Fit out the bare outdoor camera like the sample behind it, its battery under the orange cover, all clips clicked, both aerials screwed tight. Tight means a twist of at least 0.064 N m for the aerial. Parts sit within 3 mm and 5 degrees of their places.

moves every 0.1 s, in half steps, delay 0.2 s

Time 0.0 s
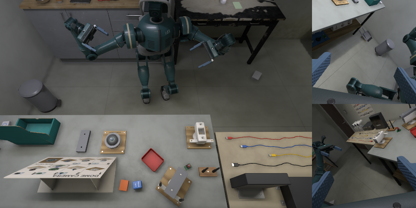C559 R421662455585523452447537424110e374723499 L559689448414547480458456579110e622719507

hold
R500496500 L500496500
R500484500e500484500 L500484500e500484500
R500468500e500468500 L500468500e500468500
R500454500e498454501 L500454500e499454498
R500448500e496448502 L500448500e498452496
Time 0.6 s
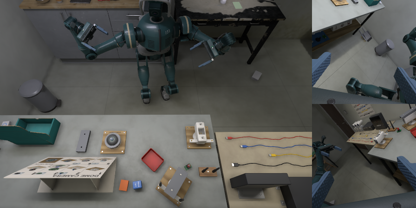C559 R421660455585523452447537424110e374722500 L559686448414547480458456579110e622718507

R500450500e496450502 L500450500e498452496
R500458500e500458500 L500458500e500458500
R500460500e500460500 L500460500e501460502
R500460500e500462500 L500460500e500460500
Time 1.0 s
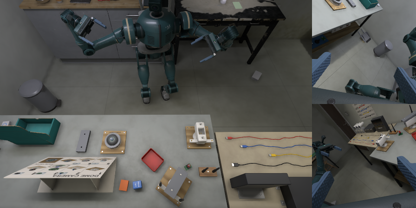C559 R421651455585523452447537424110e373711500 L559677448414547480458456580110e622708506

R500460500e500462500 L500460500e500462500
R500462500e500462500 L500462500e500462500
R500464500e502464499 L500464500e501462502
R500470500e505472497 L500470500e501466506
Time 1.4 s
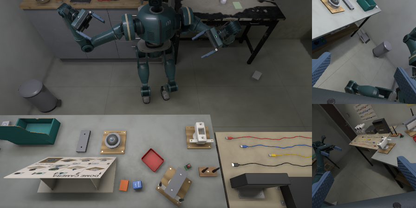C559 R421641455585523452447537424110e373703500 L558668448414547480458456579110e622699506

R500482500e505484497 L500482500e503476505
R500496500 Le502490504
hold
hold
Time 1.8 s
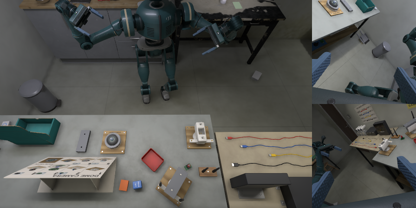C559 R421636455585522452447537424110e374697499 L559663448414547480458457580110e622692507

hold
hold
L500500500 B502500497
B507500489
B515499479
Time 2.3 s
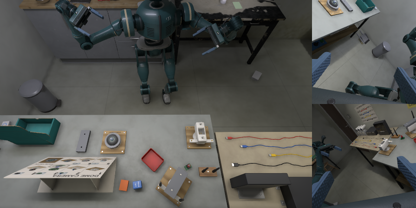C559 R421636455585523452447537424110e374697499 L559663448414547480458456579110e623692507

B523498469
B529498460
B535498451
B540497443
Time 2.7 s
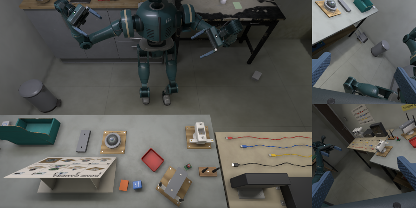C559 R416636455582523447443537427110e372697501 L554663440413547484462457582110e621692495

B546495436
B550495429
B553494424
B556494419
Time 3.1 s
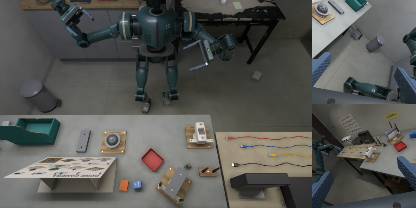C559 R404636453572523435432537437110e368697505 L537663416411546498476457587110e612692460

B558494418
B559493416
B559493417
B558493418
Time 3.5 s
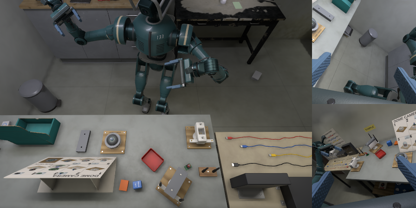C559 R386636453555522420419537454110e363697513 L507663388414547519496456590110e590692413

B557494418
B554494422
B551495428
B546496435
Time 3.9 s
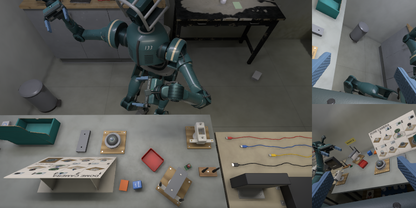C559 R367636458535523409410537475110e359697522 L470663366421547539518456588110e556692371

B542496441
B536497449
B530498457
B524499465
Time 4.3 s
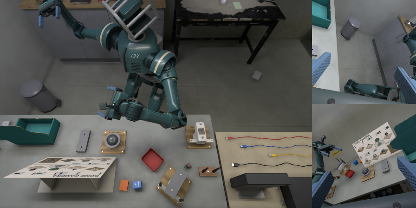C559 R354636466516523404407537493110e358697530 L436663355430547554535456583110e522692343

B517499476
B510499486
hold
hold
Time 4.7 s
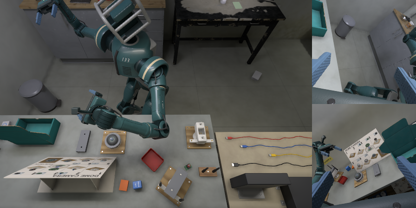C559 R347636471506523403407537503110e358697534 L417663352436547561543456579110e501692331

hold
hold
hold
hold
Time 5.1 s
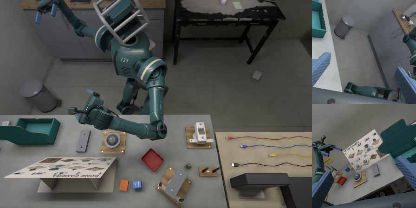C559 R347636472505523403407537503110e358697535 L416663352436547561544457579110e500692330

hold
L509510488498498496460
L520524473494496494460
L536542453489492488460
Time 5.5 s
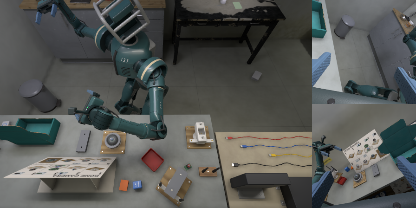C559 R347636472505523403407537503110e358697535 L416663352436547561544456579108e500692330

L548556437487488484467
L557564428485486481500
L557564426485486481500
L557564426484488479500
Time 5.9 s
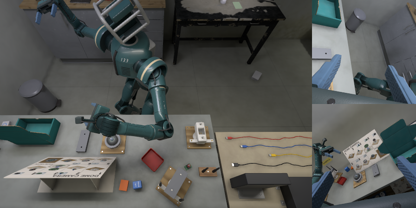C559 R347636472505523403407537503110e358697535 L424672341437557553534459585072e508693331

L557566426484488479500
L557564426482486480500
L557564426483486482500
L558564427485486481500
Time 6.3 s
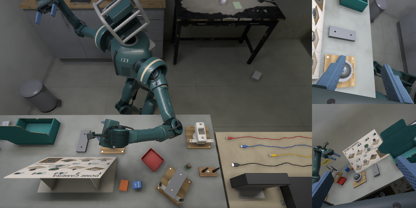C559 R346636472505523403407537503110e358697535 L436686326442571540521465591062e519692333

L557564426484486479500
L557564426484486479500
L559564425485488481500
L560562426485488481500
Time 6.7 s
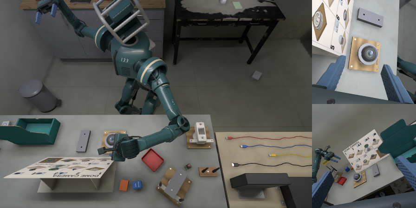C559 R347636472505523403407537503110e358697535 L448699310449582526507474596062e527691336

L559562425482486480500
L559562425482486480500
L558562427483486482500
L558560427485486481500
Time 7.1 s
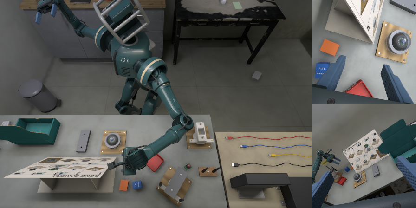C559 R347636472505523403407537503110e358697535 L461713295460591512495485599062e532690338

L556558431485488481500
L543546445488490486500
L530530463491492491500
L515514482494496494500
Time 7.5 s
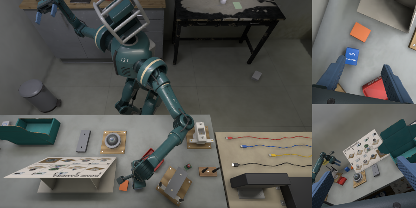C559 R346636472505523403407537503110e358697535 L473725280472596499485496599062e533690338

hold
hold
hold
L497514499500500500488
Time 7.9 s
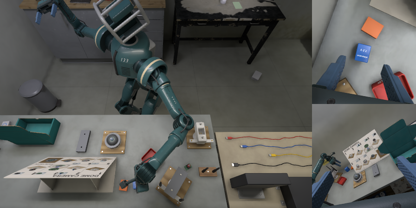C559 R346636472505523403407537503110e358697535 L476728277475597495483500598062e533691338

L495530498
L492556498501502502500
L490570499
L490574499
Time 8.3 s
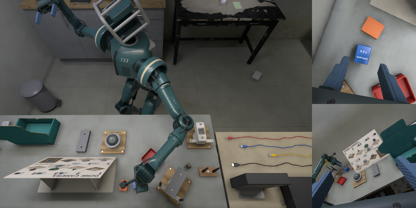C559 R347636472505523403407537503110e358697535 L475732277475597495483500599050e533691339

L492566498
L495554498
L497542499
L497526499
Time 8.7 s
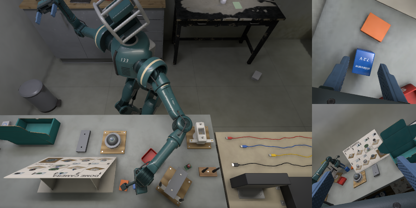C559 R346636472505523403407537503110e358697535 L473746276474597496483500599050e532695339

L498516501
L500508500
hold
hold
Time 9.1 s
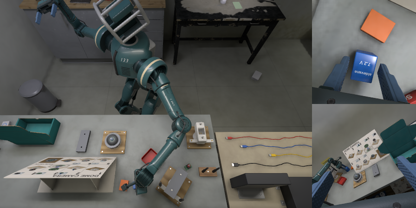C559 R346636472505523403407537503110e358697535 L473752276474597496483500599050e531697339

L498498501500502500460
L500498500500502500460
L500500500500500500460
L500500500500498500464
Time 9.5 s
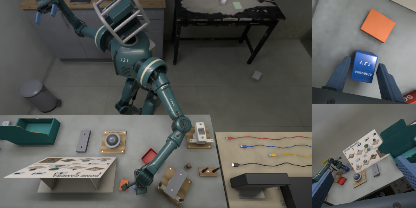C559 R347636472505523403407537503110e358697535 L473752276474597496484500599041e531698339

hold
hold
L500486500
L500466504
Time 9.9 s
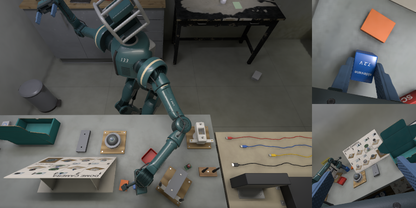C559 R347636472505523403407537503110e358697535 L473752276474597496484500599035e531697339

L503436514
L506416528
L510406543
L510408552
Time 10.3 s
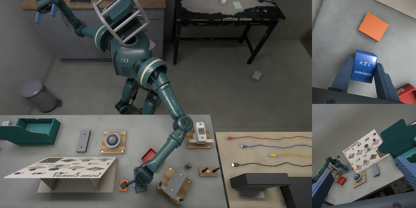C559 R346636472505523403407537503110e358697535 L473743278474597496483500599035e533695339

L509428545
L506452531
L501478515
L500492504
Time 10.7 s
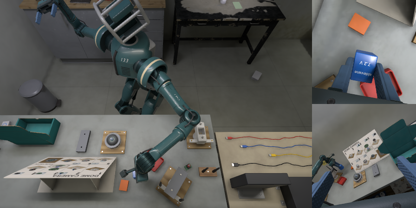C559 R347636472505523403407537503110e358697535 L475726287474597496483500599035e541687342

hold
hold
B500500501
B501498506
B503493516
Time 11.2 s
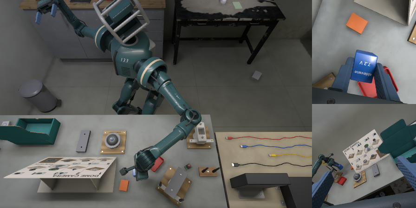C559 R347636472505523403407537503110e358697535 L475724289474597496483500599035e541685343

B505488528
B507484540
B510480550
B512476559
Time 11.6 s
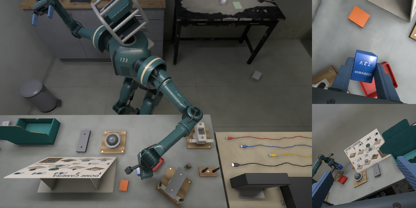C559 R342636466511523403407537498110e352697531 L481724291474597495478500598035e544685347

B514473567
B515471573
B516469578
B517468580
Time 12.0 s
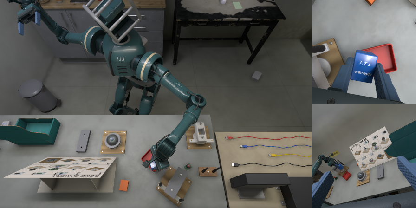C559 R332636448528523407409537482110e332697515 L499724299476596490461500592035e551685364

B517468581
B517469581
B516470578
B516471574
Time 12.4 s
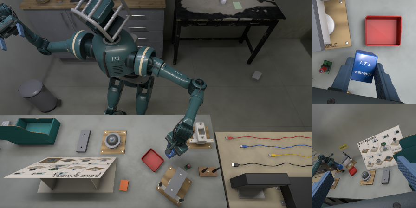C559 R323636420549523416416537461110e307697486 L521724315479596485441500580035e555685390

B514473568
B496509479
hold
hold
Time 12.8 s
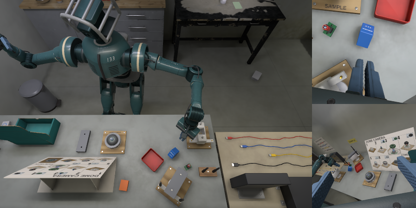C559 R321637395565523427425537445110e292697455 L536724332482597481426500567001e554685415

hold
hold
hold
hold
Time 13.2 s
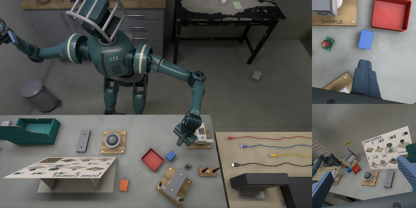C559 R322637408557523421420537453110e298697468 L529725323480597483433499574000e556685405

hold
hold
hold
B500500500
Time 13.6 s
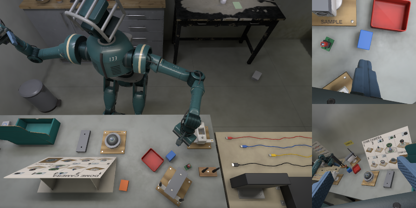C559 R322636408557523421420537453110e297697467 L529724323480597483433500574000e555685405

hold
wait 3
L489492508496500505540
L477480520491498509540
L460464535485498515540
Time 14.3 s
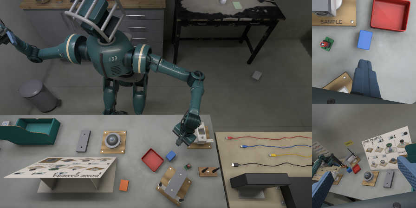C559 R322636408557523421420537453110e297697467 L529724324480597483433500574000e555685405

L447452545481498519540
L438446554478498523540
L435444556477496524500
L437444555475496525500
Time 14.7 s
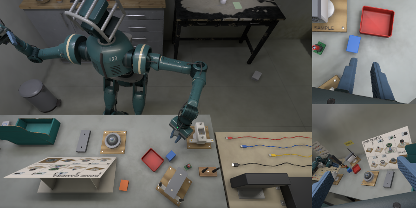C559 R322636408557523421420537453110e297697467 L521718330472592473432500573029e559674416

L437444555476496527500e495456587
L437444555478498526500
L437442555477498524500
L438442554477498524500
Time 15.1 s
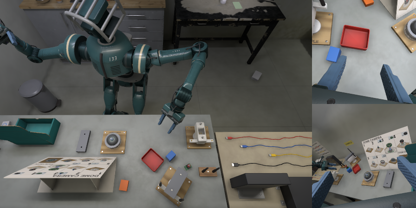C559 R322636408557523421420537453110e297697467 L508706341458580457429501571060e559659434

L442446552478496523500
L454458541483498519500
L468470529489500513500
L484486513495500507500
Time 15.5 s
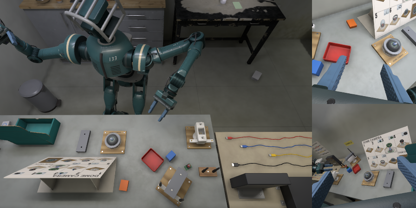C559 R322636408557523421420537453110e297697467 L495694352448564444427501569060e557656451

hold
hold
L500500500
hold
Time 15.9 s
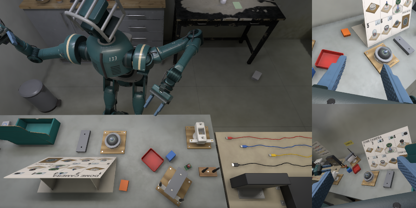C559 R322636408557523421420537453110e297697467 L491690356444557440427500568060e555657456

B500504505
B500510513
B500516522
B500522531
B500528538
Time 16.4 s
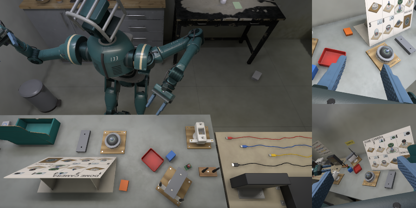C559 R325636405559522422421537451110e299697465 L496690357446557439425500566060e557657458

B500532544
B499534547
B499536550
B499536550
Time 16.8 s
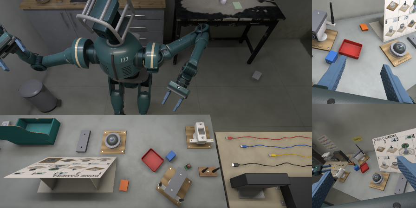C559 R344636391567523430427537442110e310697449 L519690362453557433418500557060e567657468

B500534548
B500531543
B500527538
B499522531
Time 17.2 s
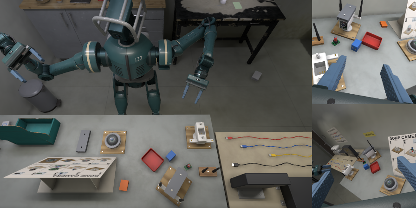C559 R369636376577523440436537432110e327697429 L546690373463557427411500545060e579657485

B500516522
B500510513
B501504506
B502505508
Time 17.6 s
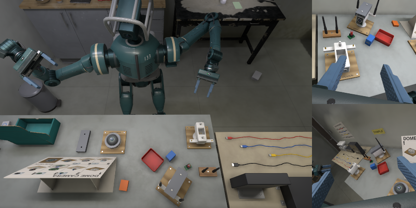C559 R385636370581523446442537427110e340697417 L561690381469557424407500538060e586657497

B505511517
B507519529
B510526538
B512531546
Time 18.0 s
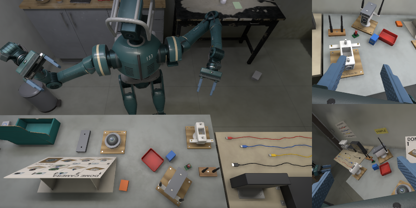C559 R391636366583522449445537425110e344697413 L567690384472557423406500534060e587657500

B513534551
B513536553
B513536553
B512534551
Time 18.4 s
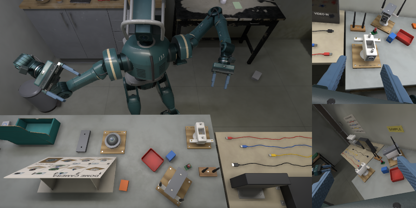C559 R418636353589523461455537418110e363697395 L590690395482557420402500521060e594657512

B511531548
B510527541
B509521532
B506514522
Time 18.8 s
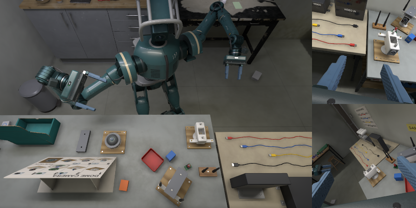C559 R448636345594523475468537413110e389697377 L612690411494557418400500507060e599657528

B503507511
hold
hold
hold
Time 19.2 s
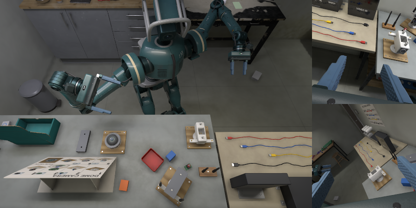C559 R460636342595523480472537411110e402697370 L620691417499557418400500501060e601657535

hold
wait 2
R500502496502500499500
R503506489508500498500
R505514479515502499500e506506494
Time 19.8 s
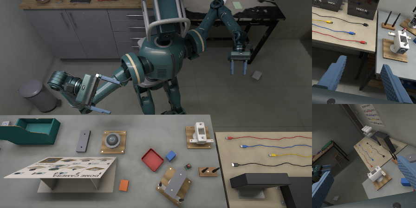C559 R459636342595523480472537411110e402697370 L620690417499557418400500502060e601657535

R506520469524502498500e510508490
R509528459530504497500e512510489
R514536451537504496500e514512488
R520544444544504497500e516514487
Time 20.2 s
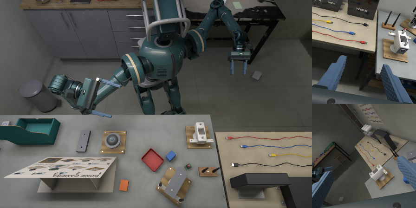C559 R460639339595523481472546416110e403698369 L620690417499557418400500502060e601657535

R526552438549504498500e520514482
R533564434556506502500e525516479
R540574435558506502500e527516478
R547584436562508505500e531516477
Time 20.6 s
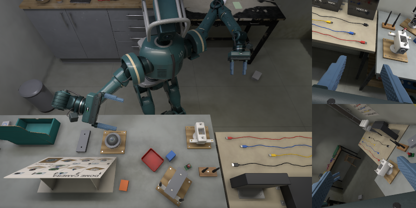C559 R464648327595527487471570435110e406701366 L620690417499557418400500502060e601657535

R555592438567508509500e532516476
R562600443567508514500e536514474
R566606450567510518500e538514474
R571612459566510521500e540512474
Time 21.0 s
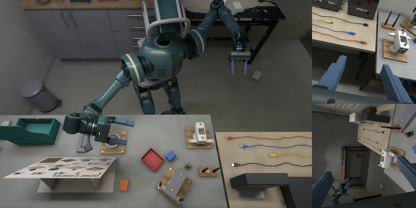C559 R474664314594535496466590473110e412704362 L620690417499557418400500502060e601657535

R571614468562510526500e541510475
R572618477560512531500e541506475
R568614486556512536500e541502475
R562612493552514538500e541500475
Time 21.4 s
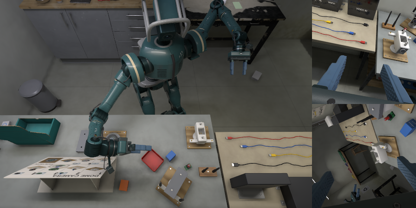C559 R489687305588547510452586519110e421707356 L620690417499557418400500502060e601657535

R555606500546514539500e539498479
R546602505540514540500e538498482
R538594507534514541500e536496483
R529584507528514539500e534494484
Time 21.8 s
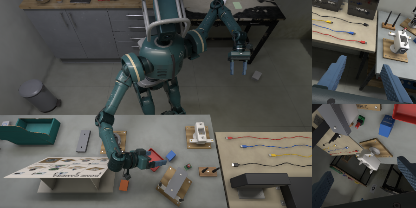C559 R502711303574562524436556552110e430707351 L620690417499557418400500501060e601657535

R520574507525514537500e531494486
R514564508518512533500e528492485
R508554507514510529500e523492488
R505544504510508527500e520492491
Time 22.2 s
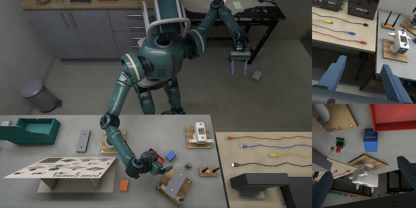C559 R509729304558575533431523568110e437706347 L620690417499557418400500502060e601657535

R502534504507508521500e518494490
R501524502504506516500
R500514500502504508500
R500506500502502504500
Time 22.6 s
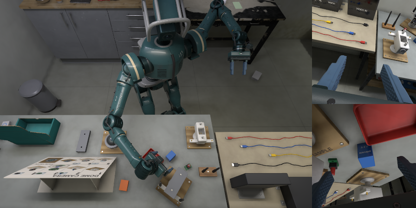C559 R510739305545582537433504574110e442704345 L620690417499557418400500502060e601657535

hold
hold
R505506504500498500460
R509516509499498498460
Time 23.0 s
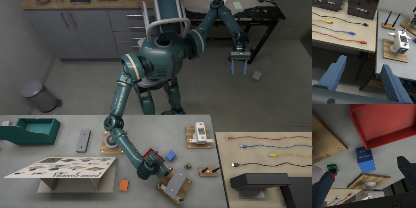C559 R510741305542583537434500575110e443704345 L620690417499557418400500502060e601657535

R518530515499496498460
R520538521498496501460
R520540521498496501460
R516536516500498500468
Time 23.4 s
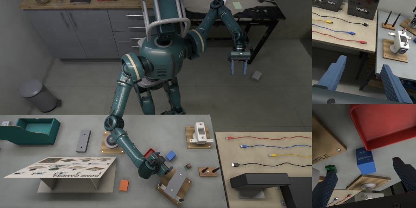C559 R512744307542583537433500574091e443706346 L620690417499557418400500502060e601657535

R511530512
R509524509
R507518505
R504512503
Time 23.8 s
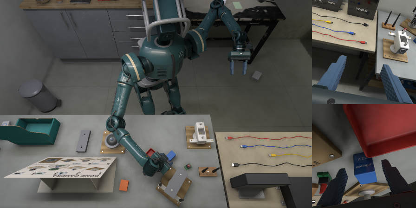C559 R516751311541583538432500573055e444709347 L620690417499557418400500502060e601657535

R501506502
hold
hold
R500500500500500500460
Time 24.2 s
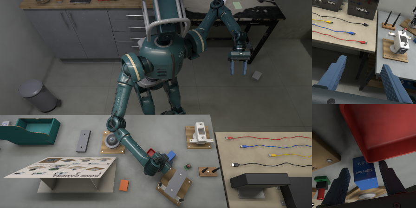C559 R517754312541583538432500573050e444711347 L620690417499557418400500502060e601657535

R500500500500500500460
R500500500500500500460
R500498500500500500461
hold
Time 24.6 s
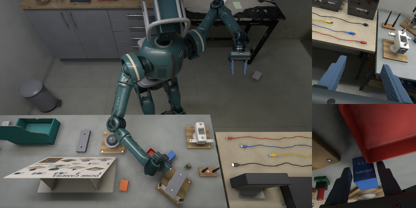C559 R517754312541583538432500573039e444711347 L620690417499557418400500502060e601657535

hold
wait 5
R499498498
hold
hold
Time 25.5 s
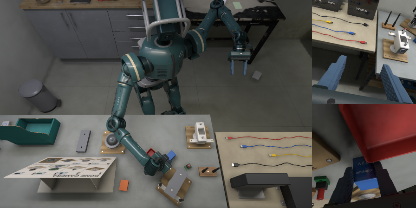C559 R517754312541583538432500573035e444711347 L620690417499557418400500502060e601657535

hold
R500490500
R500476500
R500454500
R500438500
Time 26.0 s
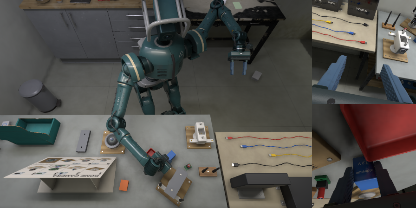C559 R517753311541583538432500573035e444710347 L620690417499557418400500502060e601657535

R500428500
R500428500
R500442500
R500460500
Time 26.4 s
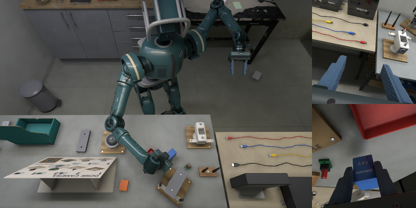C559 R516740311541583538432501573035e443706345 L620690417499557418400500502060e601657535

R500478500
hold
hold
hold
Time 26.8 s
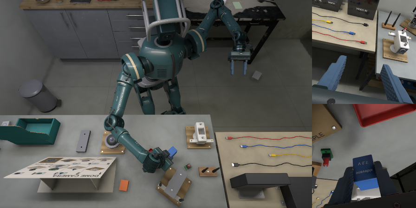C559 R516733311541583538432500573035e444703344 L620690417499557418400500502060e601657535

hold
hold
R500502500
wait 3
B499500500
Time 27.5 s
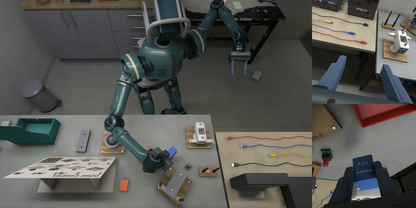C559 R516733311541583538432500573035e444703344 L620690417499557418400500502060e601657535

B491500501
B476500502
B460501504
R498494505 B449502505
B445502505
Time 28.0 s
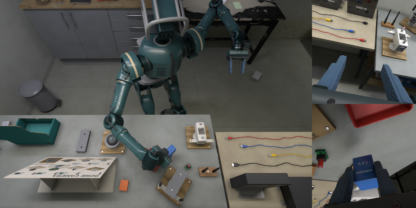C559 R515734314540583538431500573035e442703347 L619691420499558418400500501060e599657538

B447502505
B456501504
B472501503
hold
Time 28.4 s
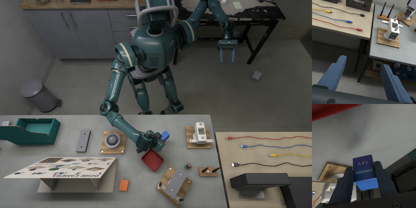C559 R506733337540583538430501572035e434703366 L607690445500557418400500500060e588657559

hold
hold
hold
hold
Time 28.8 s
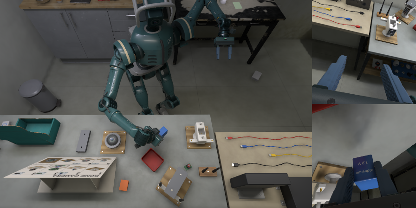C559 R504733341540583539430500571035e431703372 L606691449500557418400500499060e584657566

hold
hold
R507492508495498503500
R517484518489494504500
R532474533479490507500
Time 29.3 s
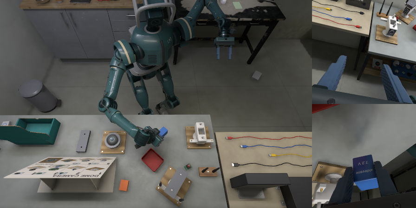C559 R505733341540583539430500571035e431703372 L606690449500557418400500499060e584657566

R541468542472488511500
R546460548468486513500
R546458548466486514500
R548460547466486514500
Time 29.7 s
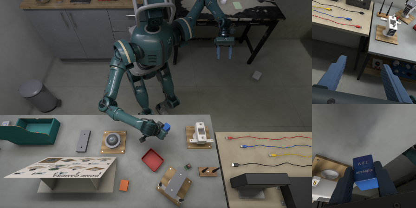C559 R510728347533590528426506567035e432701371 L606690449500557418400500499060e584657566

R548460547469486514500
R548460547469484514500e556454486
R548460542468486513500e550436487
R548462542466486514500e556424490
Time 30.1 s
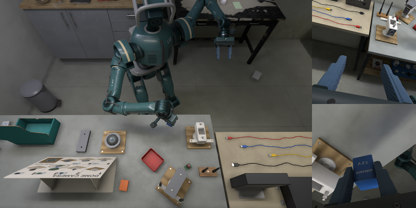C559 R520720357521597508418513556035e441696368 L606690449500557418400500499060e584657566

R548462542466486514500e559420495
R547464540468486513500e561414503
R549462539468484513500e568412511
R548464538466486514500e571412521
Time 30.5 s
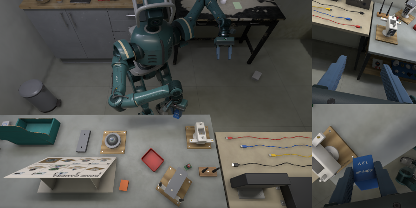C559 R530712366511598486412516544035e452681366 L606690449500557418400500499060e584657566

R548464538466486514500e571410530
R549466535466486514500e572410540
R550464534466484514500e574422548
R551468531466486514500e574430556
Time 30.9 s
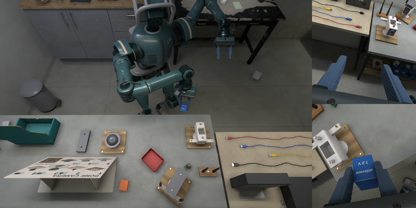C559 R540705374504593463406516530035e467663370 L606691449500557418400500499060e584657566

R549472528466486514500e571444559
R549476523466486514500e567454561
R552482520466484514500e566460567
R551488511468484513500e561472562
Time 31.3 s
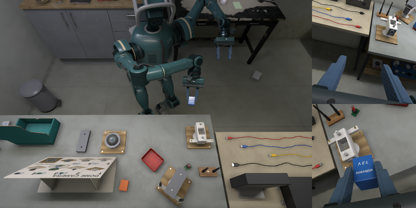C559 R550699381500582442402512517035e482648382 L606690449500557418400500499060e584657566

R550500500468486513500
R544526476472488511500
R535548456475490509500
R520550453485492506500
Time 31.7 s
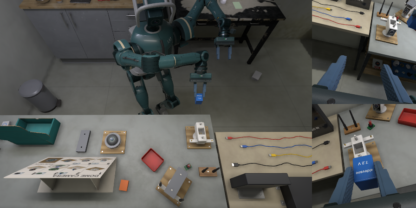C559 R561697383499566424400504505035e495642394 L606690449500557418400500499060e584657566

R508538464e506532485
R501520481e499522485
R499508494
hold
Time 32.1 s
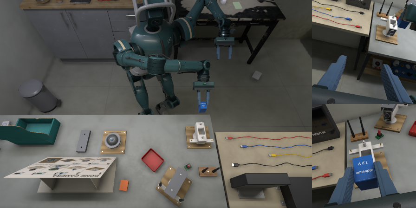C559 R566706375501556417400500499035e500649395 L606690449500557418400500499060e584657566

hold
R500502487
R499504473
R499506453
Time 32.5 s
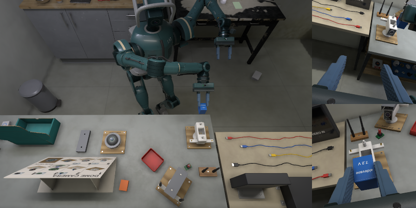C559 R566707374501556417400500499035e500650394 L606690449500557418400500499060e584657566

R499508439
R498510428500502500500
R500512429
R499518432
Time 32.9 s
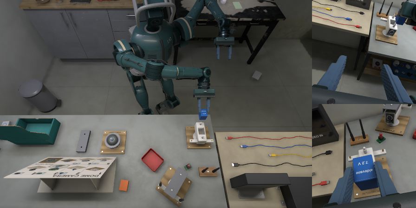C559 R566708363501557418400500499035e498652391 L606690449500557418400500499060e584657566

R500522441
R499534460501500502500
R499542478
R501536493
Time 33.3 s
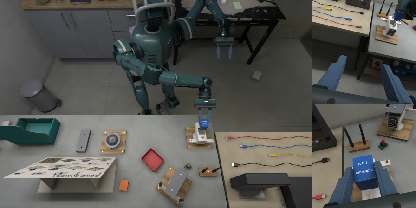C559 R566713350500557418400500500035e496656387 L606690449500557418400500499060e584657566

R500524500
R501510502
hold
R500500500
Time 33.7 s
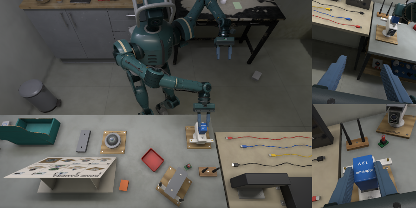C559 R566719348499557418400499500035e497660387 L606690449500557418400500499060e584657566

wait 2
R501504502
R501508502499500498500
R501510502
R500510500
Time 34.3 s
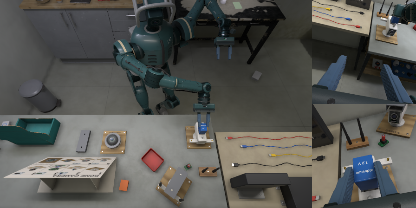C559 R566720348499557418400499500035e497661387 L606690449500557418400500499060e584657566

R500512500
R500512500
R500512500
R500510500
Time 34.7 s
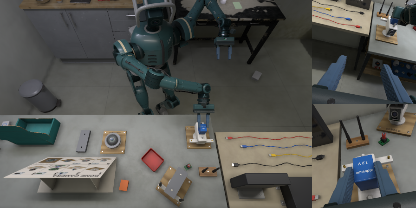C559 R566722348500557418400500500035e497662386 L606690449500557418400500499060e584657566

R500510500
R500510500
R501512502
R498512501
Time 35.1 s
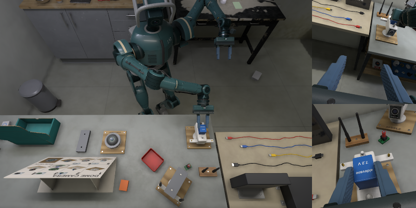C559 R566724348500557418400500500035e498664386 L606690449500557418400500499060e584657566

R500516500
R500518500
R500514500
R500514500
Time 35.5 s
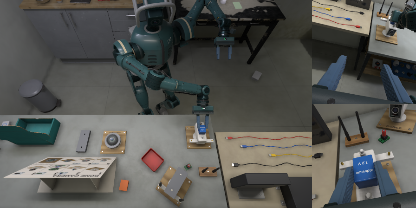C559 R566727348500557417400500500035e498665387 L606690449500557418400500499060e584657566

R500518500
R500522500
R500526500
R500522500
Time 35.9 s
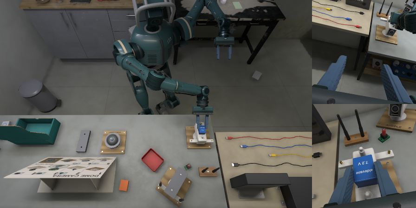C559 R566728348500556417400500501035e499666387 L605690449500557418400500499060e584657566

R500518500
R500518500
R500518500
R500522500
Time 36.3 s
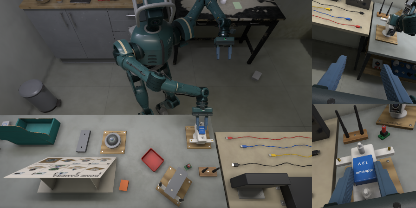C559 R566731348500556417400500500035e499668387 L605690449500557418400500499060e584657566

R500526500
R501502497500500500500
R502502499503500501500
hold
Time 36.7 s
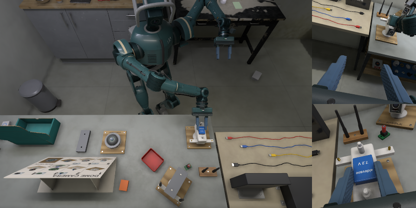C559 R566731348500555417400500500035e499669387 L605690449501557418400500499060e584657566

hold
hold
hold
R500500500500500500500
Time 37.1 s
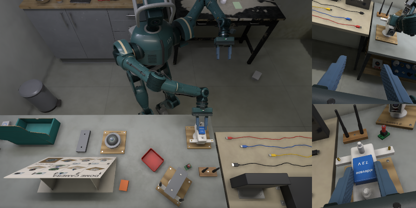C559 R566731348499556417400500501035e499668387 L605690449500557418400500499060e584657566

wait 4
R500500500500500500517
hold
hold
hold
R501494502
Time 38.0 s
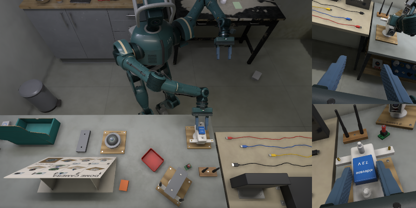C559 R566731348499556417400500501047e499668387 L606690449500557418400500499060e584657566

R500482509503500501500
R495458507503500501524
R485430492
R470418471502502499500
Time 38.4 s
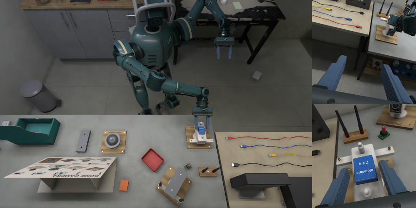C559 R566730349499557418400500500052e499667387 L606690449500557418400500499060e584657566

R458422448
R445438432502504499500
R429460425
R416478425503504501500
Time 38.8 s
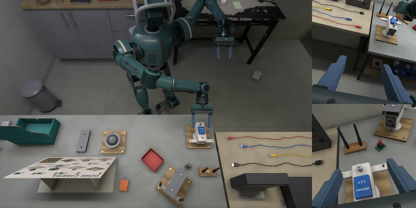C559 R562717345499557418400500501076e491657383 L606690449500557418400500499060e584657566

R410490426e419482469
R408498427e419488473
R410504431502504499500e421494477
R408508432
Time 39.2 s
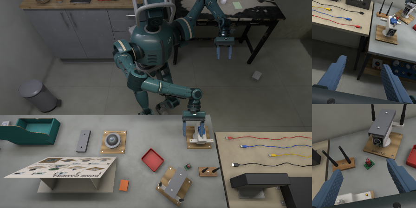C559 R545709328497559419400500503076e475653376 L606690449500557418400500499060e584657566

R405508431503504501500
R405512434
R406512433500504500500
R407516434500504500500e424530489
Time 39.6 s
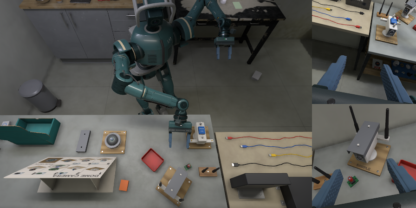C559 R526710314496560420400500505076e458652371 L606690449500557418400500499060e584657566

R407520437502504499500e428530494
R405524438
R406524440503502501500
R405532442503504501500e441536500
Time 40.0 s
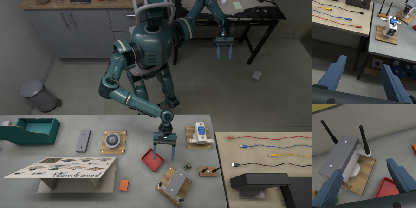C559 R506713300494561421400500508076e443657369 L606690449500557418400500499060e584657566

R407538446e446538502
R406546449500502500500e452538503
R408550452500504500500e460532506
R412558459502504499500e470532503
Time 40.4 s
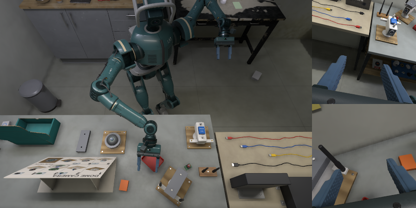C559 R486720287492562422400500510076e430664370 L606690449500557418400500499060e584657566

R416566466e472528506
R428564476
R448552488500502500500
R469534494
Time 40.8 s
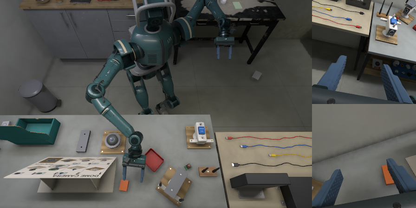C559 R468731278491562422401500512076e423670370 L606690449500557418400500499060e584657566

hold
hold
hold
hold
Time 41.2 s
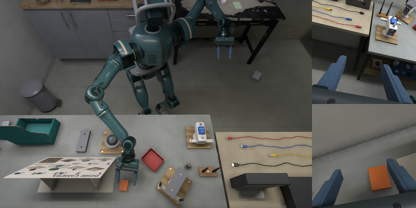C559 R460739276490562422401500513076e421674371 L606690449500557418400500499060e584657566

hold
hold
R502498499
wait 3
R496512500501500502488
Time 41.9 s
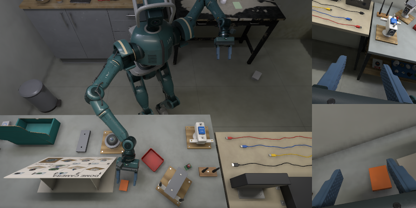C559 R460739276490562422401500513076e421674371 L606690449500557418400500499060e584657566

R490524499
R483542493500500500500
R477554492
R480558493e503538501
R485552494
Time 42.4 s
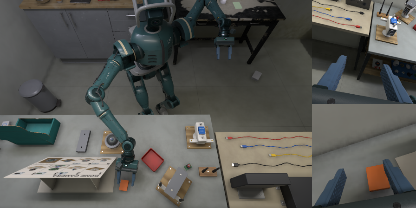C559 R459744275490562423401500513064e422676371 L606690449500557418400500499060e584657566

R494542497
R496532497
R499522498
R500514500
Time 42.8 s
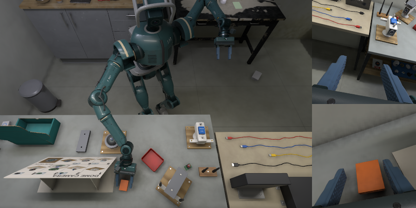C559 R455754274490562422401500513064e423683370 L606690449500557418400500499060e584657566

R500506500
hold
R500500500
R500500500500500500460
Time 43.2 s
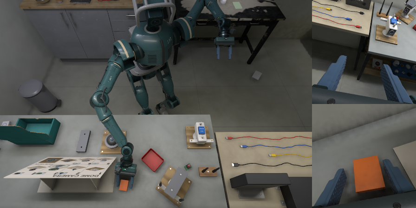C559 R455758274490562422401500513064e425685370 L606690449500557418400500499060e584657566

R500500500500500500460
R500500500500500500460
R500500500500500500460
R500500500500500500460
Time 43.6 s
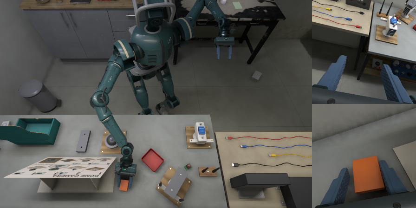C559 R455758274490562422401500513047e425685370 L606690449500557418400500499060e584657566

R500500500500500500490
R500500500500500500490
R500500500500500500490
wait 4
R509488500
R522474502
R543458516
R562452530
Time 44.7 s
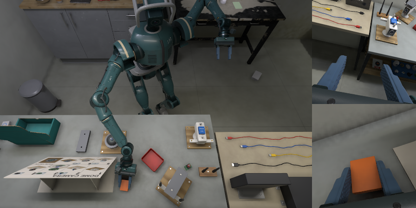C559 R456757274490562422401500513043e425685370 L606690449500557418400500499060e584657566

R576456547500498500500
R584466562e507474496
R586472570500496500500e516474496
R586472570
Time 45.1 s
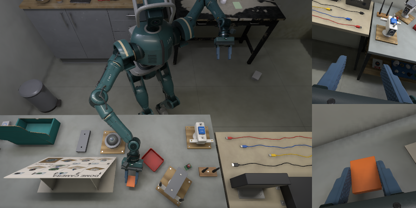C559 R467748280490562422401500512043e425680370 L606690449500557418400500499060e584657566

R584474570500498500500
R586474570500498500500
R588472570500496500500e545482491
R588472570
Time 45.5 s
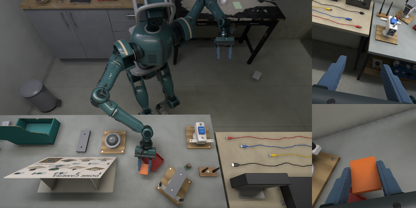C559 R485742295492562422401500510043e429676369 L606690449500557418400500499060e584657566

R586472570500498500500
R586472570500498500500
R586474570500496500500
R587474571e568486499
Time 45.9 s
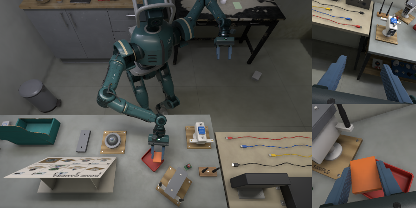C559 R503736309494562422400500508043e439673367 L606690449500557418400500499060e584657566

R586474570500496500500e574484503
R586470570e579486507
R586472570500498500500e579490512
R586472570500498500500e579492516
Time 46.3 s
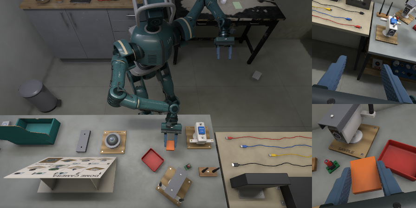C559 R521730324496562422400500506043e453671367 L606690449500557418400500499060e584657566

R586472570500496500500e579492521
R586472570e578490526
R586472570500496500500
R588472570500496500500
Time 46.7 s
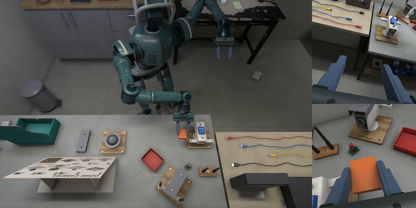C559 R539725339497562422400500504043e469669370 L606690449500557418400500499060e584657566

R586472570
R579474566499496498500
R563480552
R541486534
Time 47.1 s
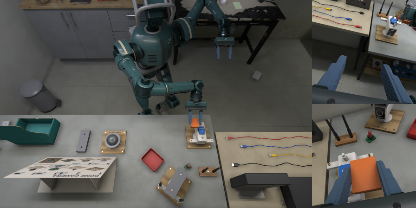C559 R557719354498562422400499502043e487668378 L606690449500557418400500499060e584657566

R523492517
hold
hold
hold
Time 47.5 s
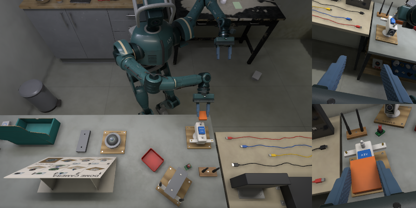C559 R566716362500562421400500500043e496668384 L606690449500557418400500499060e584657566

hold
R500504487
R500508470
R498514446501500502500
R498520433
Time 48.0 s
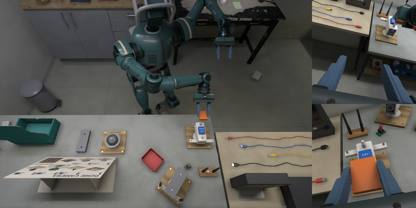C559 R566716361500562421400500500043e496668384 L606690449500557418400500499060e584657566

R499532435
R497540449502500499500
R498538471
R500526488
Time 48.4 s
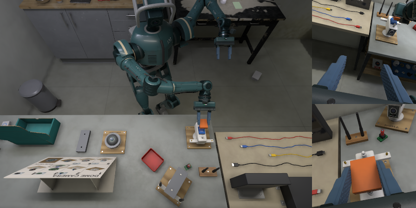C559 R566720349499562422400499500043e494671382 L606690449500557418400500499060e584657566

R502514499
hold
hold
hold
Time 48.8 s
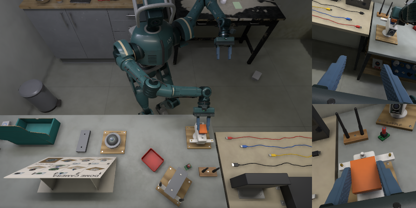C559 R566726345500563422400500500043e494674382 L606690449500557418400500499060e584657566

R500502500
R500504500
R500508500
R501510502
R501512502
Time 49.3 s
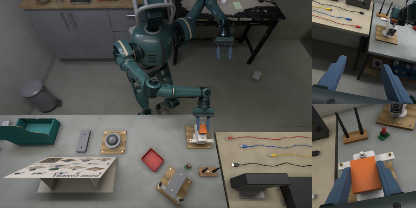C559 R566727345500563422400500500043e494675382 L606690449500557418400500499060e584657566

R500512500
R500512500
R500510500
R500510500
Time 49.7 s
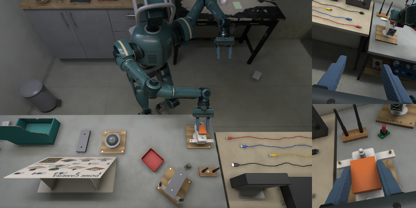C559 R566729345499563422400500500043e494676382 L606690449500557418400500499060e584657566

R500512500
R500514500
R500520500
R500524500
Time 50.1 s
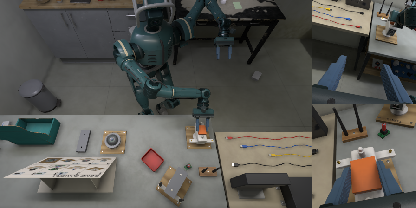C559 R566730345500562422400500501043e494677382 L605690449500557418400500499060e584657566

R500528500503498501500
R500532500
R502502499503500501500
hold
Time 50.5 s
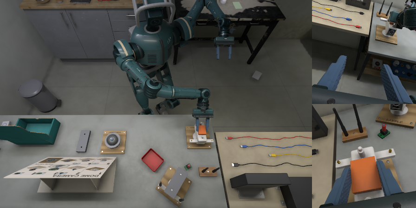C559 R566730346500561421400500501043e494677382 L605690449500557418400500499060e584657566

hold
hold
hold
hold
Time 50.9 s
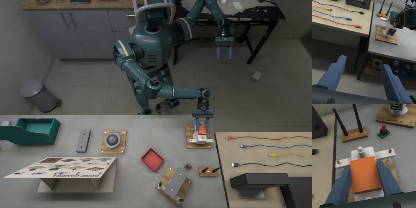C559 R566731346499562421400500501043e494677382 L605690449500557418400500499060e584657566

R500504500
R500504500503498501500
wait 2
R500504500503498501517
hold
R500502500
R500500500502500499500
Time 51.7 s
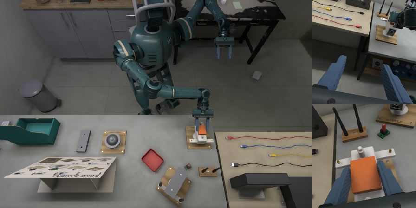C559 R566731346499562422400499500049e494677382 L606690449500557418400500499060e584657566

R501496502
R499486507
R498468513500500500524
R487440505
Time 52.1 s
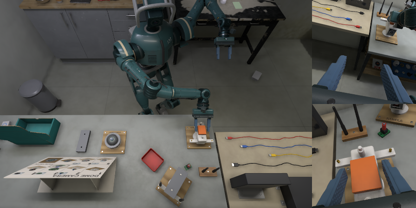C559 R566730346500563422400500500060e494677382 L606690449500557418400500499060e584657566

R476416493
R464406476
R453408464
R433424461498500501500
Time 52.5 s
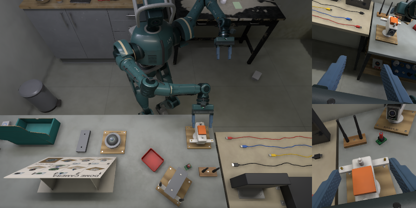C559 R563717346500563422400500500084e491671380 L606690449500557418400500499060e584657566

R417438465
R403456473
R395470479500502500500
R391484484
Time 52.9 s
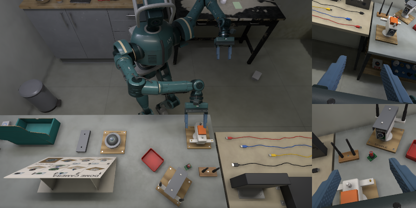C559 R548702339500562421400500499084e476661374 L606690449500557418400500499060e584657566

R389490488e393488488
R388496490498500501500e390492494
R386498491e389498501
R386502491
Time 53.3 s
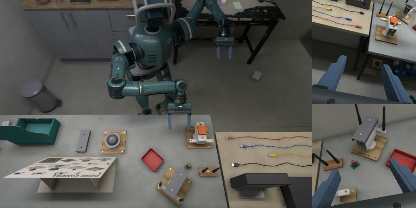C559 R525698335500561421400500500084e454658369 L606690449500557418400500499060e584657566

R389502492
R388504495
R386506496498502501500
R386508496
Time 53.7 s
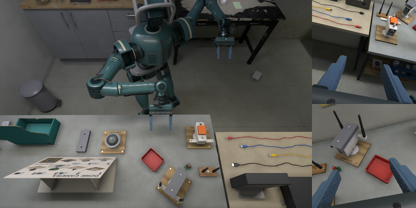C559 R502698334501561421400500499084e430659371 L606690449500557418400500499060e584657566

R389510497
R389510497
R387510498
R387510498
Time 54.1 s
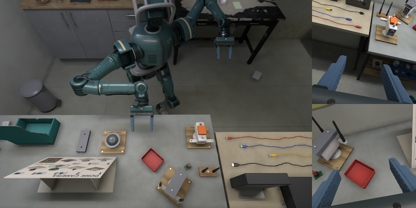C559 R478700333500560420400500500084e406666379 L606690449500557418400500499060e584657566

R390512498
R388514499498502501500
R389516501e438558604
R390520503e447562608
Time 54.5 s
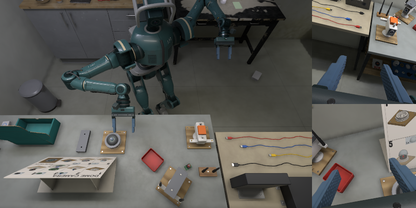C559 R455702332500560420400500500084e386676397 L606690449500557418400500499060e584657566

R393522504499500498500
R391526505
R389528506
R390534507498500501500e491538601
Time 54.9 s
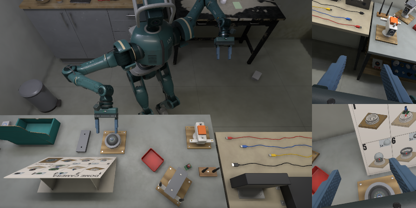C559 R432706333500559419400500500084e374688419 L606690449500557418400500499060e584657566

R394536510e498532592
R398544514e503524585
R402550517498502501500e505514577
R409558522e508512573
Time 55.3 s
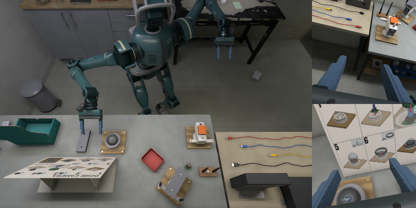C559 R409713335500558419400500500084e372696440 L606690449500557418400500499060e584657566

R414568526e510510565
R429578532e512510560
R443582533497500499500e509496550
R463566529e505484534
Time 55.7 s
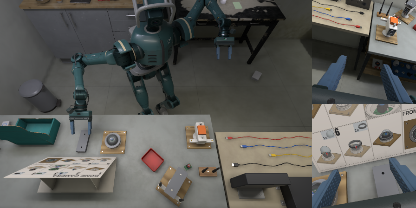C559 R391726339499558418400500501084e373698456 L606690449500557418400500499060e584657566

R480546522500500500500e502486520
R493524513
hold
R502500499
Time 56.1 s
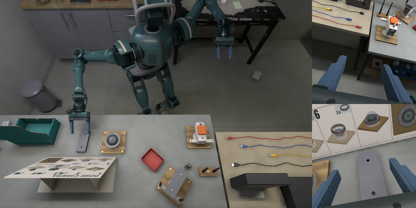C559 R384739345499557418400500501084e374697463 L606690449500557418400500499060e584657566

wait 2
R500500500
R496498497503500501500
R493496490510502501500
R493496488512502500500
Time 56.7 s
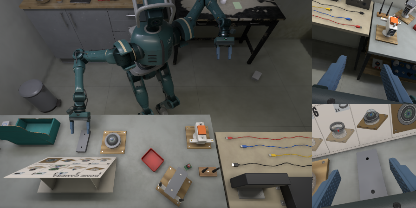C559 R384739345499557418400500501084e375697464 L606690449500557418400500499060e584657566

hold
hold
hold
hold
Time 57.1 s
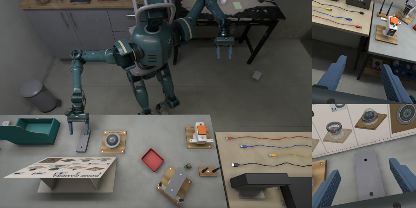C559 R383739343498562421400500502084e373694460 L606690449500557418400500499060e584657566

R500512496502500499488
R500526491
R500544484500500500500
R500558479
R501560481
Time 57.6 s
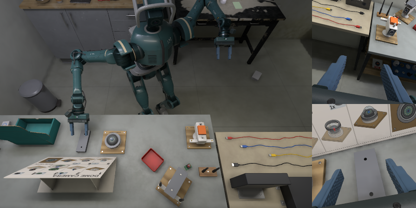C559 R383741342499562422400500502072e373695459 L606690449500557418400500499060e584657566

R500552487
R500542491
R499532494
R500522496
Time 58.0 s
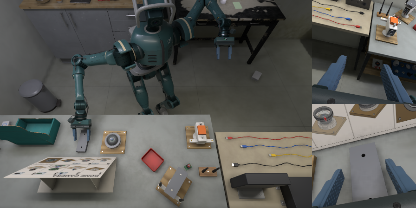C559 R383753338498562422400500502072e373701454 L606690449500557418400500499060e584657566

R499514498
R500506500
hold
hold
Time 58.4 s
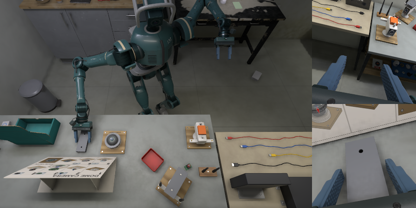C559 R383758337498562422400500502072e374703452 L606690449500557418400500499060e584657566

R500500500500500500460
R500500500500500500460
R500500500500500500460
R500500500500500500460
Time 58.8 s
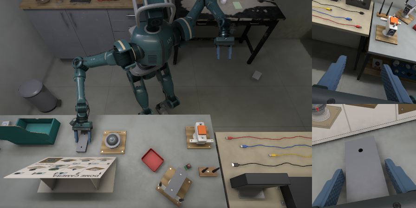C559 R383758337498562422400500502066e374703452 L606690449500557418400500499060e584657566

R500500500500500500490
R500500500500500500490
R500500500500500500490
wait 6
R500490500
R496478500
R481464503
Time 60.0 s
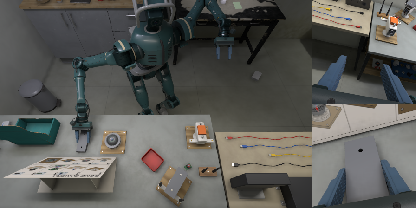C559 R383758337498562422400500502057e374703452 L606690449500557418400500499060e584657566

R464462506
R459474509
R464490508
R480498504
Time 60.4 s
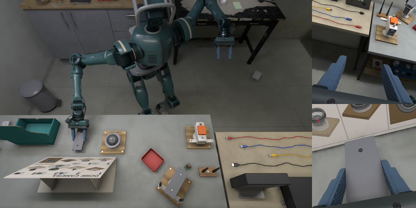C559 R378751338499562422400500502057e372697453 L606690449500557418400500499060e584657566

hold
hold
hold
R500500500
R500498500
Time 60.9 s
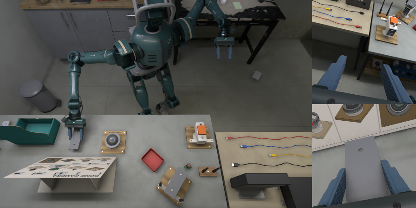C559 R374751339498562422400500502057e371692453 L606690449500557418400500499060e584657566

R500490500e501494502 L500490500e500490500
R500474500e501478502 L500474500e500472500
R500458500e501462502 L500458500e500460500
R500448500e498452501 L500450500e500456500
R500450500e498452501 L500450500e500458500
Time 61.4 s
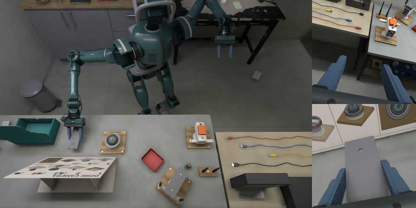C559 R374747339499562422400500502057e372690453 L606687449500557418400500499060e584655566

R500456500e500456500 L500454500e500460500
R500460500e500460500 L500460500e500458500
R500472500e502466499 L500472500e500458500
hold
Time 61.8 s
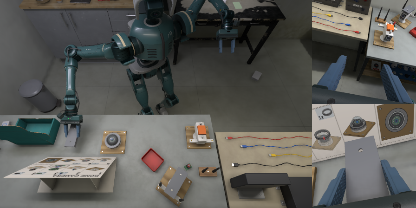C559 R374737339499562422400500502057e371681454 L605676449500557418400500499060e584646566

R500498500
hold
hold
hold
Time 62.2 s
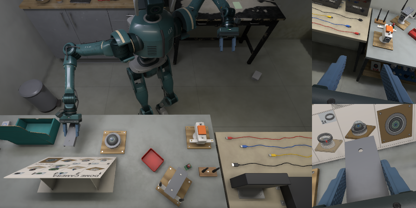C559 R374734339499562422400500502057e372677453 L605674449500557418400500499060e584641566

R508484493
R517464486
R537440475
R557426471
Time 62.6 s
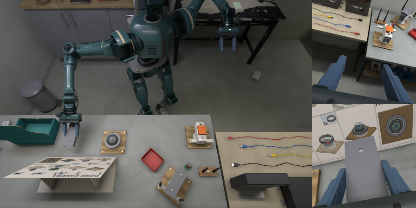C559 R375732338499562422400500502057e372676453 L605674449500557418400500499060e584641566

R578424471
R590432476
R598440483
R602450487
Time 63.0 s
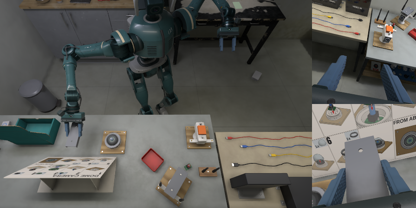C559 R388718333498562422400500502057e371676450 L605674449500557418400500499060e584641566

R607458492
R611462494e503498435
R610468497e507494425
R613472498
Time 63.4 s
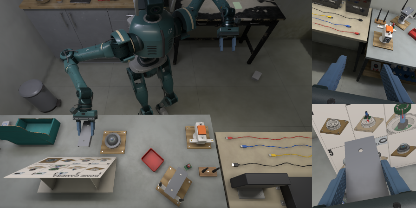C559 R407709331498562422400500502057e371676440 L605674449500557418400500499060e584641566

R612478501499498498500
R616480503
R612482505
R615484506
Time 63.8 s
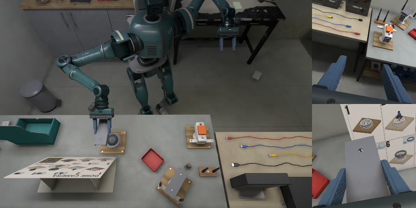C559 R433702331499562421400500502057e374673422 L605674449500557418400500499060e584641566

R615488506
R616490508
R616490508e592440397
R614490509e601444409
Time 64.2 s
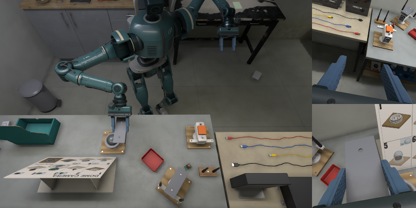C559 R457699332499561421400500501057e383662400 L605674449500557418400500499060e584641566

R614490509e609448420
R615494510e619462431
R615496510e622468443
R614500513500498500500e621476455
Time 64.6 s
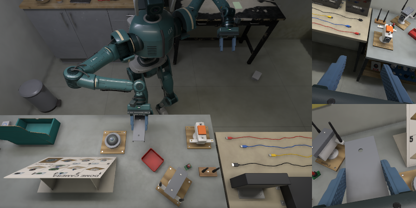C559 R481697334499562421400500502057e404651380 L605674449501557418400500499060e584641566

R615500515e622482465
R615502515
R615506515
R613508516
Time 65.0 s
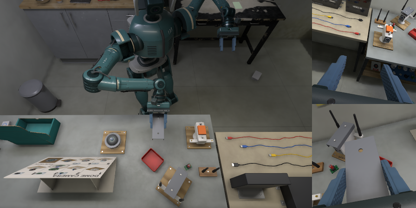C559 R502697337499562421400500501057e430645370 L606674449501557418400500499060e584640566

R613512518e617506502
R612516521e615512510
R611524524e613516518
R608530528
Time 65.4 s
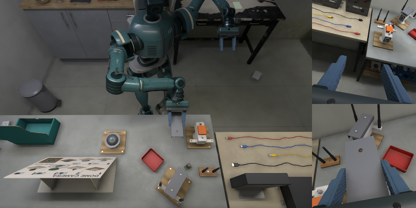C559 R528699341499562421400500501057e455646368 L605674449501557418400500499060e584640566

R602538529
R598546533497498499500
R588560536
R574566539
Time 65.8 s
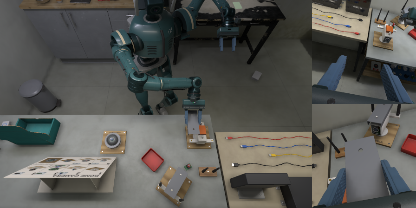C559 R551706347499562422400500501057e478651373 L605674449501557418400500499060e584641566

R549556532
R529540523
R512522509
hold
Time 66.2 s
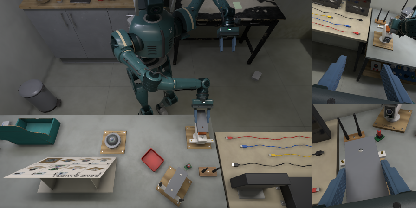C559 R564718354499561421400500501057e494661382 L606674449500557418400500499060e584641566

hold
R500500500
R499500498
R500504488
R501508477502500499500
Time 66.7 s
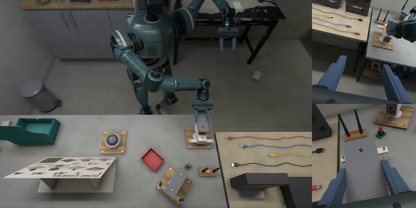C559 R565720355500561421400500501057e496663383 L605674449500557418400500499060e584641566

R503516460503500501500
R504522452503498501500
R503524464
R501518481
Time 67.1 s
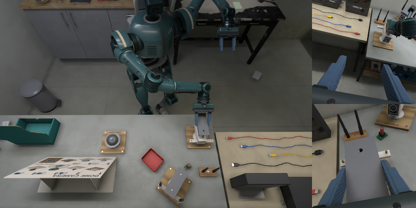C559 R566723349499562422400500501057e495664383 L605674449500557418400500499060e584641566

R500510496
R500504500
hold
hold
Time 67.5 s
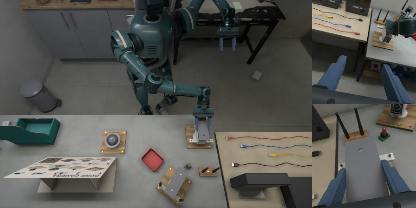C559 R566726345500563422400500500057e495667383 L605674449500557418400500499060e584641566

R500500500
R500502500
R502506499
R502508499
R500508500
R500508500502500499500
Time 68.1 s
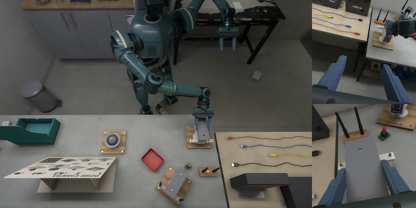C559 R566727345500563422400500500057e496667383 L605674449500557418400500499060e584641566

R500510500
R499512498
R500512500
R500512500
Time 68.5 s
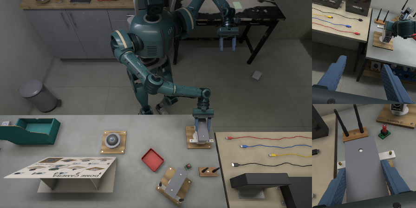C559 R566729345500563423400500500057e496668383 L605674449500557418400500499060e584641566

R500510500
R500514500
R500520500
R500524500
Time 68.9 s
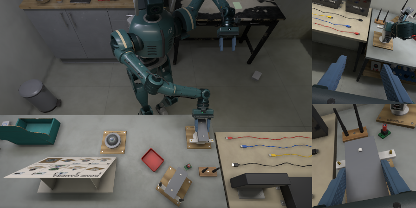C559 R566730345500562422400500500057e496669384 L605674449500557418400500499060e584641566

R500528500503500501500
R500532500
R501504497500500500500
R502504499503500501500
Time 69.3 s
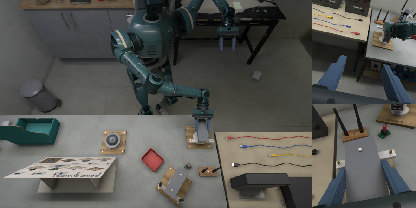C559 R566730345500562421400500500057e496670384 L605674449500557418400500499060e584641566

hold
hold
hold
hold
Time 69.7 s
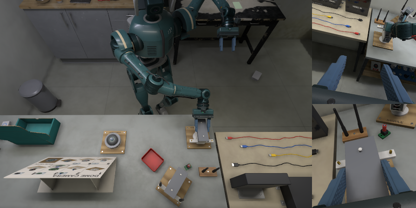C559 R566730345500562421400500500057e496670384 L605674449500557418400500499060e584641566

R500504500
R500504500504500500500
hold
hold
R500500500500500500500
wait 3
R500500500500500500517
hold
hold
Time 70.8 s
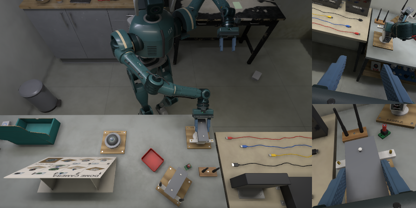C559 R566730345500562422400500500057e496670384 L606674449500557418400500499060e584641566

hold
R501496502
R500484509503500501500
R493466513506500499462
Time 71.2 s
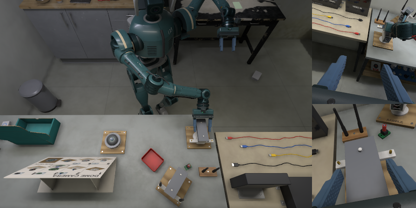C559 R566730345500562422400500500074e496670384 L605674449500557418400500499060e584641566

R475444509509502500500
R452440496515502499500
R429462479522502499500
R410486465530502500500
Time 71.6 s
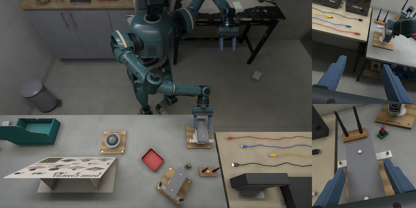C559 R564724347500565424400500500062e493665381 L606674449500557418400500499060e584641566

R403500460532502501500
R403504460534502500500
R404506461534502500500
R404508461531504499500
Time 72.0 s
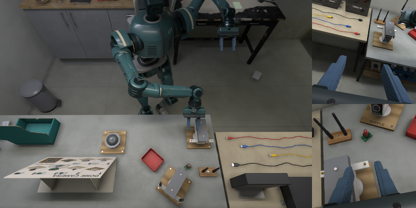C559 R548718341500578437400501501036e475660371 L605674449500557418400500499060e584641566

R404510461531504499500
R404510461531502499500
R404508461532502501500
R402508462532502501500
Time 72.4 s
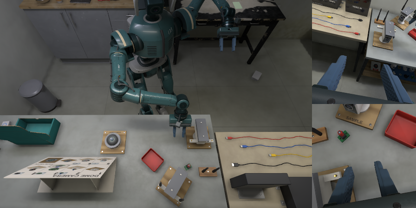C559 R530720334499589454400501503036e454660367 L605674449500557418400500499060e584641566

R405508463531502499500e441500505
R405510463531502499500
R407506464531502499500
R412508468530502500500
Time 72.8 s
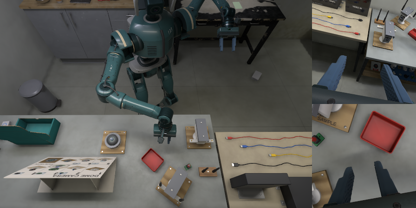C559 R508722325500598479400501504036e439661367 L605674449500557418400500499060e584641566

R436504475521502500500
R459504484513502502500
R483502493505500502500
hold
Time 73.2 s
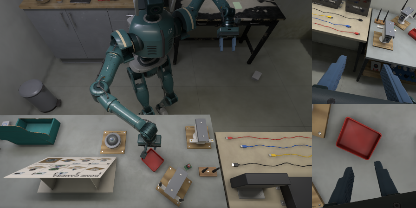C559 R490723318501600499400501506036e433662368 L605674449500557418400500499060e584641566

hold
B502501501
B509504506
B521510515
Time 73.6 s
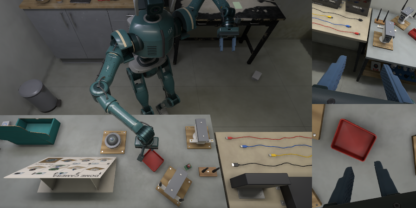C559 R488723317500600501400500506036e433663368 L605674449500557418400500499060e584641566

B534516523
B545521530
B553525536
B557528540
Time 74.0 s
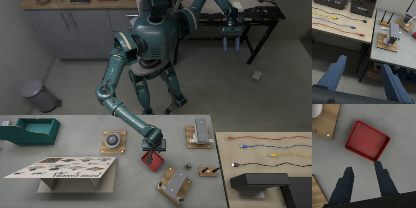C559 R501723313500600501400500502036e444663361 L613674449504557418400500495060e588641565

B557529540
B556528539
B552525536
B545521531
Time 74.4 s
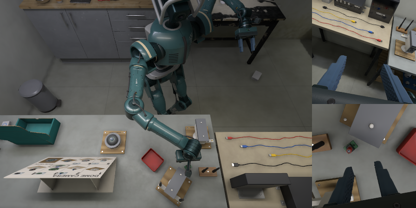C559 R542723301500600501400500491036e480663343 L638674448512557419401500485060e600641561

B535517524
B523511516
B510505507
hold
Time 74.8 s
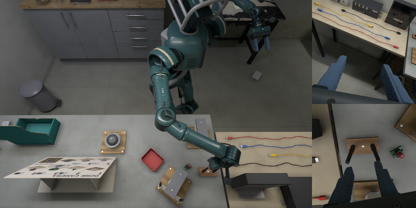C559 R577723295499600501402500482036e511663331 L659674450520557421403500476060e610641559

R496498500
hold
hold
hold
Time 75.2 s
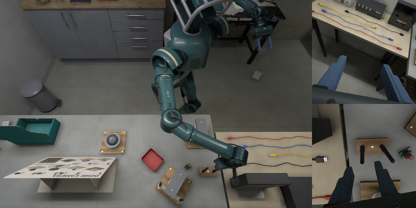C559 R581723295500600501402500481036e515663329 L661674451521557421403500474060e611641559

hold
R502510499500500500492
R504522500
R504540500499500498500
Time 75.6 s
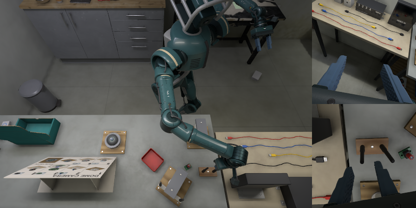C559 R581723295500600501402500481036e515663329 L661674451521557421403500474060e611641559

R504550498
R500556500
R500552500
R500542500
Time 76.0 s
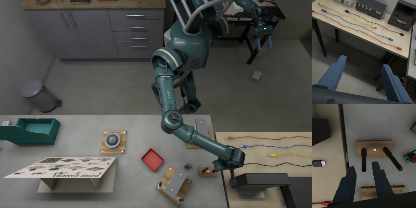C559 R582732294500600501402501481028e516666329 L662674451521557421403500474060e611641559

R500528500
R500512500
hold
hold
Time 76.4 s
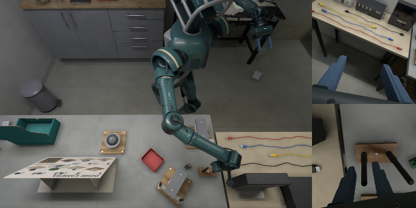C559 R582739294500600501402501481028e517670330 L662674451521557421403500474060e611641559

R500500500500500500472
hold
hold
hold
hold
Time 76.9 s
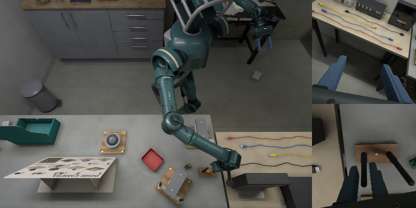C559 R582740294500600501402501481015e517670330 L662674451521557421403500474060e611641559

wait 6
R498500501
hold
hold
hold
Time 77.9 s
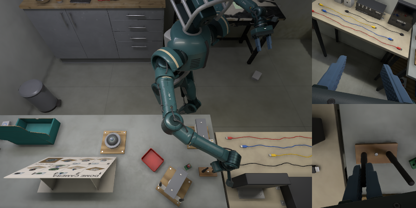C559 R582740294501600501402501481008e517670330 L662674451521557421403500474060e611641559

R500486500
R500470504500498500500
R500450525500492500500
R500438550500486500500
R499436573500480500500
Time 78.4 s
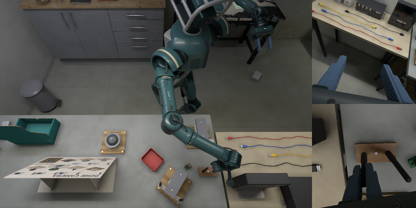C559 R582737295501600501402501480008e516669330 L662674451521557421403500474060e611641559

R499440587501476502500
R502444595501474502500
R501446598503474501500
R500454600503474501500
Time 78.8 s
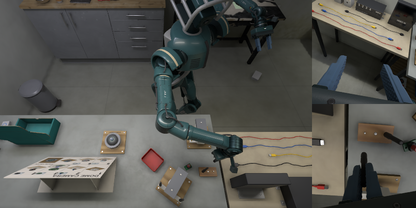C559 R581724308500600500406500467008e509663329 L662674451521557421403500474060e611641559

R501464598503474501500
R501486577500478500500e503488501
R501504552500486500500
R498510526
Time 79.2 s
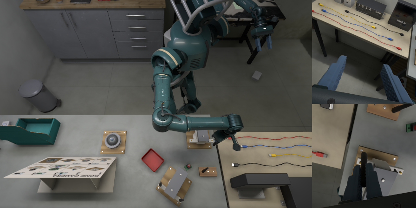C559 R581714329500600500413500450008e506660329 L662674451521557421403500474060e611641559

R500504509503498501500
hold
hold
hold
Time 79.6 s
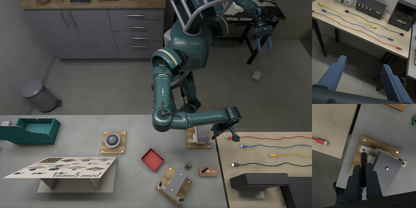C559 R581715335500600500417500445008e506659329 L662674451521557421403500474060e611641559

R499504498
R501508497
R501510497
R501508497
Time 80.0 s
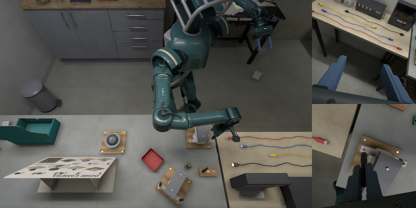C559 R581716335500600500417500444008e506659329 L662674451521557421403500474060e611641559

R501508497
R501508497
R501508497
R501508497
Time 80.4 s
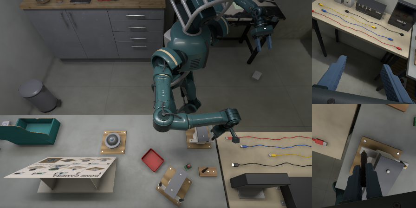C559 R581717335500600500417500444008e507660329 L662674451521557421403500474060e611641559

R500510500
R500510500
R500508500
R500508500
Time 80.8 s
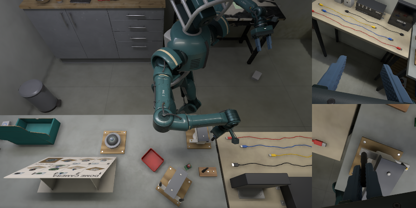C559 R581719335500600501417500444008e507661329 L662674451521557421403500474060e611641559

R500510500
R500510500
R500508500
R499512503
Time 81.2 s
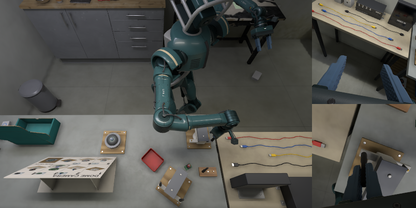C559 R581721334500600500417500445008e507661329 L662674451521557421403500474060e611641559

R499516503
R500500500
hold
hold
hold
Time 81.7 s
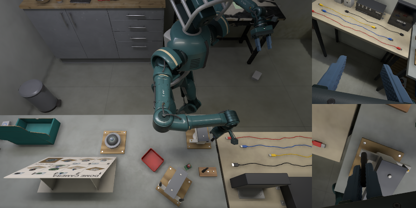C559 R581721334500600500417500445008e507662329 L662674451521557421403500474060e611641559

hold
hold
R499500503500538500500
R499500503500578500500
R499500503500596500500
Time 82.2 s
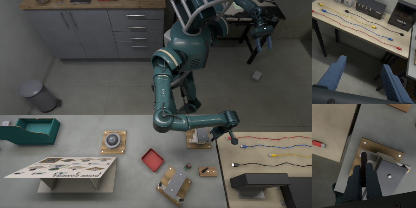C559 R581721334500600500416500446008e507662329 L662674451521557421403500474060e611641559

R499500503500598500500
R499502503500598500500e503496501
R499502503500598500500
R499502503500600500500
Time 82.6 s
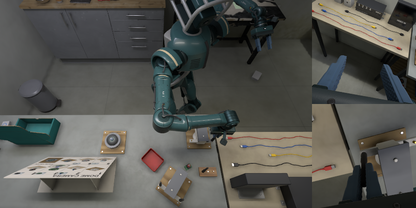C559 R581721334500600500401500511008e506662329 L662674451521557421403500474060e611641559

R499502503500598500500
R499502503500598500500
R499500503500592500500
R499498503500560500500
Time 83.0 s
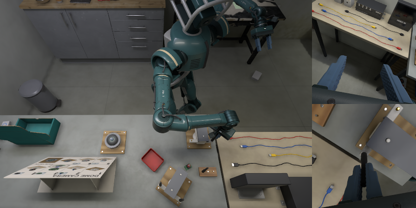C559 R581721334500600500432500573008e506662329 L662674451521557421403500474060e611641559

R499496503
hold
hold
R499492503
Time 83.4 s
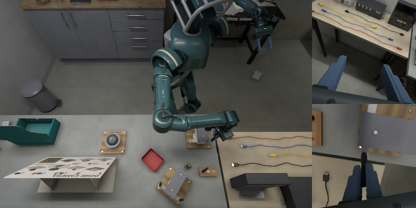C559 R581721334500600500462500592008e506662329 L662674451521557421403500474060e611641559

R499490503
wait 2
R499492503500454500510e503488501
R499494503500406500500
R499494503500384500500
R499502498501384502500
R501506497501386502500
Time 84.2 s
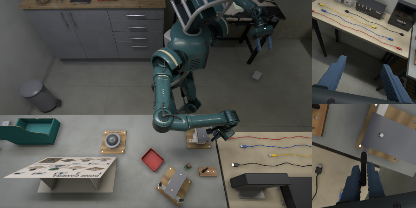C559 R581721334500600500444500583013e506661329 L662674451521557421403500474060e611641559

R500506500500384500500
R500502500500384500500
R500500500500384500500e500496500
R500500500500382500500
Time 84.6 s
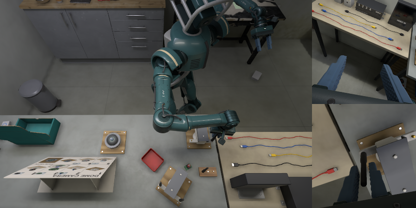C559 R581721334500600500400500503018e506662329 L662674451521557421403500474060e611641559

R500500500502382499500
R500500500502384499500
R500500500500384500500
R500500500500384500500e499496498
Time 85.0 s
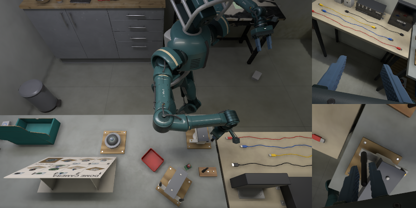C559 R581721335500600500431500428018e506662329 L662674451521557421403500474060e611641559

R500500500500382500500
R500500500500384500500
R500502500500384500500
R500500500500384500500
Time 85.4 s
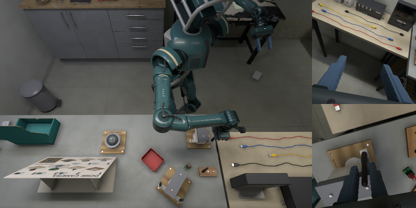C559 R581721334500600500507500400018e507662329 L662674451521557421403500474060e611640559

R500500500500384500500
R500498500500384500500e500494500 Le499500498
R500498500501384502500
R500500500501382502500
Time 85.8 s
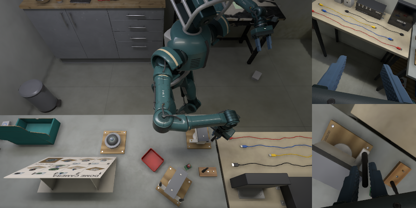C559 R581721335500600500579500438018e506663329 L662674451521557421403500474060e611640559

R500500500502384499500
R500500500502384499500
R500500500500400500482
R500500500500476500500e502496499
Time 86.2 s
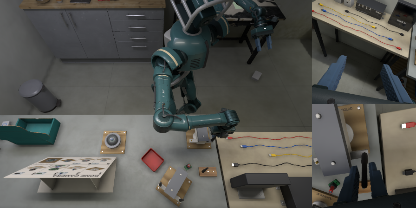C559 R581721335500600500598500517018e506662329 L662674451521557421403500474060e611640559

R500500500500562500500 Le501506502
R500500500500608500500
R500500500500616500500e501496502
R499500498500616500500
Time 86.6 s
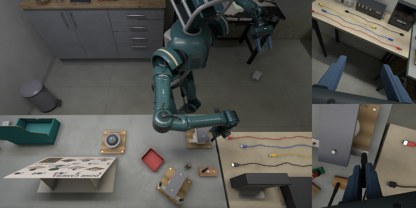C559 R581721335500600500593500536008e506662329 L662674451521557421403500474060e611640559

R499500498500616500500
R497500499498616501500
R497500499498618501500
R497500499501616502500e498496501
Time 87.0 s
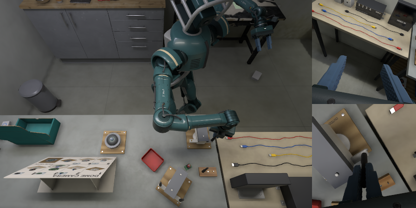C559 R581721335500600500590500456008e506662329 L662674451521557421403500474060e611641559

R497500499501616502500
R496500502499614503500
R496500502501616502500
R496500502501616502500
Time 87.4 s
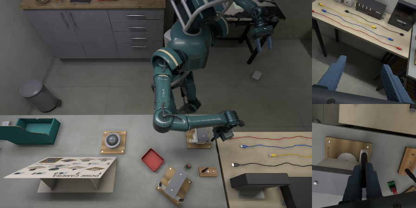C559 R582721334500600500527500404008e507662329 L662674451521557421403500474060e611641559

R496500502501618502500e503496501
R496500502501616502500
R497500504501614502500
R497500504501614502500
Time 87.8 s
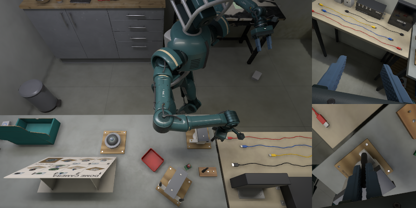C559 R582721334500600500447501415008e506662329 L662674451521557421403500474060e611641559

R497500504501616502500
R497500504500616500500e498494501
R497500504500616500500
R498502505501616502500
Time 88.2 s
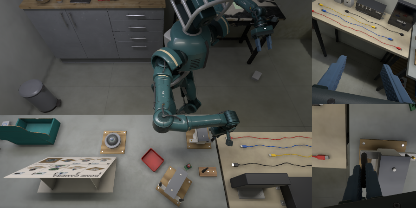C559 R581721334500600500402500483008e506662329 L662674451521557421403500474060e611641559

R500502504500616500500
R500502504500614500500
R500502504500606500500
R502502504500570500500
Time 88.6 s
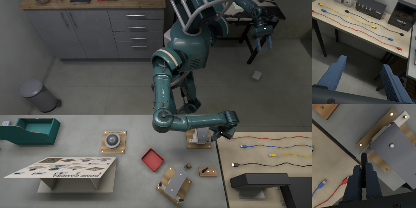C559 R581721334500600500421500562008e506662329 L662674451521557421403500474060e611641559

hold
R501500502500504500500
hold
R502500504500492500510
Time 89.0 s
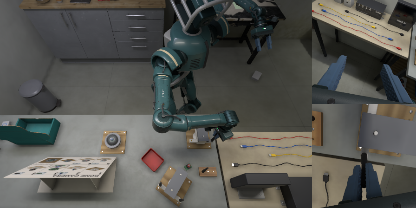C559 R581721334500600500462500592008e506662329 L662674451521557421403500474060e611641559

R502500504500454500500e503496501
R501500502500410500500
R500500500500388500500
R500500500500382500500
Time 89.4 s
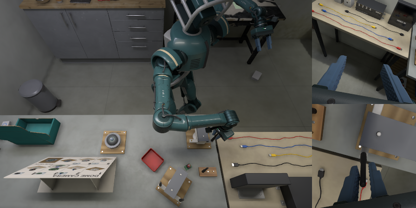C559 R581721335500600500443500582018e506662329 L662674451521557421403500474060e611641559

R500500500501384502500e503498501
R500502500501384502500
R500500500500384500500
R500500500502384499500
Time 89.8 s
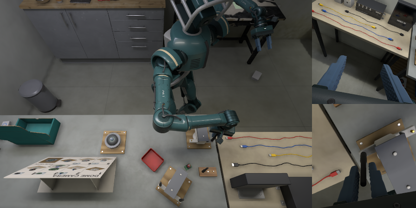C559 R581721334500600500401499513018e506662329 L662674451521557421403500474060e611641559

R500500500500386500500e499496498
R500500500500384500500
R500500500500384500500
R500502500500384500500
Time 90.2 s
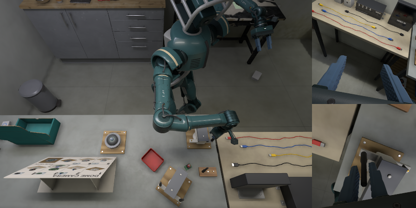C559 R581721335500600500424500435018e507662329 L662674451521557421403500474060e611641559

R500500500502384499500
R500500500502384499500e499496498
R499500498500384500500
R500500500500384500500
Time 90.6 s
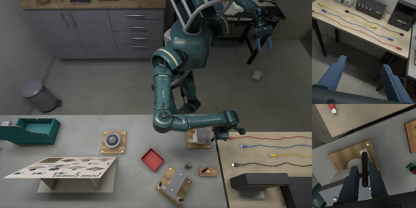C559 R581721335500600501497501400018e507663329 L662674451521557421403500474060e611640559

R500500500500384500500
R500500500500384500500
R500500500500384500500
R500500500500382500500e500494500 Le499500498
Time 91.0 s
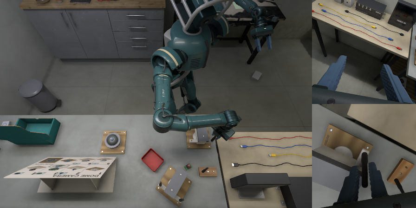C559 R581721334500600500564500423018e507662329 L662674451521557421403500474060e611640559

R500500500500384500500
R500498500501384502500
R500498500501384502500
R500500500500400500482
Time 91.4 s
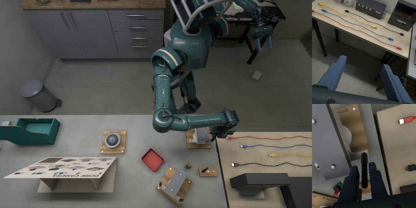C559 R581721335500600500600500507018e506662329 L662674451521557421403500474060e611640559

R500502500500476500500
R500500500500562500500
R500500500500608500500e499498498
R500500500500616500500
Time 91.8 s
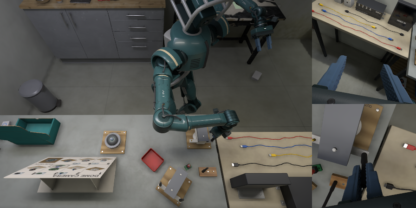C559 R581721334500600500589500546009e506662329 L662674451521557421403500474060e611640559

R500500500500614500500
R499500498500616500500e502498499
R497500499500616500500 Le501508502
R497500499500616500500
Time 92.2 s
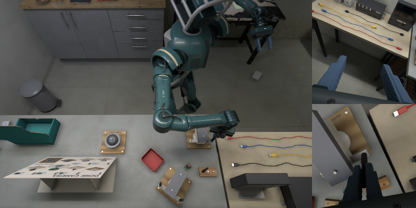C559 R581721335500600500594500466008e507663329 L662674451521557421403500474060e611640559

R497500499500616500500e501494502
R497500499500618500500
R498500501500616500500
R496500502501616502500
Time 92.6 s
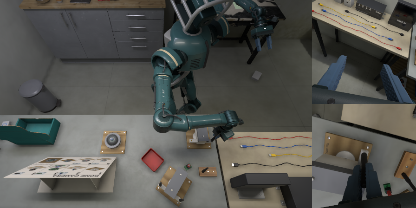C559 R582721334500600500537500407008e507662329 L662674451521557421403500474060e611641559

R496500502501616502500
R496502502500614500500
R496502502500616500500e499498498
R497502504501618502500
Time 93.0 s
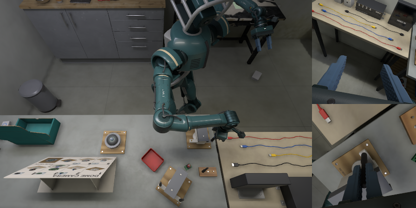C559 R582721334500600500457500410008e507662329 L662674451521557421403500474060e611641559

R497502504501616502500
R497502504501614502500
R497502504501616502500e500496500 Le499500498
R497502504500618500500
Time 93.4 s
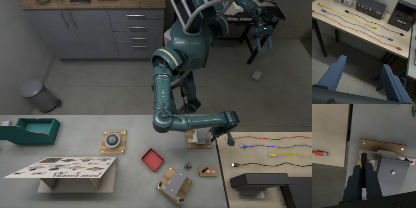C559 R581721334500600500404500472008e506662329 L662674451521557421403500474060e611640559

R498502505500614500500
R500502504500616500500
R500502504500614500500
R500502504500608500500e501496502
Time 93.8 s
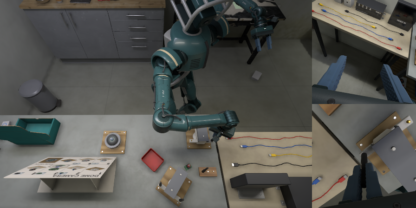C559 R581721334500600500410500544008e506662329 L662674451521557421403500474060e611640559

R502502504500570500500
hold
hold
hold
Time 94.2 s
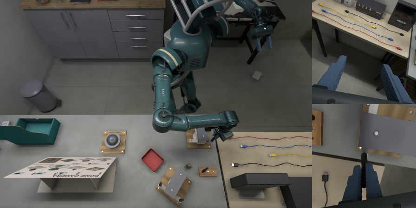C559 R581721334500600500462500592008e506662329 L662674451521557421403500474060e611640559

R500500500500500500500
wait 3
R501500502500452500510
R501502502500406500500
R501502502500384500500
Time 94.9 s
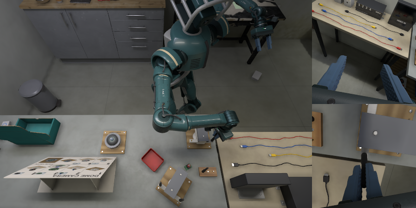C559 R581721334500600500460500592009e506662329 L662674451521557421403500474060e611640559

R500500500500384500500
R500500500500384500500
R500500500501384502500e499496498
R500500500501384502500
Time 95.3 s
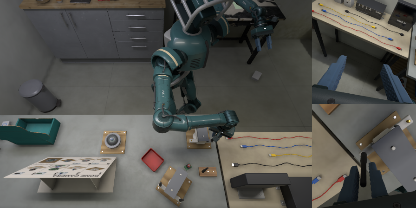C559 R581722334500600500406500533018e506662329 L662674451521557421403500474060e611640559

R500500500500382500500
R500500500502384499500
R500500500502384499500
R500500500500386500500e502496499
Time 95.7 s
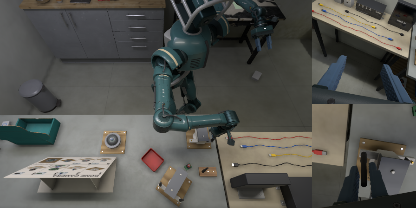C559 R581722334500600500412500452018e507662329 L662674451521557421403500474060e611640559

R500500500500384500500
R500500500500384500500
R500500500500384500500
R500500500500384500500
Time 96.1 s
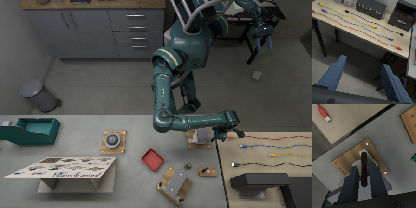C559 R581722334500600500477500403018e507662329 L662674451521557421403500474060e611640559

R500500500500384500500e499496498
R500500500502384499500
R500500500502384499500
R500500500500384500500
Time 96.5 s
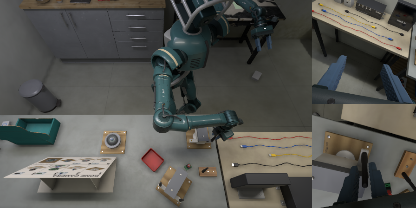C559 R581722334500600500556500417018e507662329 L662674451521557421403500474060e611640559

R500500500500386500500
R500500500500384500500e502496499
R500500500500384500500
R500500500500384500500
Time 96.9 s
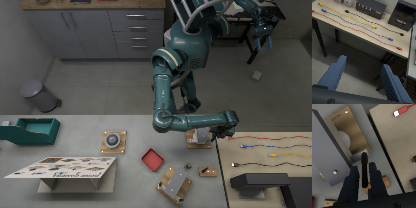C559 R581722334500600500599500486018e506663329 L662674451521557421403500474060e611640559

R500500500501400502482
R500500500500476500500
R500500500500560500500
R500500500500606500500e502496499
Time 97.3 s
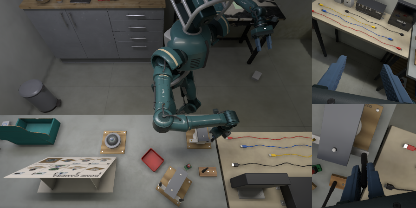C559 R581722334500600500583500555009e507662329 L662674451521557421403500474060e611640559

R500500500498616501500
R500500500498616501500
R500500500500616500500
R498500501500616500500e501498497
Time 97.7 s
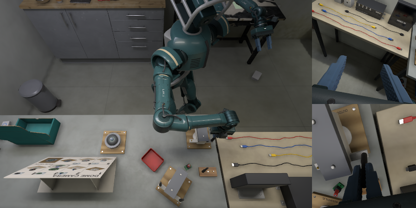C559 R581722334500600500600500496008e507662329 L662674451521557421403500474060e611640559

R497500499500616500500
R498500501500616500500
R498500501500616500500
R498500501501616502500e501498497
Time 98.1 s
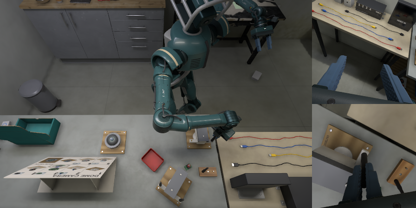C559 R582722334500600500556500417008e506662329 L662674451521557421403500474060e611640559

R498500501501618502500
R496500502501618502500
R496500502501616502500e499498498
R496500502501616502500
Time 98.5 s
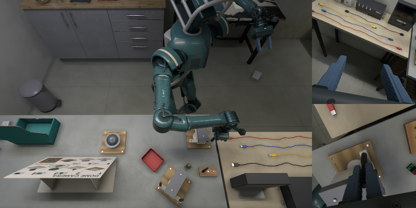C559 R582722334500600500476500403008e507662329 L662674451521557421403500474060e611640559

R497502504501614502500
R497502504501616502500
R497502504501616502500e499498498
R497502504500616500500
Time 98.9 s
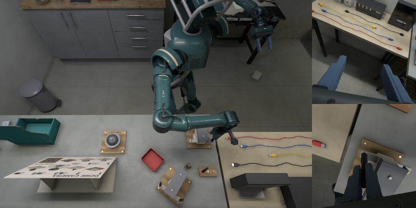C559 R581722334500600500412500453008e506662329 L662674451521557421403500474060e611640559

R499502503500616500500
R499502503501616502500
R499502503500616500500e501498497
R499502503500618500500
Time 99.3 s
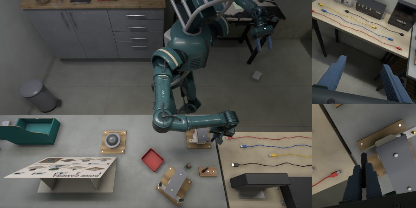C559 R581722334500600500406500533008e506662329 L662674451521557421403500474060e611640559

R499502503500610500500
R499502503500570500500
R501502502500528500500
hold
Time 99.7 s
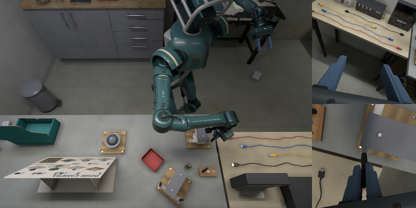C559 R581722334500600500457500590008e506662329 L662674451521557421403500474060e611640559

hold
R501502502500452500510
R501502502500406500500e501496497
R501502502500384500500
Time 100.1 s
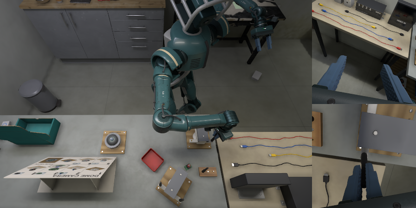C559 R581722334500600500460500592008e506663329 L662674451521557421403500474060e611640559

R500498500500382500500
R500498500500382500500
R500500500500384500500
R500500500500384500500e501498497
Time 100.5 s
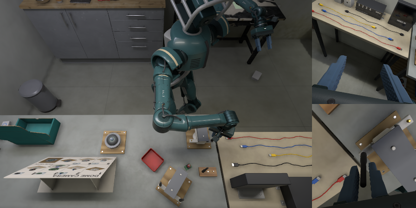C559 R581722334500600500406500533018e506662329 L662674451521557421403500474060e611640559

R500500500500384500500
R500500500500384500500
R500500500500384500500
R500500500500384500500e501496497
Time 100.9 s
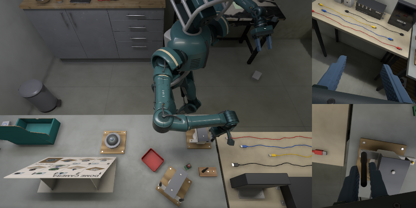C559 R581722335500600500412500452018e506662329 L662674451521557421403500474060e611640559

R500500500500384500500
R500500500500384500500
R500500500501382502500
R500500500501384502500
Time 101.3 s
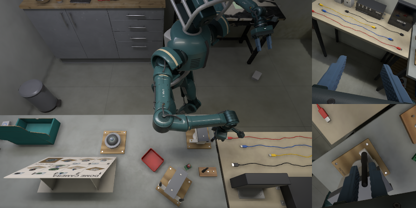C559 R581722335500600500476500403018e506662329 L662674451521557421403500474060e611640559

R500500500500386500500e499498498
R500500500502384499500
R500500500502384499500
R500500500500384500500
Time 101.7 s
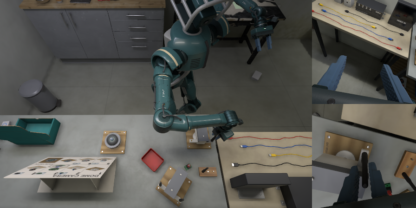C559 R581722335500600500556500417018e507662329 L662674451521557421403500474060e611640559

R500500500500384500500e499496498
R500500500500384500500
R500500500500384500500
R500500500500384500500
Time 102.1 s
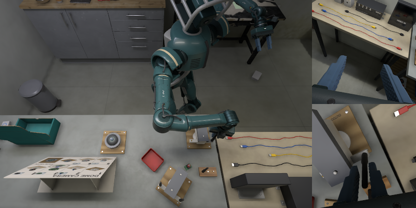C559 R581722335500600500599500486018e507662329 L662674451521557421403500474060e611640559

R499500498500400500482
R499500498500476500500e501496497
R500500500500562500500
R500500500500606500500
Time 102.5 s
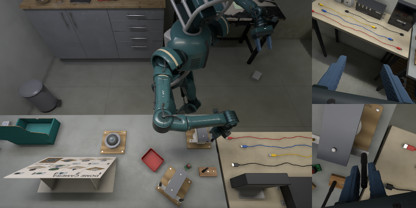C559 R581722334500600500583500556011e506663329 L662674451521557421403500474060e611640559

R500500500500616500500
R500500500500616500500e501498497
R500500500500618500500
R498500501500616500500
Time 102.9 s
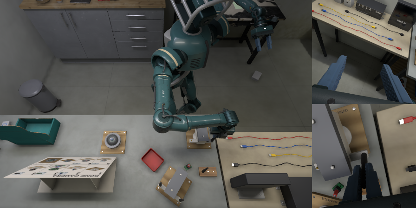C559 R581722334500600500600500497008e506663329 L662674451521557421403500474060e611640559

R497500499500616500500
R497500499500616500500e499496498
R498500501500616500500
R498500501500616500500
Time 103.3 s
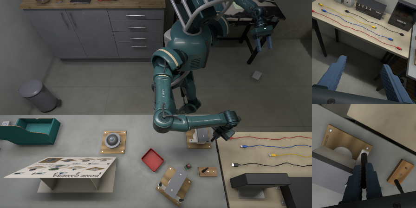C559 R582722334500600500564500423008e507663329 L662674451521557421403500474060e611640559

R496500502500616500500
R496500502500616500500e499498498
R496500502501616502500
R496500502500616500500
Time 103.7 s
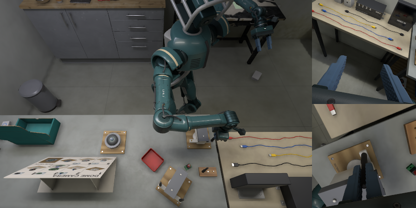C559 R582722334500600500476500403008e507663329 L662674451521557421403500474060e611640559

R497500504500616500500
R497500504501614502500e499498498
R497500504501616502500
R497500504500616500500
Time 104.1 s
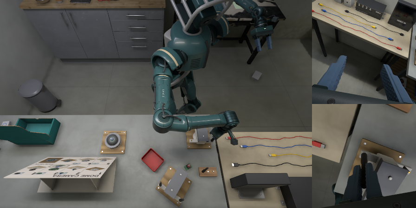C559 R581722334500600500412500453008e506663329 L662674451521557421403500474060e611640559

R497500504500616500500
R499500503500616500500e502498499
R499500503500616500500
R500500504500616500500
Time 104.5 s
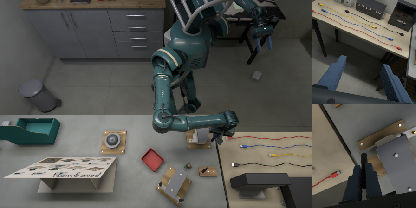C559 R581722334500600500406500534008e506663329 L662674451521557421403500474060e611640559

R499500503500608500500e501498497
R499500503500570500500
hold
R501500502
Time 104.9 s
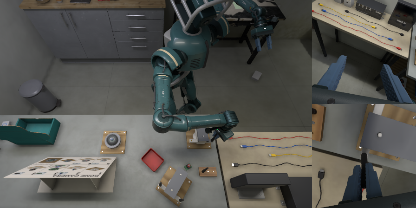C559 R581722334500600500457500590008e506662329 L662674451521557421403500474060e611640559

R501500502500500500500
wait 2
R501500502500452500510
R501500502500406500500
R501500502500386500500
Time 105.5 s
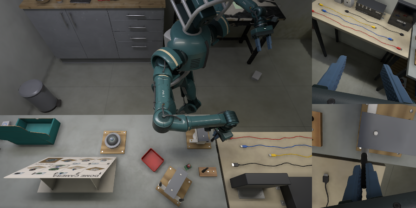C559 R581722334500600500462500593008e506662329 L662674451521557421403500474060e611640559

R500500500500386500500
R500500500500386500500e499496498
R500500500500386500500
R500500500500384500500
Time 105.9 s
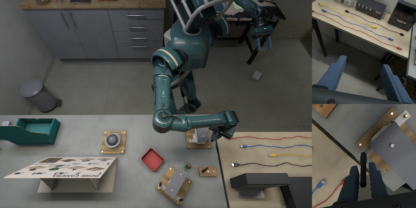C559 R581722335500600500410500543018e506663329 L662674451521557421403500474060e611640559

R500500500500384500500
R500500500500384500500
R500500500500384500500e501496497
R500500500501386502500
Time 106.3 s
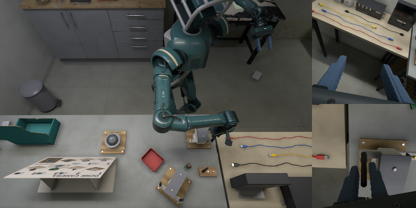C559 R581722335500600500407500463018e506663329 L662674451521557421403500474060e611640559

R500500500500386500500
R500500500500384500500
R499500498500384500500
R500500500500386500500e499496498
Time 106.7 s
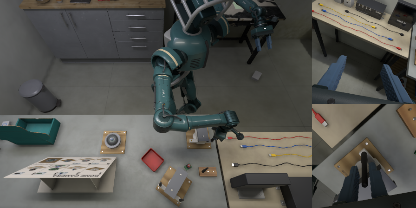C559 R581722335500600500464500407018e507662329 L662674451521557421403500474060e611640559

R500500500502384499500
R500500500501384502500
R500500500500386500500
R500500500500384500500
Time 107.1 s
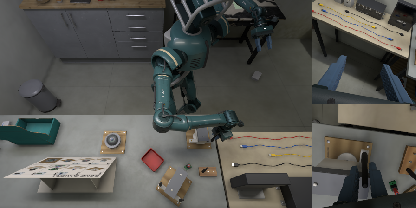C559 R581722335500600500545500411018e506662329 L662674451521557421403500474060e611640559

R500500500500384500500e499496498
R500500500501384502500
R500500500501386502500
R500500500502386499500
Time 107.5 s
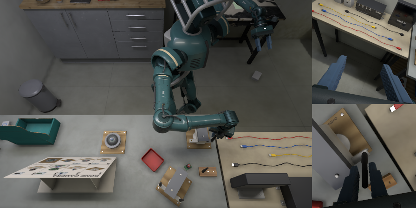C559 R581722334500600500596500473018e507662329 L662674451521557421403500474060e611640559

R500500500502400499482
R500500500500476500500e499496498
R500500500498560501500
R500500500498606501500
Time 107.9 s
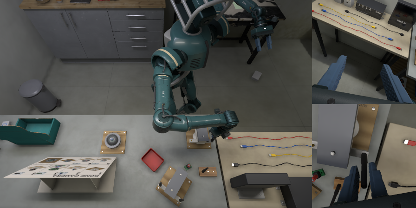C559 R581722334500600501587500550016e506663329 L662674451521557421403500474060e611640559

R500500500500614500500
R499500498500616500500e499498498
R499500498498616501500
R497500499498614501500
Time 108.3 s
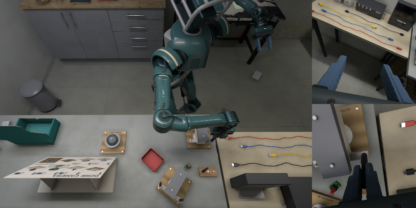C559 R581722335500600501600500494008e507663329 L662674451521557421403500474060e611640559

R497500499498616501500
R497500499498616501500e502498499
R497500499499614503500
R496500500501614502500
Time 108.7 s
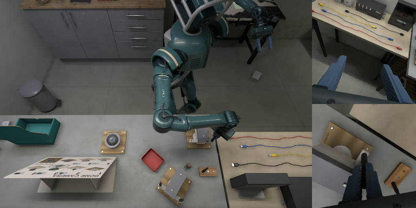C559 R582722334500600500562500422008e507663329 L662674451521557421403500474060e611640559

R496500502501614502500e502498499
R496500502501616502500
R496500502501616502500
R496500502501616502500
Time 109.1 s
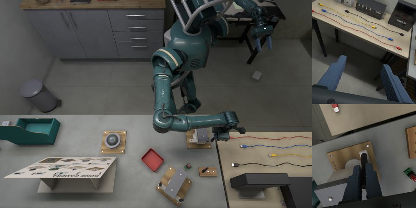C559 R582722334500600500485500401008e506663329 L662674451521557421403500474060e611640559

R497500504501616502500e502498499
R497500504501616502500
R497500504501616502500
R497500504501616502500
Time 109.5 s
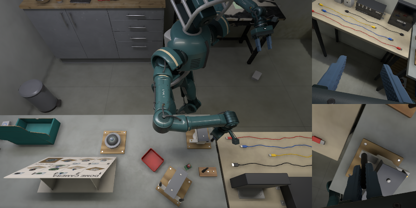C559 R582722334500600500417500445008e506663329 L662674451521557421403500474060e611640559

R497500504500616500500e499496498
R498500505500614500500
R500500504500616500500
R499500503500616500500
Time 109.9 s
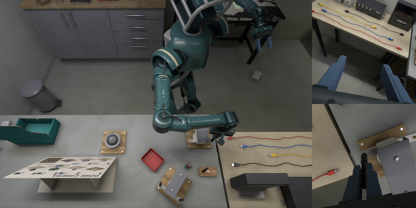C559 R581722334500600500403500524008e506663329 L662674451521557421403500474060e611640559

R499500503500608500500e502496499
R498500501500568500500
R498500501500528500500
hold
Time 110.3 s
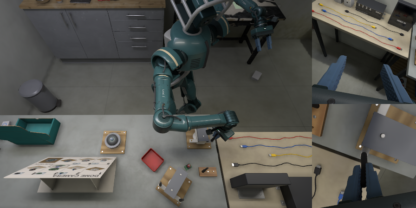C559 R581722334500600500450500587008e507663329 L662674451521557421403500474060e611640559

hold
R500500500
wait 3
R498500501500500500518
hold
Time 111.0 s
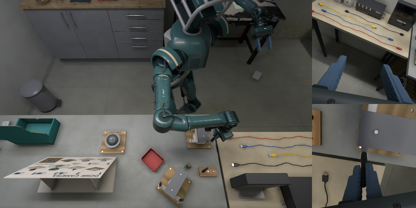C559 R582722334500600500461500592008e507662329 L662674451521557421403500474060e611640559

R500500500
hold
hold
R500486500
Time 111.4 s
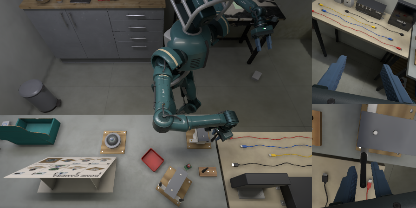C559 R581722334500600500461500592026e507662329 L662674451521557421403500474060e611640559

R497470499500500500510
R497442495
R496420489500496500500
R492420461500484500500
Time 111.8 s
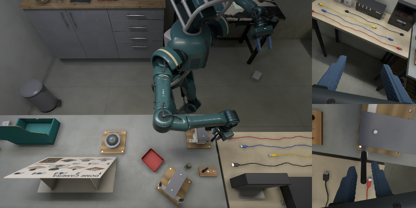C559 R581720334500600500461500592026e506661329 L662674451521557421403500474060e611640559

R485442431501470502500
R477474412501464502500
R471502409500462500500
R466528409500462500500
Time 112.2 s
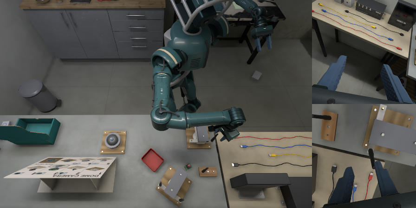C559 R580705327500600500451500587036e505656329 L662674451521557421403500474060e611640559

R463544411498462501500
R464560417498464501500
R463570424498466501500
R471564443497474499500
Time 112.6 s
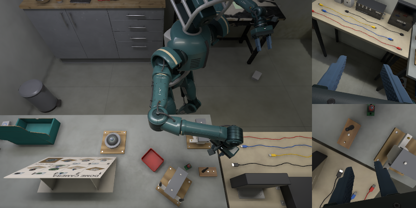C559 R573709308500600501430499571036e502659330 L662674451521557421403500474060e611640559

R479548461497482499500
R490524482
R497508495500498500500
hold
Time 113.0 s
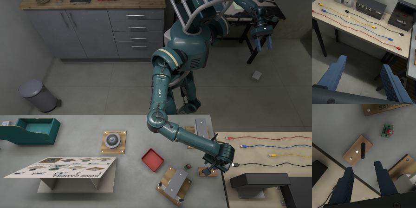C559 R567721295500600500417500556036e500663330 L662674451521557421403500474060e611640559

hold
hold
R500500500
hold
R502500499
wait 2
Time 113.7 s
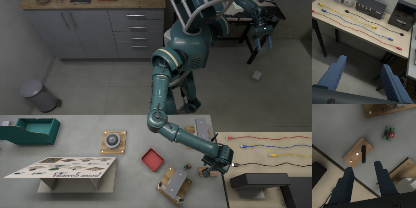C559 R567722295500600500417500555036e500664330 L662674451521557421403500474060e611640559

hold
R500512500500500500492
R500524500
R498542501e500508500
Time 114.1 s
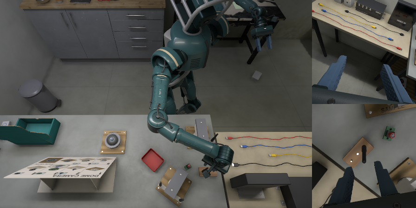C559 R567722294500600500417500556035e501664330 L662674451521557421403500474060e611640559

R498554501e504512500 Le500500500
R498558501
R500554500502498499500
R500544500
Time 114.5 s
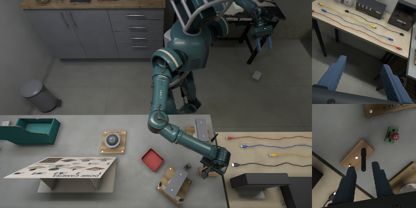C559 R567732295500600500417500556028e501666330 L662674451521557421403500474060e611641559

R502530499
R500514500
R500504500
hold
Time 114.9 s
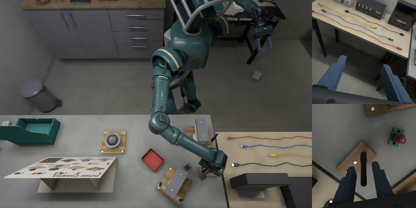C559 R567740294500600501416500555028e502669330 L662674451521557421403500474060e611640559

R500500500500500500472
hold
hold
hold
hold
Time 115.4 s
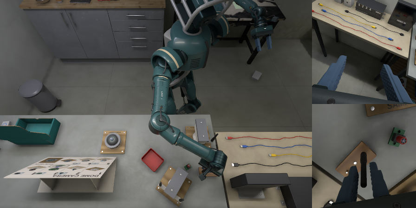C559 R567740295500600501416500555017e503669330 L662674451521557421403500474060e611640559

hold
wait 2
R500484500
R500466500
R498436505500498500500
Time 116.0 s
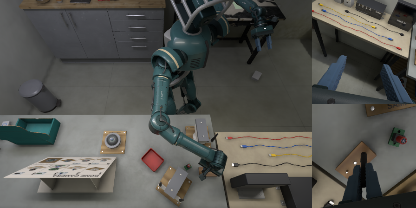C559 R567740295500600501416500555008e503669330 L662674451521557421403500474060e611640559

R494416515500494500500
R492400523500488500500
R488398532500482500500
R484406545500476500500
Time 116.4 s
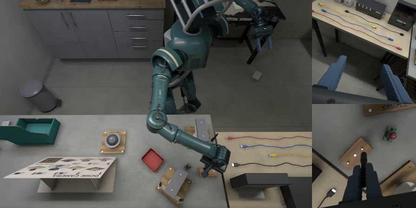C559 R566726296500600500415500552008e500665330 L662674451521557421403500474060e611640559

R480420559501470502500
R477436567501464502500
R476452568503462501500
R474466569503462501500
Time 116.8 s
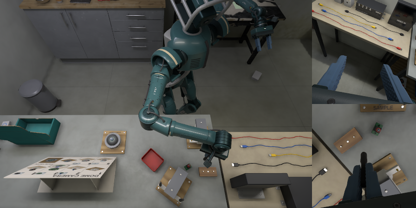C559 R562707307500600500406500535008e492659331 L662674451521557421403500474060e611640559

R475478571502462499500e464490513
R476496572500460500500
R476516570500462500500
R476546565503464501500
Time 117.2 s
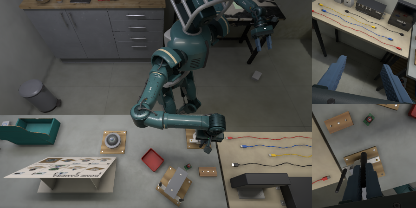C559 R557700321501600500400501508008e484657334 L662674451521557421403500474060e611640559

R479568557503468501500
R485566540500478500500
R492548523500488500500
R496526509
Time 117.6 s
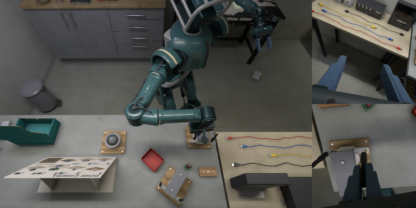C559 R552711334500600500401500484008e478660336 L662674451521557421403500474060e611640559

R499508503
hold
hold
R500502500
R501506497
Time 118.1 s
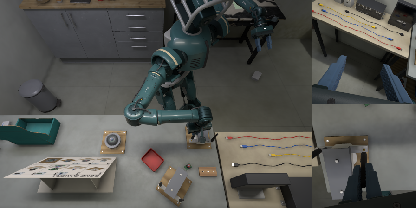C559 R551715336500600500402500481008e476661337 L662674451521557421403500474060e611640559

R500508496
R498508496
R499508498502500499500
R499508498
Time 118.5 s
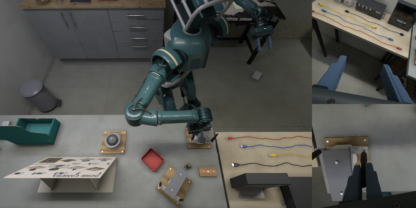C559 R551716335500600500402500481008e476662337 L662674451521557421403500474060e611640559

R501508497
R501508497
R499510498
R499510498
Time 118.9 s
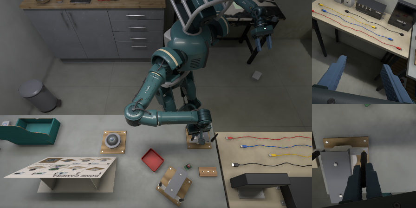C559 R551718335500600501402500481008e476662337 L662674451521557421403500474060e611640559

R500510500
R500508500
R500508500
R500508500
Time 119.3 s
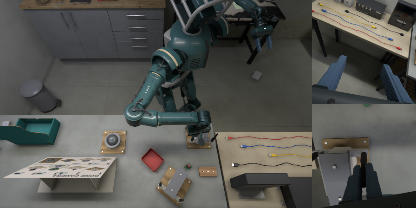C559 R551720334500600501402500481008e476662337 L662674451521557421403500474060e611640559

R500510500
R500510500
R500510500
R500514500
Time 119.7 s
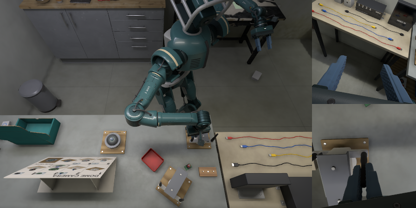C559 R551722334500600500402500481008e476663337 L662674451521557421403500474060e611640559

R500500500
hold
hold
hold
hold
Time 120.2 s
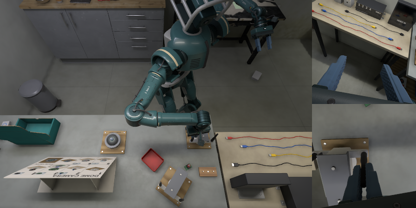C559 R551722334500600501402500481008e476663337 L662674451521557421403500474060e611640559

hold
R500500500502540499500
R500500500502582499500
R500502500503602501500
R500502500503602501500
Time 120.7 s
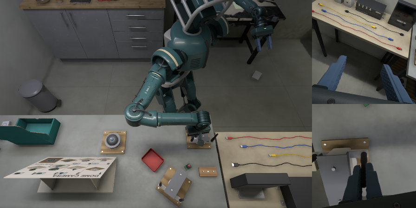C559 R551722334500600501400500490008e476663337 L662674451521557421403500474060e611640559

R500502500503602501500
R498502501501602502500
R498502501501604502500e499494498
R498500501503596501500
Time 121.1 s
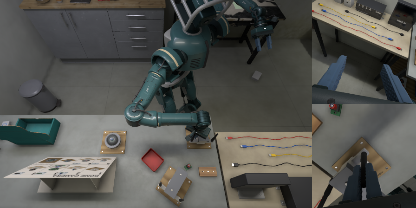C559 R551722334501600501419500559008e476664337 L662674451521557421403500474060e611640559

R498498501503560501500
R498496501500524500500
hold
hold
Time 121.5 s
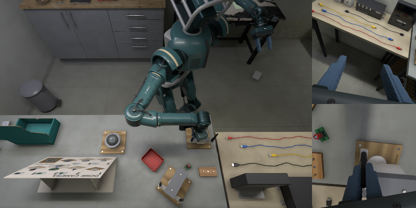C559 R552722334501600501469500595008e476663337 L662674451521557421403500474060e611640559

R500500500
hold
hold
hold
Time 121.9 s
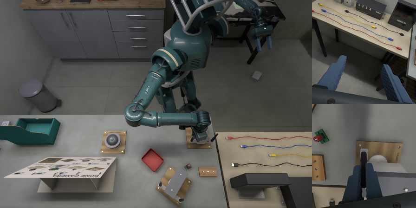C559 R552722334501600500472500596008e476663337 L662674451521557421403500474060e611640559

R498498501500452500510
R498498501500406500500
R498498501500386500500
R500500500500386500500
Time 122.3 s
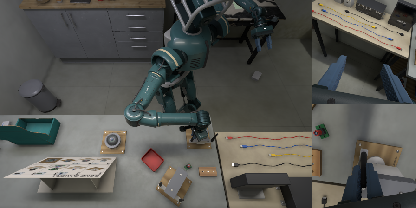C559 R551721334501600501451500587014e476663337 L662674451521557421403500474060e611640559

R500502500500384500500
R500502500500384500500
R500502500499384498500e499494498
R500500500499384498500
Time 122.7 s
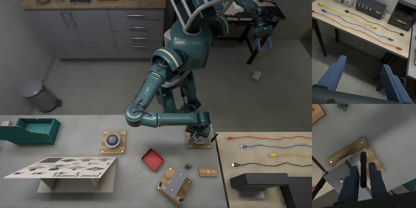C559 R551722334500600501403500523018e476664337 L662674451521557421403500474060e611640559

R500500500500384500500
R500500500500384500500
R500500500500384500500
R500500500499384498500
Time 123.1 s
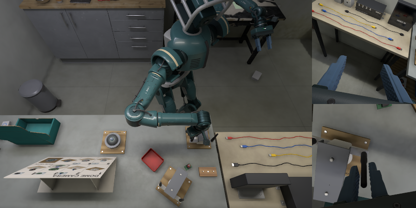C559 R551722334500600501417500444018e476663337 L662674451521557421403500474060e611640559

R500500500499386498500
R500500500500384500500e499494498
R500500500500384500500
R500500500500382500500
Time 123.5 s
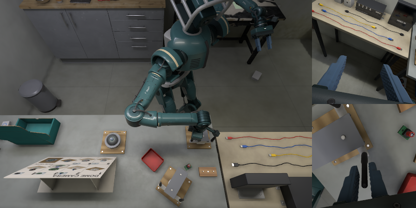C559 R551722334500600500486500401018e476664337 L662674451521557421403500474060e611640559

R500500500500382500500
R500500500500384500500
R500500500500384500500
R500500500500384500500e497496499
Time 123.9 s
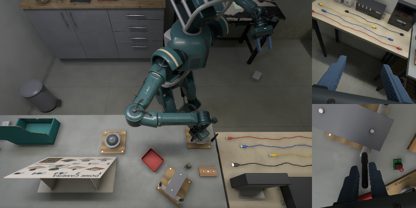C559 R551722334500600500565500424018e476663337 L662674451521557421403500474060e611640559

R500500500500384500500
R500500500502386499500
R500500500502384499500
R500500500499400498482
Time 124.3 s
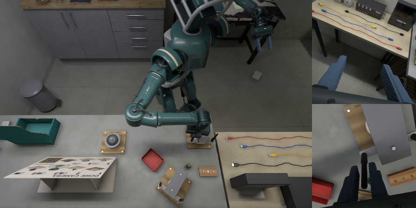C559 R551722334500600500599500486018e476663337 L662674451521557421403500474060e611640559

R500500500500476500500
R500500500500560500500e504496498
R500500500500606500500
R500500500500616500500
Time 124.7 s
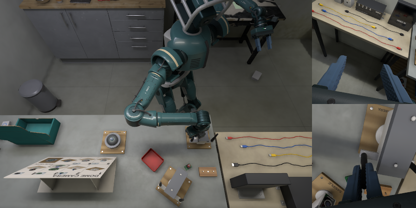C559 R551722334500600500593500536008e476664337 L662674451521557421403500474060e611640559

R500500500501618502500
R500500500500616500500
R498500501500616500500e497496499
R498500501501616502500
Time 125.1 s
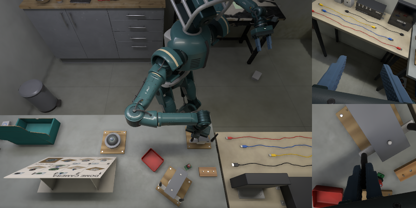C559 R551722334500600500590500456008e476663337 L662674451521557421403500474060e611640559

R498500501501618502500
R498500501501616502500
R496502502501616502500
R496502502501614502500
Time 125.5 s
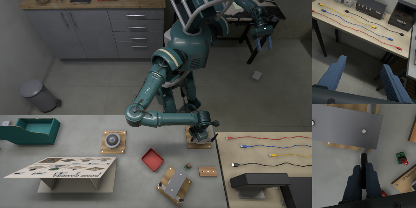C559 R552722334500600500527500404008e476663337 L662674451521557421403500474060e611640559

R496502502501616502500e499494498
R497502504501616502500
R497502504503616501500
R497502504503616501500
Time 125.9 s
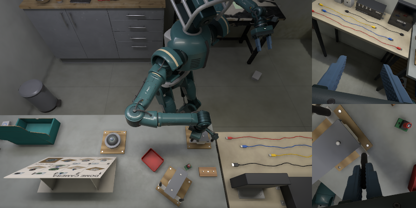C559 R552722334500600500447500415008e476663337 L662674451521557421403500474060e611640559

R497502504503616501500
R498502505503616501500
R498502505503616501500
R500502504503616501500e499496498
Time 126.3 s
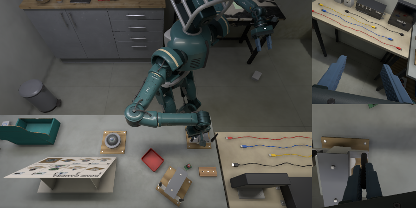C559 R551722334500600500402500482008e476664337 L662674451521557421403500474060e611640559

R500502504503616501500
R500502504503616501500
R500502504502616499500
R502502504502608499500
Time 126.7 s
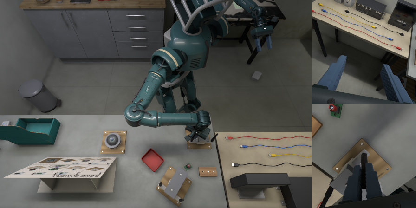C559 R551722334500600500415500553008e476663337 L662674451521557421403500474060e611640559

R502502504502570499500
hold
R502502504502504499500
hold
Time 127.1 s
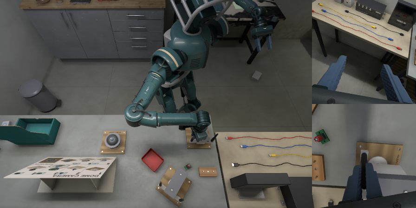C559 R551722334500600500471500596008e476664337 L662674451521557421403500474060e611640559

hold
R500500500500500500500
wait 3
R501500502502452499510
R502502504502404499500
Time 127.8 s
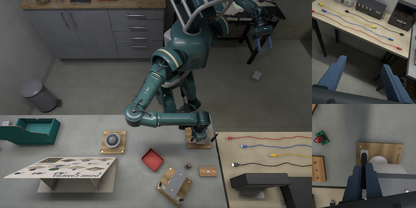C559 R551722334500600500472500596008e476664337 L662674451521557421403500474060e611640559

R501502502502384499500
R501500502500384500500
R500500500499386498500
R500500500499384498500
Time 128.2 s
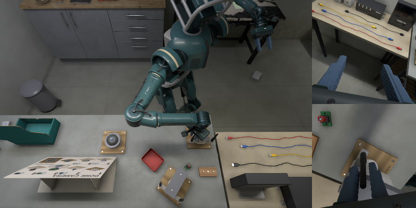C559 R551722334501600501427500568018e476664337 L662674451521557421403500474060e611640559

R500500500500384500500e501492497
R500500500500382500500
R502498499499384498500
R500500500499384498500
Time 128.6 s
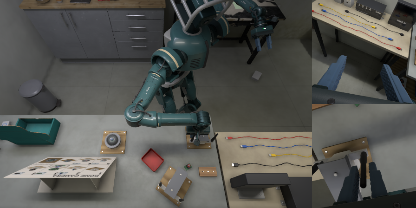C559 R551722334500600501400500503018e476664337 L662674451521557421403500474060e611640559

R500500500500384500500
R500500500500384500500
R500500500500386500500
R498500501499384498500
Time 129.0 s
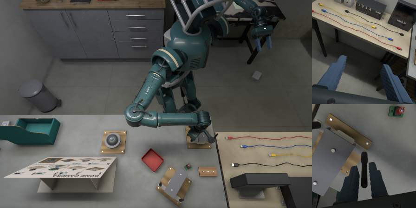C559 R551722334500600501439501420018e476664337 L662674451521557421403500474060e611640559

R500500500499382498500e496494500
R500500500500384500500
R500500500500384500500
R500502500500384500500
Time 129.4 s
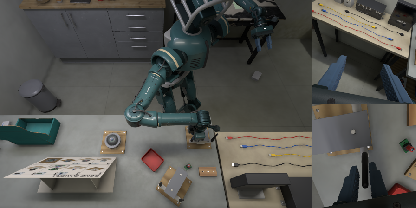C559 R551722334500600500518500402018e476664337 L662674451521557421403500474060e611640559

R499500498500384500500
R500500500500384500500
R500500500500386500500
R500500500500384500500e497494499
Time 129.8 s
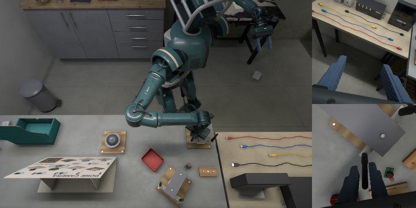C559 R551722334500600500585500448018e476664337 L662674451521557421403500474060e611640559

R500500500500382500500
R500500500500398500482
R500500500500476500500
R500500500500562500500
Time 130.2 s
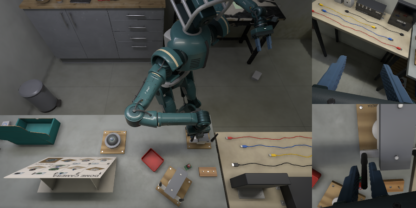C559 R551722334500600500596500528018e476664337 L662674451521557421403500474060e611640559

R500500500500608500500
R500500500500616500500
R500500500500616500500e499494498
R500500500500616500500
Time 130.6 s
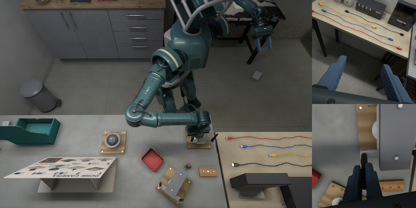C559 R551722334500600500600500507008e476664337 L662674451521557421403500474060e611640559

R500500500500616500500
R498500501500616500500
R498500501500618500500
R498500501501618502500
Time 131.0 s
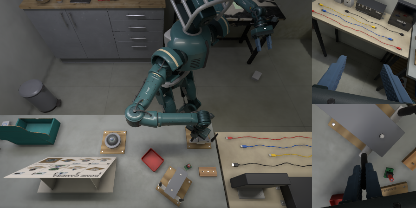C559 R552722334500600500572500431008e476664337 L662674451521557421403500474060e611640559

R498500501501616502500
R496500502501616502500e497494499
R496500502501616502500
R497500504501616502500
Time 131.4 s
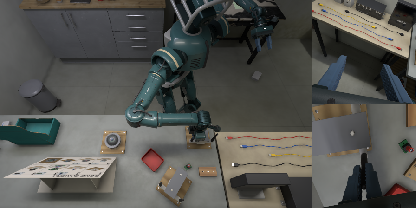C559 R552722334500600500496500400008e477665337 L662674451521557421403500474060e611640559

R497500504503616501500
R497500504503616501500
R498500505503616501500
R498500505503616501500
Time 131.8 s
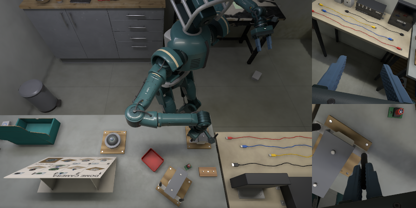C559 R551722334500600500424500435008e476664337 L662674451521557421403500474060e611640559

R498500505503616501500e500498500
R500500504503618501500
R500500504503616501500
R500500504502616499500
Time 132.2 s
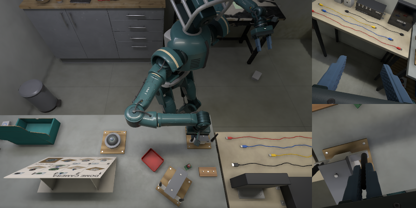C559 R551722334500600500401500513008e476665337 L662674451521557421403500474060e611640559

R500500504502616499500e500496500
R502500504502610499500
R502500504502570499500
hold
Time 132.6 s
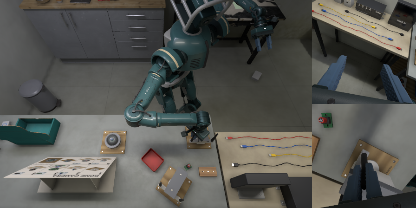C559 R551722334500600500443500582008e476665337 L662674451521557421403500474060e611640559

R502500504502504499500
hold
hold
R502500504502452499510
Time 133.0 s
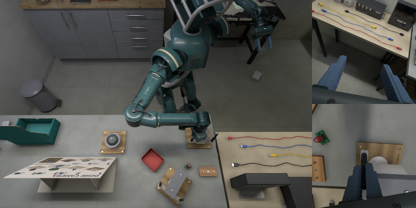C559 R551722334500600500472500596008e476664337 L662674451521557421403500474060e611640559

R502500504502406499500
R501500502502384499500
R500500500500384500500
R500500500499384498500e502494499
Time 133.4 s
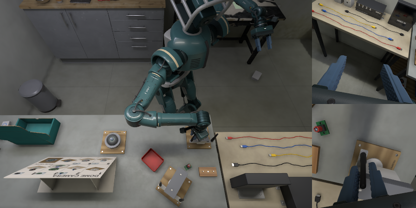C559 R551722334500600501443500582018e476665337 L662674451521557421403500474060e611640559

R500500500499384498500
R500500500499384498500
R500500500500384500500
R500500500500384500500
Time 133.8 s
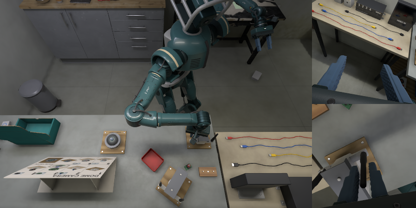C559 R551722334500600501401500513018e476664337 L662674451521557421403500474060e611640559

R500500500500384500500
R500500500500384500500
R500500500500384500500e499494498
R499500498499384498500
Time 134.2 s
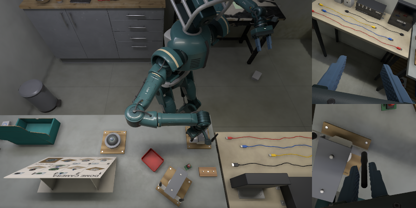C559 R551722334500600501424500435018e476665337 L662674451521557421403500474060e611640559

R499500498499384498500
R500500500500384500500
R502500499500384500500
R502500499500382500500
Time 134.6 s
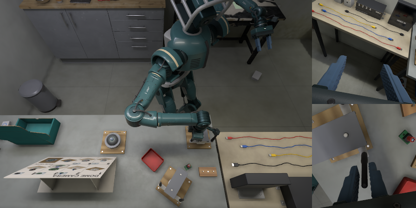C559 R551722334500600500497500400018e476664337 L662674451521557421403500474060e611640559

R500500500500384500500
R498500501500384500500e496494500
R500500500500384500500
R500500500500384500500
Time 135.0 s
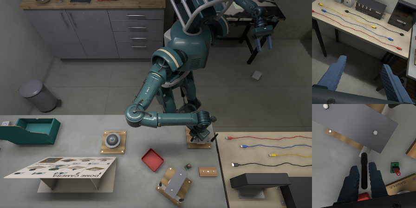C559 R551722334500600500572500431018e476665337 L662674451521557421403500474060e611640559

R500500500500384500500
R500500500500384500500
R500500500500400500482
R500500500500478500500
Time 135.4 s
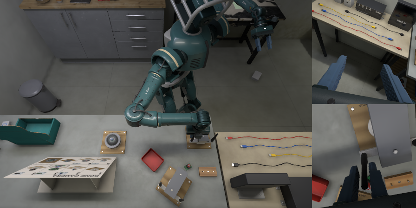C559 R551722334500600500600500507018e476664337 L662674451521557421403500474060e611640559

R500500500500560500500e499492498
R500500500500606500500
R500500500500616500500
R500500500500618500500
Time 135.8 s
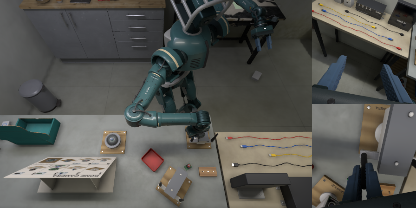C559 R551722334500600500596500527008e476664337 L662674451521557421403500474060e611640559

R500500500500616500500
R500500500502616499500
R498500501502616499500
R498500501501616502500
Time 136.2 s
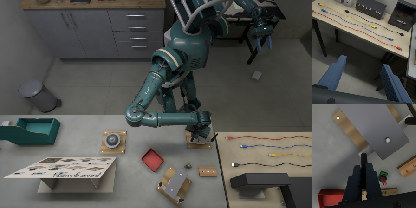C559 R551722334500600500585500447008e476664337 L662674451521557421403500474060e611640559

R498500501501616502500e499494498
R498500501501616502500
R498500501501616502500
R497502504501616502500
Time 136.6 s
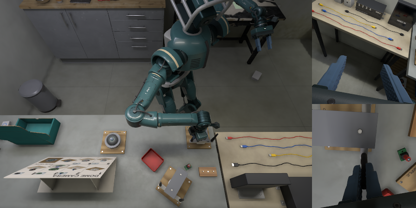C559 R552722334500600500518500402008e476664337 L662674451521557421403500474060e611640559

R497502504501616502500
R497502504503616501500
R497502504503616501500
R497502504503616501500e500498500
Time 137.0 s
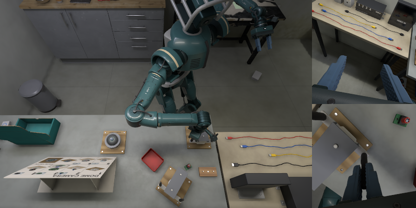C559 R551722334500600500447500415008e476664337 L662674451521557421403500474060e611640559

R500502504503616501500
R500502504503616501500
R500502504503616501500
R500502504503616501500e497496499
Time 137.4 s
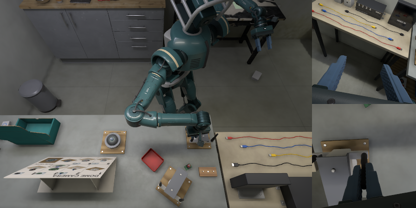C559 R551722334500600500400500492008e476664337 L662674451521557421403500474060e611640559

R500502504503616501500
R500502504502616499500
R502502504502608499500
R502502504502570499500
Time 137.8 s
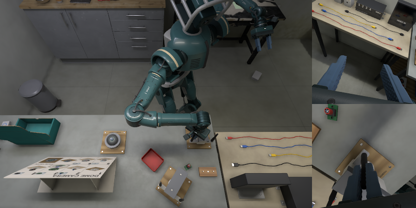C559 R551722334500600500428500569008e476664337 L662674451521557421403500474060e611640559

R502502504502528499500
hold
hold
R500500500500500500500
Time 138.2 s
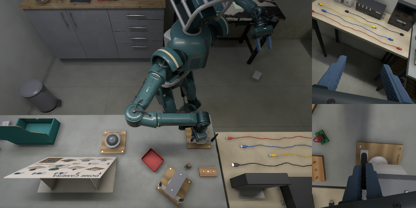C559 R551722334500600500472500596008e476665337 L662674451521557421403500474060e611640559

hold
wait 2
R501500502502452499510
R502502504502406499500
R502502504500384500500
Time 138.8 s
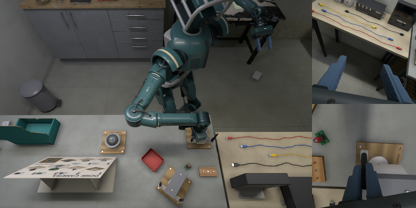C559 R551722334500600500470500595008e476665337 L662674451521557421403500474060e611640559

R500500500500384500500
R500500500500382500500
R500500500499384498500
R500500500499384498500e502494499
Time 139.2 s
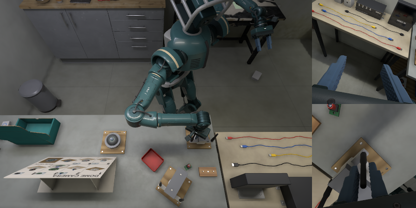C559 R551723334500600501410500543018e476665337 L662674451521557421403500474060e611640559

R500500500500384500500
R500500500500384500500
R500500500500384500500
R499500498500384500500
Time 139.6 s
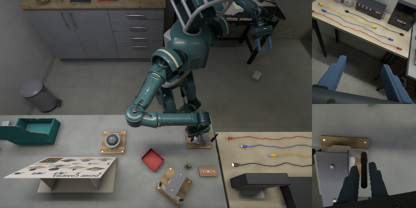C559 R551723334500600501408500461018e476665337 L662674451521557421403500474060e611640559

R500500500499384498500
R500500500499384498500
R500500500500386500500e497494499
R500500500500386500500
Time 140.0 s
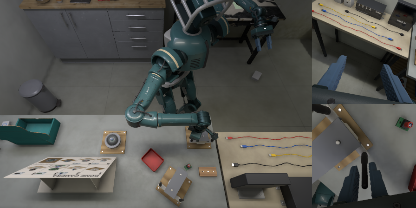C559 R551723334500600500467500406018e476665337 L662674451521557421403500474060e611640559

R500500500500384500500
R500500500500384500500
R500500500500384500500
R500500500500384500500
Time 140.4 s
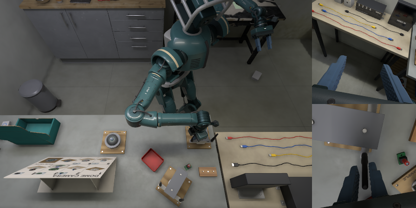C559 R551723334500600500547500412018e476665337 L662674451521557421403500474060e611640559

R500500500500384500500e497492499
R500500500500384500500
R500498500500384500500
R500500500500384500500
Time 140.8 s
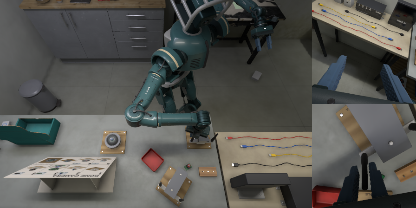C559 R551723334500600500597500476018e476665337 L662674451521557421403500474060e611640559

R500500500500400500482
R500500500500476500500
R500500500500560500500
R500500500500606500500
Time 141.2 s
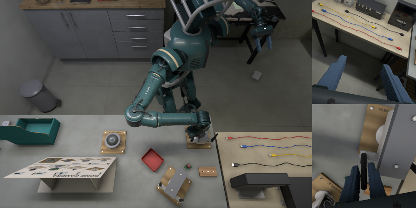C559 R551723334500600500588500547011e476664337 L662674451521557421403500474060e611640559

R500500500500616500500
R500500500500618500500e504496498
R500500500500618500500
R500502500500616500500
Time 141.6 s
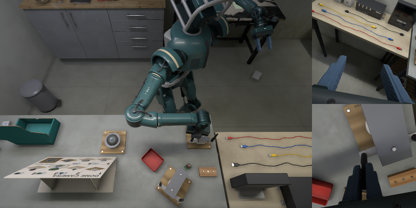C559 R551723334500600500597500476008e476665337 L662674451521557421403500474060e611640559

R498502501500616500500
R498502501500616500500
R498502501503616501500
R498502501503616501500e502496499
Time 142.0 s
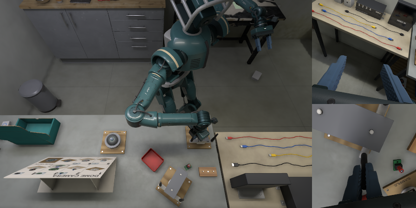C559 R552723334500600500547500412008e476665337 L662674451521557421403500474060e611640559

R496502502501618502500
R497502504501616502500
R497502504501614502500
R497502504501616502500
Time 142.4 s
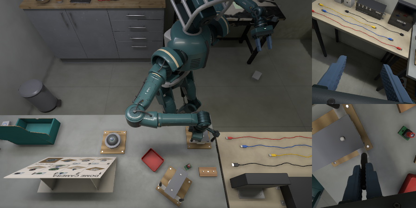C559 R552723334500600500466500406008e477665337 L662674451521557421403500474060e611640559

R497502504503618501500
R497502504503616501500e500496500
R498502505503616501500
R498502505503616501500
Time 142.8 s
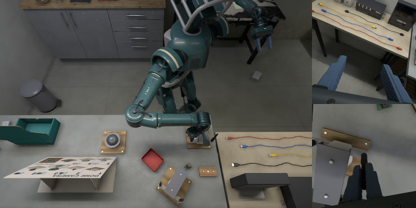C559 R551723334500600500407500462008e476665337 L662674451521557421403500474060e611640559

R500502504503616501500
R500502504503616501500
R500502504503616501500
R500502504502616499500
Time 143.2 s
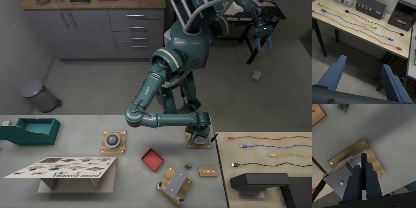C559 R551723334500600500410500543008e476665337 L662674451521557421403500474060e611640559

R502502504502610499500e502494499
R502502504502570499500
R502502504502526499500
hold
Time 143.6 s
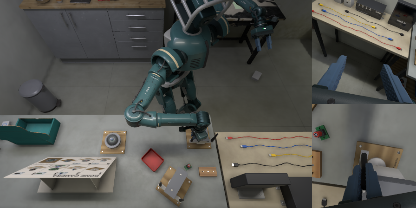C559 R551723334500600500467500594008e476665337 L662674451521557421403500474060e611640559

hold
R500500500500500500500
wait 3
R501500502502452499510
R502502504502406499500
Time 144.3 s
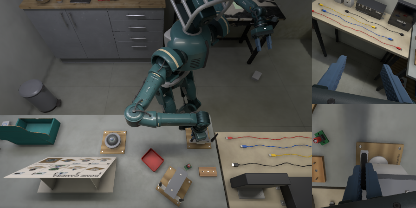C559 R551723334500600500472500596008e476665337 L662674451521557421403500474060e611640559

R502502504500384500500
R501500502500382500500
R500500500500384500500
R500500500499384498500
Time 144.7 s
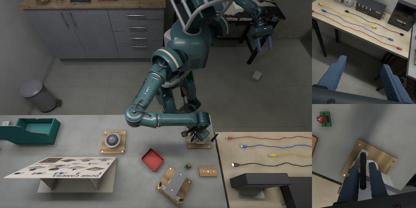C559 R551723334500600501427500569018e476665337 L662674451521557421403500474060e611640559

R500500500499384498500e502494499
R500500500500384500500
R500500500500384500500
R500500500500384500500
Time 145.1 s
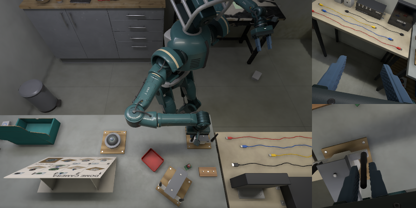C559 R551723334500600501400500502018e476665337 L662674451521557421403500474060e611640559

R499500498499384498500
R500500500499384498500
R500500500500384500500
R500500500500384500500e502496499
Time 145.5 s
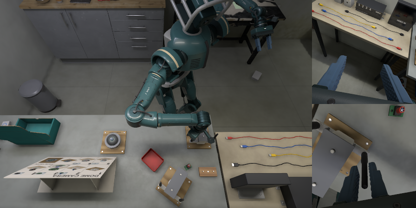C559 R551723334500600501439500421018e476665337 L662674451521557421403500474060e611640559

R500500500500384500500
R500500500500386500500
R500500500500384500500
R500500500500398500482
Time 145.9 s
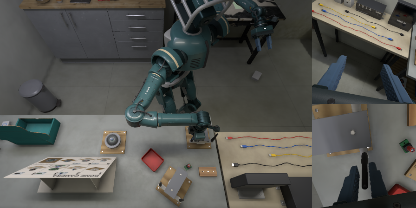C559 R551723334500600500517500402018e476665337 L662674451521557421403500474060e611640559

R500500500500476500500
R500500500500560500500e497494499
R498500501501606502500
R498500501500616500500
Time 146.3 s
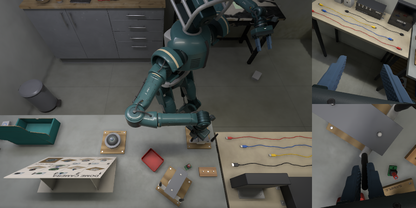C559 R551723334500600500572500431012e476665337 L662674451521557421403500474060e611640559

R498500501500618500500
R498500501501618502500
R497500504503616501500
R497500504503618501500e500498500
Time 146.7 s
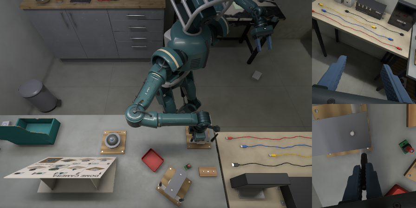C559 R552723334500600500497500400008e476665337 L662674451521557421403500474060e611640559

R497500504501618502500
R497500504501616502500
R497500504503618501500
R498500505503616501500
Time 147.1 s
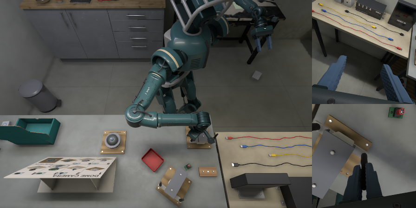C559 R551723334500600500424500435008e476665337 L662674451521557421403500474060e611640559

R500500504503618501500e502496499
R500500504503618501500
R500500504503618501500
R500500504502618499500
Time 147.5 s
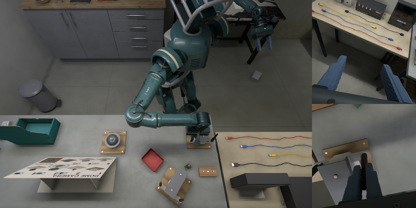C559 R551723334500600500401500513008e476665337 L662674451521557421403500474060e611640559

R500500504502616499500
R502500504502602499500
R502500504502532499500
R502500504502454499510e504492498
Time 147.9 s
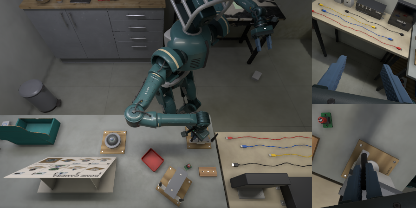C559 R551723334500600500443500582008e476665337 L662674451521557421403500474060e611640559

R502500504502412499500
R501500502502404499500
R500502500502404499500
R500500500500404500500
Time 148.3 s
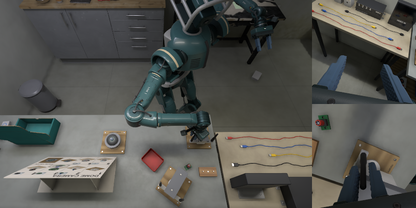C559 R551723334500600500433500575018e476665337 L662674451521557421403500474060e611640559

R500500500499404498500
R500500500499404498500
R500500500500404500500
R500500500500410500500
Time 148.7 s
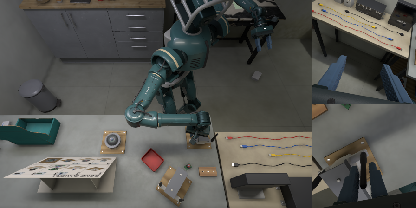C559 R551723334500600501401500516018e476665337 L662674451521557421403500474060e611640559

R500500500500442500500
hold
hold
R500500500500500500500
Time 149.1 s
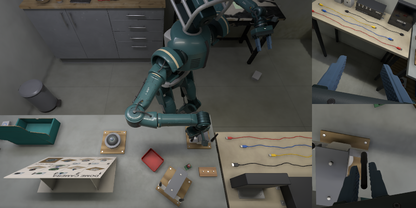C559 R551723334500600501409500458018e476665337 L662674451521557421403500474060e611640559

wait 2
R500500500500546500482e502494499
R500500500500592500500
R500500500500614500500
R500500500500614500500
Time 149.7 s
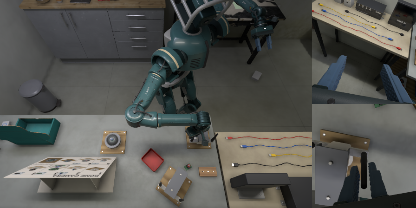C559 R551723334500600501406500466013e476665337 L662674451521557421403500474060e611640559

R500500500500614500500
R500500500500612500500
R500500500501602502500e499494498
R498500501501590502500
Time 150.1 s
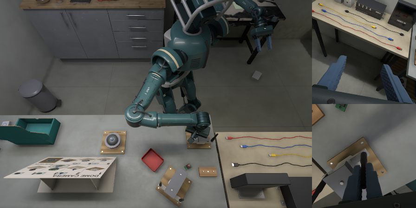C559 R551723334501600501411500545008e476665337 L662674451521557421403500474060e611640559

R497500499501574502500
R498500501500560500500
R498500501500536500500
hold
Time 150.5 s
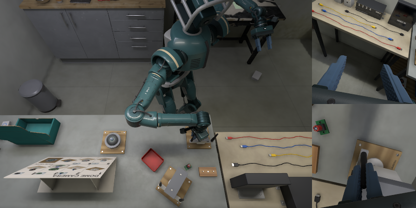C559 R552723334501600501456500590009e476665337 L662674451521557421403500474060e611640559

hold
R498500501500500500518
hold
hold
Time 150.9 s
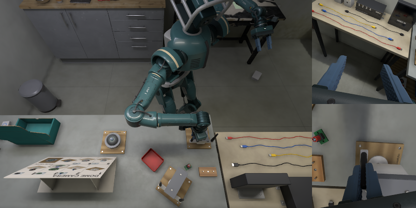C559 R552723334501600500471500596008e476665337 L662674451521557421403500474060e611640559

hold
R500498500
R500486500
R500468500
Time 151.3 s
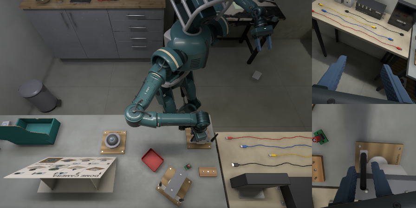C559 R551723334501600500471500596026e476665337 L662674451521557421403500474060e611640559

R500444500
R500426500501500502515
R502414499
R502414499
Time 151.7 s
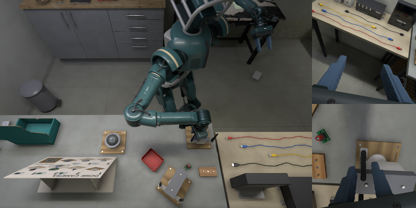C559 R551717334501600500471500596026e476664337 L662674451521557421403500474060e611640559

R500428500
R500452500
R500478500
hold
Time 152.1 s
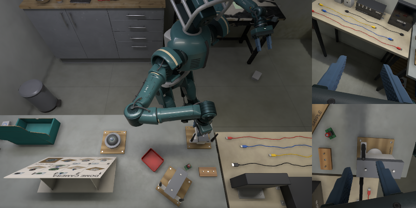C559 R551700334501600500471500596041e477660336 L662674451521557421403500474060e611640559

R500500500
hold
hold
hold
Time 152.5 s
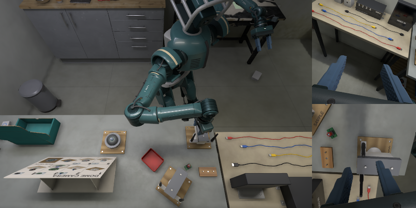C559 R551697334500600501471499596041e478659336 L662674451521557421403500474060e611640559

hold
hold
hold
hold
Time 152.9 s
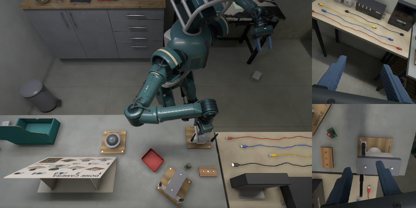C559 R551697334500600501471499596041e478659336 L662674451521557421403500474060e611640559

hold
hold
hold
hold
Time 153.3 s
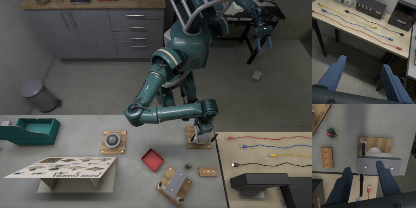C559 R551697334500600501471499596041e478659336 L662674451521557421403500474060e611640559

done
